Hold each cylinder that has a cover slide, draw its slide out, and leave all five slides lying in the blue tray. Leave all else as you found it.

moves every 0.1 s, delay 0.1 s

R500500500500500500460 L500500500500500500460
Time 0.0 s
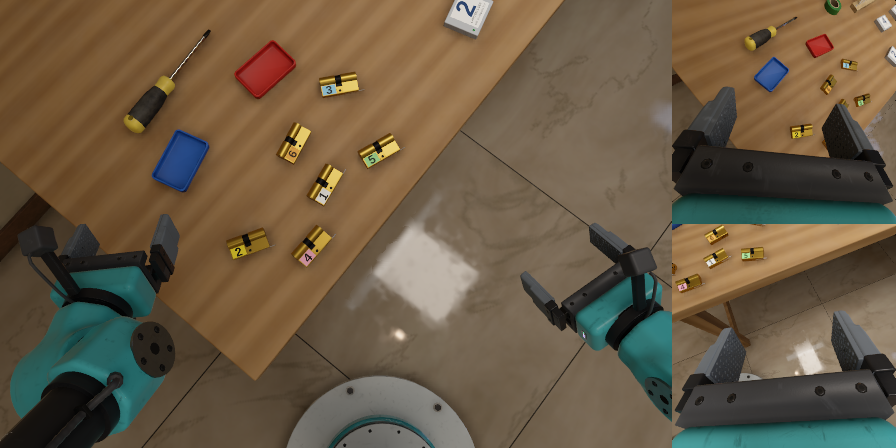C579 R568677272457554572582491556094 L436668279502556583599485508094

R497501504501498499460 L504502504499502500460
R494503511503496498460 L509506511498504501460
R490506519506493497460 L516511520495508503500
R487507524509490496460 L523514527493511504500
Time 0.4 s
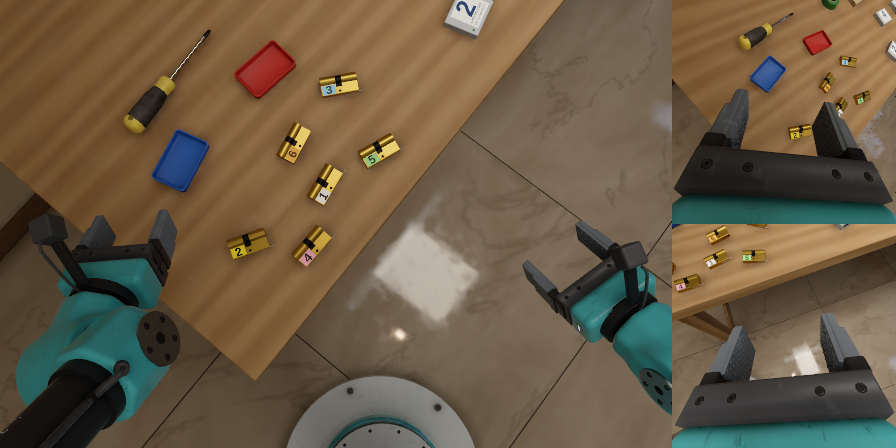C579 R565678277454552572578486560063 L440670284506559581599487502061

R486508526510488494461 L526516530492514504500
R486507525511487494500 L526516529492515505500
R487506523511487494500 L525515527492516505500
R487507522511487494500 L524514527493516504500
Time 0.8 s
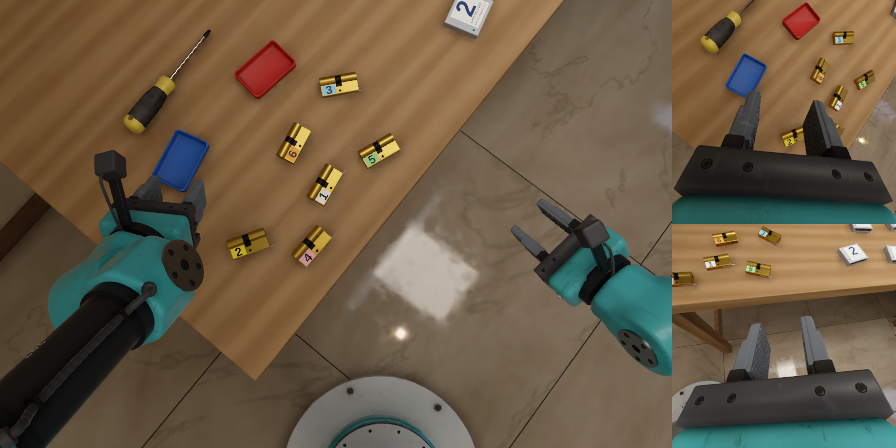C579 R559681288445545570564469570027 L451678296518569570598494481048

R488506520511488494500 L521513524493515503500
R490505518510488495500 L521511522494515502500
R490505516510488495500 L520510521495516502500
R490505517510488494500 L521511523496517501500
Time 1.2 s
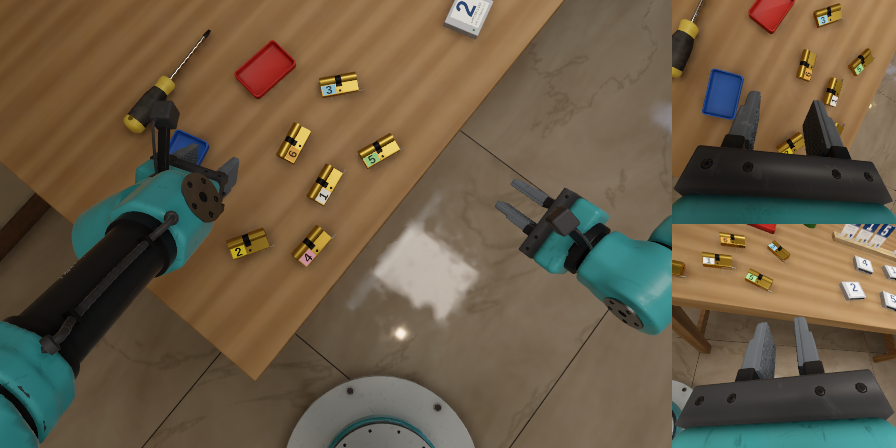C579 R555683295437540566549454574024 L459683305529575559592495462048

R490505517511487494500 L521512523496517501500
R490506517511487494500 L521512523496517501500
R490505517511487494500 L520511522497517500500
R489505517511487494500 L520512523498518499500
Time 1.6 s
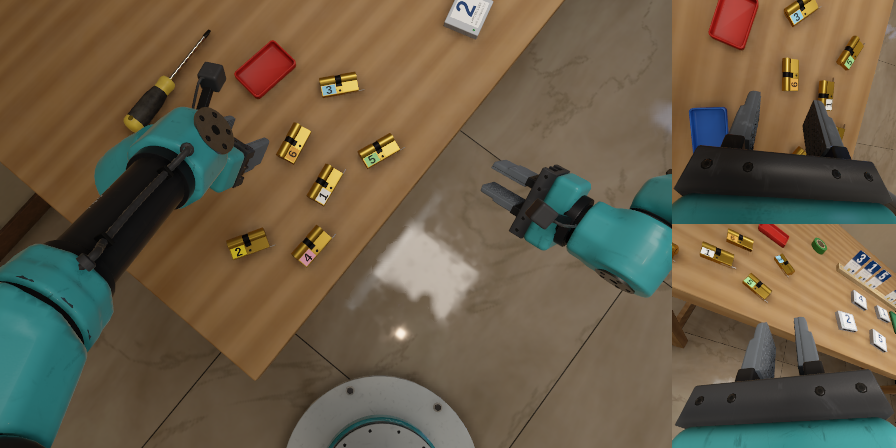C579 R550686302428536560530438573024 L468688315541579545580493440048

R490505516511487494500 L520512523499518498500
R491506516511488494500 L521511523500518498500
R490506516511487493500 L521512523501518498500
R490505516511487493500 L522512524501517497500
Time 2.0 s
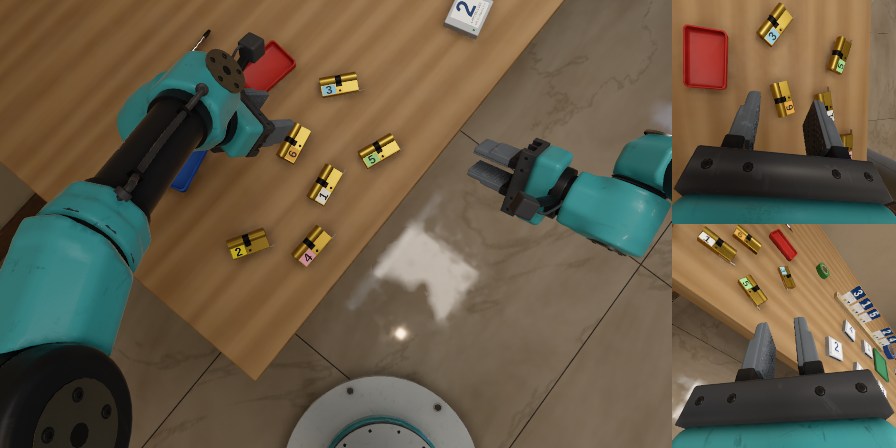C579 R546688309420533551510425565024 L477693325553579531560491421048

R491505516511487494500 L522512526502517496500
R491505516510487494500 L523513527504517496500
R490506516510487494500 L524514527506517497500
R490506516511488494500 L524514528507515497500
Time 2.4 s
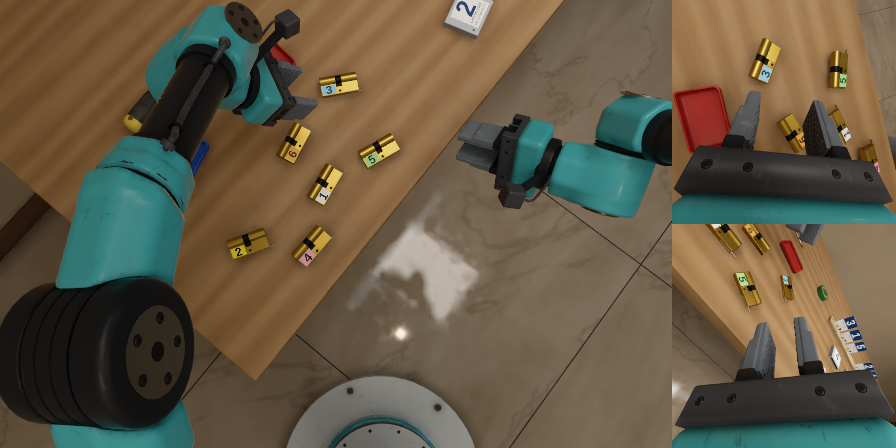C579 R541691317414534538488414550024 L488699338564575518534493406048

R490506517511487494500 L523513527506512497500
R490506517511487494500 L517510521505509497500
R491507518511487494500 L512507515504505498500
R490507517511487493500 L505503507503502499500
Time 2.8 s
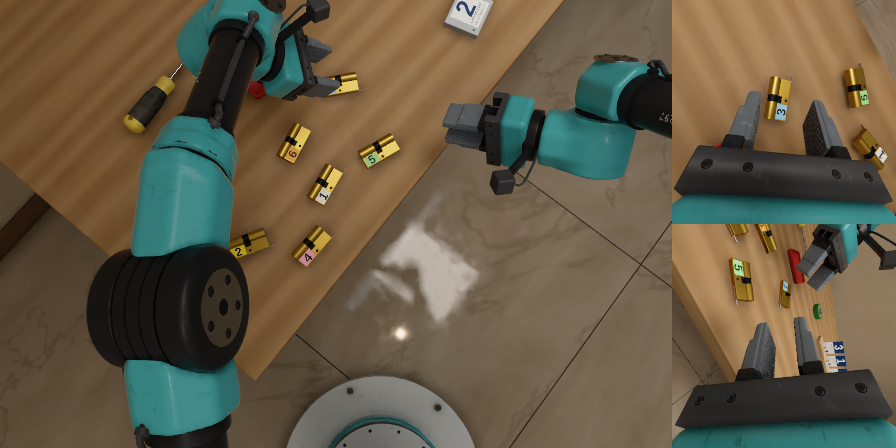C579 R536694325411536526472409531024 L496704348569571513520499402048

R490506518511488493500
R489507519511488494500
R489508520511487494500
R488508522511487494500
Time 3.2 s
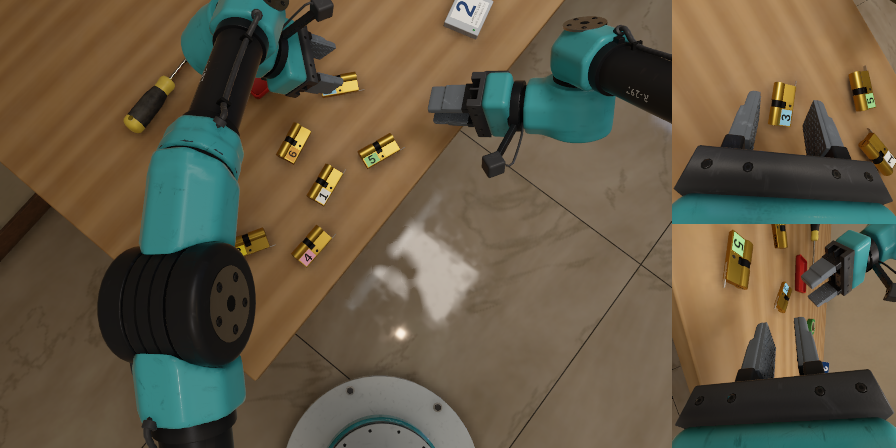C579 R532696332410541517461409511024 L497704348569571514519500402048

R487508523511488494500 L500500500
R486509524511488494500
R488509524510489494500
R489508521507492496500
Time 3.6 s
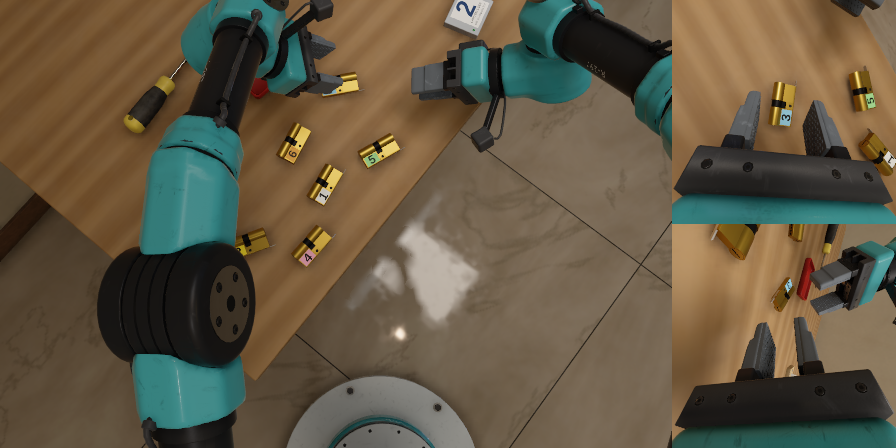C579 R526700343412548506452413486024 L497704348569571514519500402048

R492506515505495497500
R496503507
R499500502
hold
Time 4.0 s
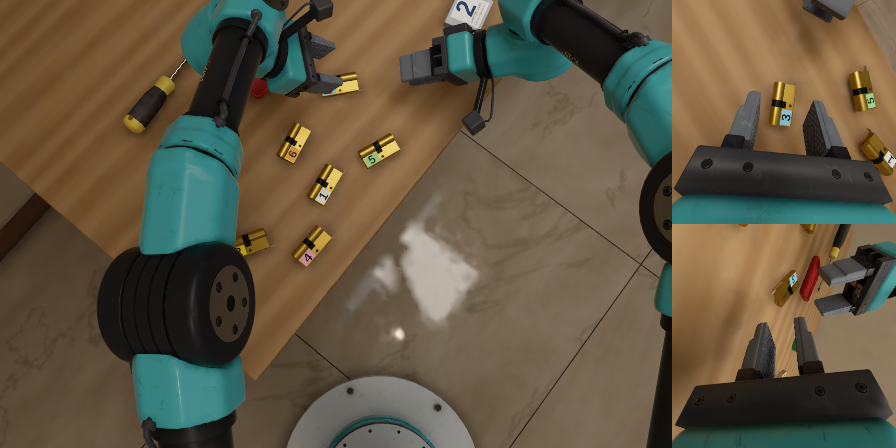C579 R524702347413550504451416480024 L497704348569571514520500402048

hold
L503507500
L505515500
L508522500
L508525500500501500491
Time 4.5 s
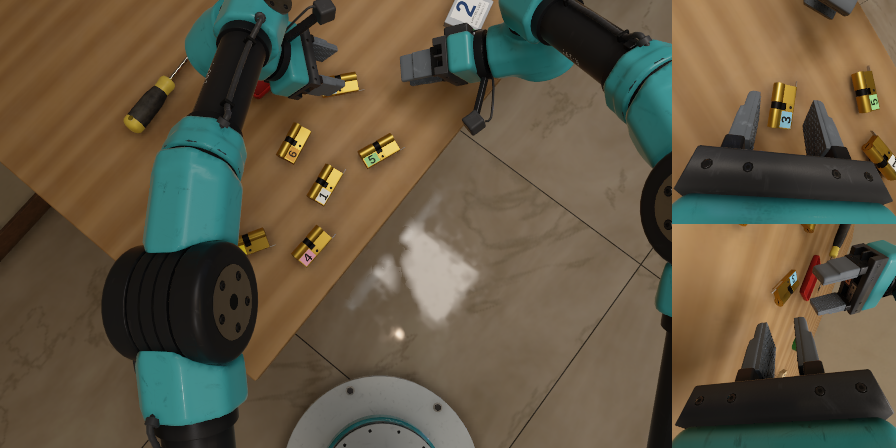C579 R524702347413550504450416480024 L498708348569571514519500402048

L506521500
L503514500
L502506500
hold
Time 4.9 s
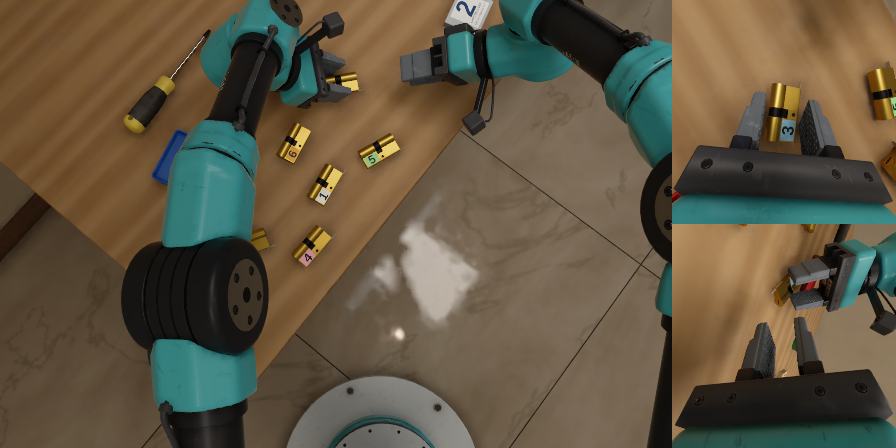C579 R524702347413550504450416480024 L500716348570571513519500402039

L500500500
L500500500499501500461
hold
L500501500500500500500
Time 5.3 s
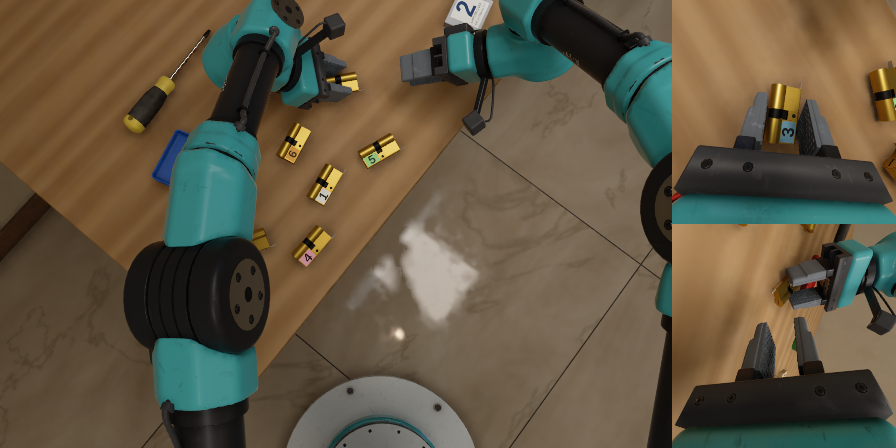C579 R524702347413550504450416480024 L501716348570571512518499402033

hold
R499500500500500501500 L500500500
R497500500500500504500 L500496500500499499500
R494501500500500507500 L500491501501498497500
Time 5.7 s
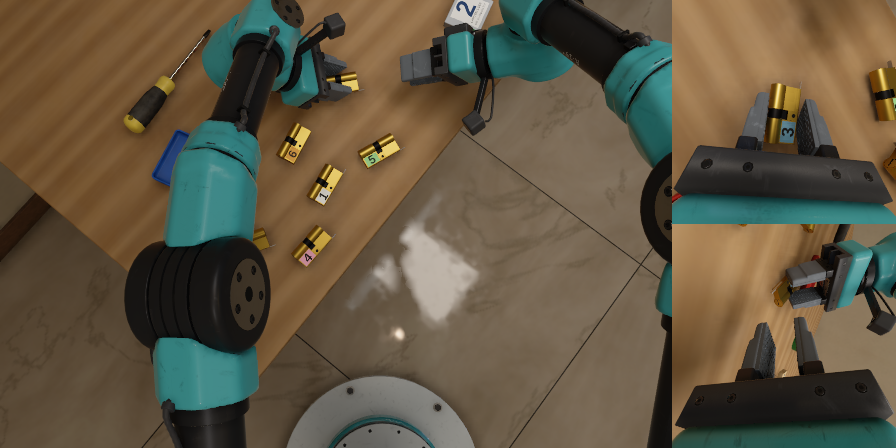C579 R524702347413549504452415480024 L501716348570571513518500402032

R491501499501500512500 L500486501502497493500
R490500499501500516500 L500484501502495490500
R491500500501500516500 L499480501503494489500
R491499500501500515500 L499479500503494489500
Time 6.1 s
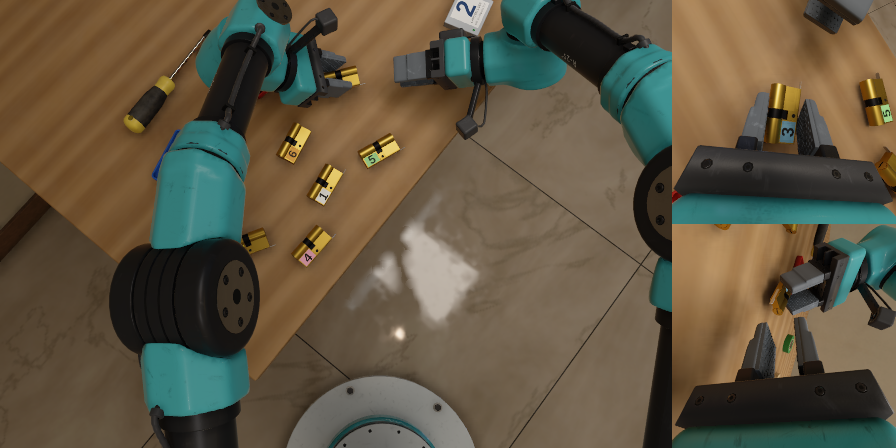C579 R520702347405531504468407479024 L501710348576562519524500403032

R492499500500500512500 L498480499502496491500
R495501499500500508500 L498484499501497494500
R497501499 L498490499
hold
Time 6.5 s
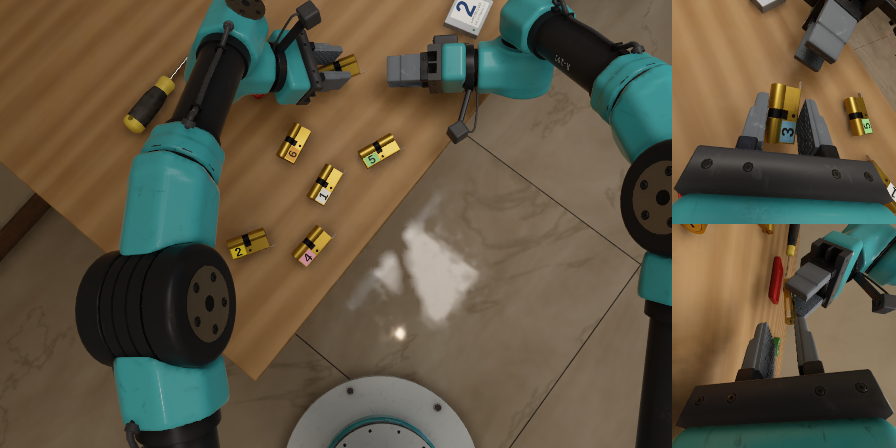C579 R517702347402517504483404478024 L500702348581553526530500405032

L500500500
hold
R499499500500500500487
R494498499500499500500
R488497497500497500500
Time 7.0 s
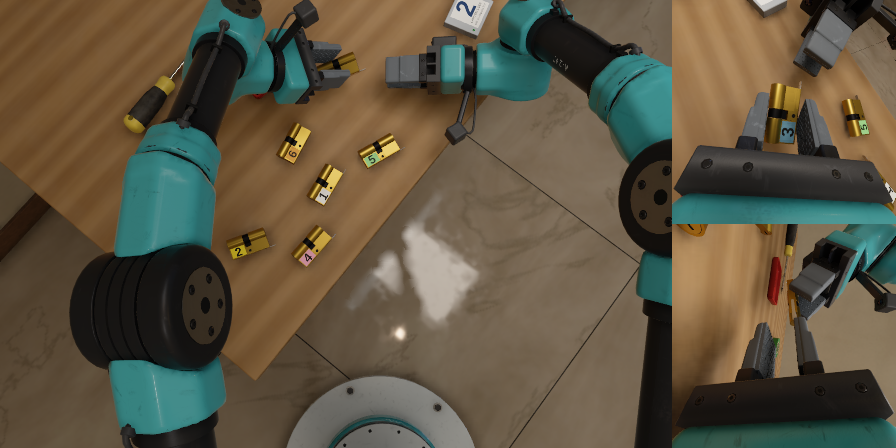C579 R516702347401517504483404478019 L500702348581553526530500405032

R483497496500497500500
R481497496500497500500
R484499496
R490501497
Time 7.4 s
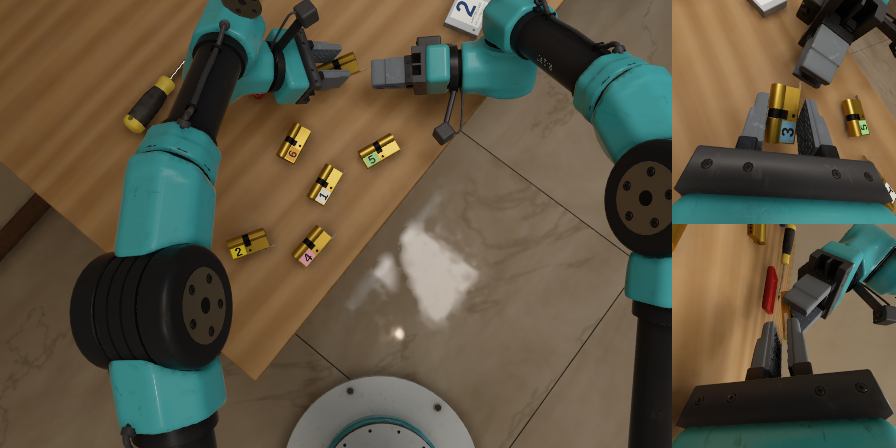C579 R509700345401517500484404478011 L500702348581553526530500405032

R496501498
hold
hold
R500500500500500500489
hold
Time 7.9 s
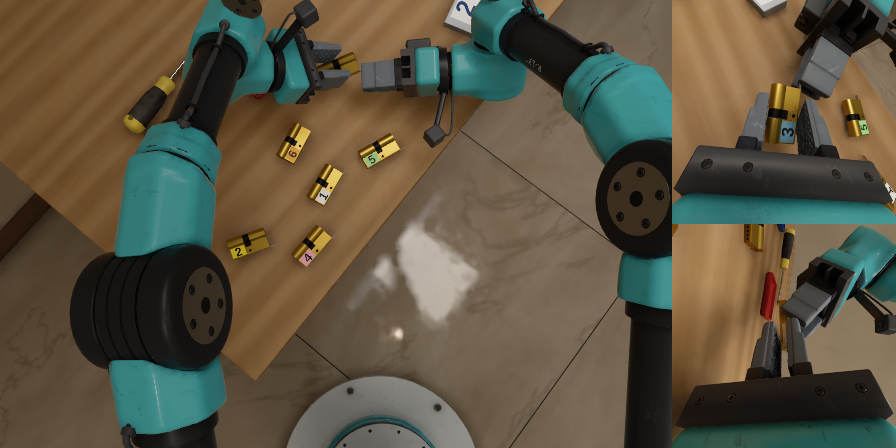C579 R507701344401517500484404478011 L500702348581553525530500405032

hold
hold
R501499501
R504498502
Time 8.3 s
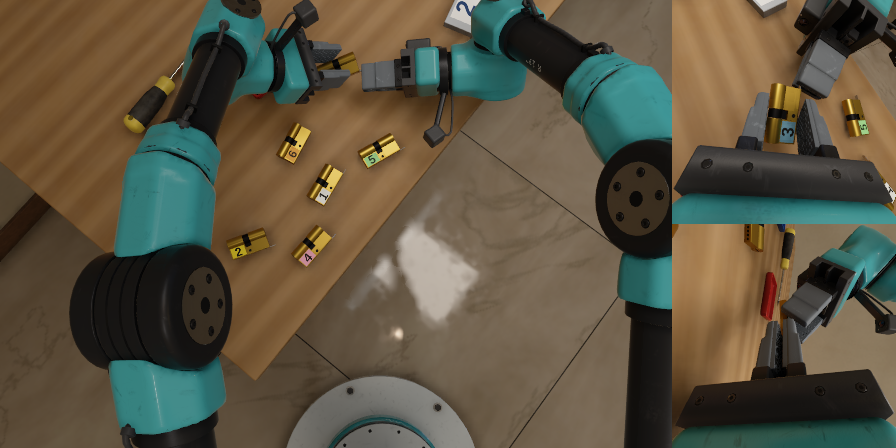C579 R507701344401517500484404478003 L500702348581553525530499405032

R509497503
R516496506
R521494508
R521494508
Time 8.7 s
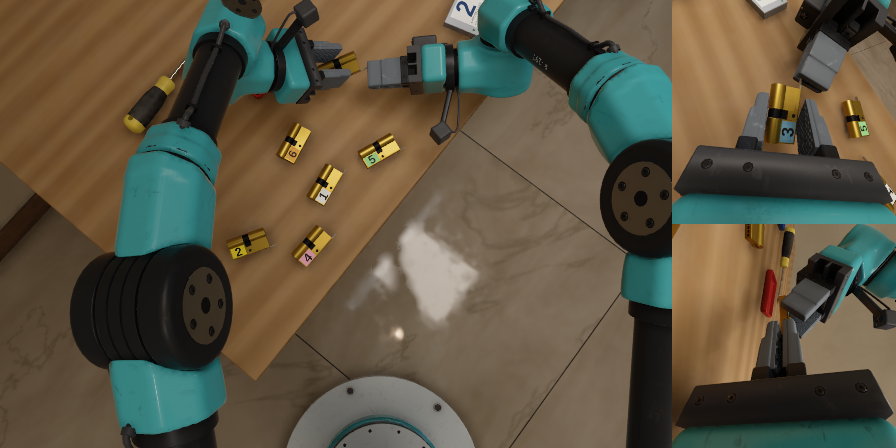C579 R512700346401517499484404478005 L500702348581552526530500405032

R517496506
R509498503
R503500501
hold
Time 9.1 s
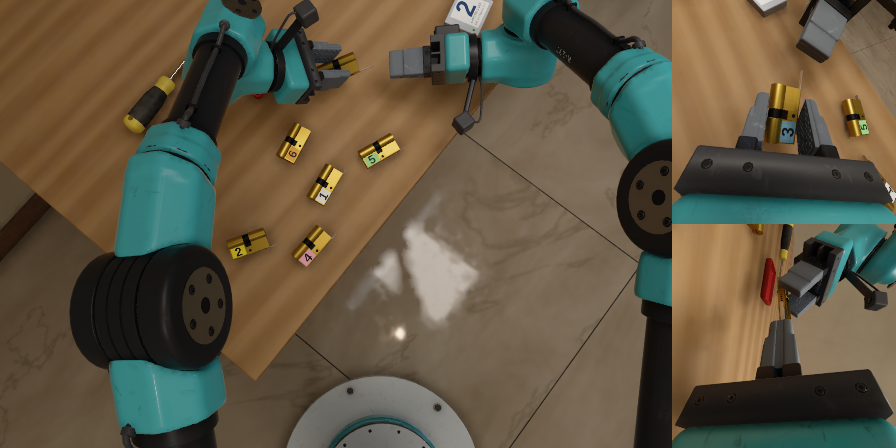C579 R518698348401517500484404478000 L500702348581553525530500405032

hold
hold
R500500500500500500511
hold
hold
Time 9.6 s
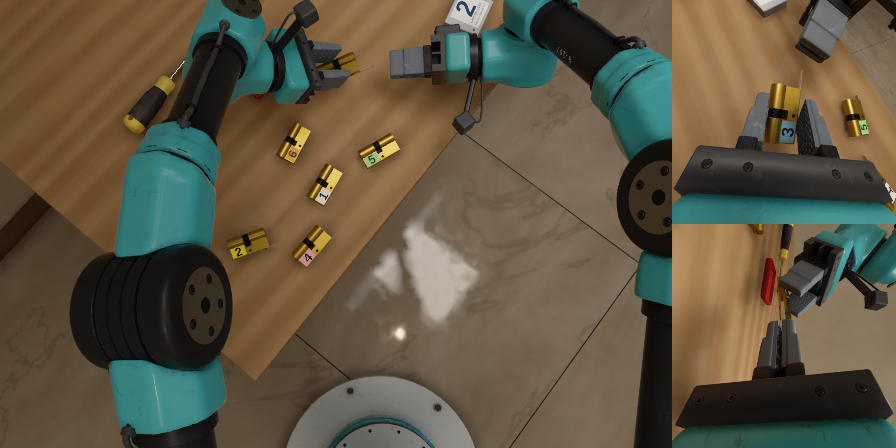C579 R518698348401517500484404478011 L500702348581553526530500405032

hold
R497501499500501500500
R491502496499502499500
R485504493499503498500
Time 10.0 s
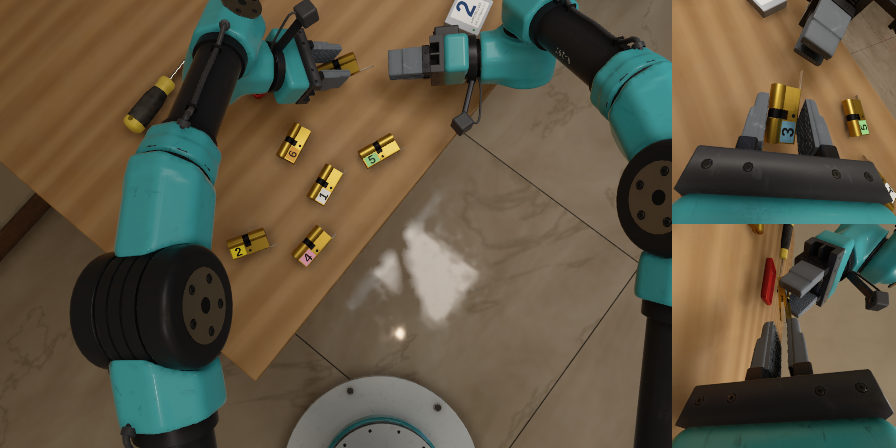C579 R517699348401517501483404478011 L500702348581553525530500405032

R482505492499503499500
R482505492499502499500
R486504494
R491502497
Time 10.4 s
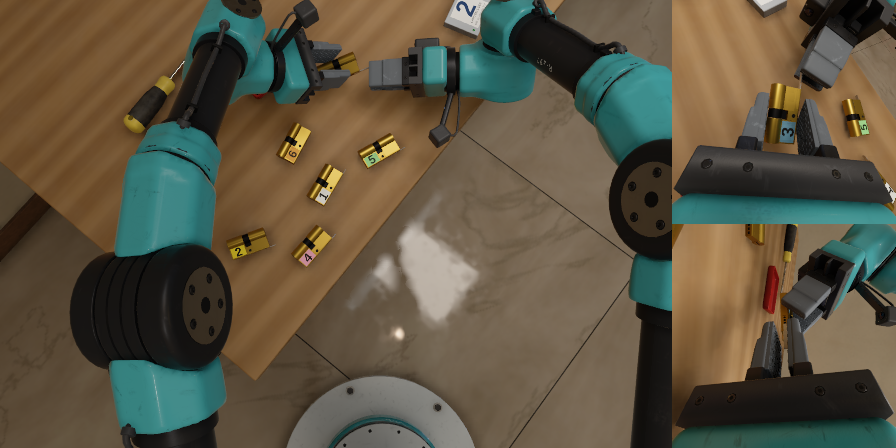C579 R509700344402519504481404480011 L500702348581553525530500405032

hold
hold
R500500500500500500489
hold
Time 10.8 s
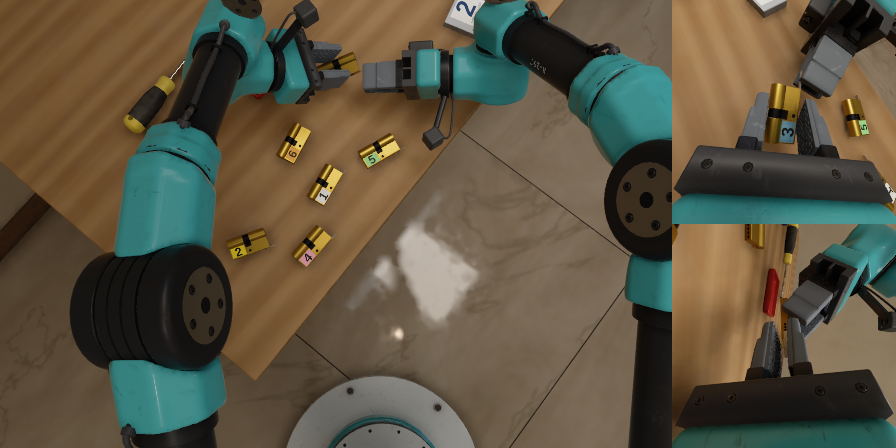C579 R508701344402519504481404480010 L500702348581553526530500405032

hold
hold
hold
R503499501
R506498502
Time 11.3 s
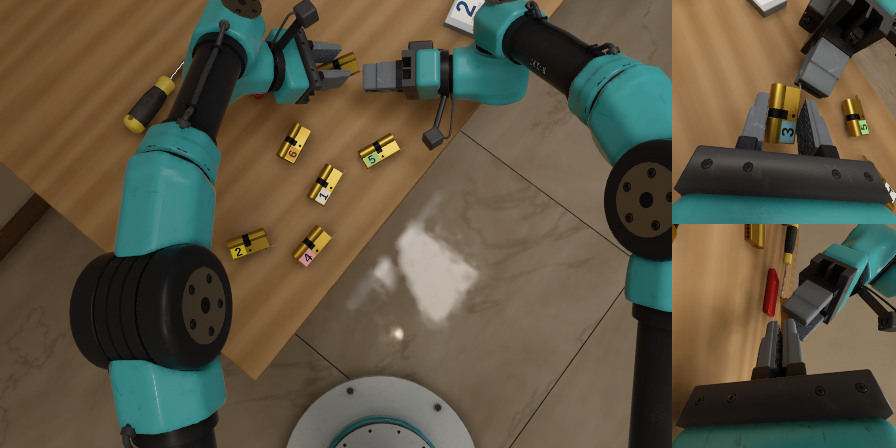C579 R508701344402519504481404480003 L500702348581553525530500405032

R510497503
R513497504
R515496505
R515496505
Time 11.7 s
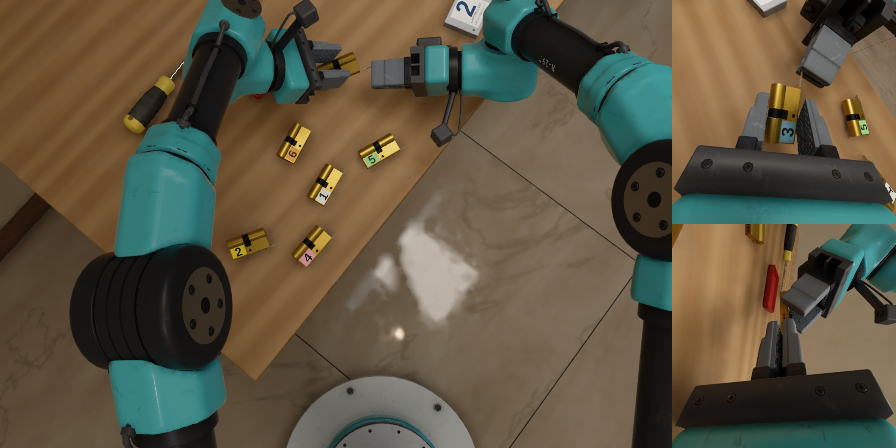C579 R512700345402519504481404480003 L500702348581553526530500405032

R509497503
R503499501
hold
hold
L501508500500501502500
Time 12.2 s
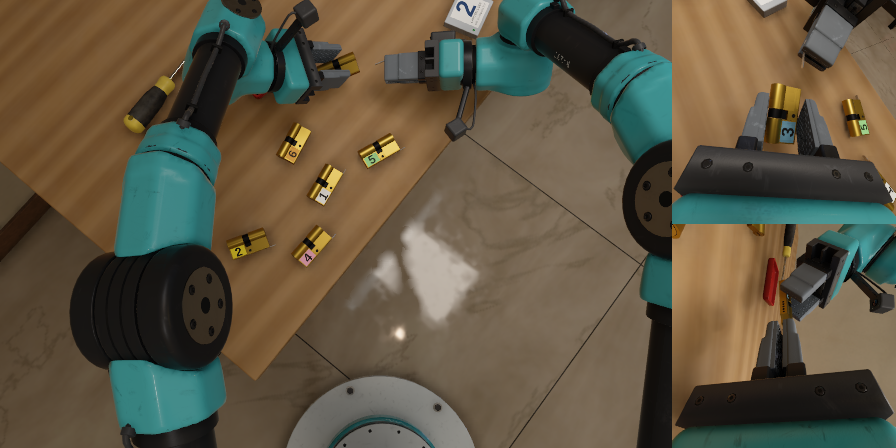C579 R516699347402519504481404480003 L500702348581553526530500405032

L502516501499503505500
L502521501498505508500
L501521500498506511500
L501519499497506511500
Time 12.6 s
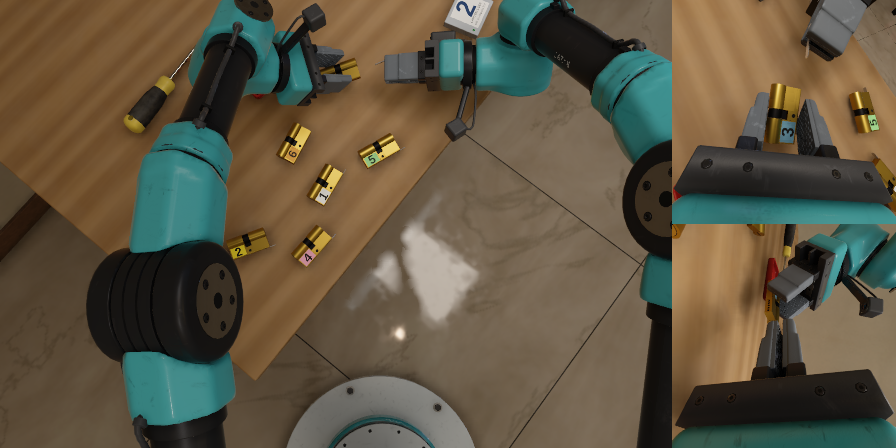C579 R516699347402519504481404480003 L501708348578558521526500403032

L501514499498505510500
L500511500499503507500
L500508500499502504516
L499505500
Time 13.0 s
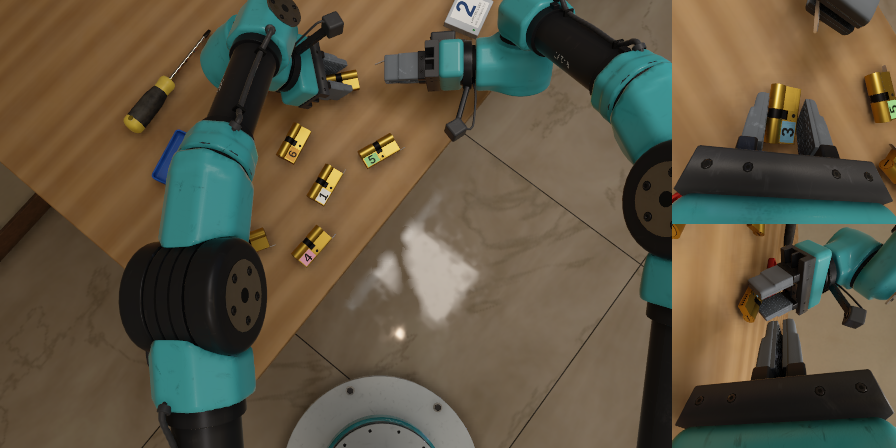C579 R516699347402519504481404480003 L501715348570570513519500402033

hold
hold
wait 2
L500499500
L499491499
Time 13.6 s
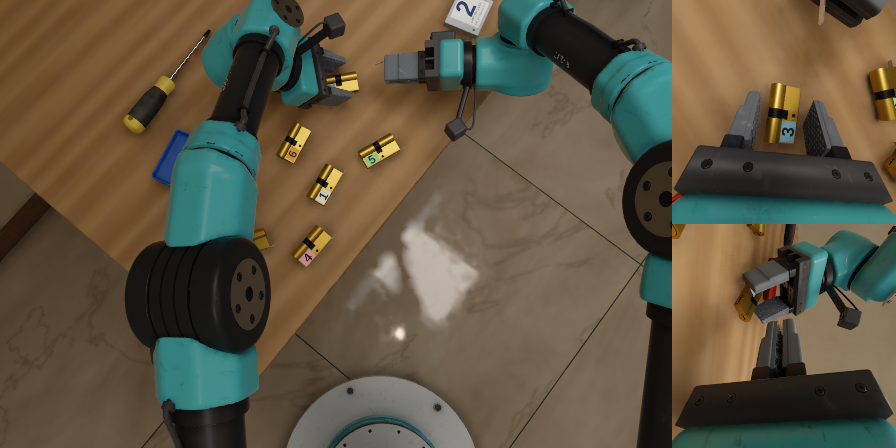C579 R516699347402519504481404480003 L501716348570571513518500402048

L497481496
L494472485
L491469472
L491475460
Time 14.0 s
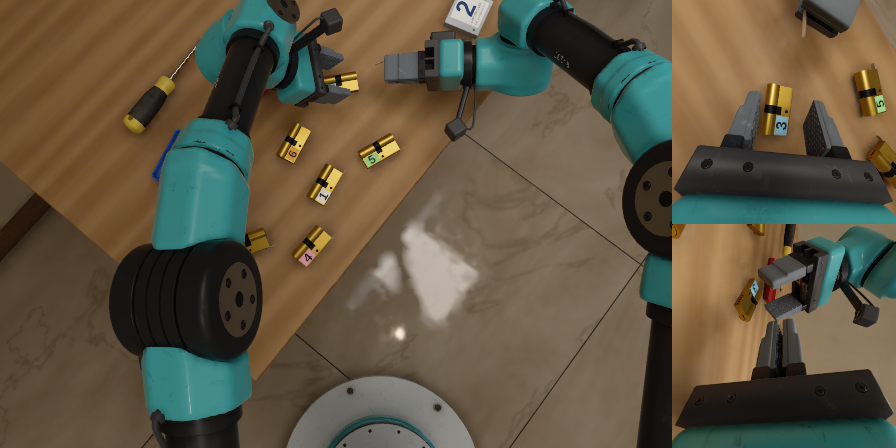C579 R516699347402519504481404480003 L499709345570571513518500402048

R498500499 L493485452
R489501496499501500500 L494492447
R477501493497501499500 L494497447
R467502490496501498500 L494500446
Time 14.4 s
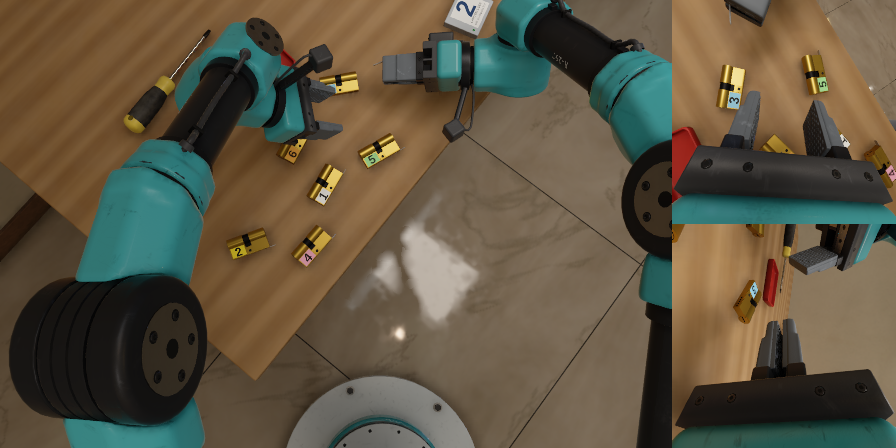C579 R513699345402519505480404481003 L496701323570571513518500402048

R462502488495502498500 L495501447
R456502486494503498500 L495502446
R453503485493503497500 L495503446
R452504484491503496500 L495504447
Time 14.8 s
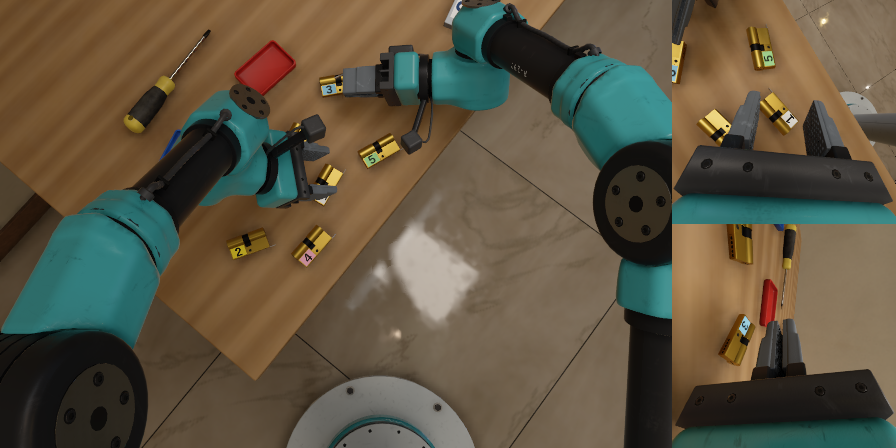C579 R498700341403522506478403489003 L494701302570571513518500402048

R452504484489504496500 L496504448
R452504485488504495500 L496504453
R452504485487505494500 L496503459
R455504485486506494500 L497503467
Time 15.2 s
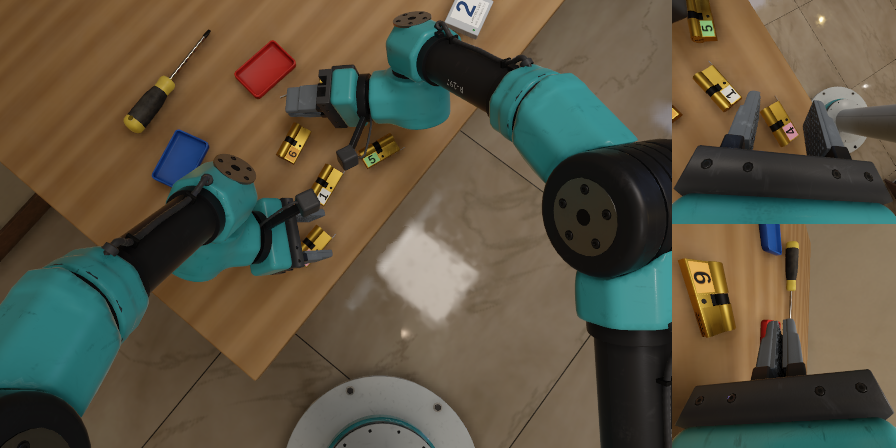C579 R474702333405530507470405508003 L492703278570571513518500402048

R459504486485506494500 L498503474
R465504489484505494500 L499502485500500500500
R467504489484506493500
R472504491485506493500
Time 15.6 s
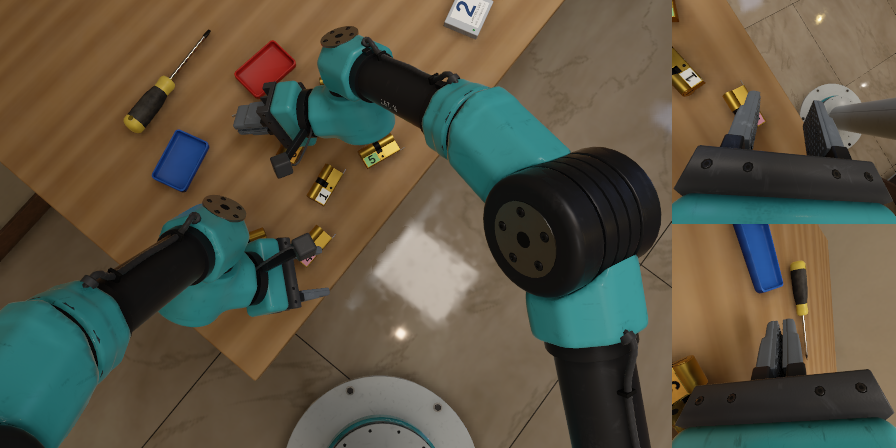C579 R457703327409541506463413533003 L491704268569571513518500402048

R475503491485506494500
R478503493485506494500
R480504493485506494500
R482504493484506494500
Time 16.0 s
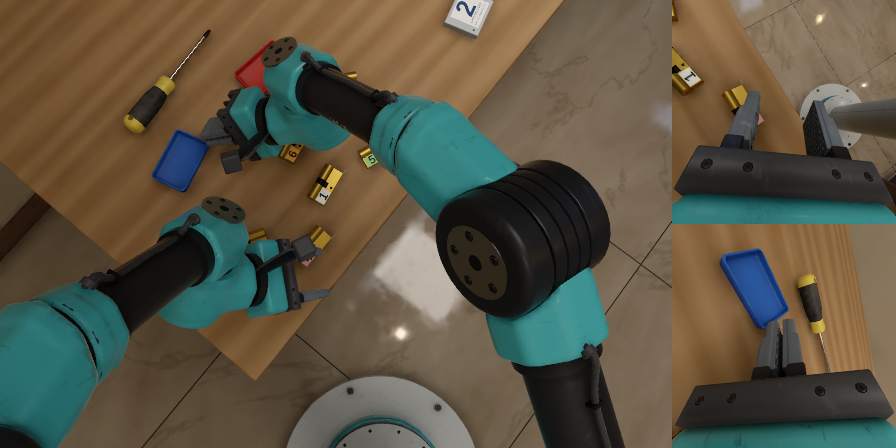C579 R447705324413550504459425552003 L491704269569571513518500402048

R485503494484506494500
R487503494485506493500
R488504495485506493500
R489504495484506494500
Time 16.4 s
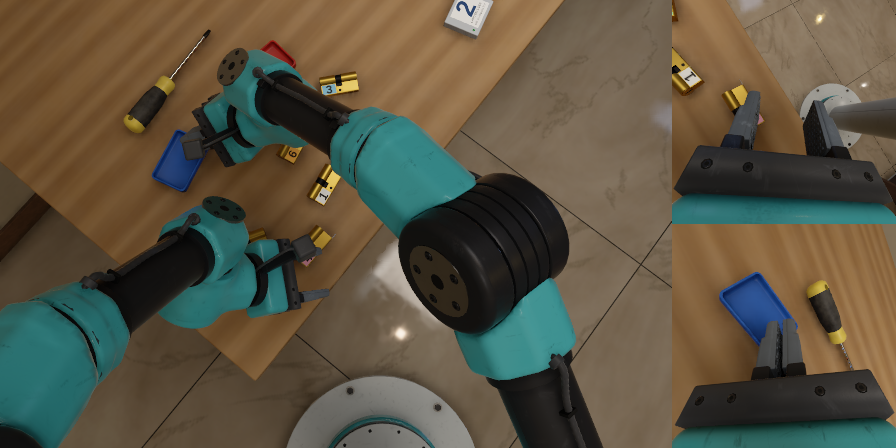C579 R440707321419559498458446573003 L491704269569571513518500402048

R491504496484506494500
R492504496485505494500
R493504496485505494500
R495504498484506494500
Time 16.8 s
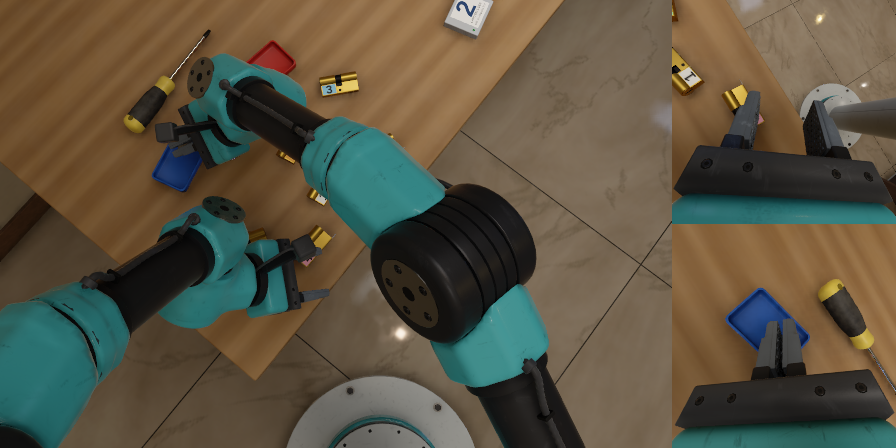C579 R436708319424564490460466585003 L491704269569571513518500402048

R496504498484506494500
R498504498486505495500
R499504498489504495500
R499505499492503496500
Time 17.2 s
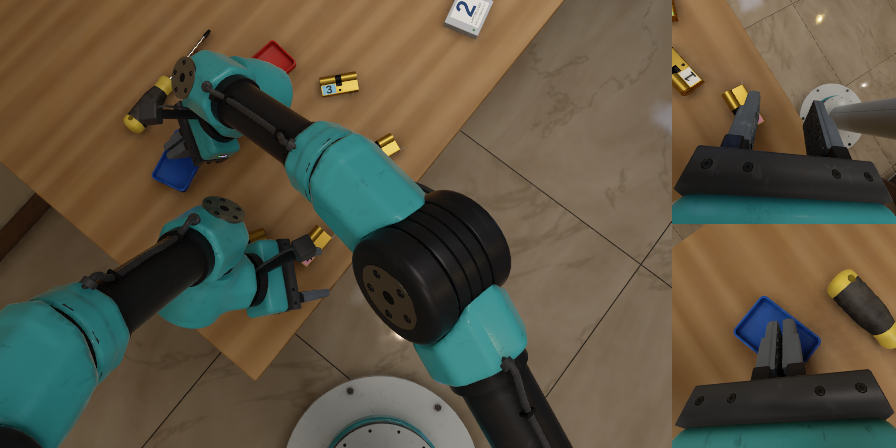C579 R434710318429568480466492594003 L491704269569571513518500402048

R499503499494502498512
R500503499
hold
hold
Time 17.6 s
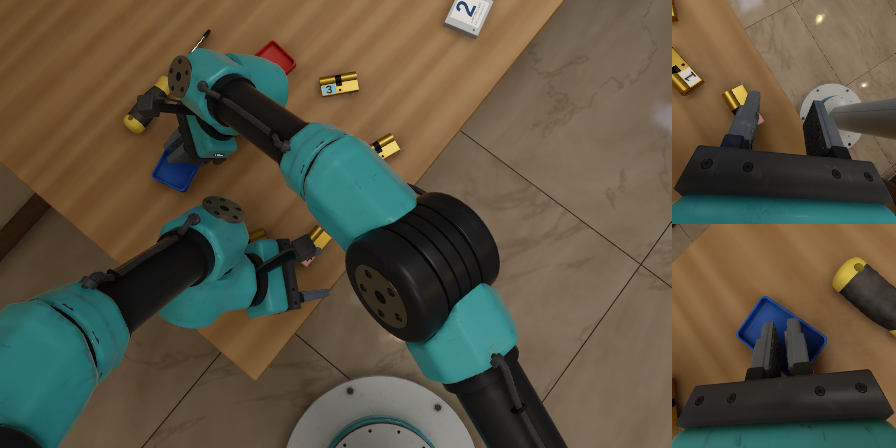C579 R434711317431569477469500595015 L491704269570571513518500402048

hold
hold
R501497501502499500500
R501494501505497501500
R502494501509494503500
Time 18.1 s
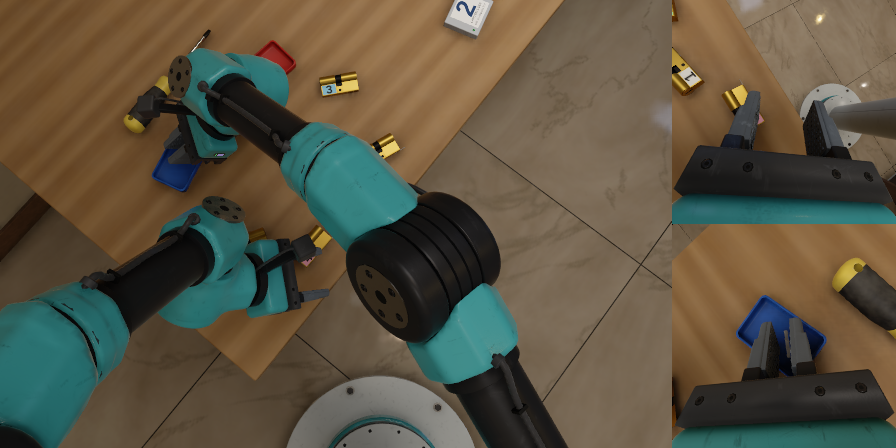C579 R434710318431569478468498595015 L491704269570571513518500402048

R504495501513491503500
R506495501515490503500
R506495501515490504500
R508496502514490504500
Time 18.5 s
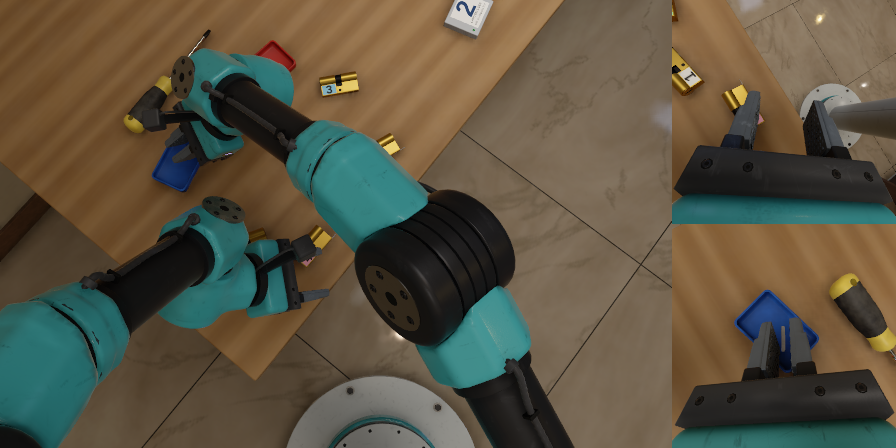C579 R437708318430569483455475586015 L491704269570571513518500402048

R510495502515490504509
R512496502515490504500
R513496502514490503500
R515496502514490503500
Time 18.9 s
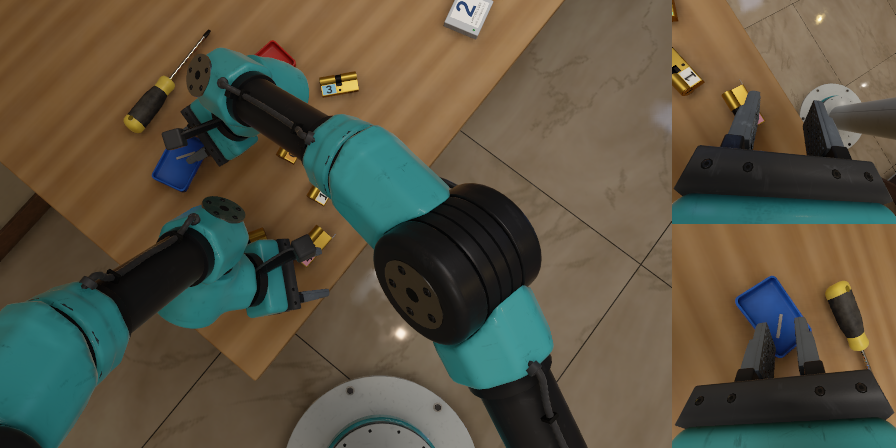C579 R441706319428568487446457572024 L491704269570571513518500402048

R517496502515490504500
R520495503515490504500
R522496502514490504500
R525495503514490504500
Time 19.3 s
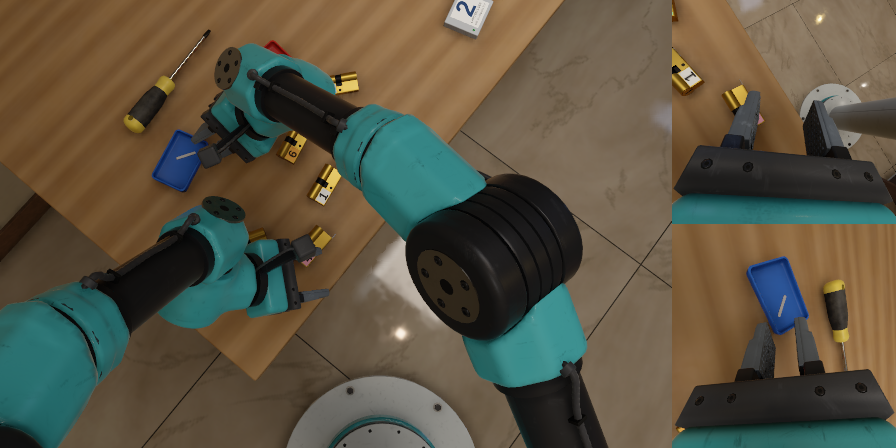C579 R450704320425566491439438549024 L491704269570571513518500402048

R528495503515490503500
R531495503515490503500
R535495503515490504500
R541495504514490504500
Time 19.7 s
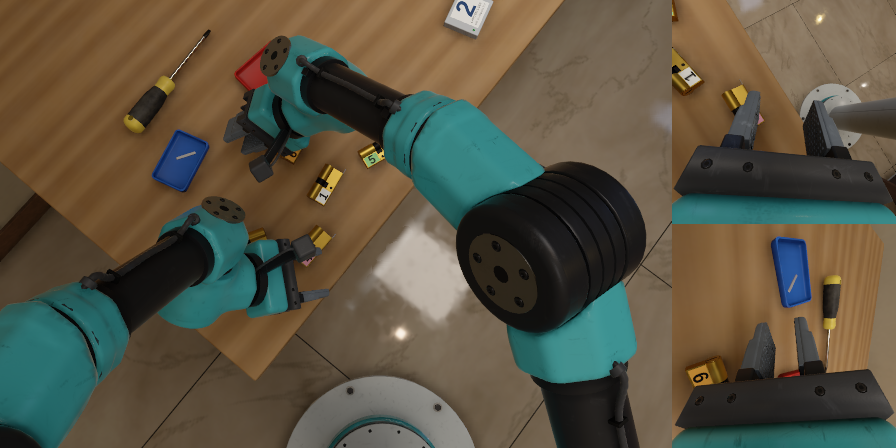C579 R464702322423563495438426524024 L491704269570571513518500402048

R545494505514490504500 L501500501
R549495505514490503500 L504501509500499500500
R551495505513491503500 L509501519500497500500
R553494505511492503500 L515502531500495501500
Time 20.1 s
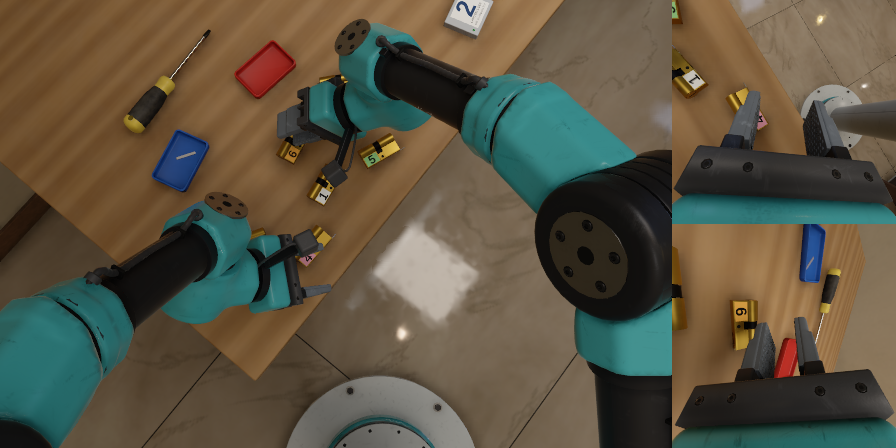C579 R485700324420560497440420499024 L493704273569571514520500402048

R553495505510492502500 L520502541499492501500
R552495505509493502500 L522502546499490501500
R551496504508494502500 L522502548500488501500
R552495505507495502500 L522502548500487501500
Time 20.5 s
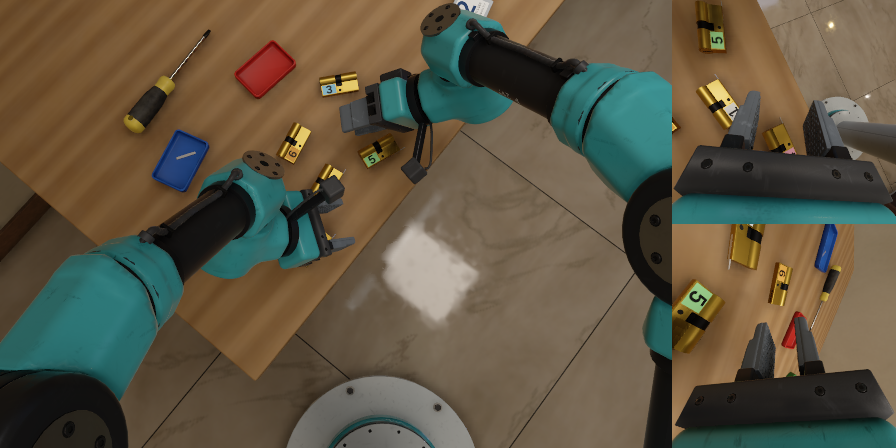C579 R505698326418557497444419483024 L501705289566572521531499405048

R551496504506496502500 L522502548500488501500
R548496504505497501500 L522502547500489501500
R541497504503497501500 L520502543500490501500
R535497504502498501500 L516502534500493501500
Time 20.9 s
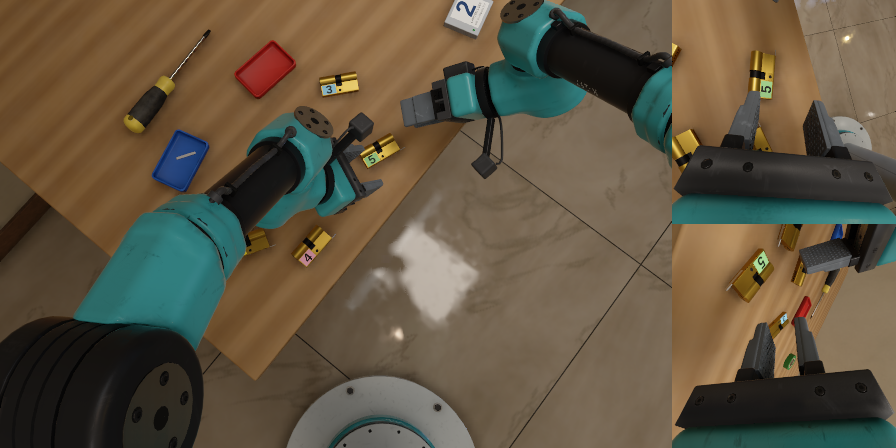C579 R526696328417556497447420473024 L510706310561573532547499412048

R528498503502499500500 L511501523500496500500
R516499501 L506500512
hold
R500500500500499500500
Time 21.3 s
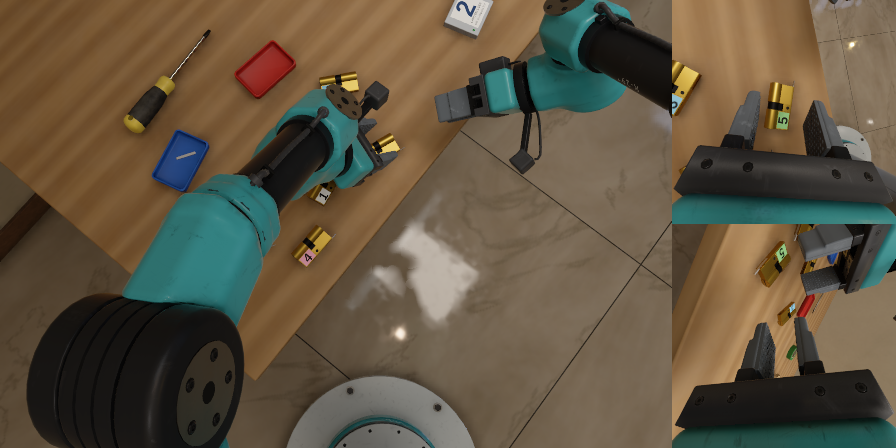C579 R536695329417555497448420470024 L514707318559573534551499414048

hold
hold
L501506501
L502512502
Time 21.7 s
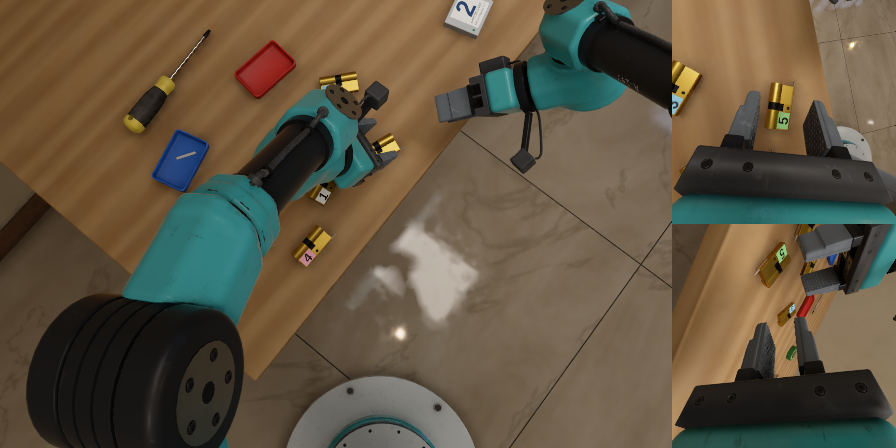C579 R536695329417555497448420470024 L514707318559573535551499414048

L504518503500500501500
L504520503501500501491
L503517502
L501511501
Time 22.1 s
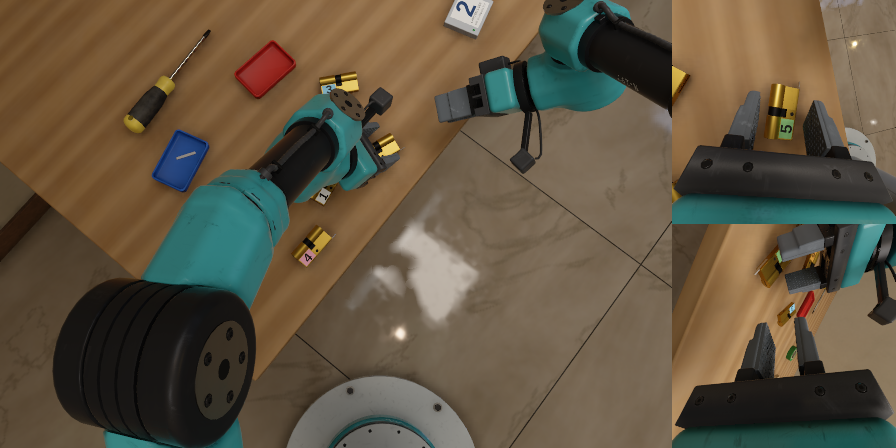C579 R536695329417555497448420470024 L516715320558573535551500414040

L501505500500501500500
hold
hold
L501500500500500500461
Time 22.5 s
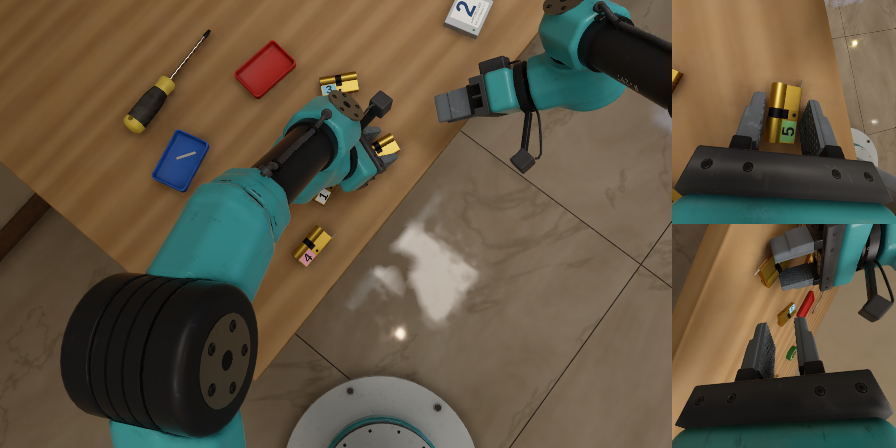C579 R536695329417555497448420470024 L516716320558573535551500414039

hold
hold
hold
hold
L500496501501500498500
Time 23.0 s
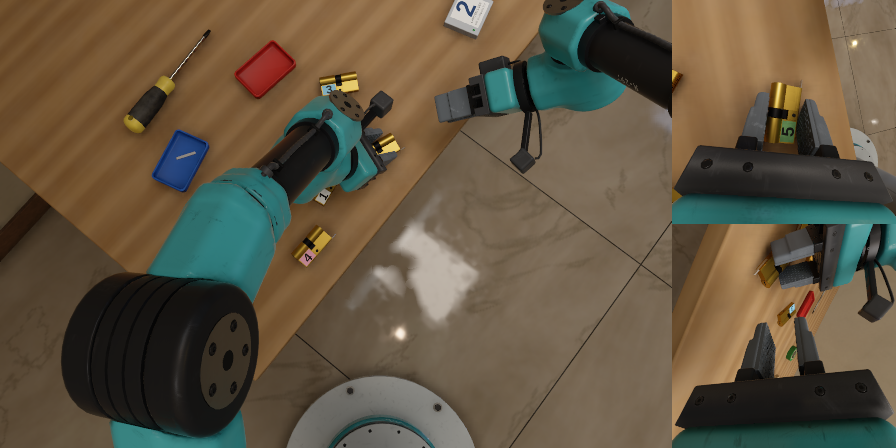C579 R536695329417555497448420470024 L516716320558573535551500414032

R499500500 L500492501502501496500
R496501500500500502500 L500489501504503493500
R493502500500500505500 L501488502505504489500
R490502500500500509500 L500486505506504487500
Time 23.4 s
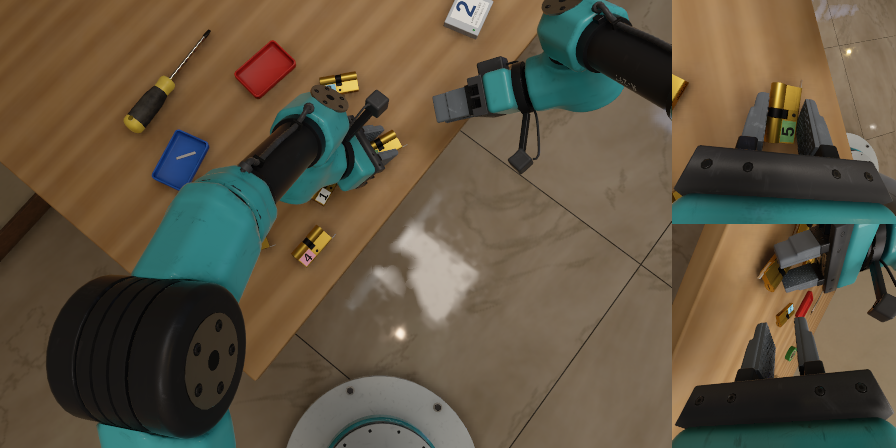C579 R535696329415553497451418470024 L516713320566566536548500412032

R488502500500500512500 L499484509508505486500
R488502499500500512500 L497483513508505486500
R489502499500500510500 L496483516507504486500
R491502500500500508500 L495485516505503489500
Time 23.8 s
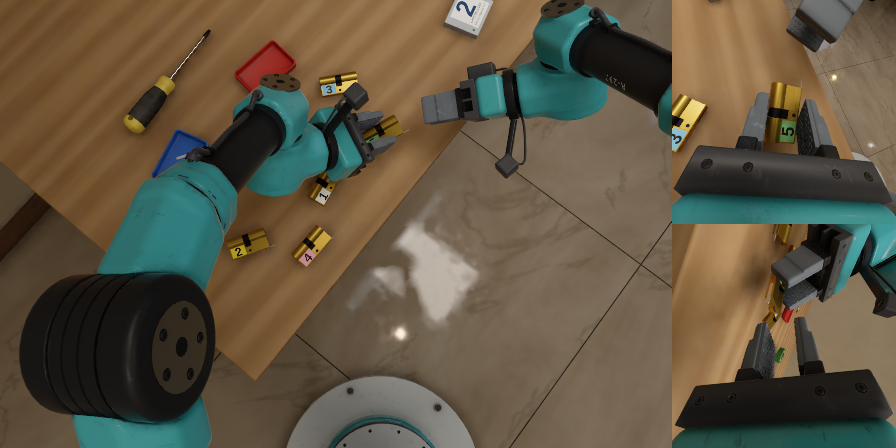C579 R529697328408538496465411470024 L516706325580547537542500409032

R493502500500500506500 L495488514503502493500
L497493509502501497500
hold
hold
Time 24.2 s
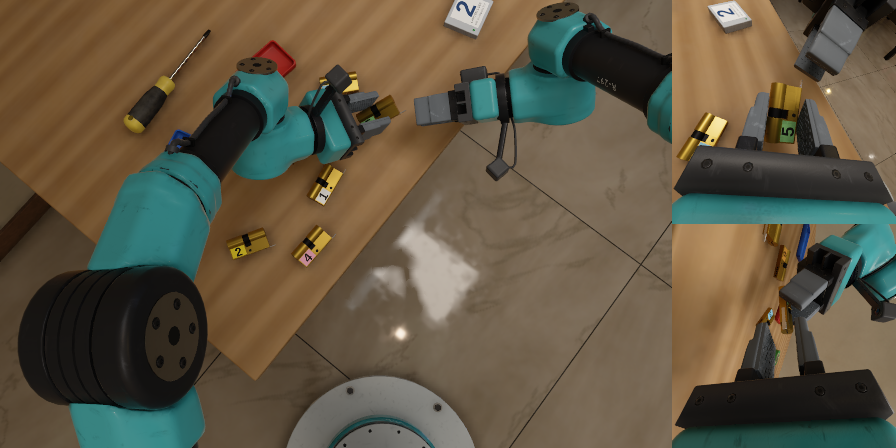C579 R528697328406533496469410470024 L515703329584541537540500408032

hold
R492503500500499500486
R485506499
R485507497
R490505496
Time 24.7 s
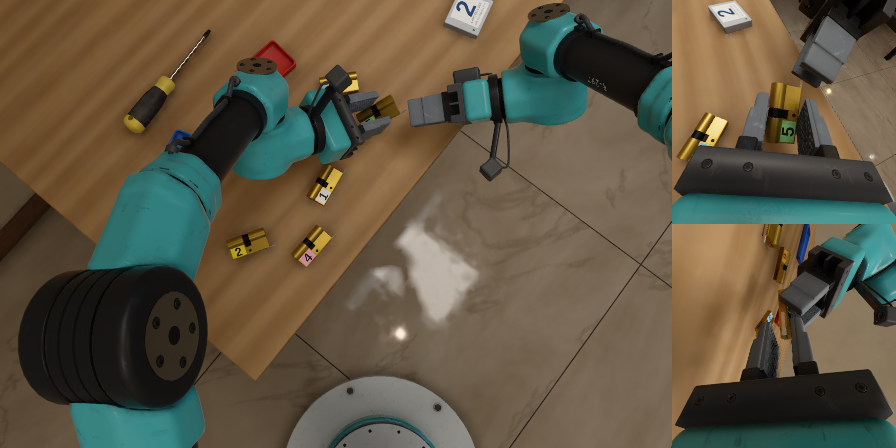C579 R524698328406533496470410469013 L514703329584541537540500409032

R494503498
hold
L500499500
R500500500499500501490
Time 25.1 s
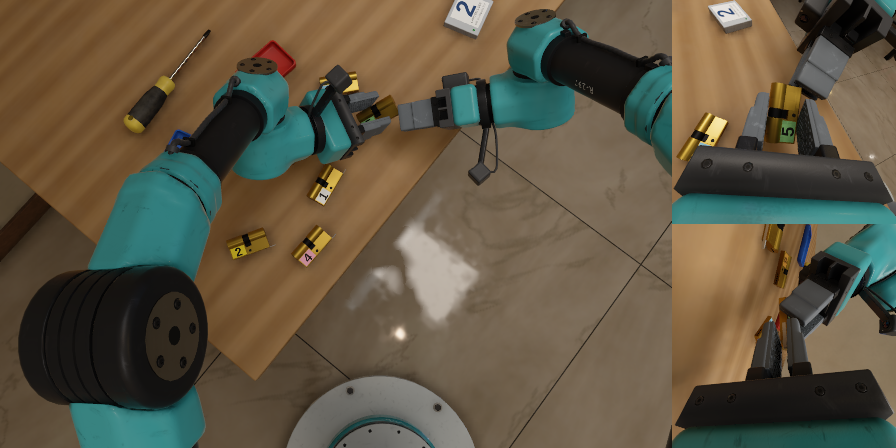C579 R521700327406533496470410470010 L515703329584541537540500408032

hold
R500500500500500500500
hold
hold
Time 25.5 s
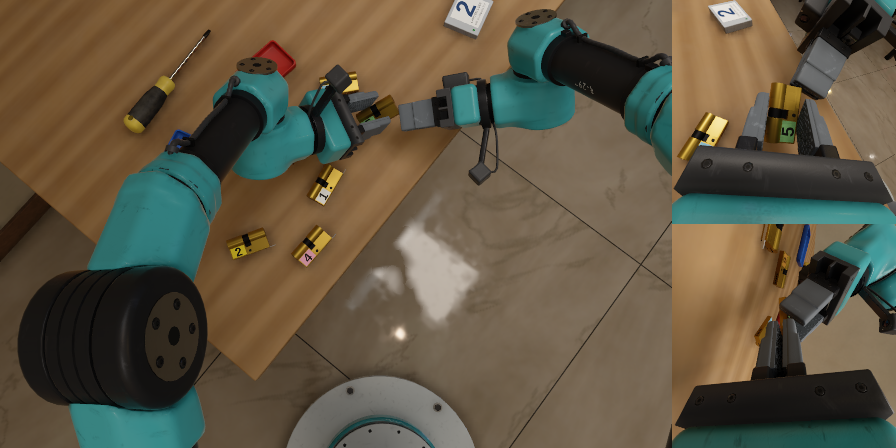C579 R522700327406533496470409470003 L514702329583541537540500408032

R503498501
R508496503
R514493506
R519491508
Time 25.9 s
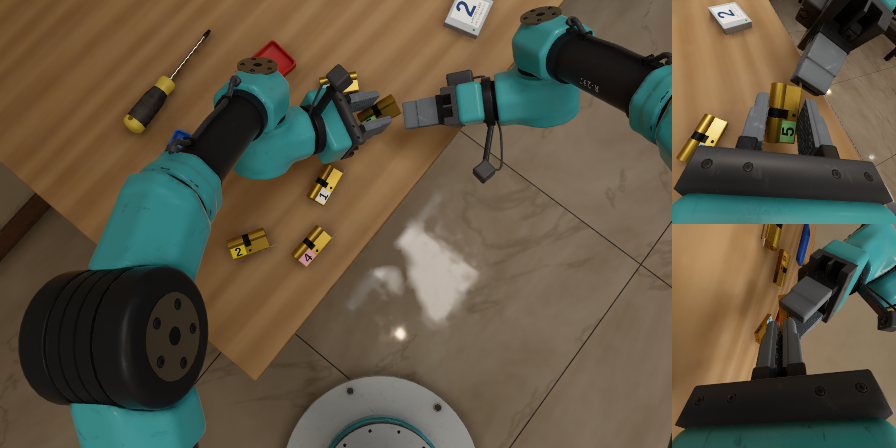C579 R525698328406533495470409470003 L515702329584540537540500409032

R519491509
R515493507
R508496504
hold
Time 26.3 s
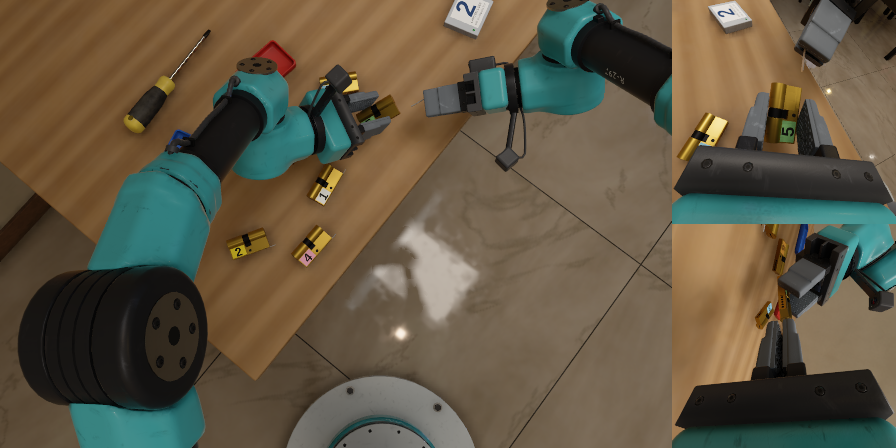C579 R531695331406533495470409470003 L515702329584541537540500408032

hold
hold
L502506493499500502500
L504512486498499504500
L505515483495497508500
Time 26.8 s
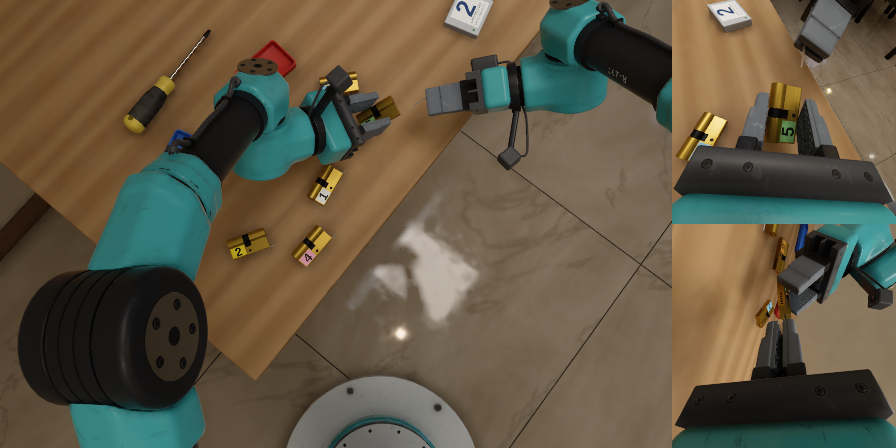C579 R531695331406533495470409470003 L515704328583542537540500409032

L504517483493496513500
L503517486492496515500
L501516490492495515500
L500513495493495513500
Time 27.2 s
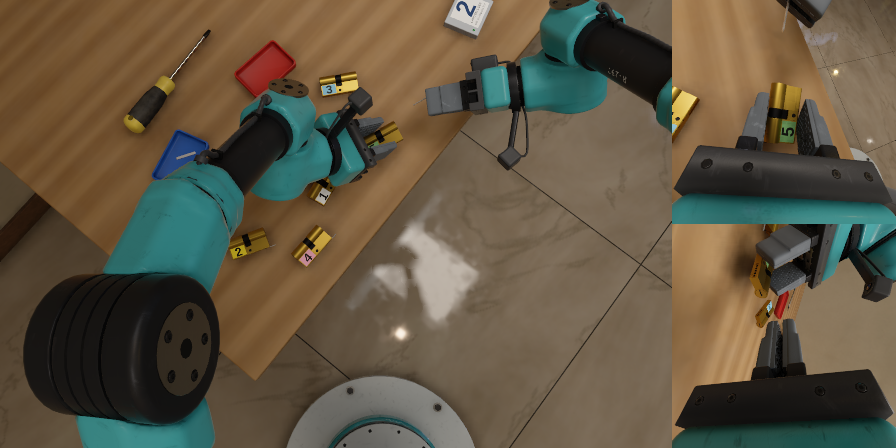C579 R531695331406533495470409470003 L516711321573558536545499411032

L500510498495496511500
L499508499496498508500
L500507500498499505516
L500504500499499502500
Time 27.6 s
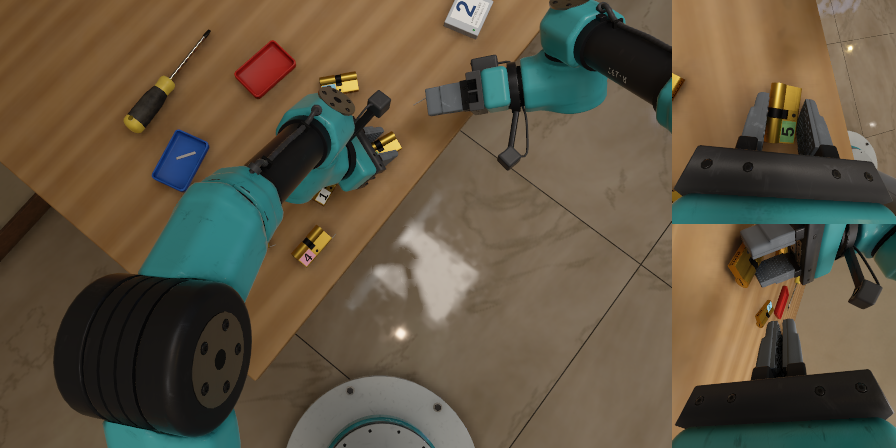C579 R531695331406533495470409470003 L516715320561572534550500413032

L500501500
hold
hold
hold
R498500499 L500499500
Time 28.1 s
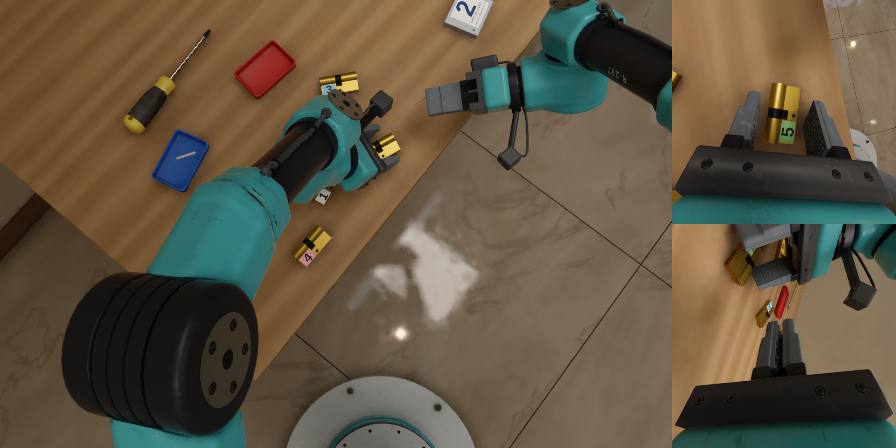C579 R531695331406533495470409470003 L516716320559573534550500414048

R488501498499501500500 L497494497500502501500
R477502497498501499500 L492488493499504501500
R468503496497501499500 L481485486499505502500
R464503495496502499500 L470487479499506502500
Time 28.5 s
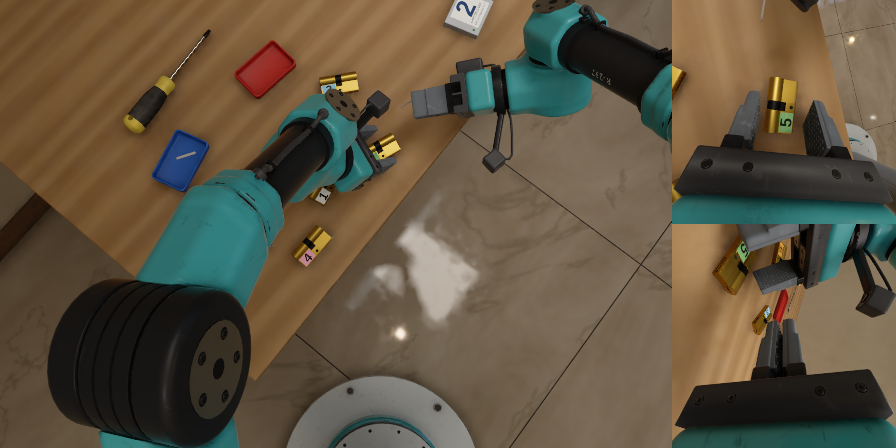C579 R522696330406533496469409473003 L512712316559574531546500411048

R457504494495502498500 L463491474499506502500
R452505493494503498500 L461494472499505502500
R448505492493503498500 L460496471499504502500
R449505493492504497500 L460497471499503501500
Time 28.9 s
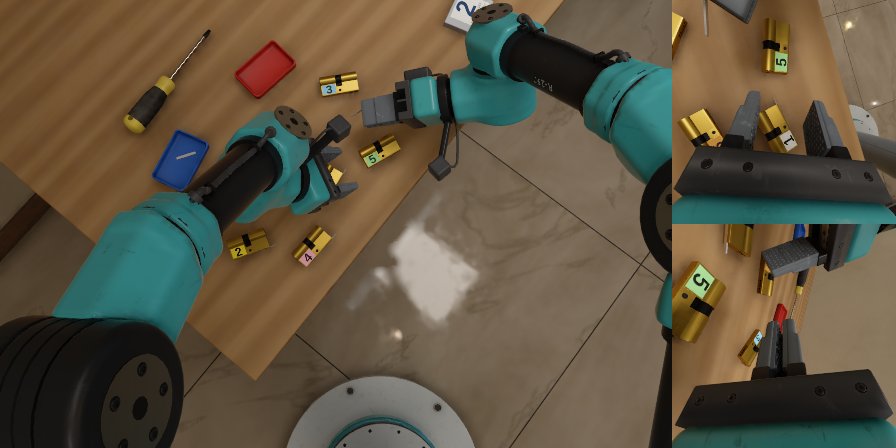C579 R505698328406535496466408481003 L498709306559576526540500408048

R449506493490504497500 L460498471499503501500
R450505493489505497500 L460498472
R450506493488506496500 L460498472500502500500
R450506493487506495500 L461498472
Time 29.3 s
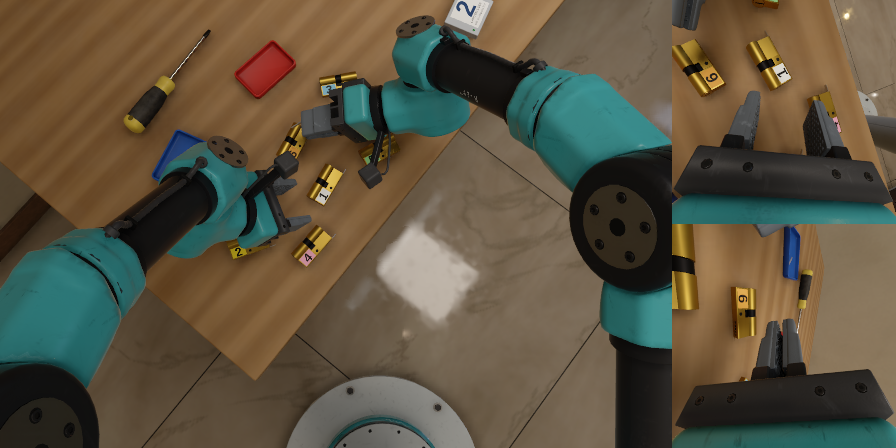C579 R483700324408539497461408498003 L480708294559577524537500407048

R453507493485506495500 L466499475499501501500
R457505494485507495500 L471499479
R462505494485507495500 L476499483
R465505495484507495500 L481500486
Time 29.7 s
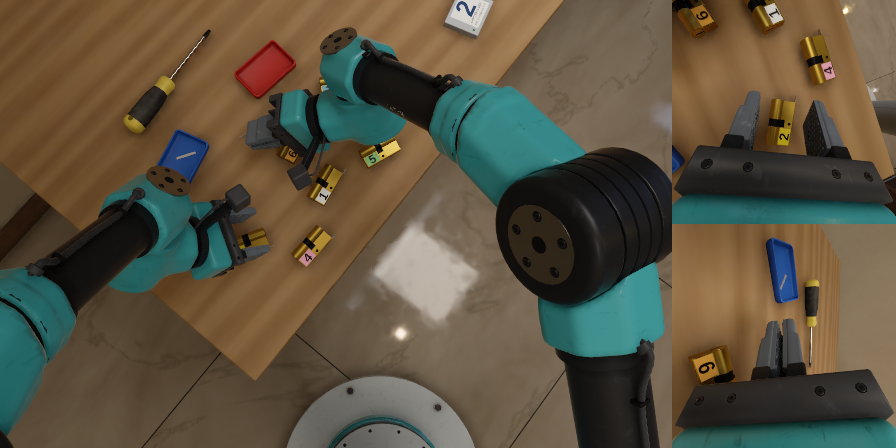C579 R460703321411546495454415525003 L465707282559577522536500407048

R470506496484507495500 L490500493
R472504495485507495500 L497500498500501500500
R475504496485507495500
R478504497485507495500
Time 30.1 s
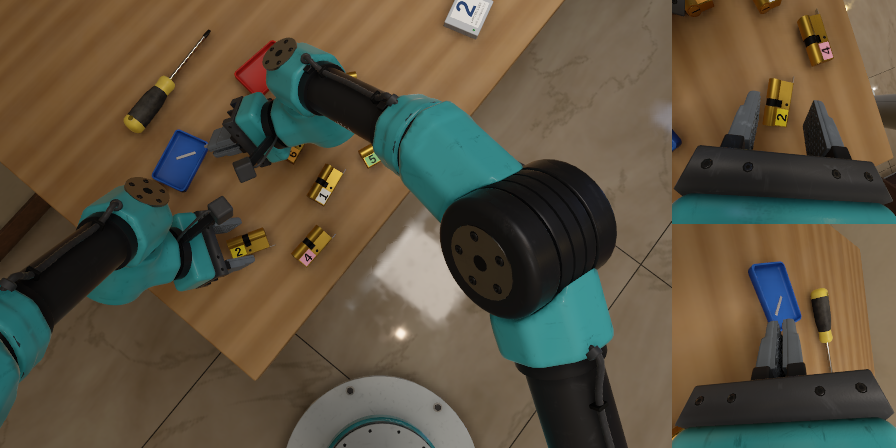C579 R448705319415552493452427549003 L462707280560577522535500406048

R481505497484507495500
R483504497484507496500
R484504497485507496500
R486504497485507495500
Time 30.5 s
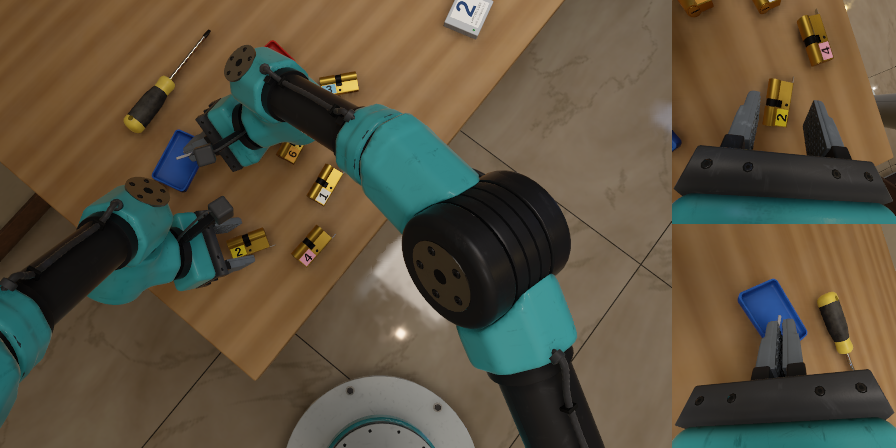C579 R440707318418555488453445569003 L463707280560577522535500406048

R488503497485507495500
R489504497484507495500
R492504498484507495500
R493504499485507495500
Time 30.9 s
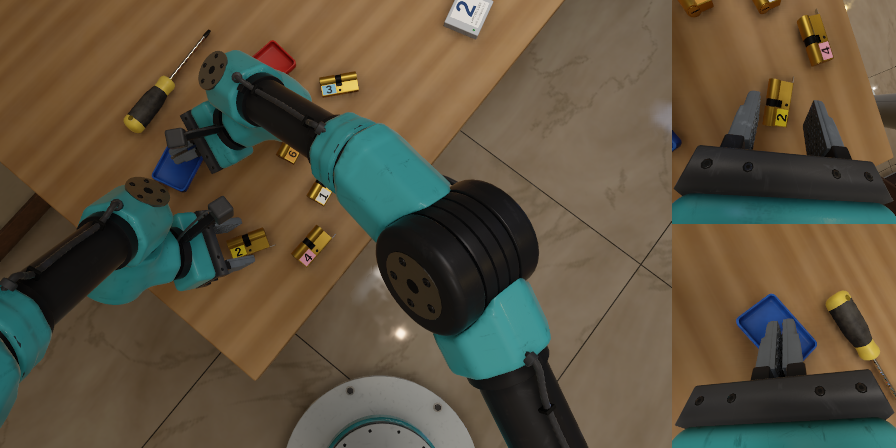C579 R436708317420558484457464583003 L463707280560577522535500406048

R494504499485507495500
R495503498485506496500
R497504499486506496500
R498504499488505496500
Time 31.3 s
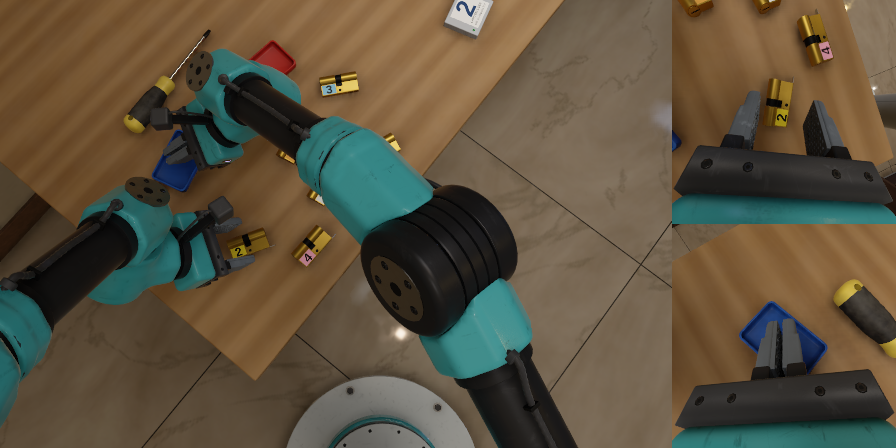C579 R434710316423560478464487592003 L463707280560577522535500406048

R499503499492504498500
R500504499495502499512
R500503500497501499500
hold
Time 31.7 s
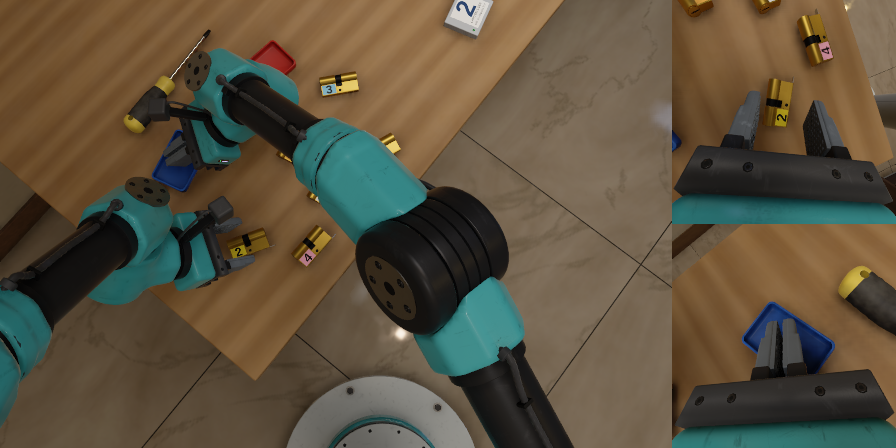C579 R433712316424560475469500595013 L463707280560577522535500406048

hold
hold
hold
R501497503502498501500
R503493507505497501500
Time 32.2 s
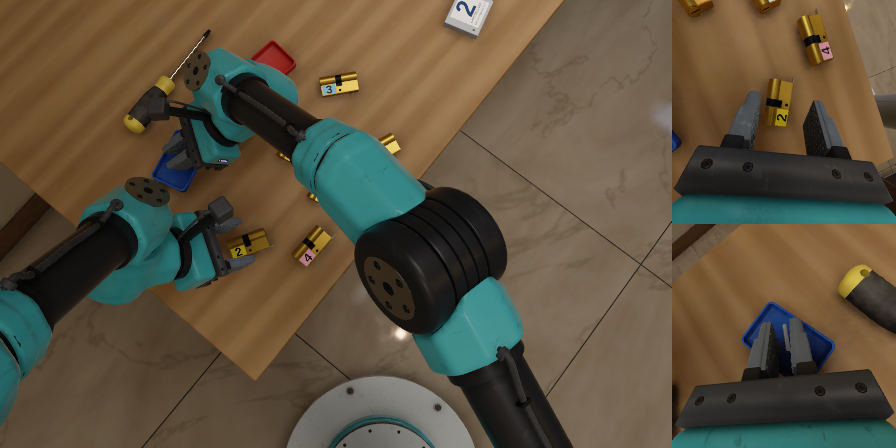C579 R433711316424560475468499595015 L463707280560577522535500406048

R505492510509495502500
R505491512512493503500
R506491513514491503500
R507491512515491503509
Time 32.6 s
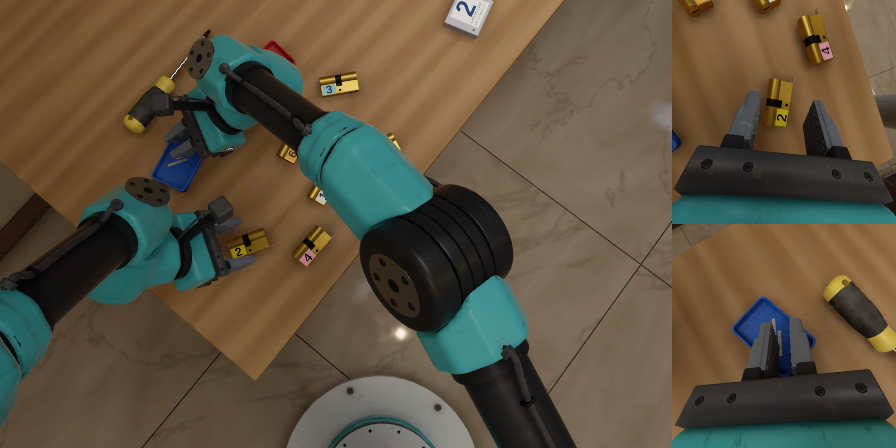C579 R436707321424561477459482589015 L463707280560577522535500406048

R509492511515491503500
R509492509515491503500
R510492506515491503500
R510493504515491503500
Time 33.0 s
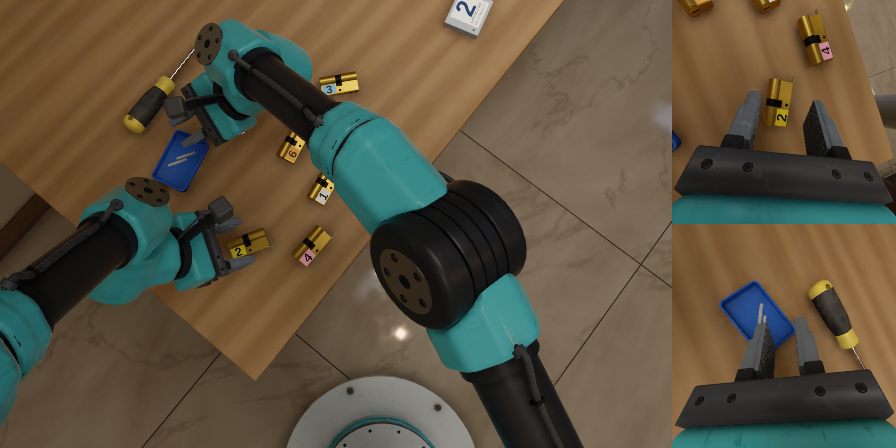C579 R440704325424562481449460576024 L463707280560577522535500406048

R511493502515491503500
R513493500515491503500
R514493498515491503500
R515493496514491503500
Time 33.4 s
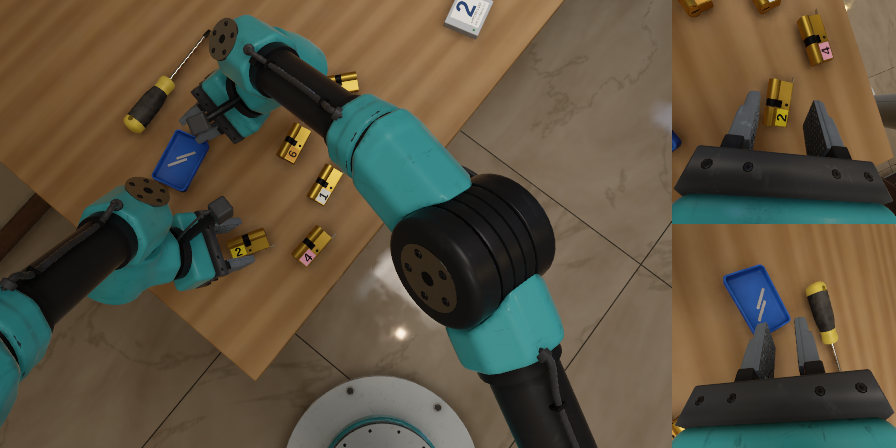C579 R444701325423562484443444560024 L463707280560577522535500406048

R517494493514491503500
R519494491515491503500
R520493488515491503500
R522493485515491502500
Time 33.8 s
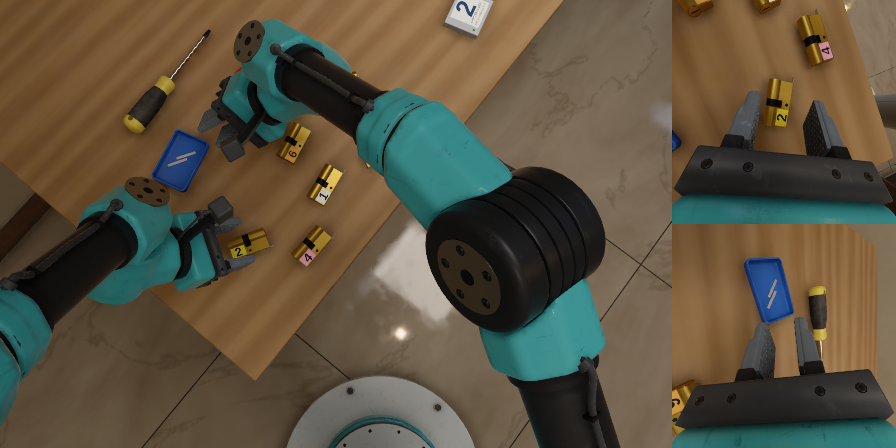C579 R453698321422561488439428534024 L463707280560577522535500406048

R524493483514491502500
R527493481514491503500
R532493478514491503500
R534492475514490503500
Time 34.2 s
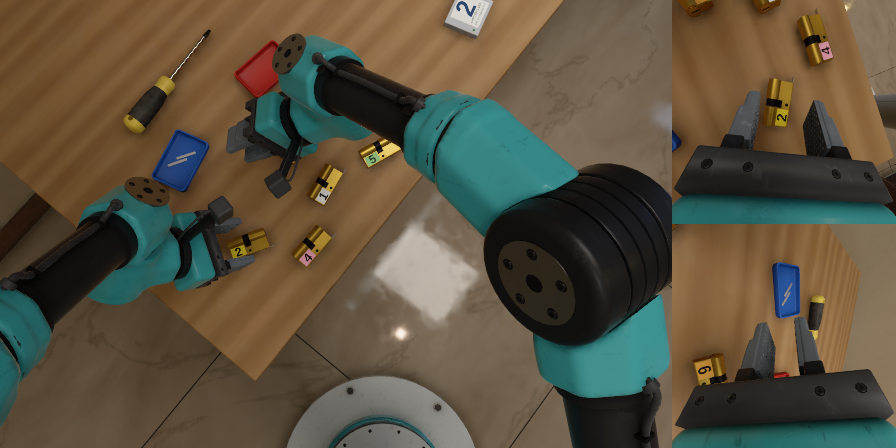C579 R463695314421560491439422512024 L463707280560577522535500406048

R538491473514491503500
R540491472513492502500
R542490472512492502500
R542490473510493502500
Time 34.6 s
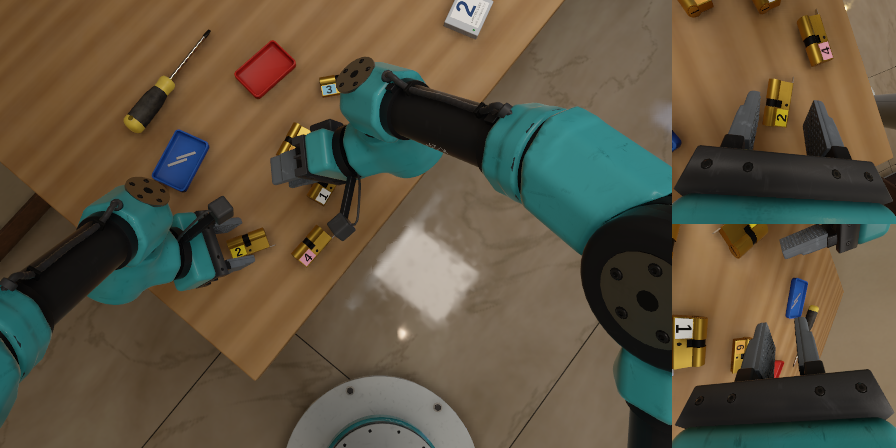C579 R480692302419559494442419488024 L463707280560577522535500406048

R544489473508494502500
R543489475507494502500
R540490478506495501500
R537491481505496501500
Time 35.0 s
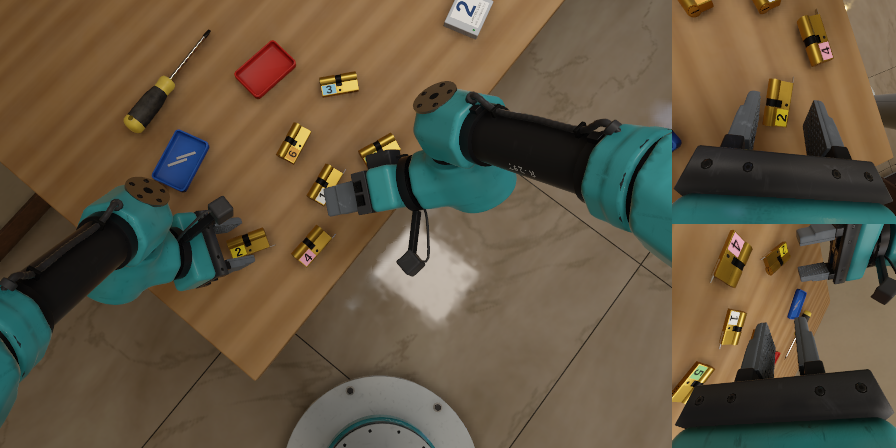C579 R501686290418557494447420472024 L463707280560577522535500406048

R531492485503497501500
R526493489502498501500
R514496494501499500500
hold
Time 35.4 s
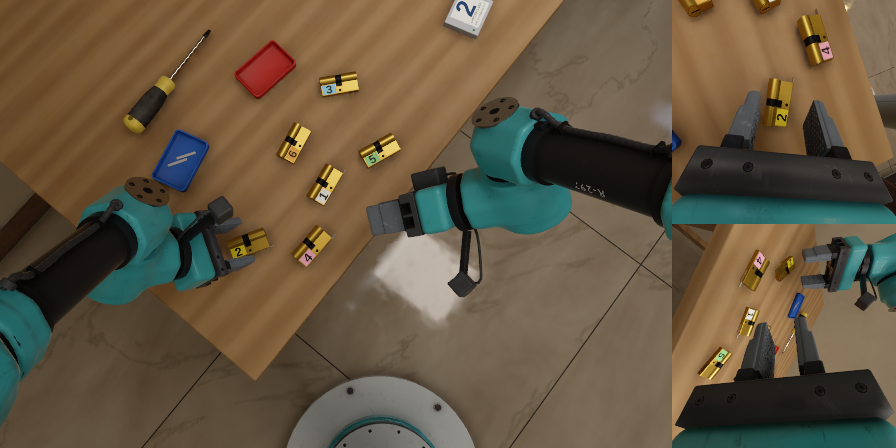C579 R512684285417556495449421467024 L463707280560577522535500406048

R500500500
hold
R500500500
hold
L501503501
L503508503
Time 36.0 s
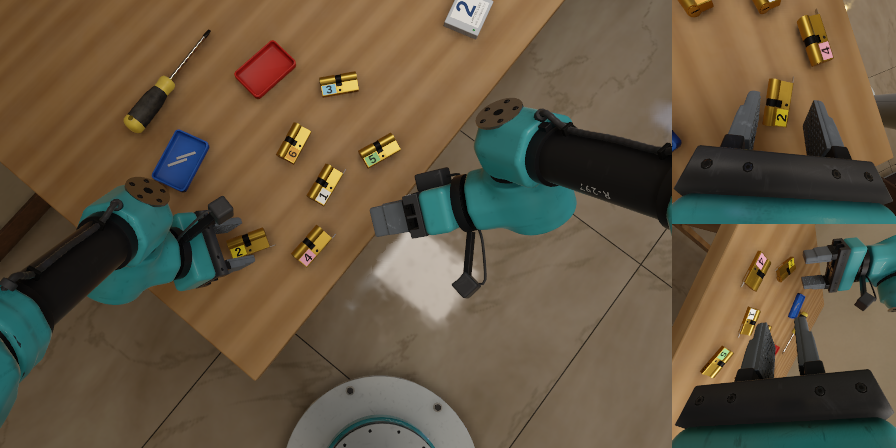C579 R512684285418556494448421467024 L463707280560577522535500406048

L504514504
L505518504
L504517504500501501491
L503513502
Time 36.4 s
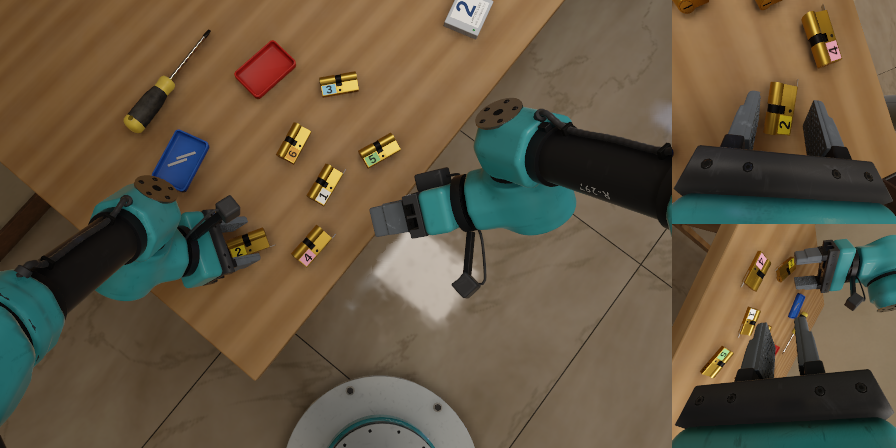C579 R512684285418556494448421467024 L465714282560577522535500406048

L501508501
hold
L500500500
L500500500500500500461
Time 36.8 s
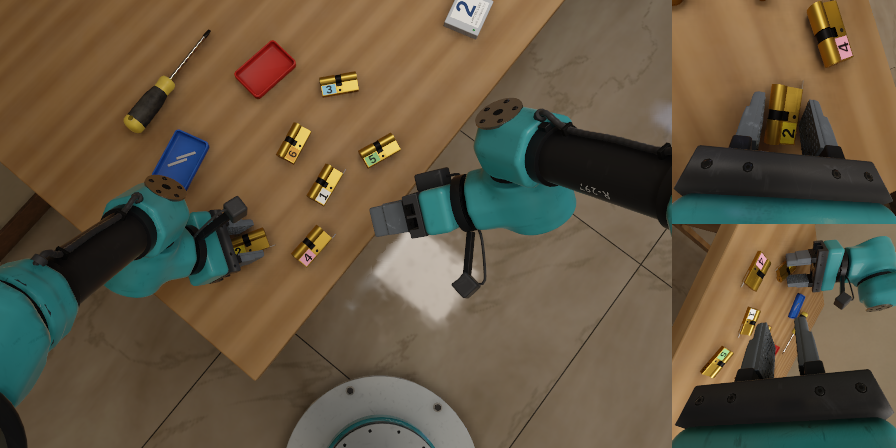C579 R512684285418556494448421467024 L465716283559578521534500406039

L500500500
hold
hold
R499501500 L500499500
R492503500500500501500 L500496500501499498500
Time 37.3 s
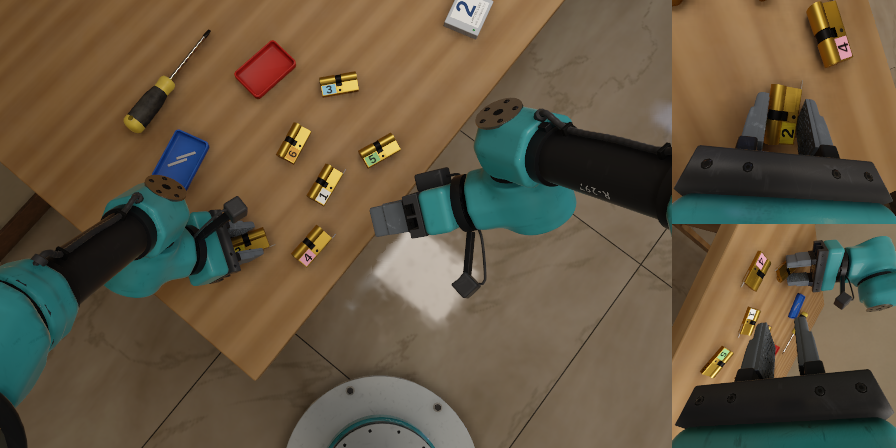C579 R512684285418556494448421467024 L465716282559578521534500406032

R482506499500500503500 L500492500502499495500
R469511498500500505500 L500489500504498491500
R459515498500500508500 L501488501505497488500
R454517497500500510500 L501487501506497486500
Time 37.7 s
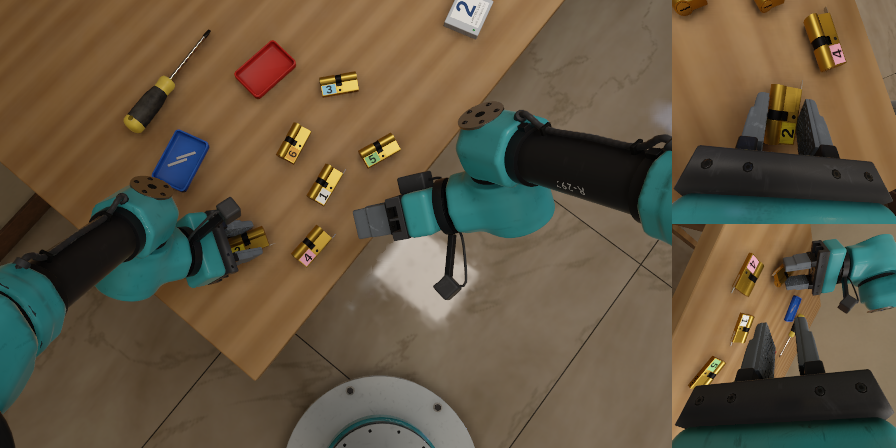C579 R502687284415552494453418467024 L465713282565571526536500407032

R453517496499500510500 L500485501507497485500
R458514497499500509500 L498484500507497484500
R464512498500500508500 L497484500506497485500
R473509499500500505500 L497484499505498488500
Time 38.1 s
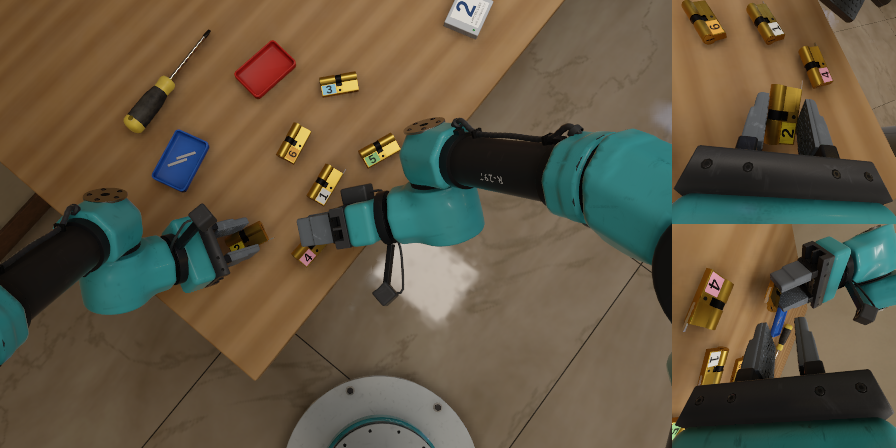C579 R483694283408539493465412468024 L465707283577553535541501409032

R484506499500500503500 L497486498504499492500
R492503499 L498492499502499496500
hold
L500499500500500499500
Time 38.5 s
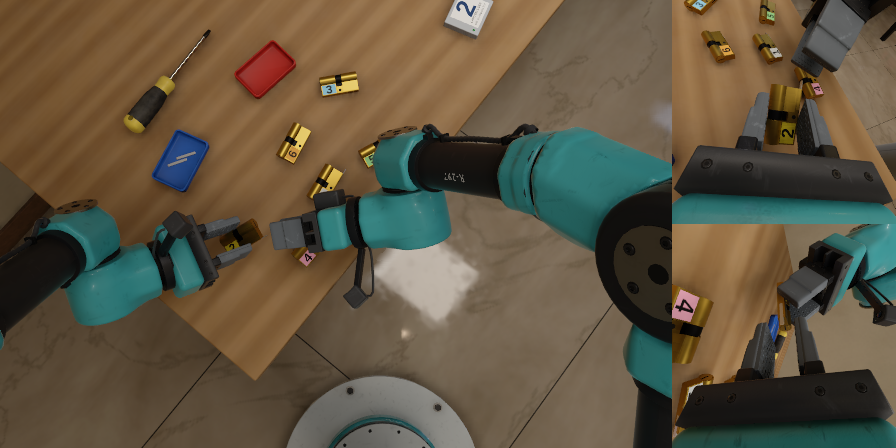C579 R476696283407536493468411467024 L464702282581543539543501410032

hold
hold
R494504498500500500486
R488507495500500499500
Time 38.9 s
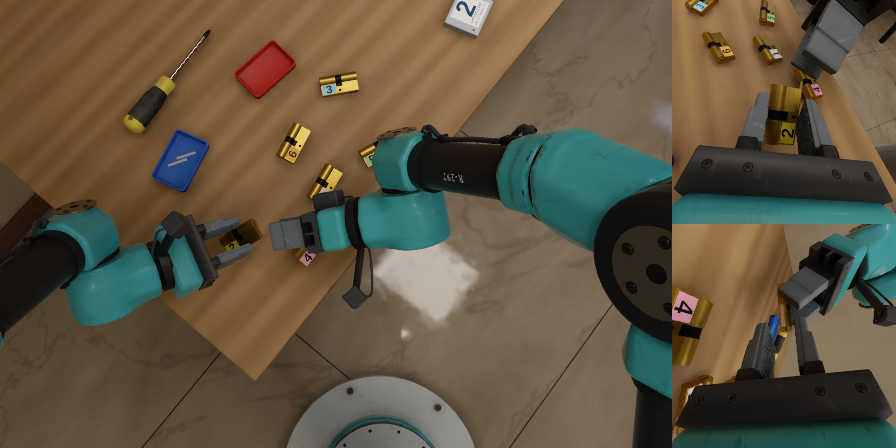C579 R476696283407536493468411467024 L464702282582543539543500410032

R487508494
R490506495
R494503497
hold
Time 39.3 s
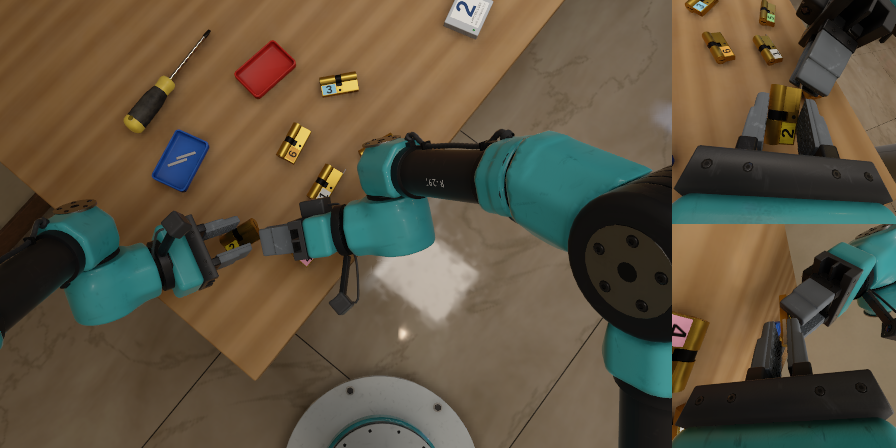C579 R471699280407537493467411467010 L464702282582543539543500410032

hold
R500500500500500500490
hold
L500500500
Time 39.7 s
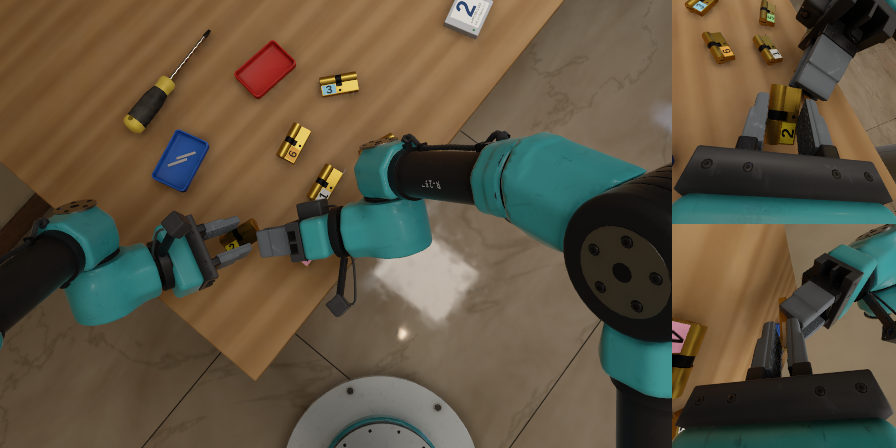C579 R471699280407537493467411467006 L464702282582543539543500410032

hold
R501500500
R504498502
R508495504
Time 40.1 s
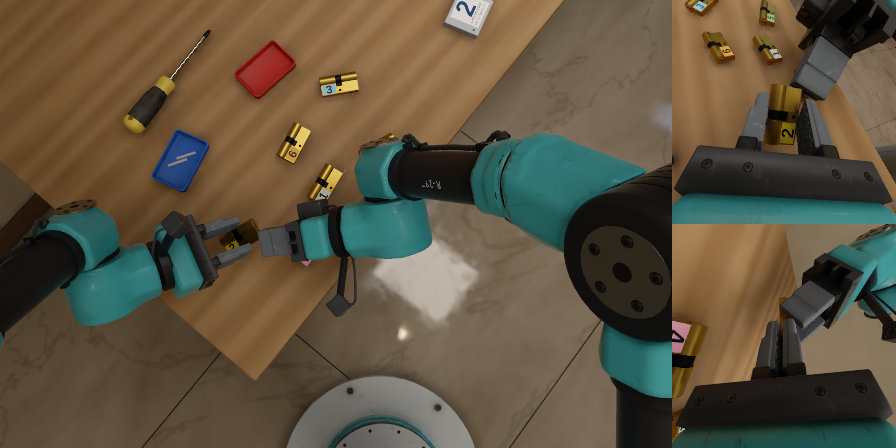C579 R471699280407537493467411467003 L464702282582543539543500410032

R514492507
R518490508
R518490508
R515492507
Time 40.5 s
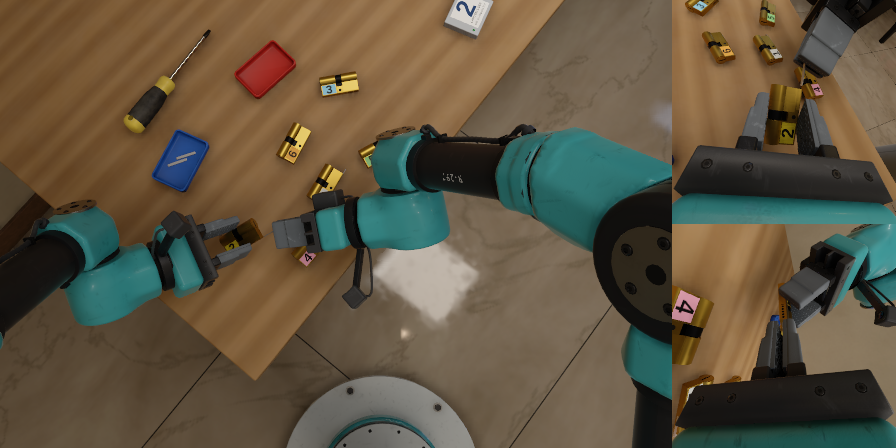C579 R478695284407537494467411468003 L464702282582543539543500410032

R508496504
hold
R500500500
hold
L500501500500500501500
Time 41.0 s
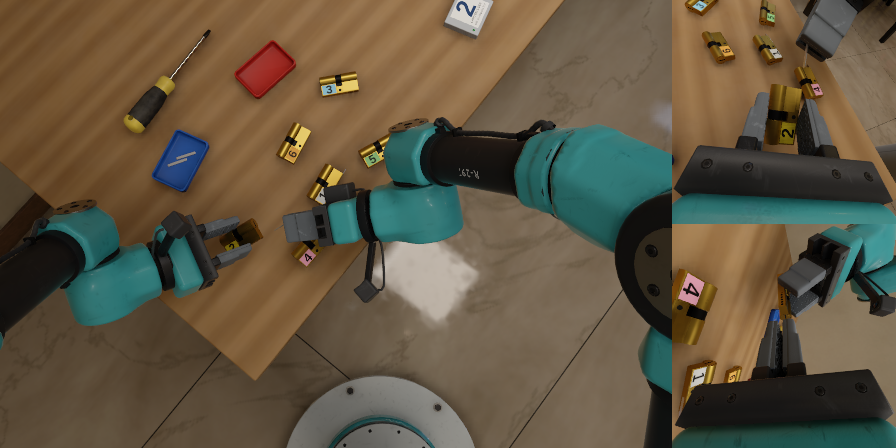C579 R480694285407537493467411467003 L464702282582543539543500410032

L501506501499501503500
L503512501497502506500
L504516501495502510500
L503517500494503514500
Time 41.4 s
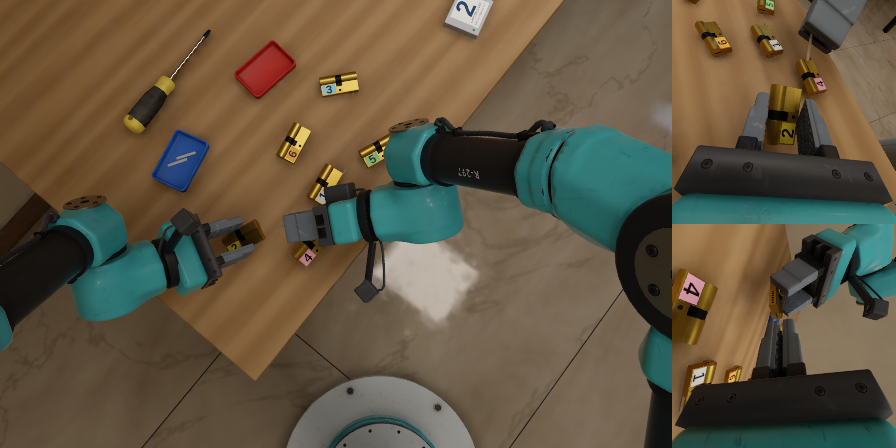C579 R480694285407537493467411467003 L465707283578552535541500409032

L502517500493504516500
L500515500493503516500
L499512499494503515500
L499510499495503513500
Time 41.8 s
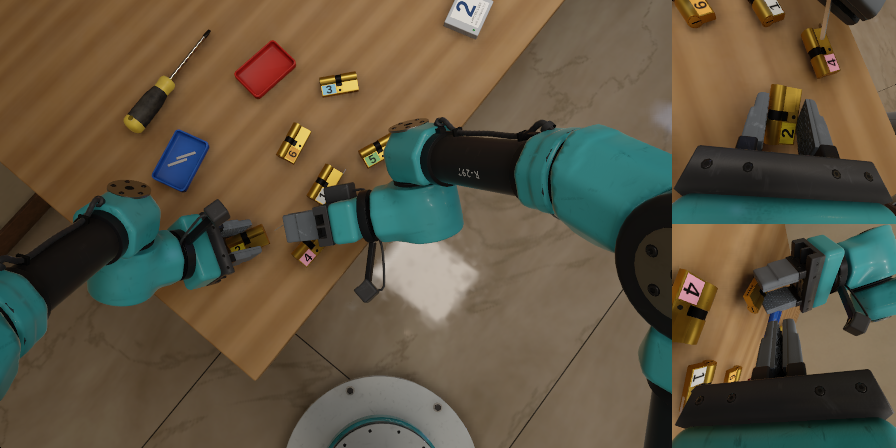C579 R480694285407537493467411467003 L465714282566571525536500407032

L500508500497502509500
L500507500498501505516
hold
hold
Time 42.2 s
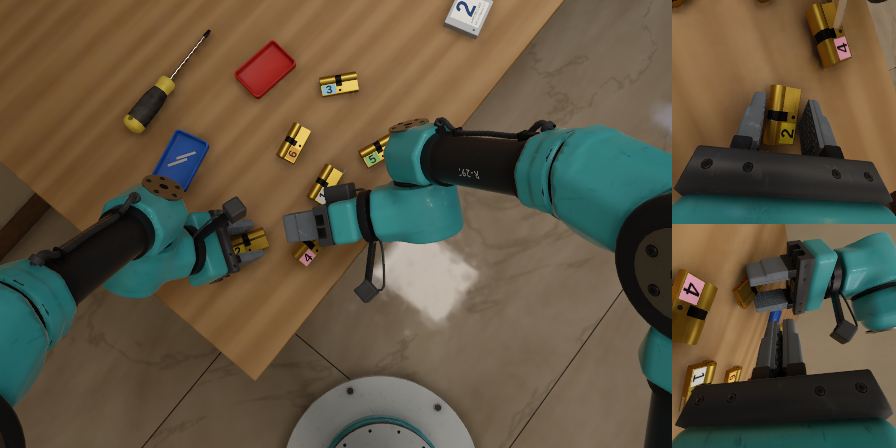C579 R480694285407537493467411467003 L465716283560577521534500406047

hold
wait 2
R499500501 L500499500
R491502506499501500500 L499494499501499499500
R482504511497502499500 L498488499502499496500
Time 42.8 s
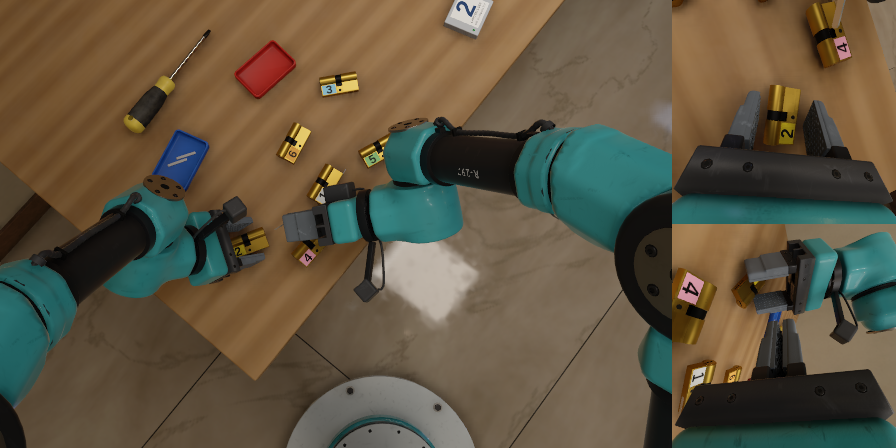C579 R480694285407537494467411468003 L465716282560577521534500406048

R471506517494503498500 L497484497503498492500
R464507522491505497500 L496482495504498489500
R460509524489507495500 L493480491505498487500
R460509524487508495500 L491481487505497488500
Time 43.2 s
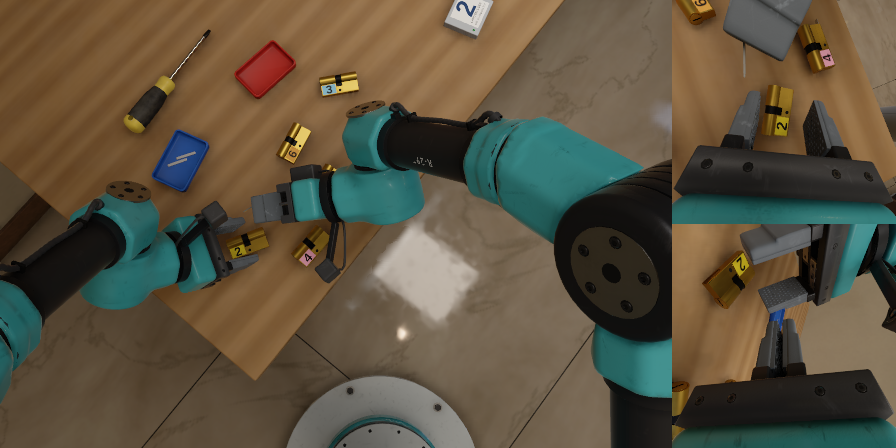C579 R466697293408539494462410479003 L463709281568568527537500407048

R463508522486509495500 L491486486504498492500
R468508520485509494500 L492490488502499495500
R473507517485509494500 L496495493501500497500
R476507515485509494500 L498498498
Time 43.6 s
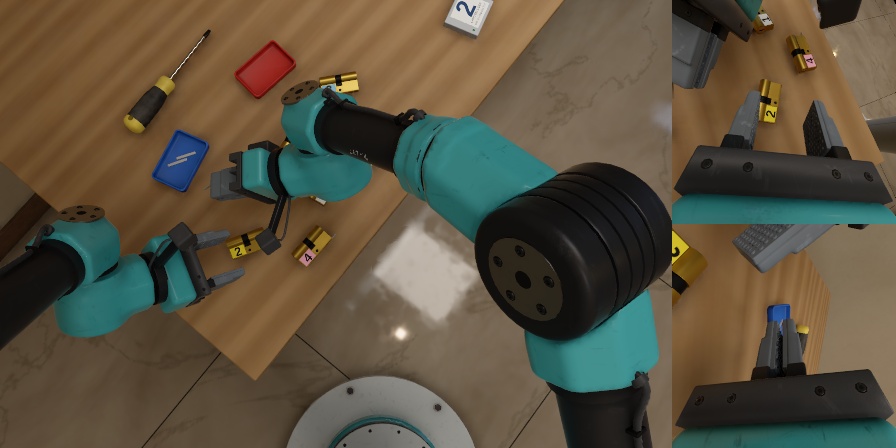C579 R451701302411546496453412504003 L460703275574559532539501408048

R480506513485509494500
R481505511485509495500
R484505510485509495500
R486505508485509494500
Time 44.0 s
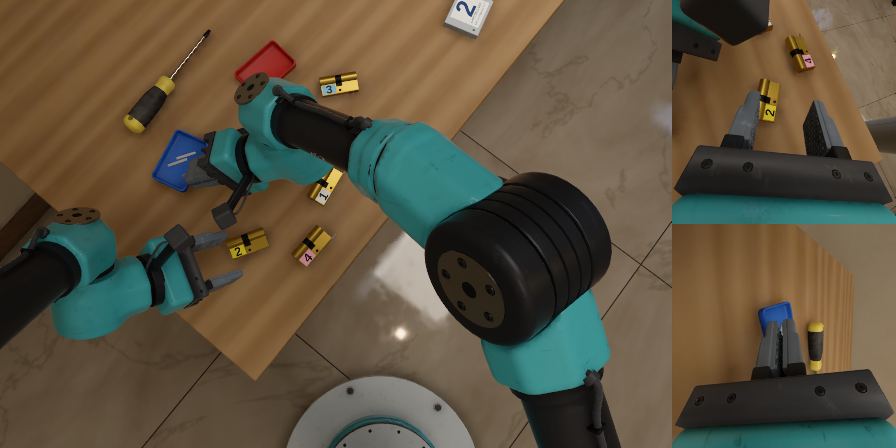C579 R442703307415553496449420530003 L460703275575558532539501408048

R487505507485509494500
R488505507485509494500
R490504506486509495500
R491504505485509495500
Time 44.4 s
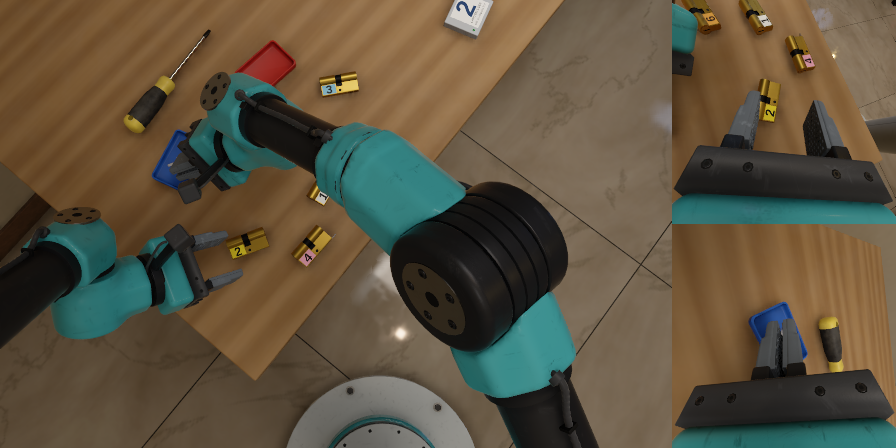C579 R437706311420559493447434554003 L460703275575558532539501408048

R493504504485508494500
R493505503485508494500
R494504503485509495500
R495504503485509495500
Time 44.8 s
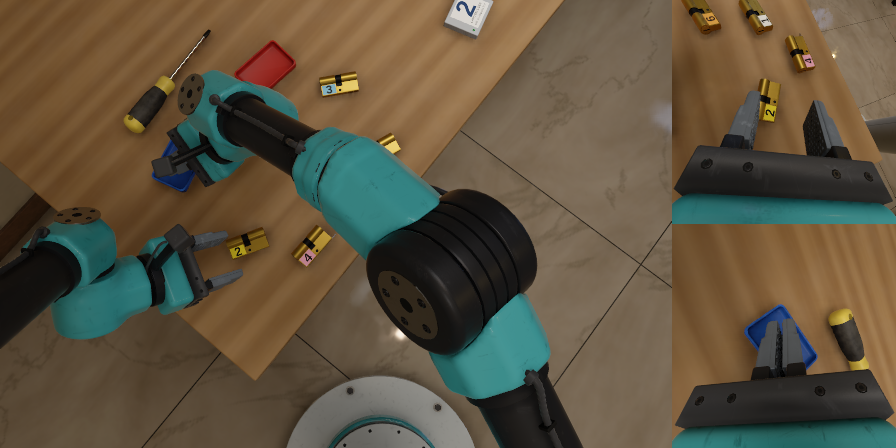C579 R433708312424564489451456575003 L460703275575558532539501408048

R496504502485508494500
R496504502486508494500
R497504501485509495500
R498505500485509495500
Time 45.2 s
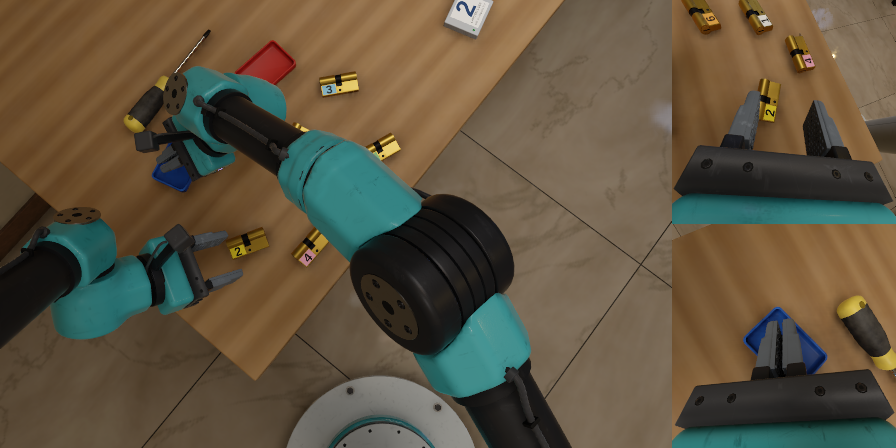C579 R432709313428568483459479589003 L460703275575558532539501408048

R499504501487508495500
R499504500489506496500
R500504500491504497500
R500504500494503498512
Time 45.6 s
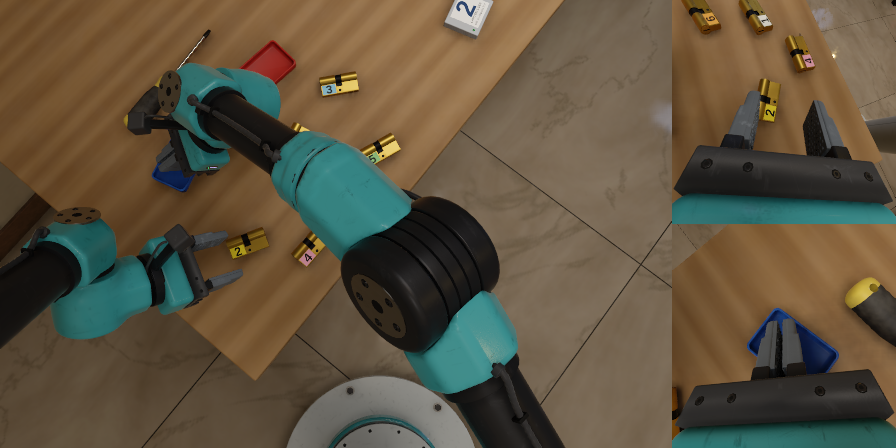C579 R431711313431569479467496594003 L460703275575558532539501408048

R500502500
hold
R500500500500500500500
hold
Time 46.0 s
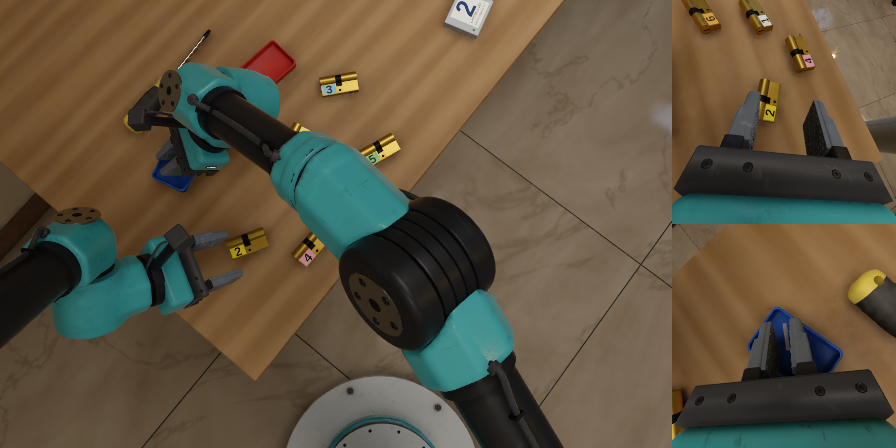C579 R431712313431569477468500595015 L460703275575558532539501408048

hold
R500498500502498501500
R501495500505496502500
R502494500508493504500
R502495500510490505500
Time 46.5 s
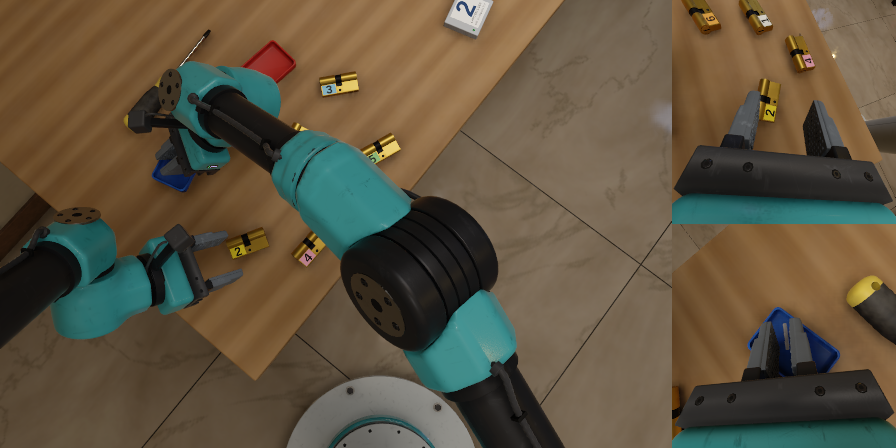C579 R432710313431568478464494593015 L460703275575558532539501408048

R503495500511489506500
R503495499512488506500
R504496499513488506500
R505496498512488506509
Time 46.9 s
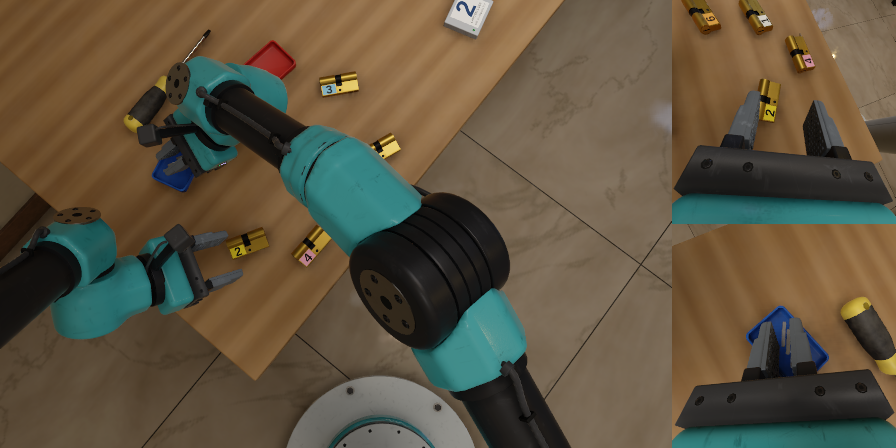C579 R433708313428566478449472581015 L460703275575558532539501408048

R506496498512489507500
R507496498512488507500
R508497497512488506500
R509496497513488506500
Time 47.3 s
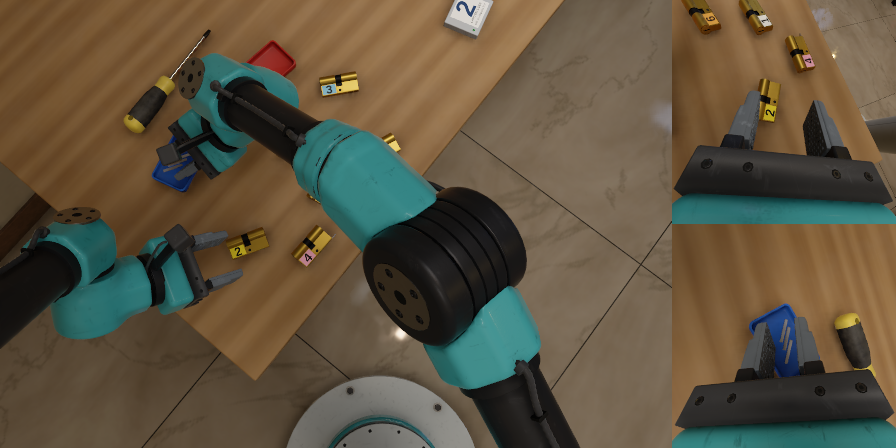C579 R436707312426563477441455567024 L460703275575558532539501408048

R509496496512489506500
R511496496512489506500
R512497495512488506500
R513496495512488506500
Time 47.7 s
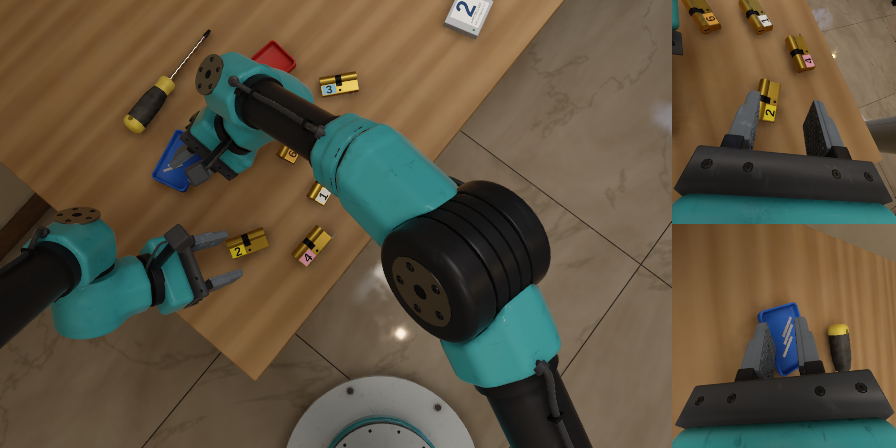C579 R441705310424560475436436543024 L460703275575558532539501408048

R515496495512488506500
R517497494513488506500 L502500500500499500500
R519497493513488506500 L509501501499497501500
R519496492512488506500 L517502502499494502500
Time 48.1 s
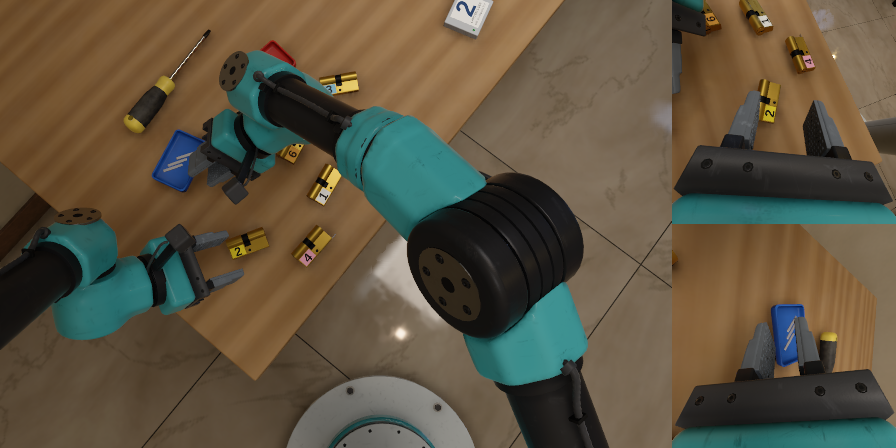C579 R447704308423558473436426521024 L461703275574558533540501408048

R523496491512488506500 L525503504498489502500
R525495490512488506500 L528503505498484502500
R529495489512488506500 L529503505497482503500
R531496488512488506500 L527503505497483504500
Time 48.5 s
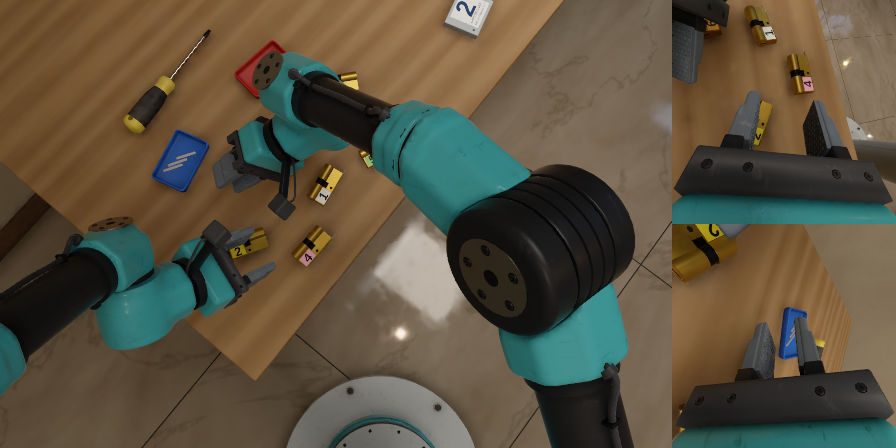C579 R457702304423556470443418495024 L471704277565562544556500417048

R537495487512488506500 L525503504498485503500
R541495484512488506500 L521503503498487502500
R546494483511489506500 L517502502498490502500
R548494482510490505500 L514502502499493501500
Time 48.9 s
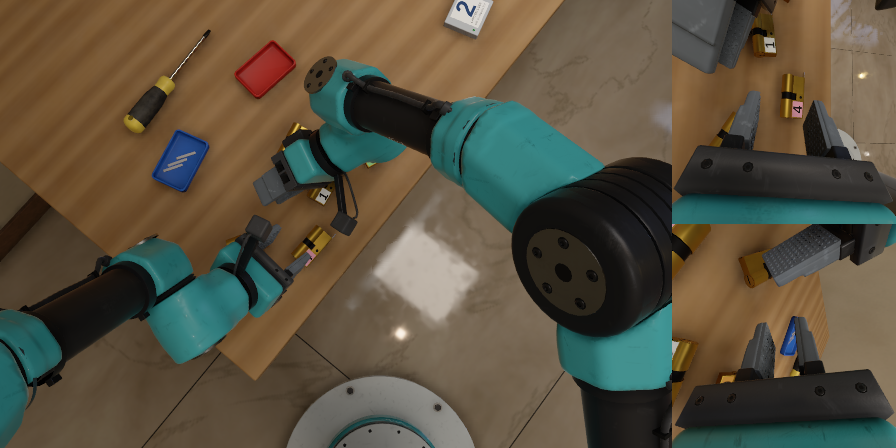C579 R474700298423554467454416470024 L482706278551567554573499431048

R547495482508492504500 L512502502500496501500
R543496484506494503500 L508501501500497500500
R536496487505495502500 L505500500
R526497490503496501500
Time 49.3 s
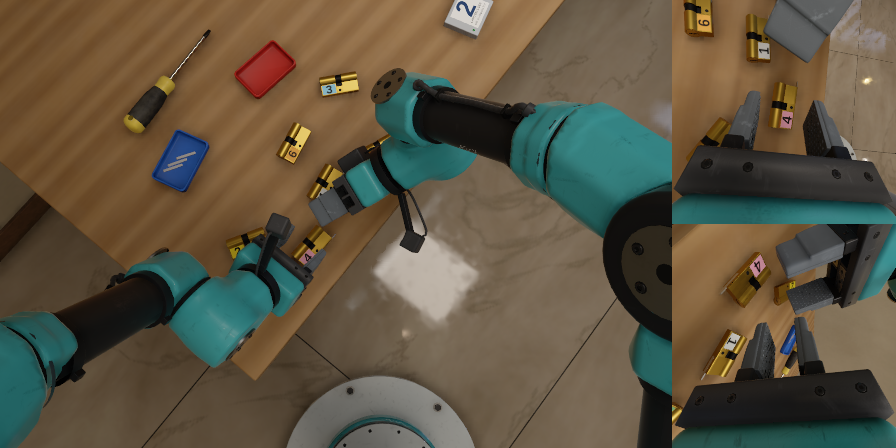C579 R494697290423554465463418456024 L486706279547568556577500436048

R514499494501498500500
hold
hold
hold
L501506502
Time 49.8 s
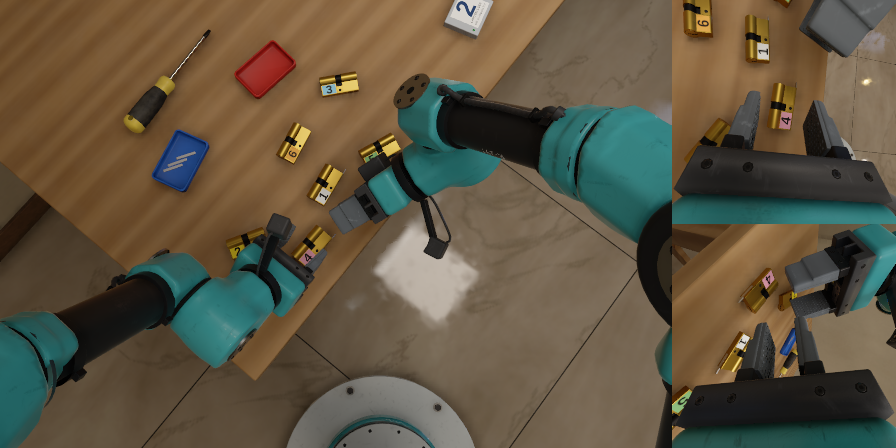C579 R499697288424554464464419453024 L487706279547568556577499436048

L503512503
L505518504500501501500
L505520504500502501491
L504516503500502500500
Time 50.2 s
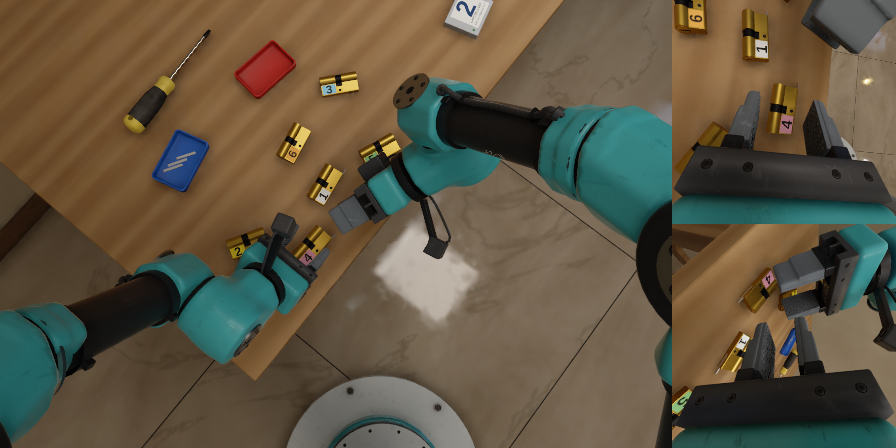C579 R499697288424554464464419453024 L488712280547568556576500435048

L502511502
hold
L500501500
L500500500500500500461
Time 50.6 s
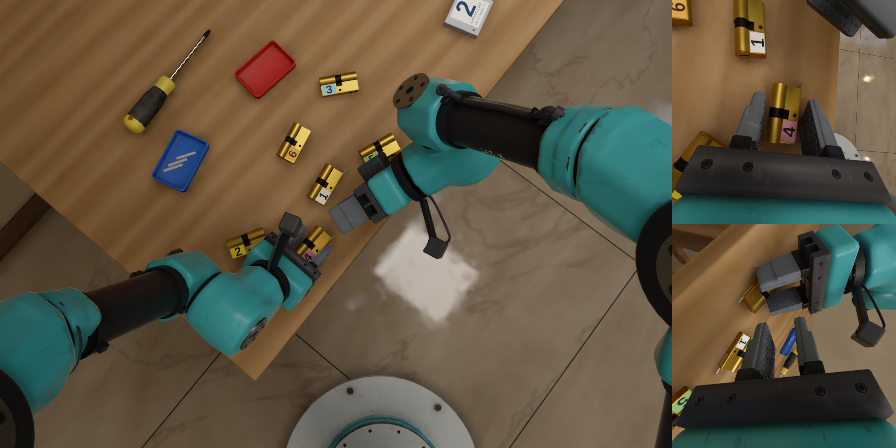C579 R499697288424554464464419453024 L489716281548568555575500434039

hold
L500500500
hold
hold
L500496500502501499500
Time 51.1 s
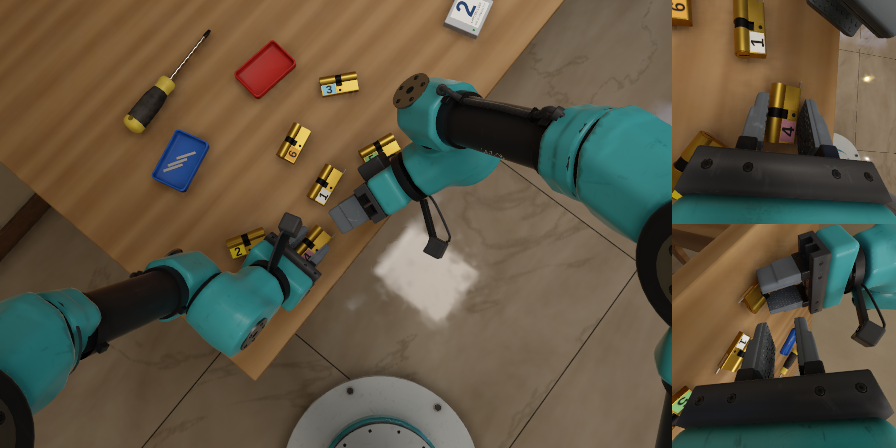C579 R499697288424554464464419453024 L489716281548568555575500434032

R500500500500500501500 L500492500503501497500
R497501499499500503500 L500489500506501495500
R494501497498500505500 L499488500508501493500
R491501495496500508500 L496486499510502491500
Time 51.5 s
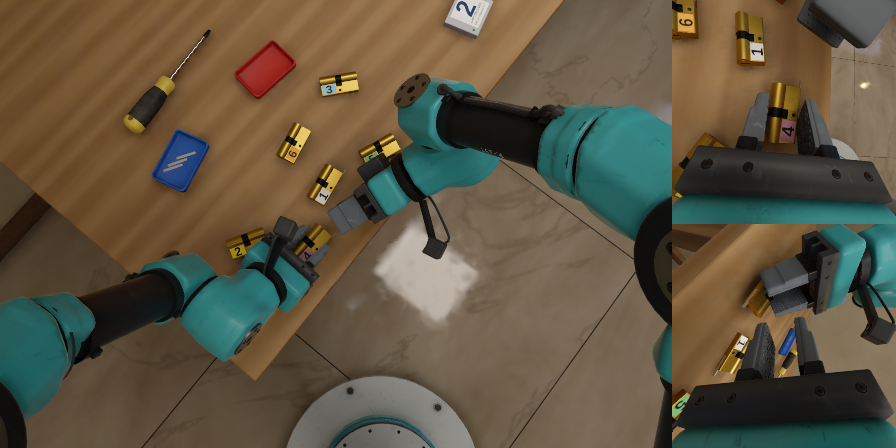C579 R498697288422551464467417454024 L489713281552562559574500433032

R491501495495500511500 L492485497511502490500
R491502495495500511500 L487484496510502490500
R491501495495500510500 L483484495510502491500
R493501496496500508500 L484486495507502493500
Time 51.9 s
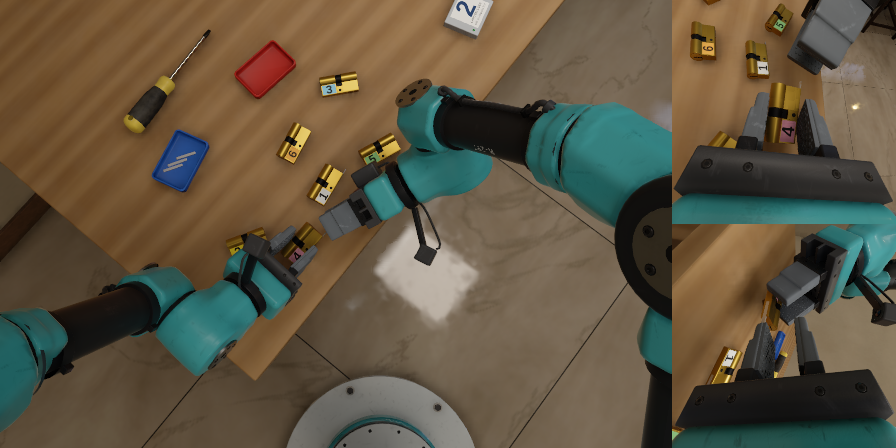C579 R494698286416537460479411460024 L485706280562544565572500431032

R495501497498500506500 L486489496504501496500
R497500498499500503500 L492494498
L498499499501500499500
L500500500
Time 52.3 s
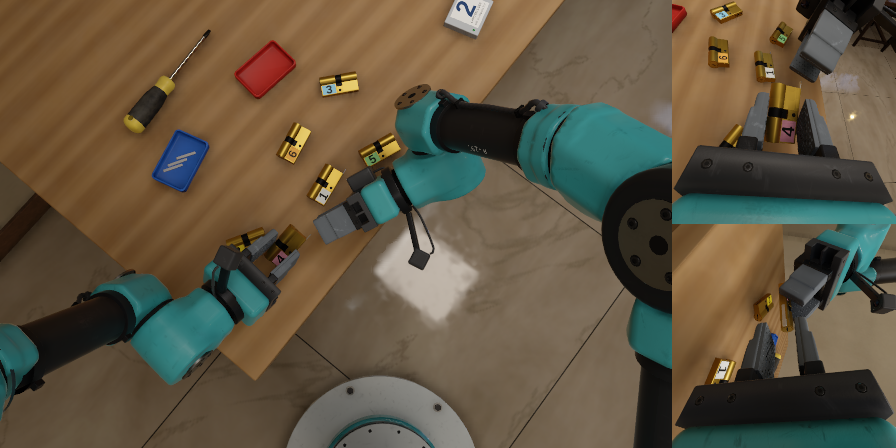C579 R492698284414530459486408463024 L480702278565537567572500430032

hold
R499501500500500500486
R495503495
R491505490
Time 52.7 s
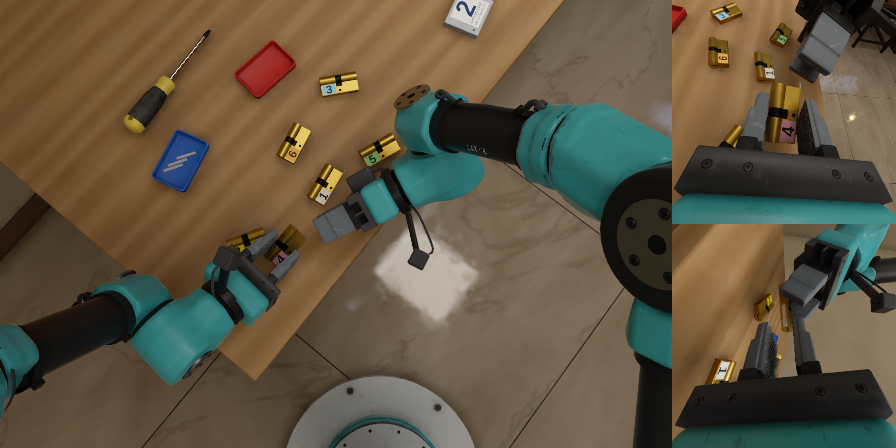C579 R492698284414530459486408463017 L480702278565537567572500430032

R490505489
R492504491
R495502495
hold
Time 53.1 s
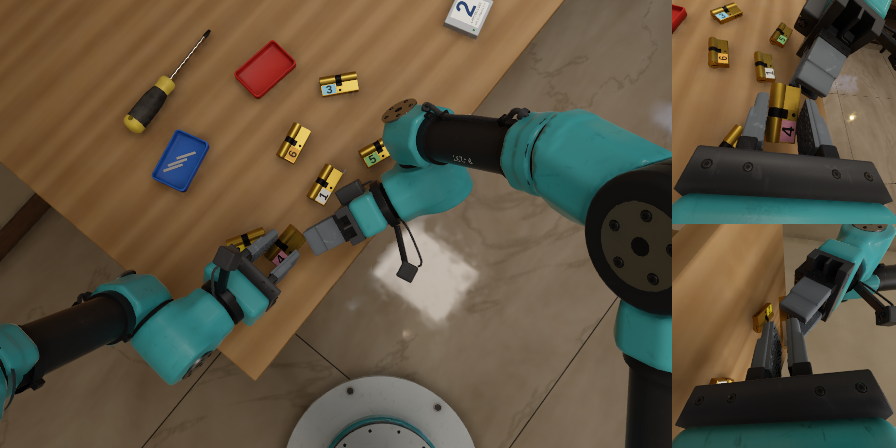C579 R488700280414529459486408463010 L480702278565537567572500430032

hold
R500500500500500500490
hold
hold
hold
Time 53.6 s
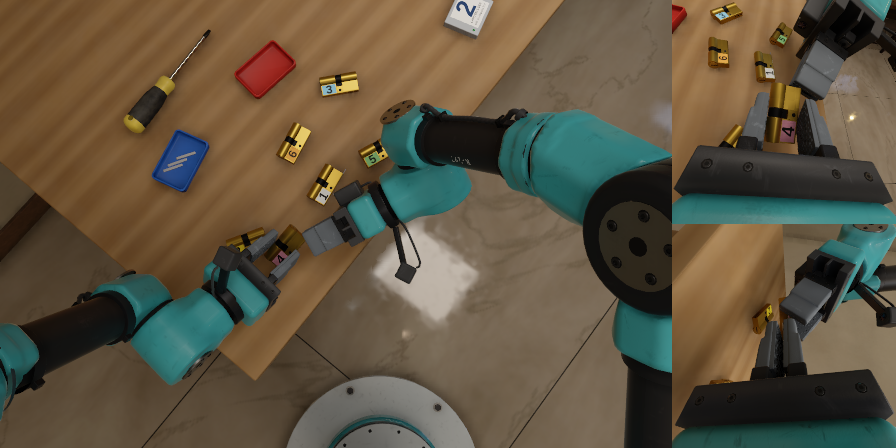C579 R488700280414529459486408463004 L480702278565537567572500430032

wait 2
R502499502
R506497506
R512494512
R517490517
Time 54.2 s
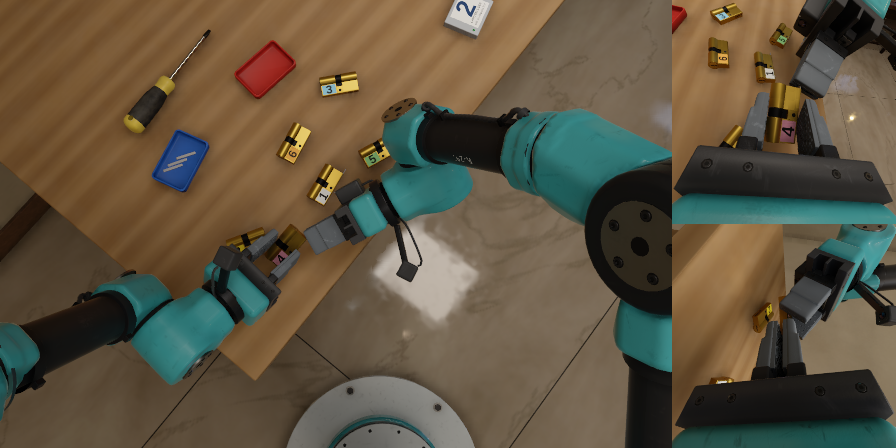C579 R489700281414530459486408463003 L480702278565536567572500430032

R519490519
R516491517
R511494511
R505497505
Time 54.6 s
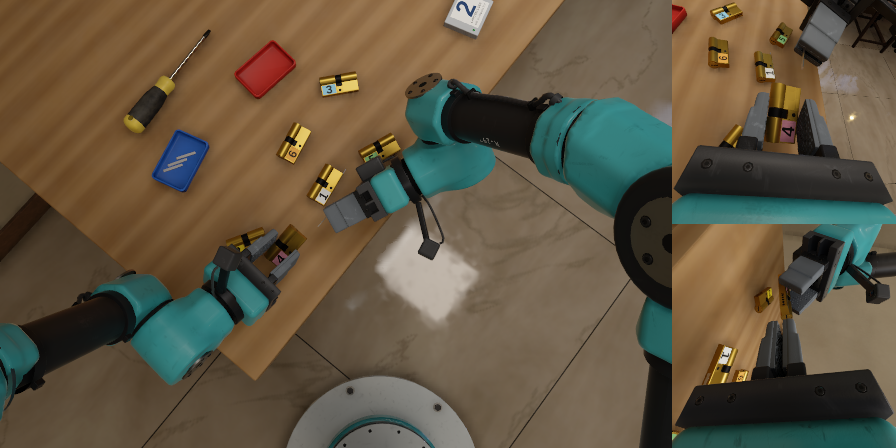C579 R496696288414530459486408463003 L480702278565537567572500430032

hold
hold
hold
L508506502499500502500
L515513504497499504500
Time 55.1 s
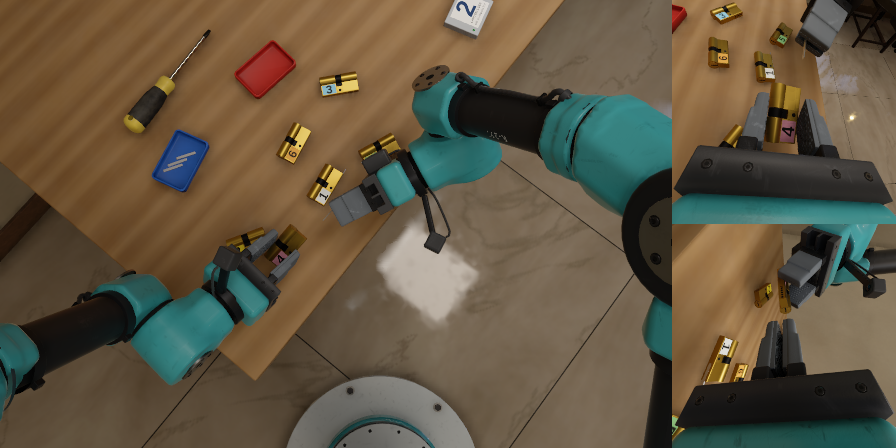C579 R497695290414530459486408463003 L480702278565537567572500430032

R500500500 L519519505493498507500
L518521505490497510500
L513520503489496510500
L506515501490497509500
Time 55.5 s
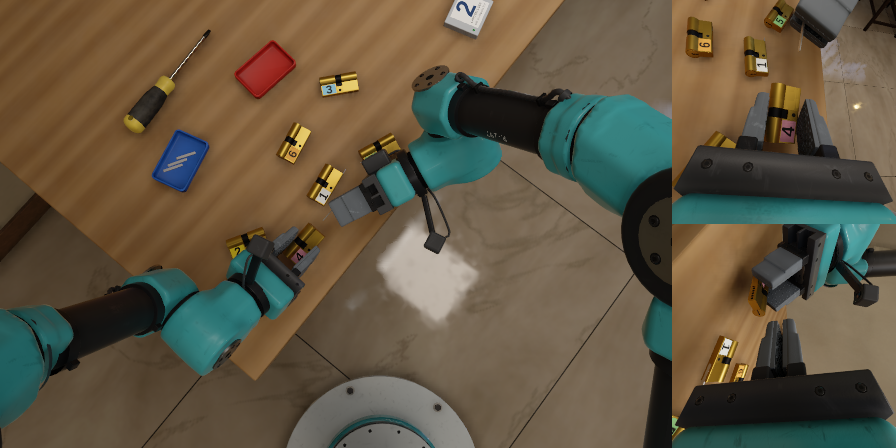C579 R497695290414530459486408463003 L487710280559549564573501432032

L502512500493498506500
R498500501500501500500 L500509500496499504516
R489501504499501499500 L500505500
R479503509497502498500
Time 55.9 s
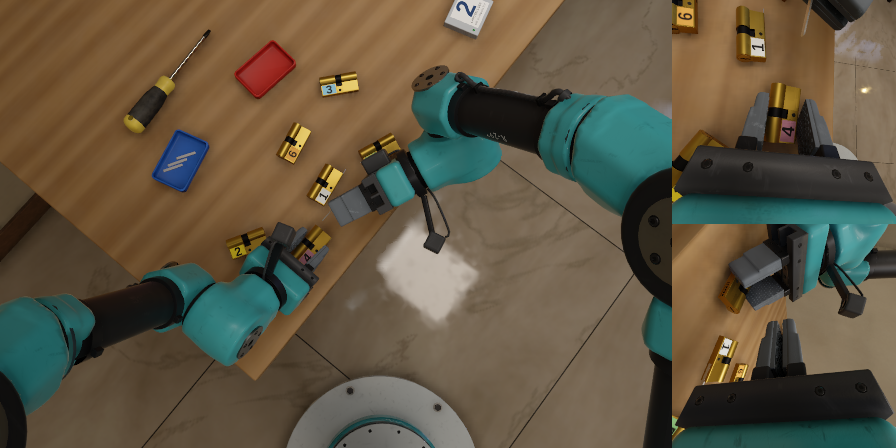C579 R496695290413530460485408464003 L489716281551562560576501434041

R468505514496504497500
R459506517494505496500 L501500499
R453507520491507495500 L499493499
R452507521489509493500 L496484498
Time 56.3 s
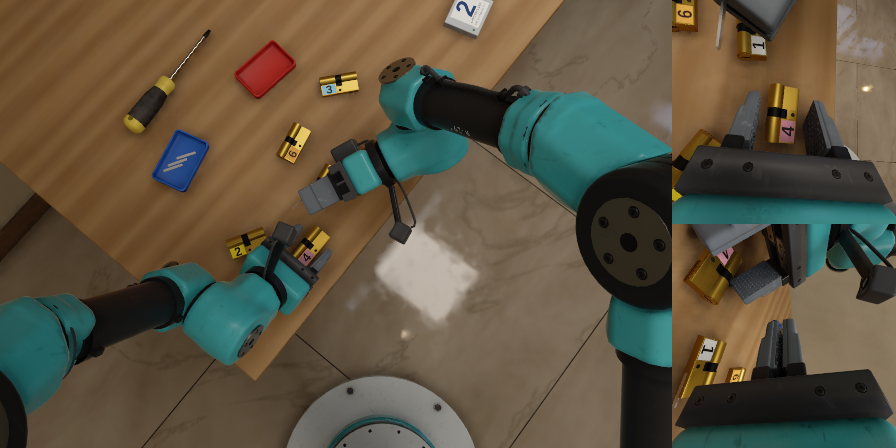C579 R484697295413531462480407470003 L489716281551562560576501434048

R454507520488510492500 L487477500
R458507518488510492500 L480475502
R463507516487511492500 L479479504
R468506514487511492500 L483487504
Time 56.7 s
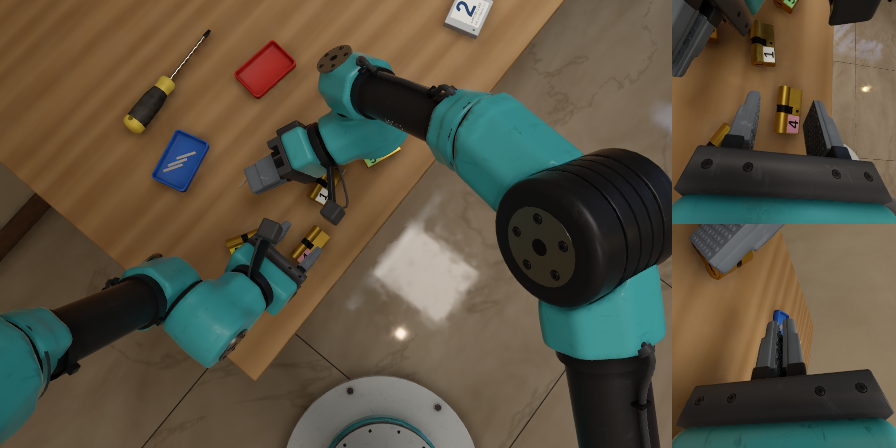C579 R464700304412535467466406491003 L484707281551562560576501435048

R471505513486511491500 L490494503
R474505512487510491500
R478505511487510492500
R480505509487511492500 L500500500
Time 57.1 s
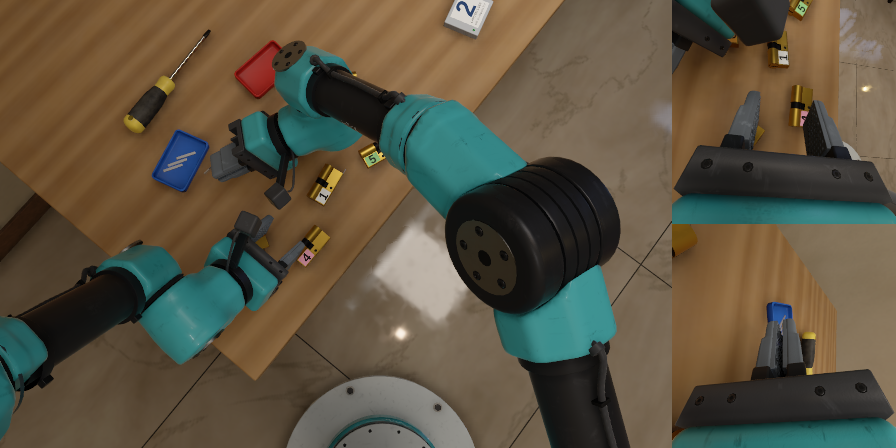C579 R450702310413541474454413518003 L479703282551562560576501435048

R483504508487511491500
R484504507487510491500
R485505507487510491500
R488504506487510492500
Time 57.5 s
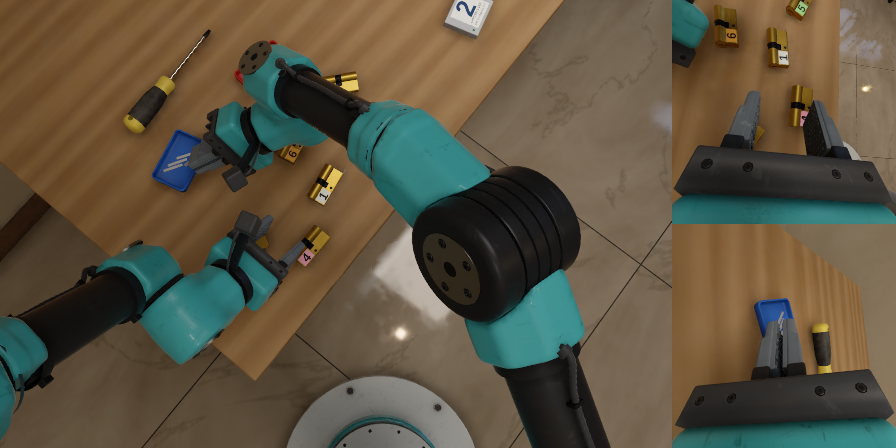C579 R442705313415548478448426542003 L479703282551562560576501435048

R489504505487510492500
R490504505487510491500
R491504504486510491500
R492503503487510492500
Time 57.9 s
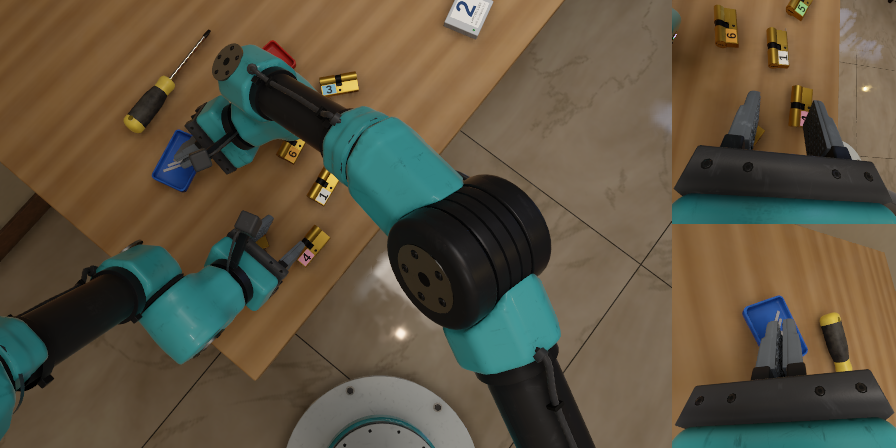C579 R438706315418554480447441561003 L479703282551562560576501435048

R493504503487510492500
R494504503487510491500
R495505502487510491500
R496504501487510492500
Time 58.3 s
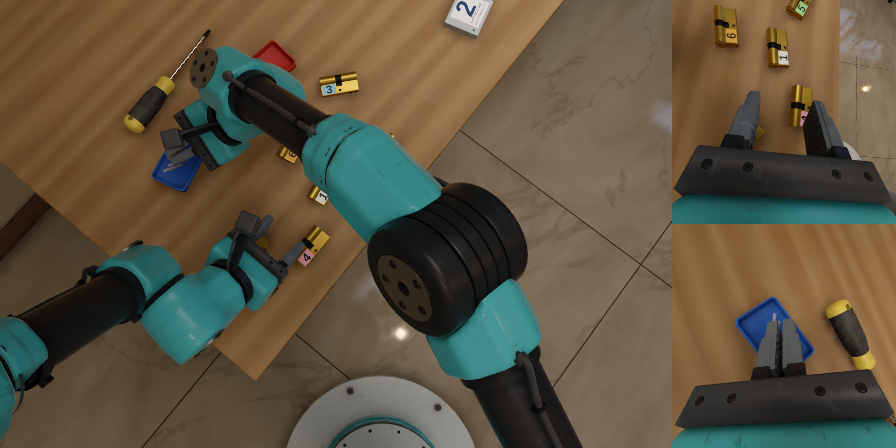C579 R435708316422560480451462578003 L479703282551562560576501435048

R497504501487510492500
R498504501487510491500
R498505501488509492500
R499504500490508493500
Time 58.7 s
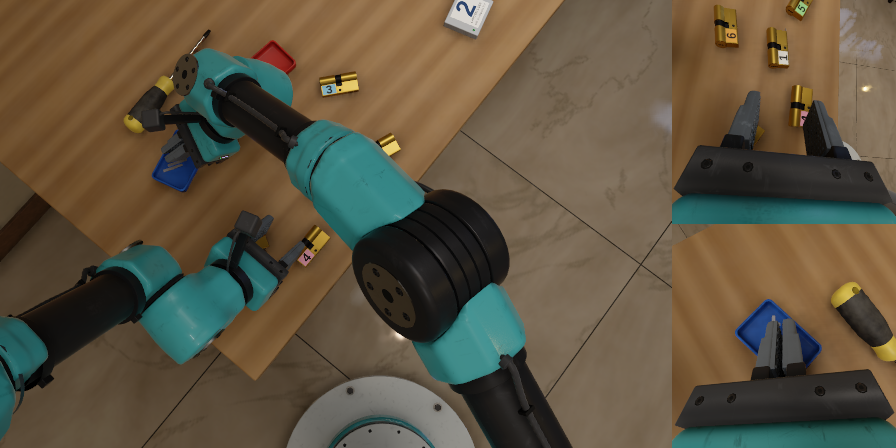C579 R433710317428567479462488591003 L479703282551562560576501435048

R500504500493506495500
R500504500495504497512
R500503500
hold
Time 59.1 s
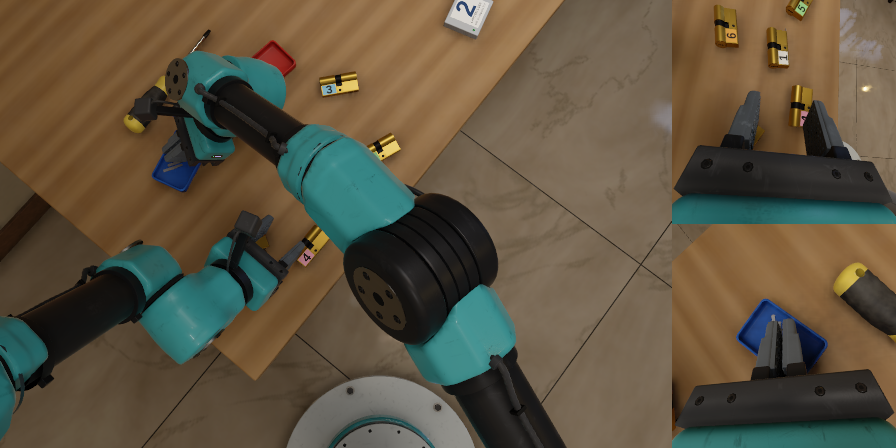C579 R433711317431569478468499595005 L479703282551562560576501435048

R500500500500500500500
hold
hold
R500498500502498501500
R501495500504496502500
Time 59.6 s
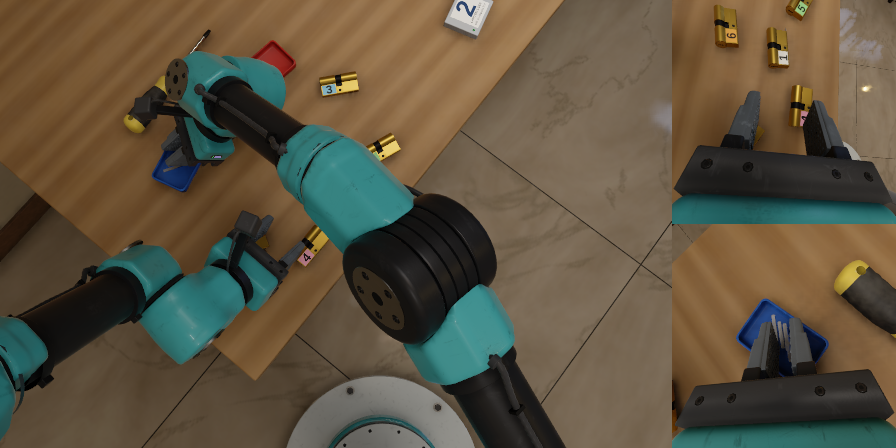C579 R433712317431569478468499595015 L479703282551562560576501435048

R502494500508493503500
R502495501511491505500
R502495500512489506500
R503495500512489506500
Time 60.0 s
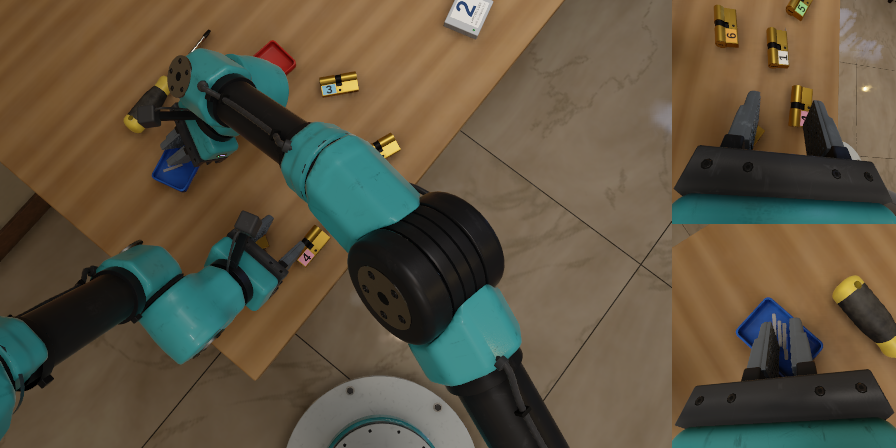C579 R434709317429567478457482588015 L479703282551562560576501435048

R505495500513489505500
R506496500512489505509
R506496500512488506500
R507497500512489506500
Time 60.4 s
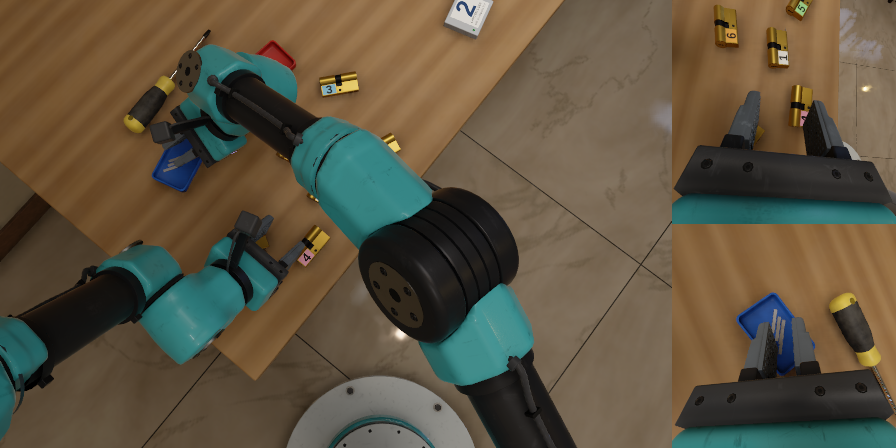C579 R436707317427565479446465577024 L479703282551562560576501435048

R508496499513489506500
R509496499513489505500
R510496499512489505500
R510496499512488505500
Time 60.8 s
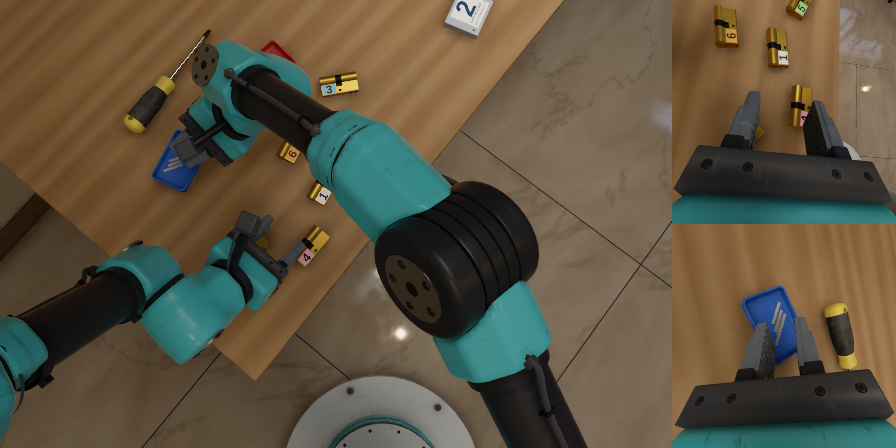C579 R440705317425563479438445556024 L479703282551562560576501435048

R512495500513488506500
R514496499512489506500
R516496498512489506500
R517495498512489505500
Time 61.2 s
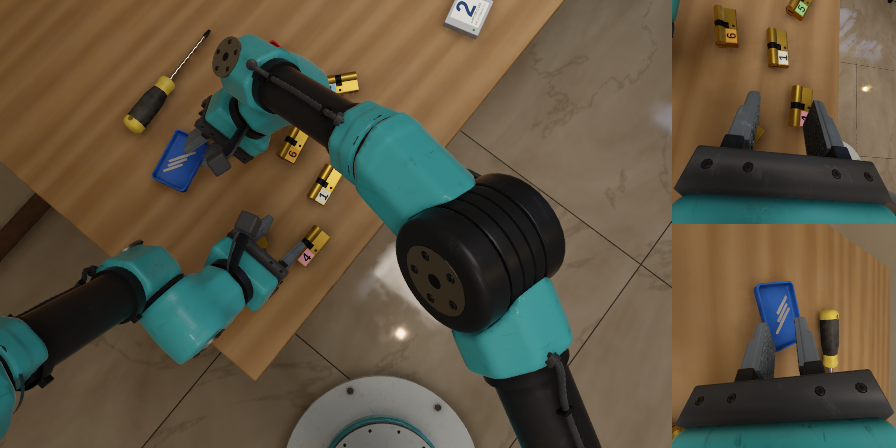C579 R446704316423560477436431533024 L479703282551562560576501435048

R519496498512489505500
R520496498513488506500
R523495498513488506500
R526495497512489505500
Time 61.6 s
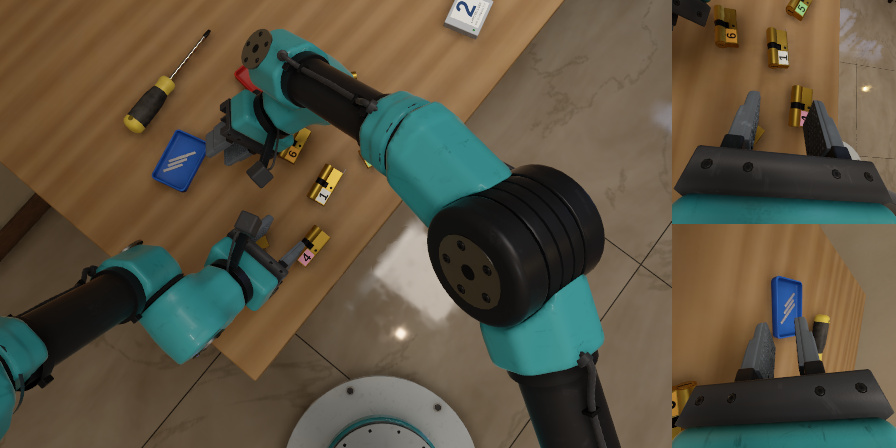C579 R455702315422558476439421507024 L479703282551562560576501435048

R529494497512489505500
R532494497512488506500 L501500501
R538493497512489506500 L505501506499498501500
R542493496512489505500 L509502514499497501500
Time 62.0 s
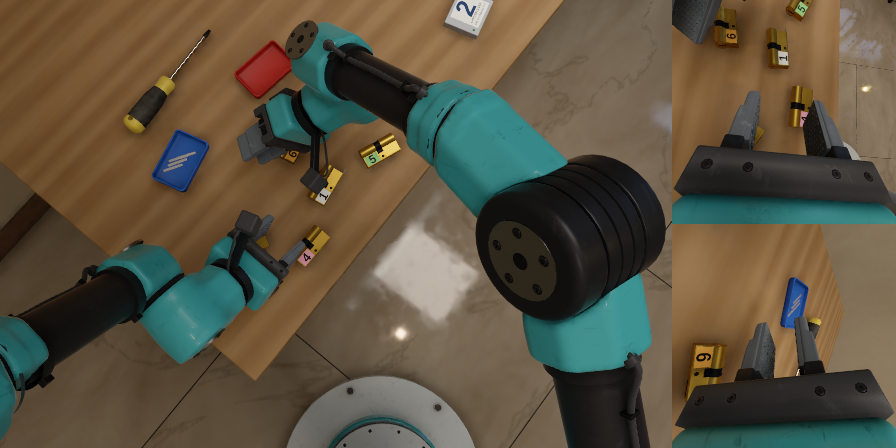C579 R467699314422556473446417485024 L479703282550562560576501435048

R547492495512489505500 L515503524497494501500
R549493495511490505500 L519504531495490502500
R548493496508492504500 L521504532495489503500
R543494496506494502500 L518504530496490503500
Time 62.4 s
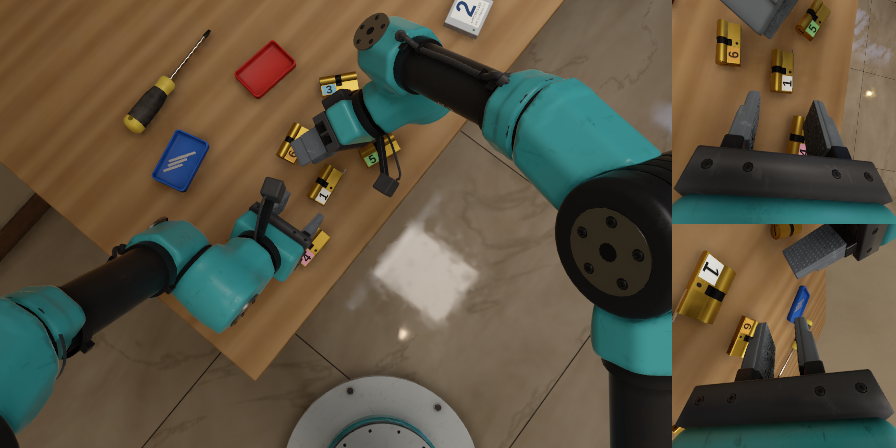C579 R490696312421555471457418462024 L487705295540568561584500445048

R536495497505495502500 L514503524497493502500
R527496497503497501500 L510501517498496501500
R514498498501498500500 L505500509
L502500503500499500500
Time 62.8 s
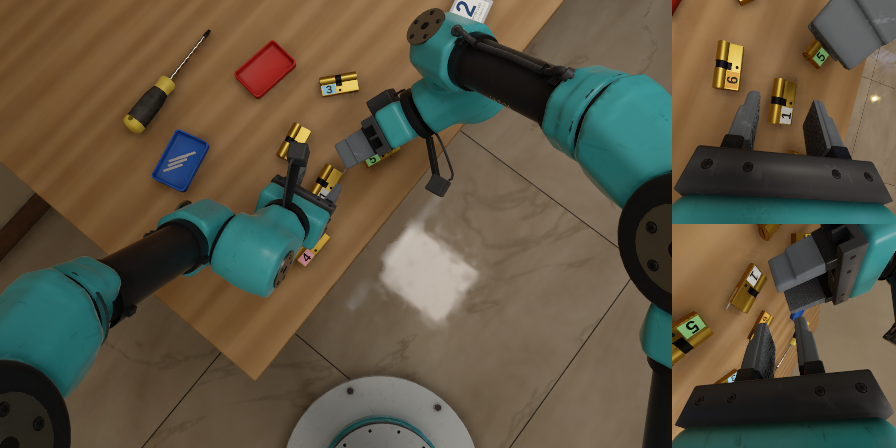C579 R502694311422555470461419456024 L492706302535571562587500451048

hold
hold
L501506502
L503512504
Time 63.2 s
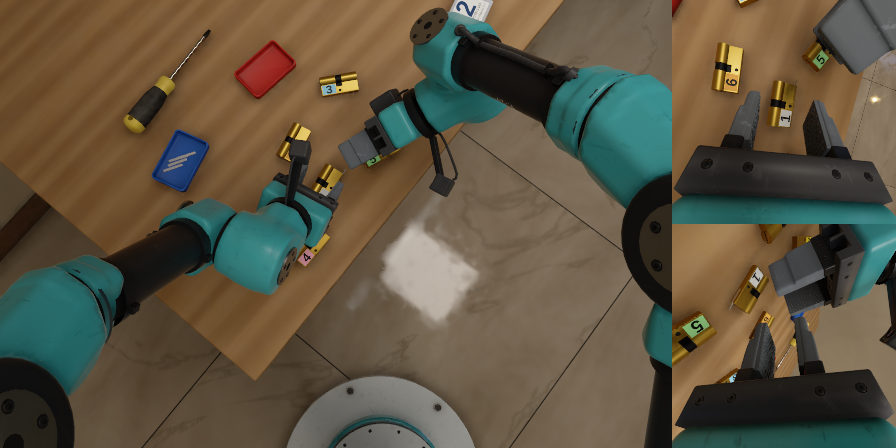C579 R502694311422555470461419455024 L492707303534571562587500451048

L504517506500501500500
L505520506500502500491
L504517504
L502511502501501500500
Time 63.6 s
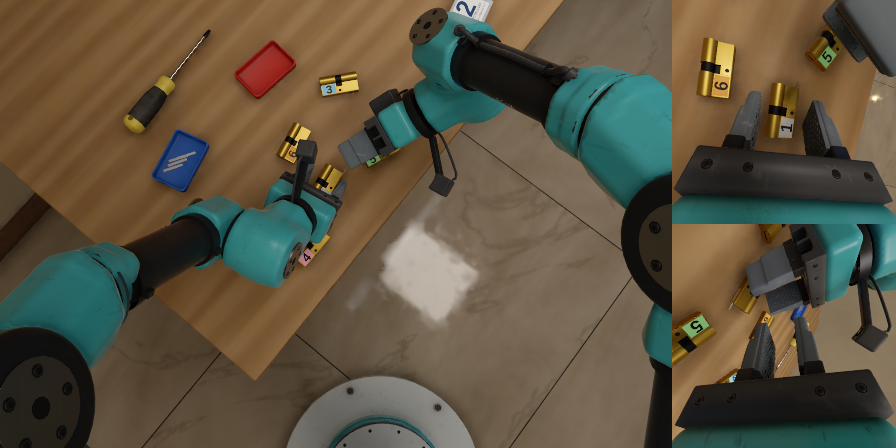C579 R502694311422555470461419456024 L494715305536571561587500450039

L500505501
L500502501
L500500501500500500461
hold
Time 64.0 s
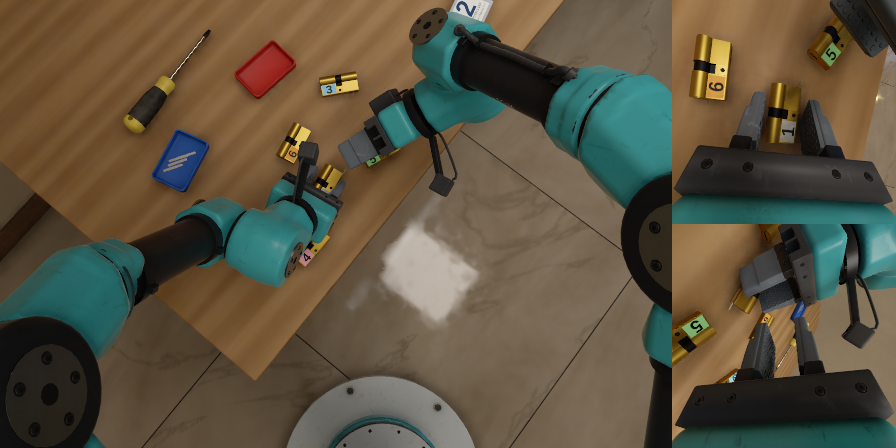C579 R502694311422555470461419456024 L494716305536570561586500449033

L500500500
hold
hold
L500497500501501500500
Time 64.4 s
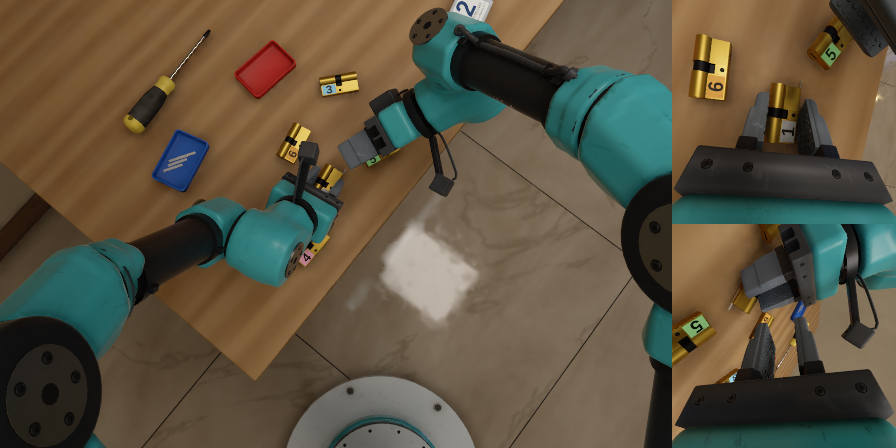C579 R502694311422555470461419456024 L494716305536570561586500449032

L500494500502502499500
L500492500504504497500
L500491500505506495500
L497489499508508493500
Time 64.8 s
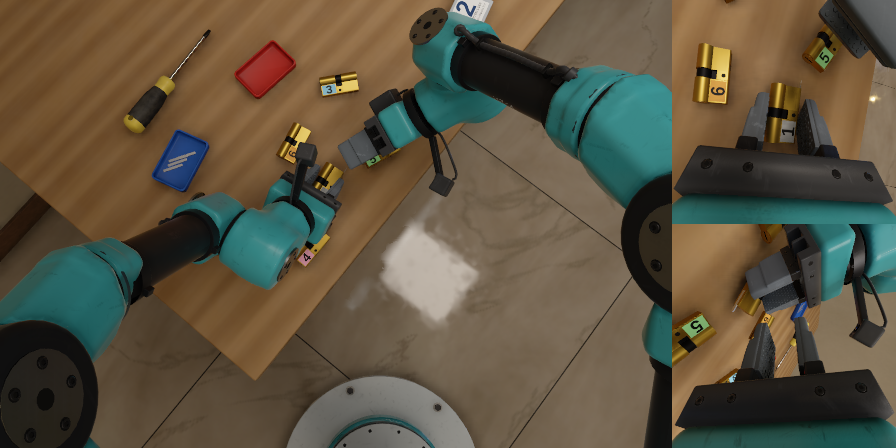C579 R502694311422555470461419456024 L494713305542565563583499444032

R500500500500500501500 L494488498510510492500
R495501498499500503500 L489487496510511492500
R489503496498500505500 L483486495510511492500
R483505494497500508500 L474486493509510492500
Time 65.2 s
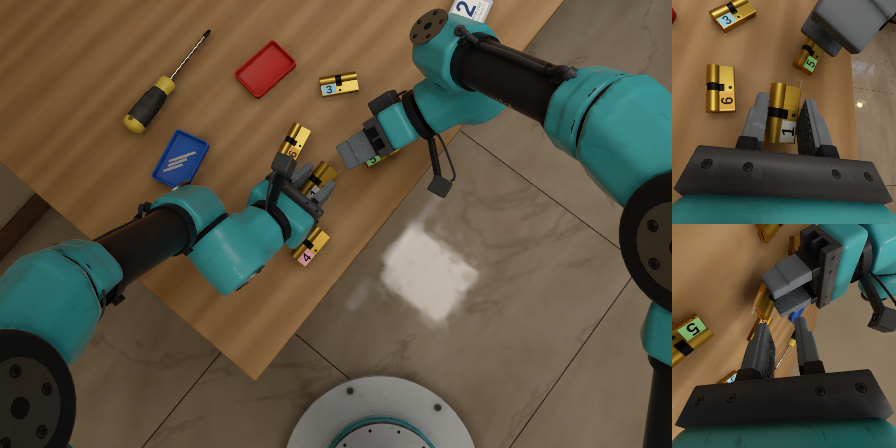C579 R500695310420551469464417457024 L490708304559549564574499432032

R481505493496501511500 L468486491508509493500
R482505493496501512500 L471488492506506495500
R484505493497500510500 L479492495504503497500
R486504494497500508500 L489496498
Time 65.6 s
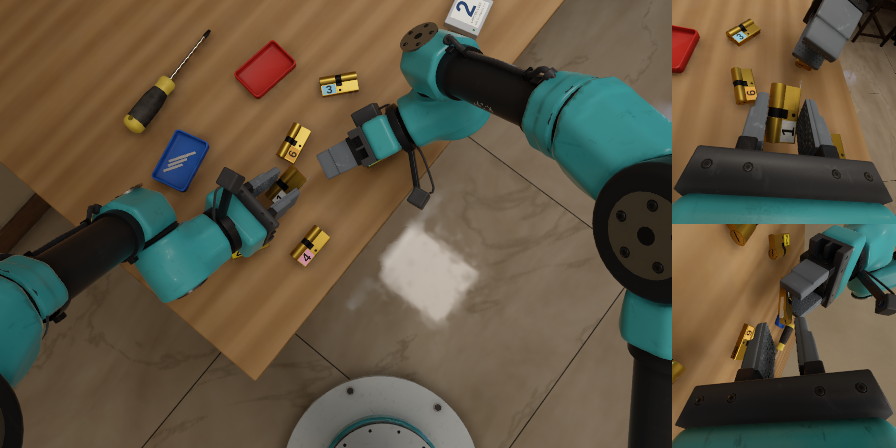C579 R493697307413537467476411461024 L479703301568539562567500426032

R489503496498500505500 L497499499500501500500
R494501498 L500500500
R498500499500500501500
R500500500
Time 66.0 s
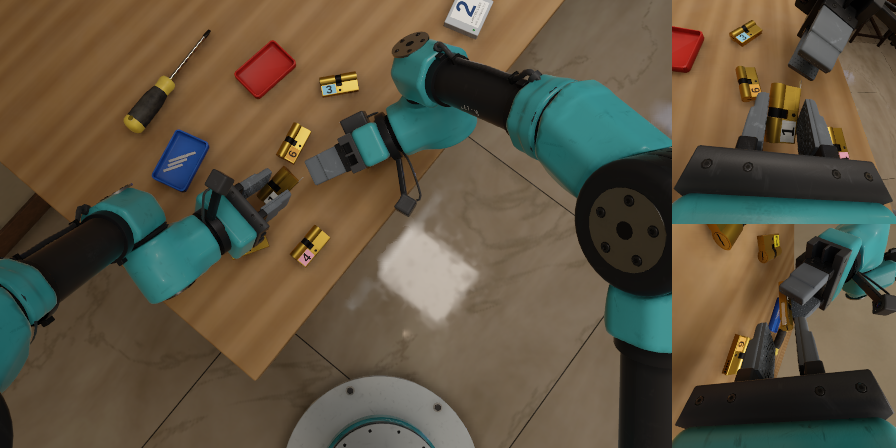C579 R489697306411532466482409463024 L477702301569538561566500425032

hold
R499501499500500500486
R495503494
R491506490499500500500
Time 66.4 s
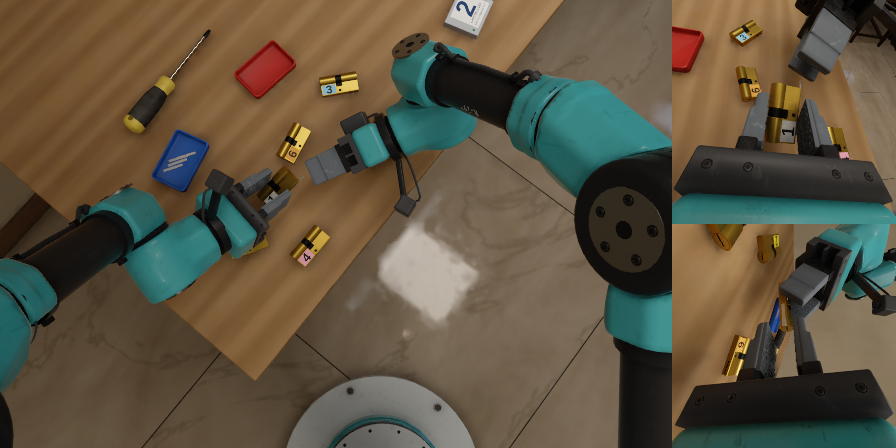C579 R488698305411531467482409463013 L477702301569539561566500425032

R490506489
R492505492
R495502496
hold
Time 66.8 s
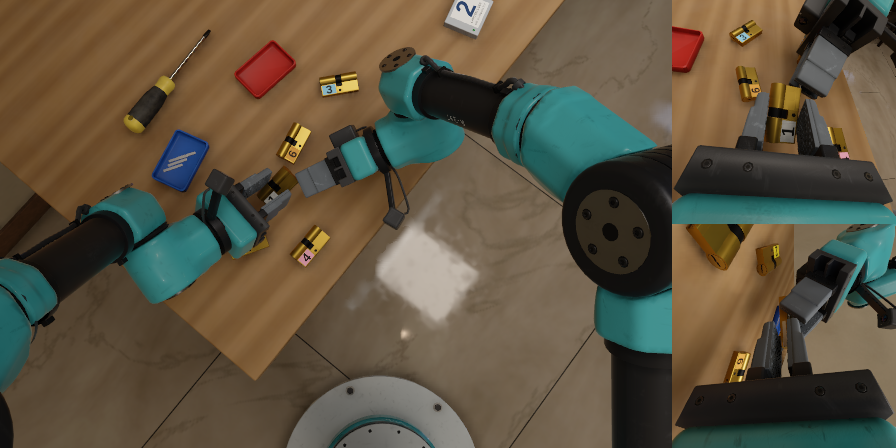C579 R484700301411531466482408464010 L477702301569539561566500425032

hold
R501500500500500500490
hold
R500500500
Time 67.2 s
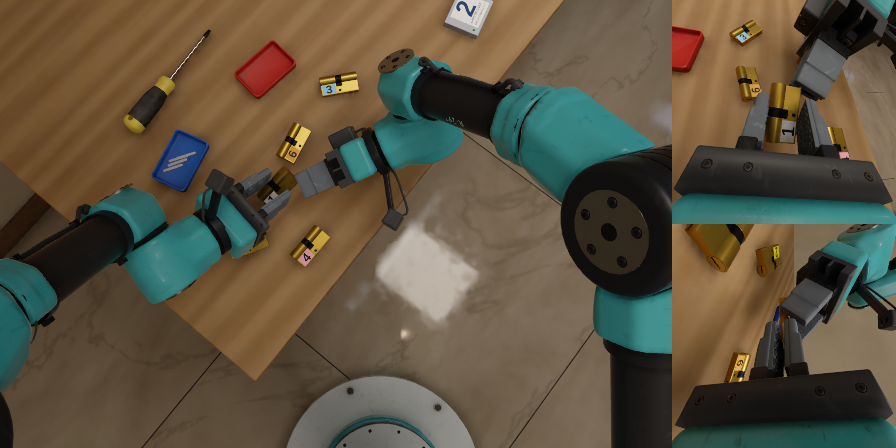C579 R485700301411531466482408464004 L477702301569539561566500425032

hold
R500500501
R504498504
R509495508
R515492513
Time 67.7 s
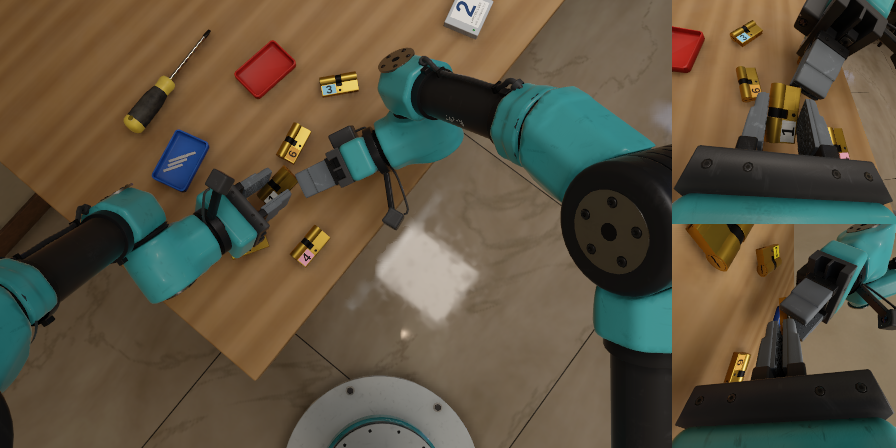C579 R486700302411531466482408464003 L477702301569538561566500425032

R520489517
R519490517
R515492513
R508496507
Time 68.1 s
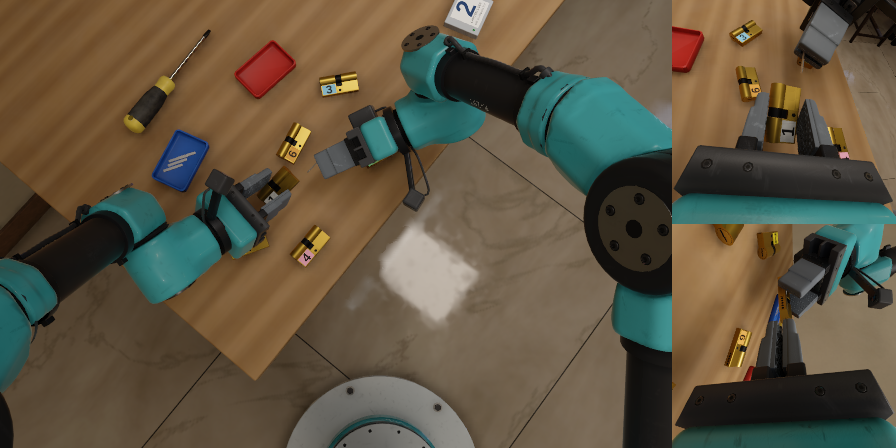C579 R492696308411531466482408464003 L477702301569539561566500425032

R502498503
hold
R500500500
L501500500
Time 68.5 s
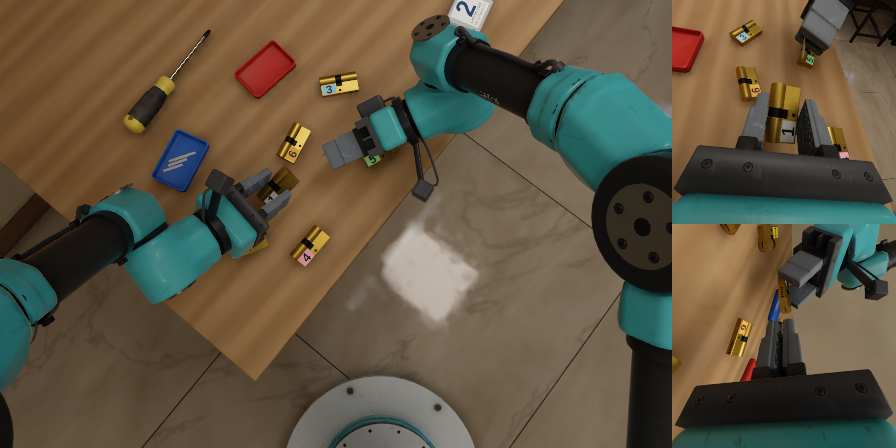C579 R495695310411531466482408464003 L477702301569539561566500425032

L509503502499499500500
L519507505498497501500
L528512508495494504500
L532515509492491507500
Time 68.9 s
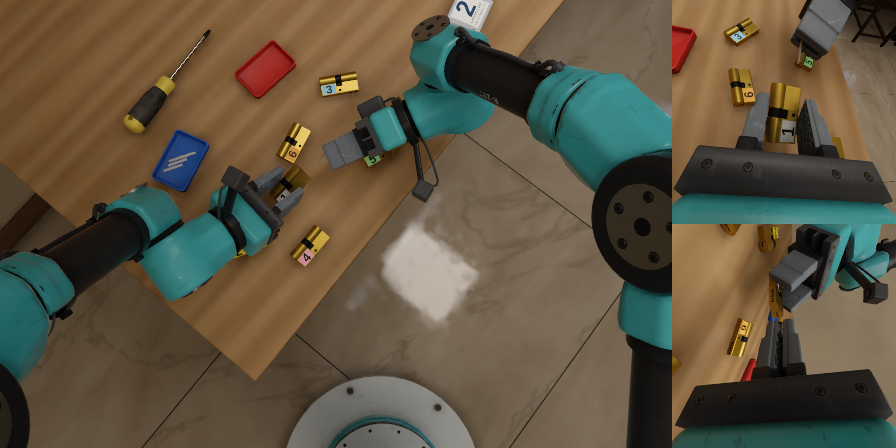C579 R495695310411531466482408464003 L483705302566541562569500427032

L529515507490489508500
L520514505489489508500
L511512504489489508500
L506511503490489508500
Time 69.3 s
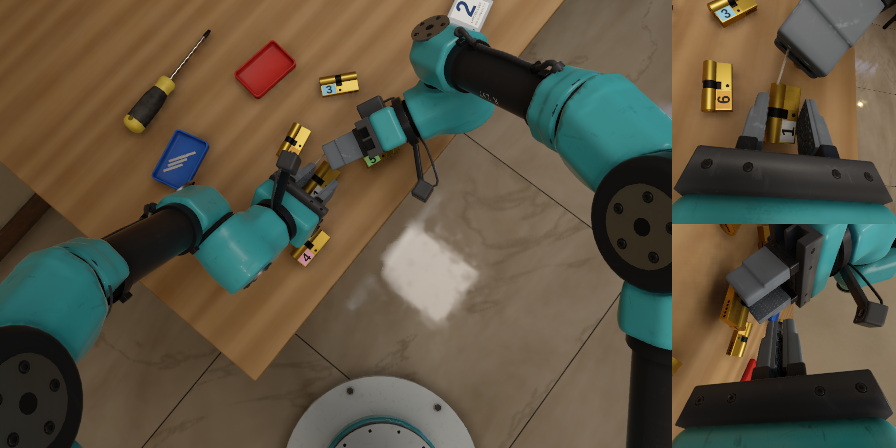C579 R494695310411531466482408464003 L493711305551558564579498439032

L503509501492491507500
L501507500494494505500
L500505500497497503500
L499505500498498501516
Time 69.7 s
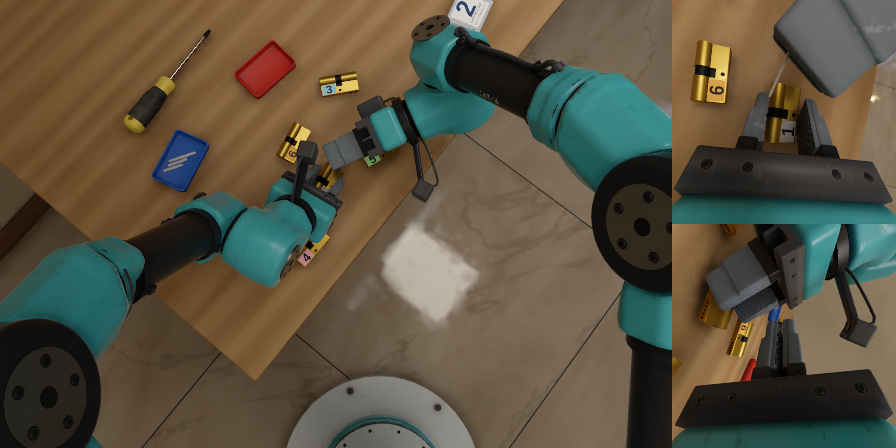C579 R495695310411531466482408464003 L495715306537570561586500449032

hold
hold
hold
hold
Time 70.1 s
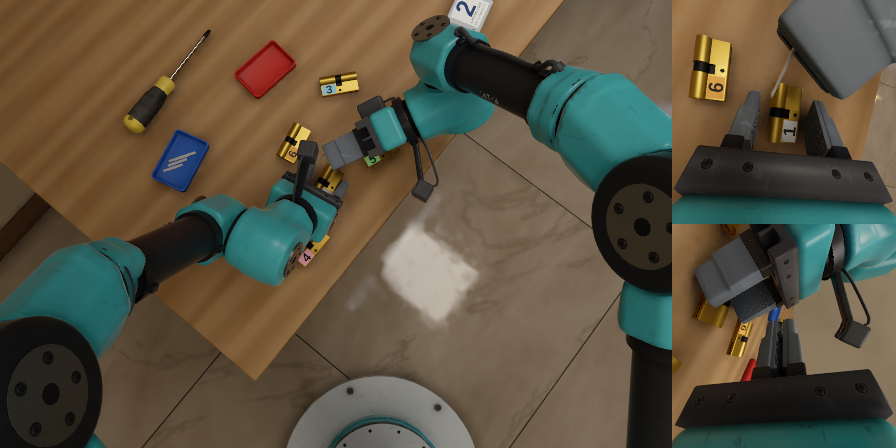C579 R495695310411531466482408464003 L494716306536570561586499450048

hold
L500499499
L498492497
R498500500 L495484492
R489501500499501499500 L487479482
R478503500497503498500 L479477472
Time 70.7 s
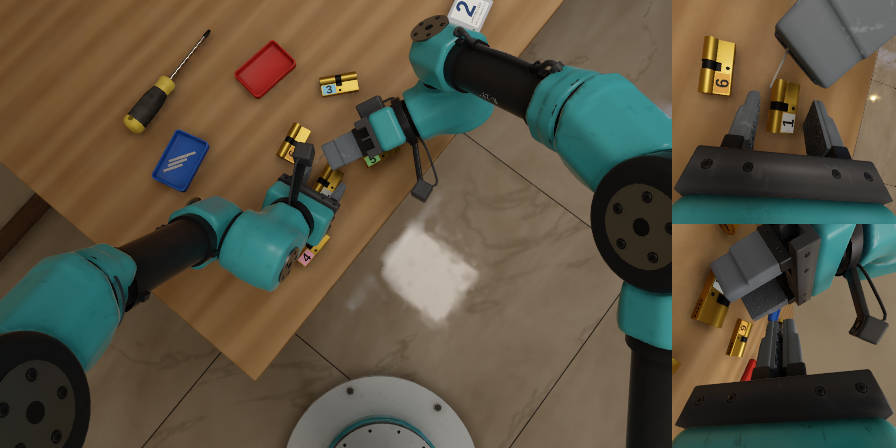C579 R493695310411531467481408465003 L492710301536570561586499450048

R466505500495504497500 L474478466
R458507500493506495500 L472480463
R452507500491508494500 L471482462
R451507500489510493500 L471483461
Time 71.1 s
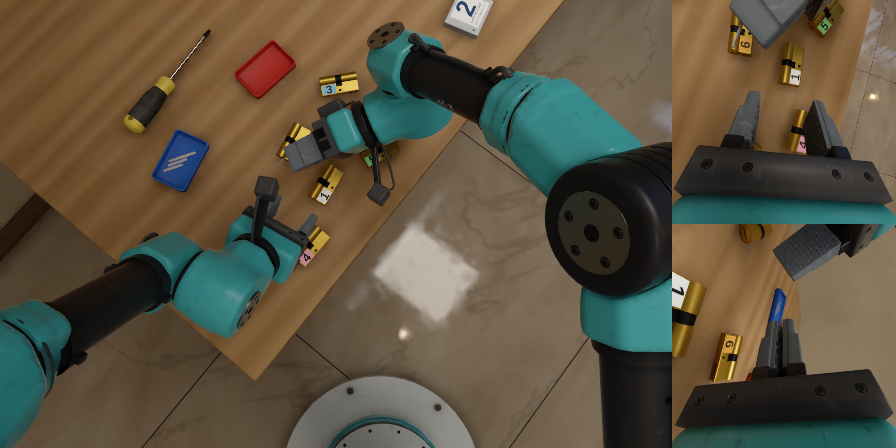C579 R478697310411533470474407474003 L481702288536570561586499450048

R455507501489510492500 L473485464
R459506501488511491500 L475486467
R466506501487511491500 L481490475
R470506500487511492500 L487494483
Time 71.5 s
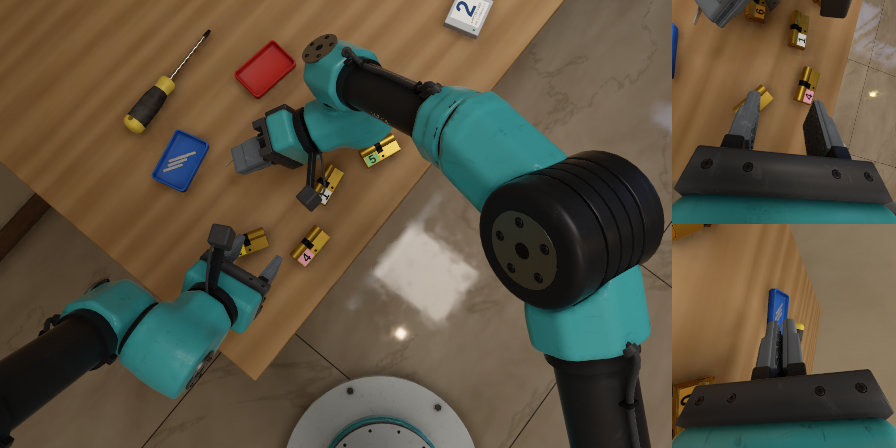C579 R457700310412541477458409499003 L469695272536570562586499450048

R474505501488511492500 L493497491
R476505501488511491500 L497499497
R479505501488511491500
R481504500488511492500
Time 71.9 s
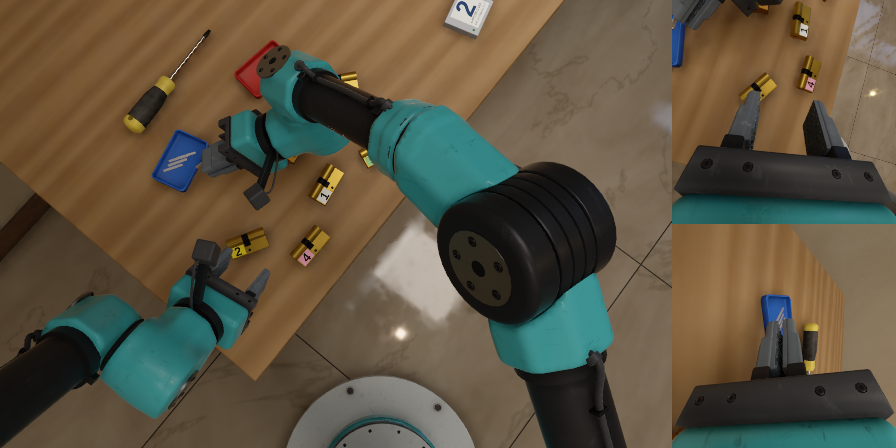C579 R446703311414548483449417523003 L467694269536570561586499450048

R483504500488511492500
R485505500487510491500 L500500500
R487505501488510491500
R488504500488510492500
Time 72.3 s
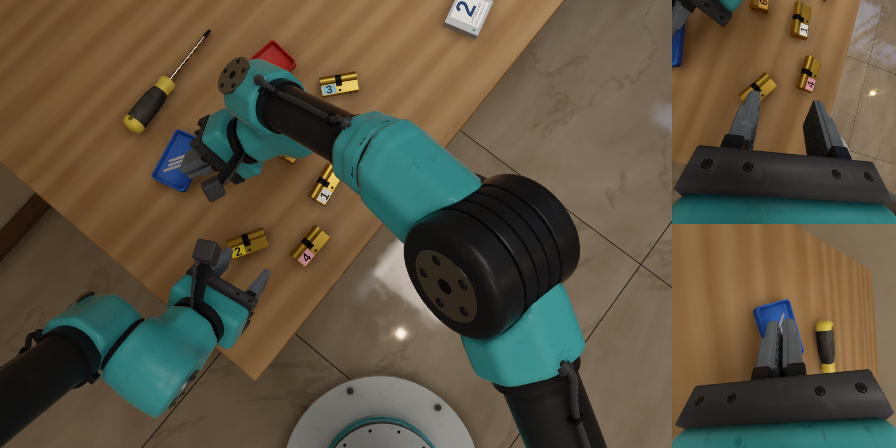C579 R441704311418555486444429543003 L467694269536570561586499450048

R489503500488511492500
R491504500488511492500
R492504500487511491500
R493504500487510491500
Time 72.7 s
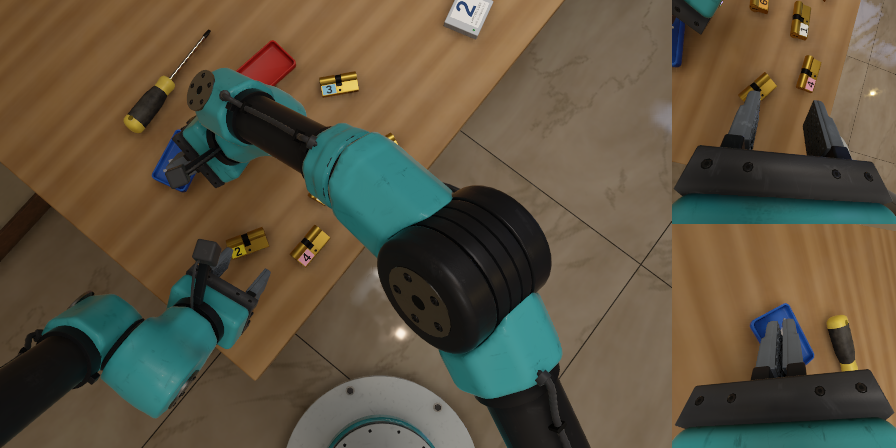C579 R436706311423563488445446564003 L467694269536570561586499450048

R493504500488510491500
R494504500488511492500
R496504500488511492500
R497504499488510491500
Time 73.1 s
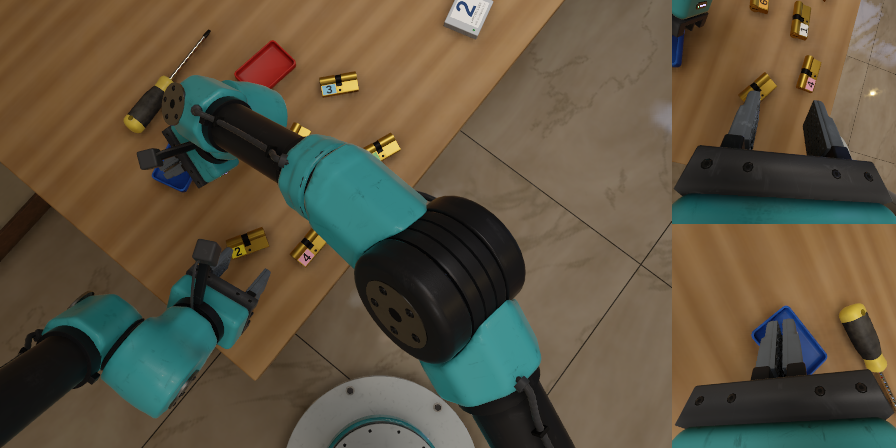C579 R433708311431571486452469582003 L467694269536570561586499450048

R497504499487510491500
R498504499488511492500
R499505500489510493500
R499504499490508494500
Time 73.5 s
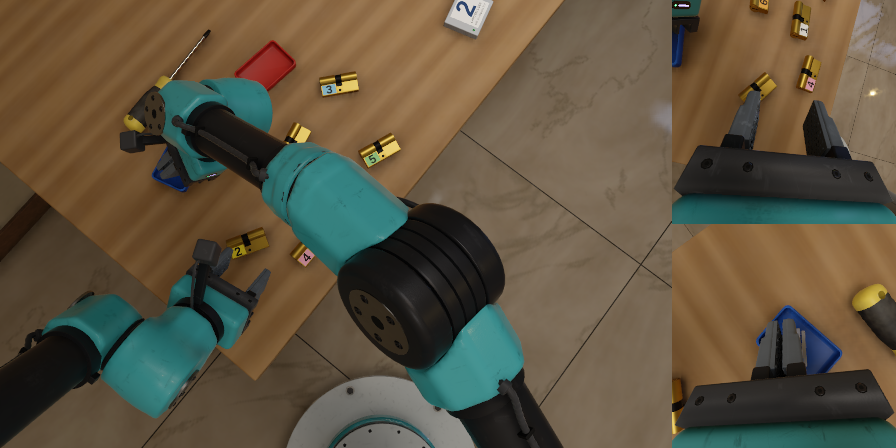C579 R432710310438576483463491592003 L467694269536570561586499450048

R500504499493506495500
R500504500496504497512
R500503500498502498500
R500501500
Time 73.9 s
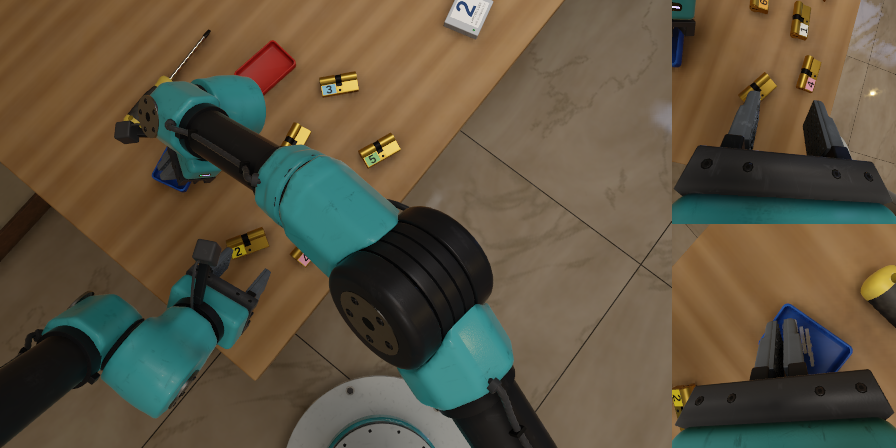C579 R432711310441578481469500595010 L467694269536570561586499450048

hold
hold
hold
R503492500 L500500500500500501540
R507483499 L500500500500500501540
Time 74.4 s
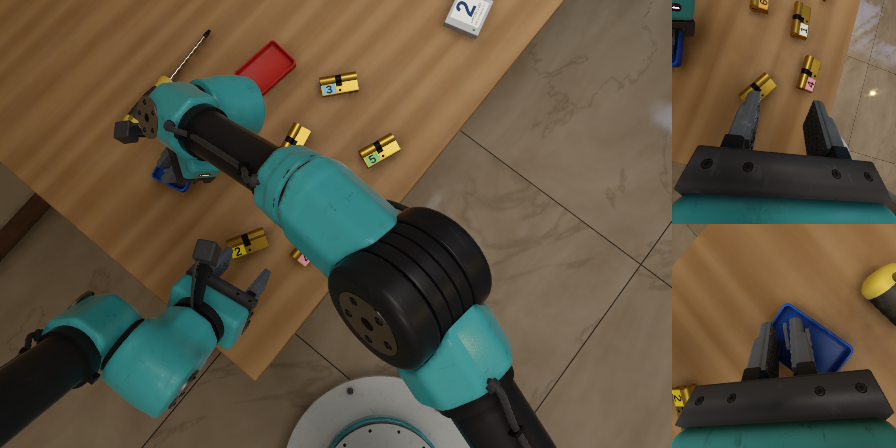C579 R433710310441579481469500595015 L467694269536570561586500450051

R519476498 L500500500500500500540
R532475496499500500540 L500500500500500500534
R541472496499500500540
R543474496500500500540
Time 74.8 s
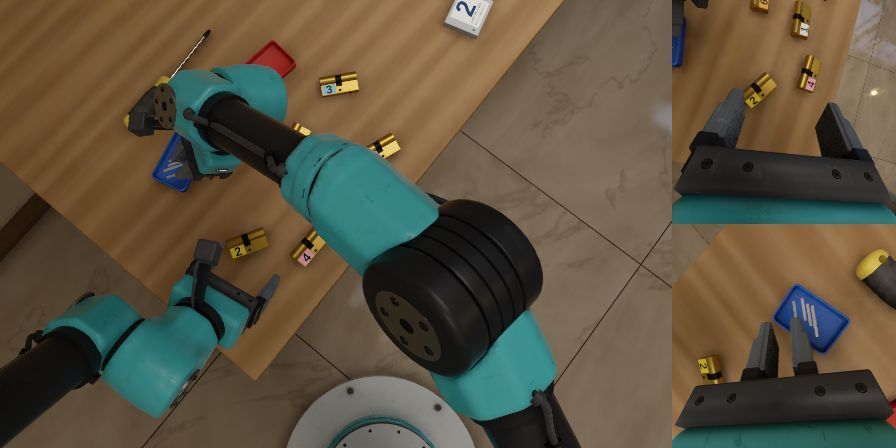C579 R445699309441578481469500595026 L467694269536570561586500450087

R543476496500499500540
R540479496500499500540
R532484497500500500540
R522489497499500500540
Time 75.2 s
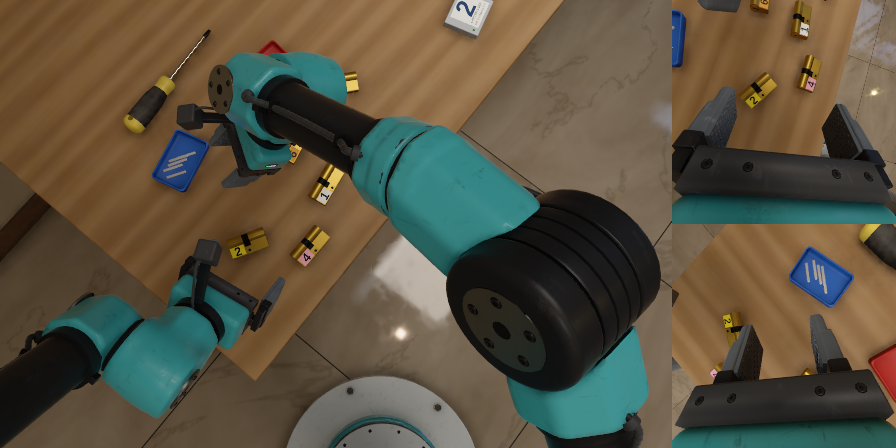C579 R462690307441578481469499595062 L467694269536570561586500450094

R511495499499500499532
R504498500
hold
hold
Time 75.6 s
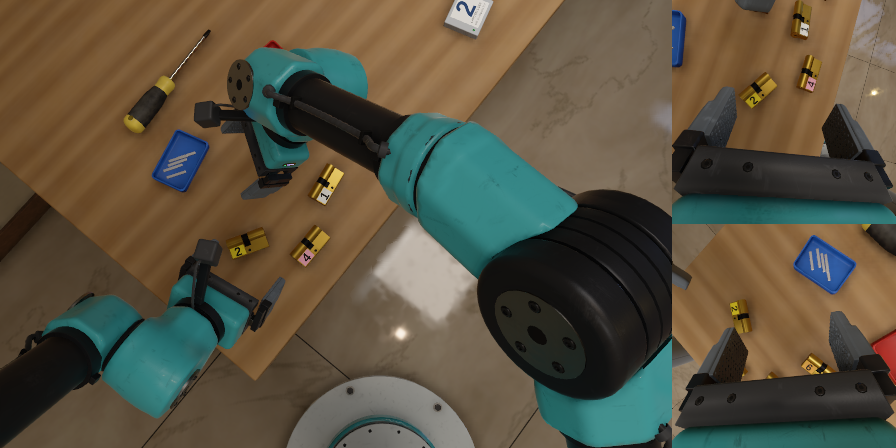C579 R465689307441579480469500595093 L467694269536570561586500450094

hold
hold
hold
hold
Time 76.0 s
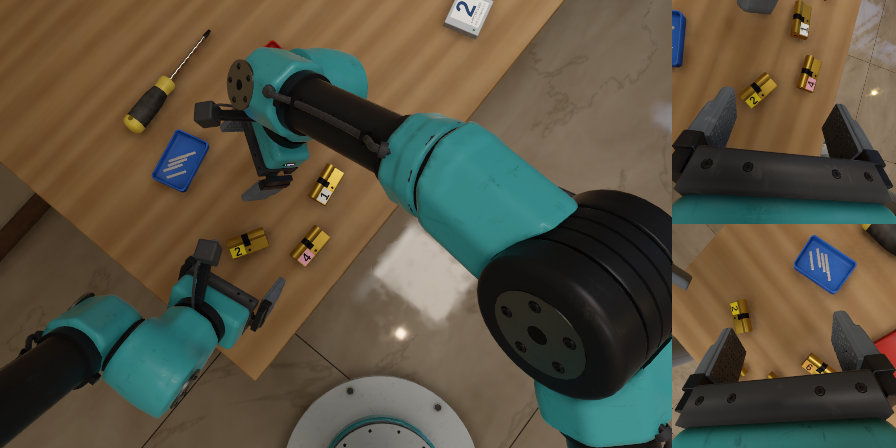C579 R465689307441579480469500595094 L467694269536570561586500450094

hold
hold
hold
hold
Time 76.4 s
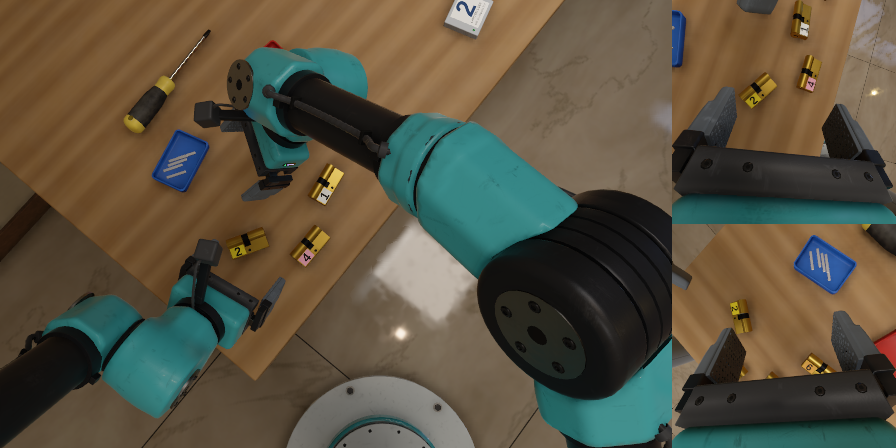C579 R465689307441579480469500595094 L467694269536570561586500450094

done
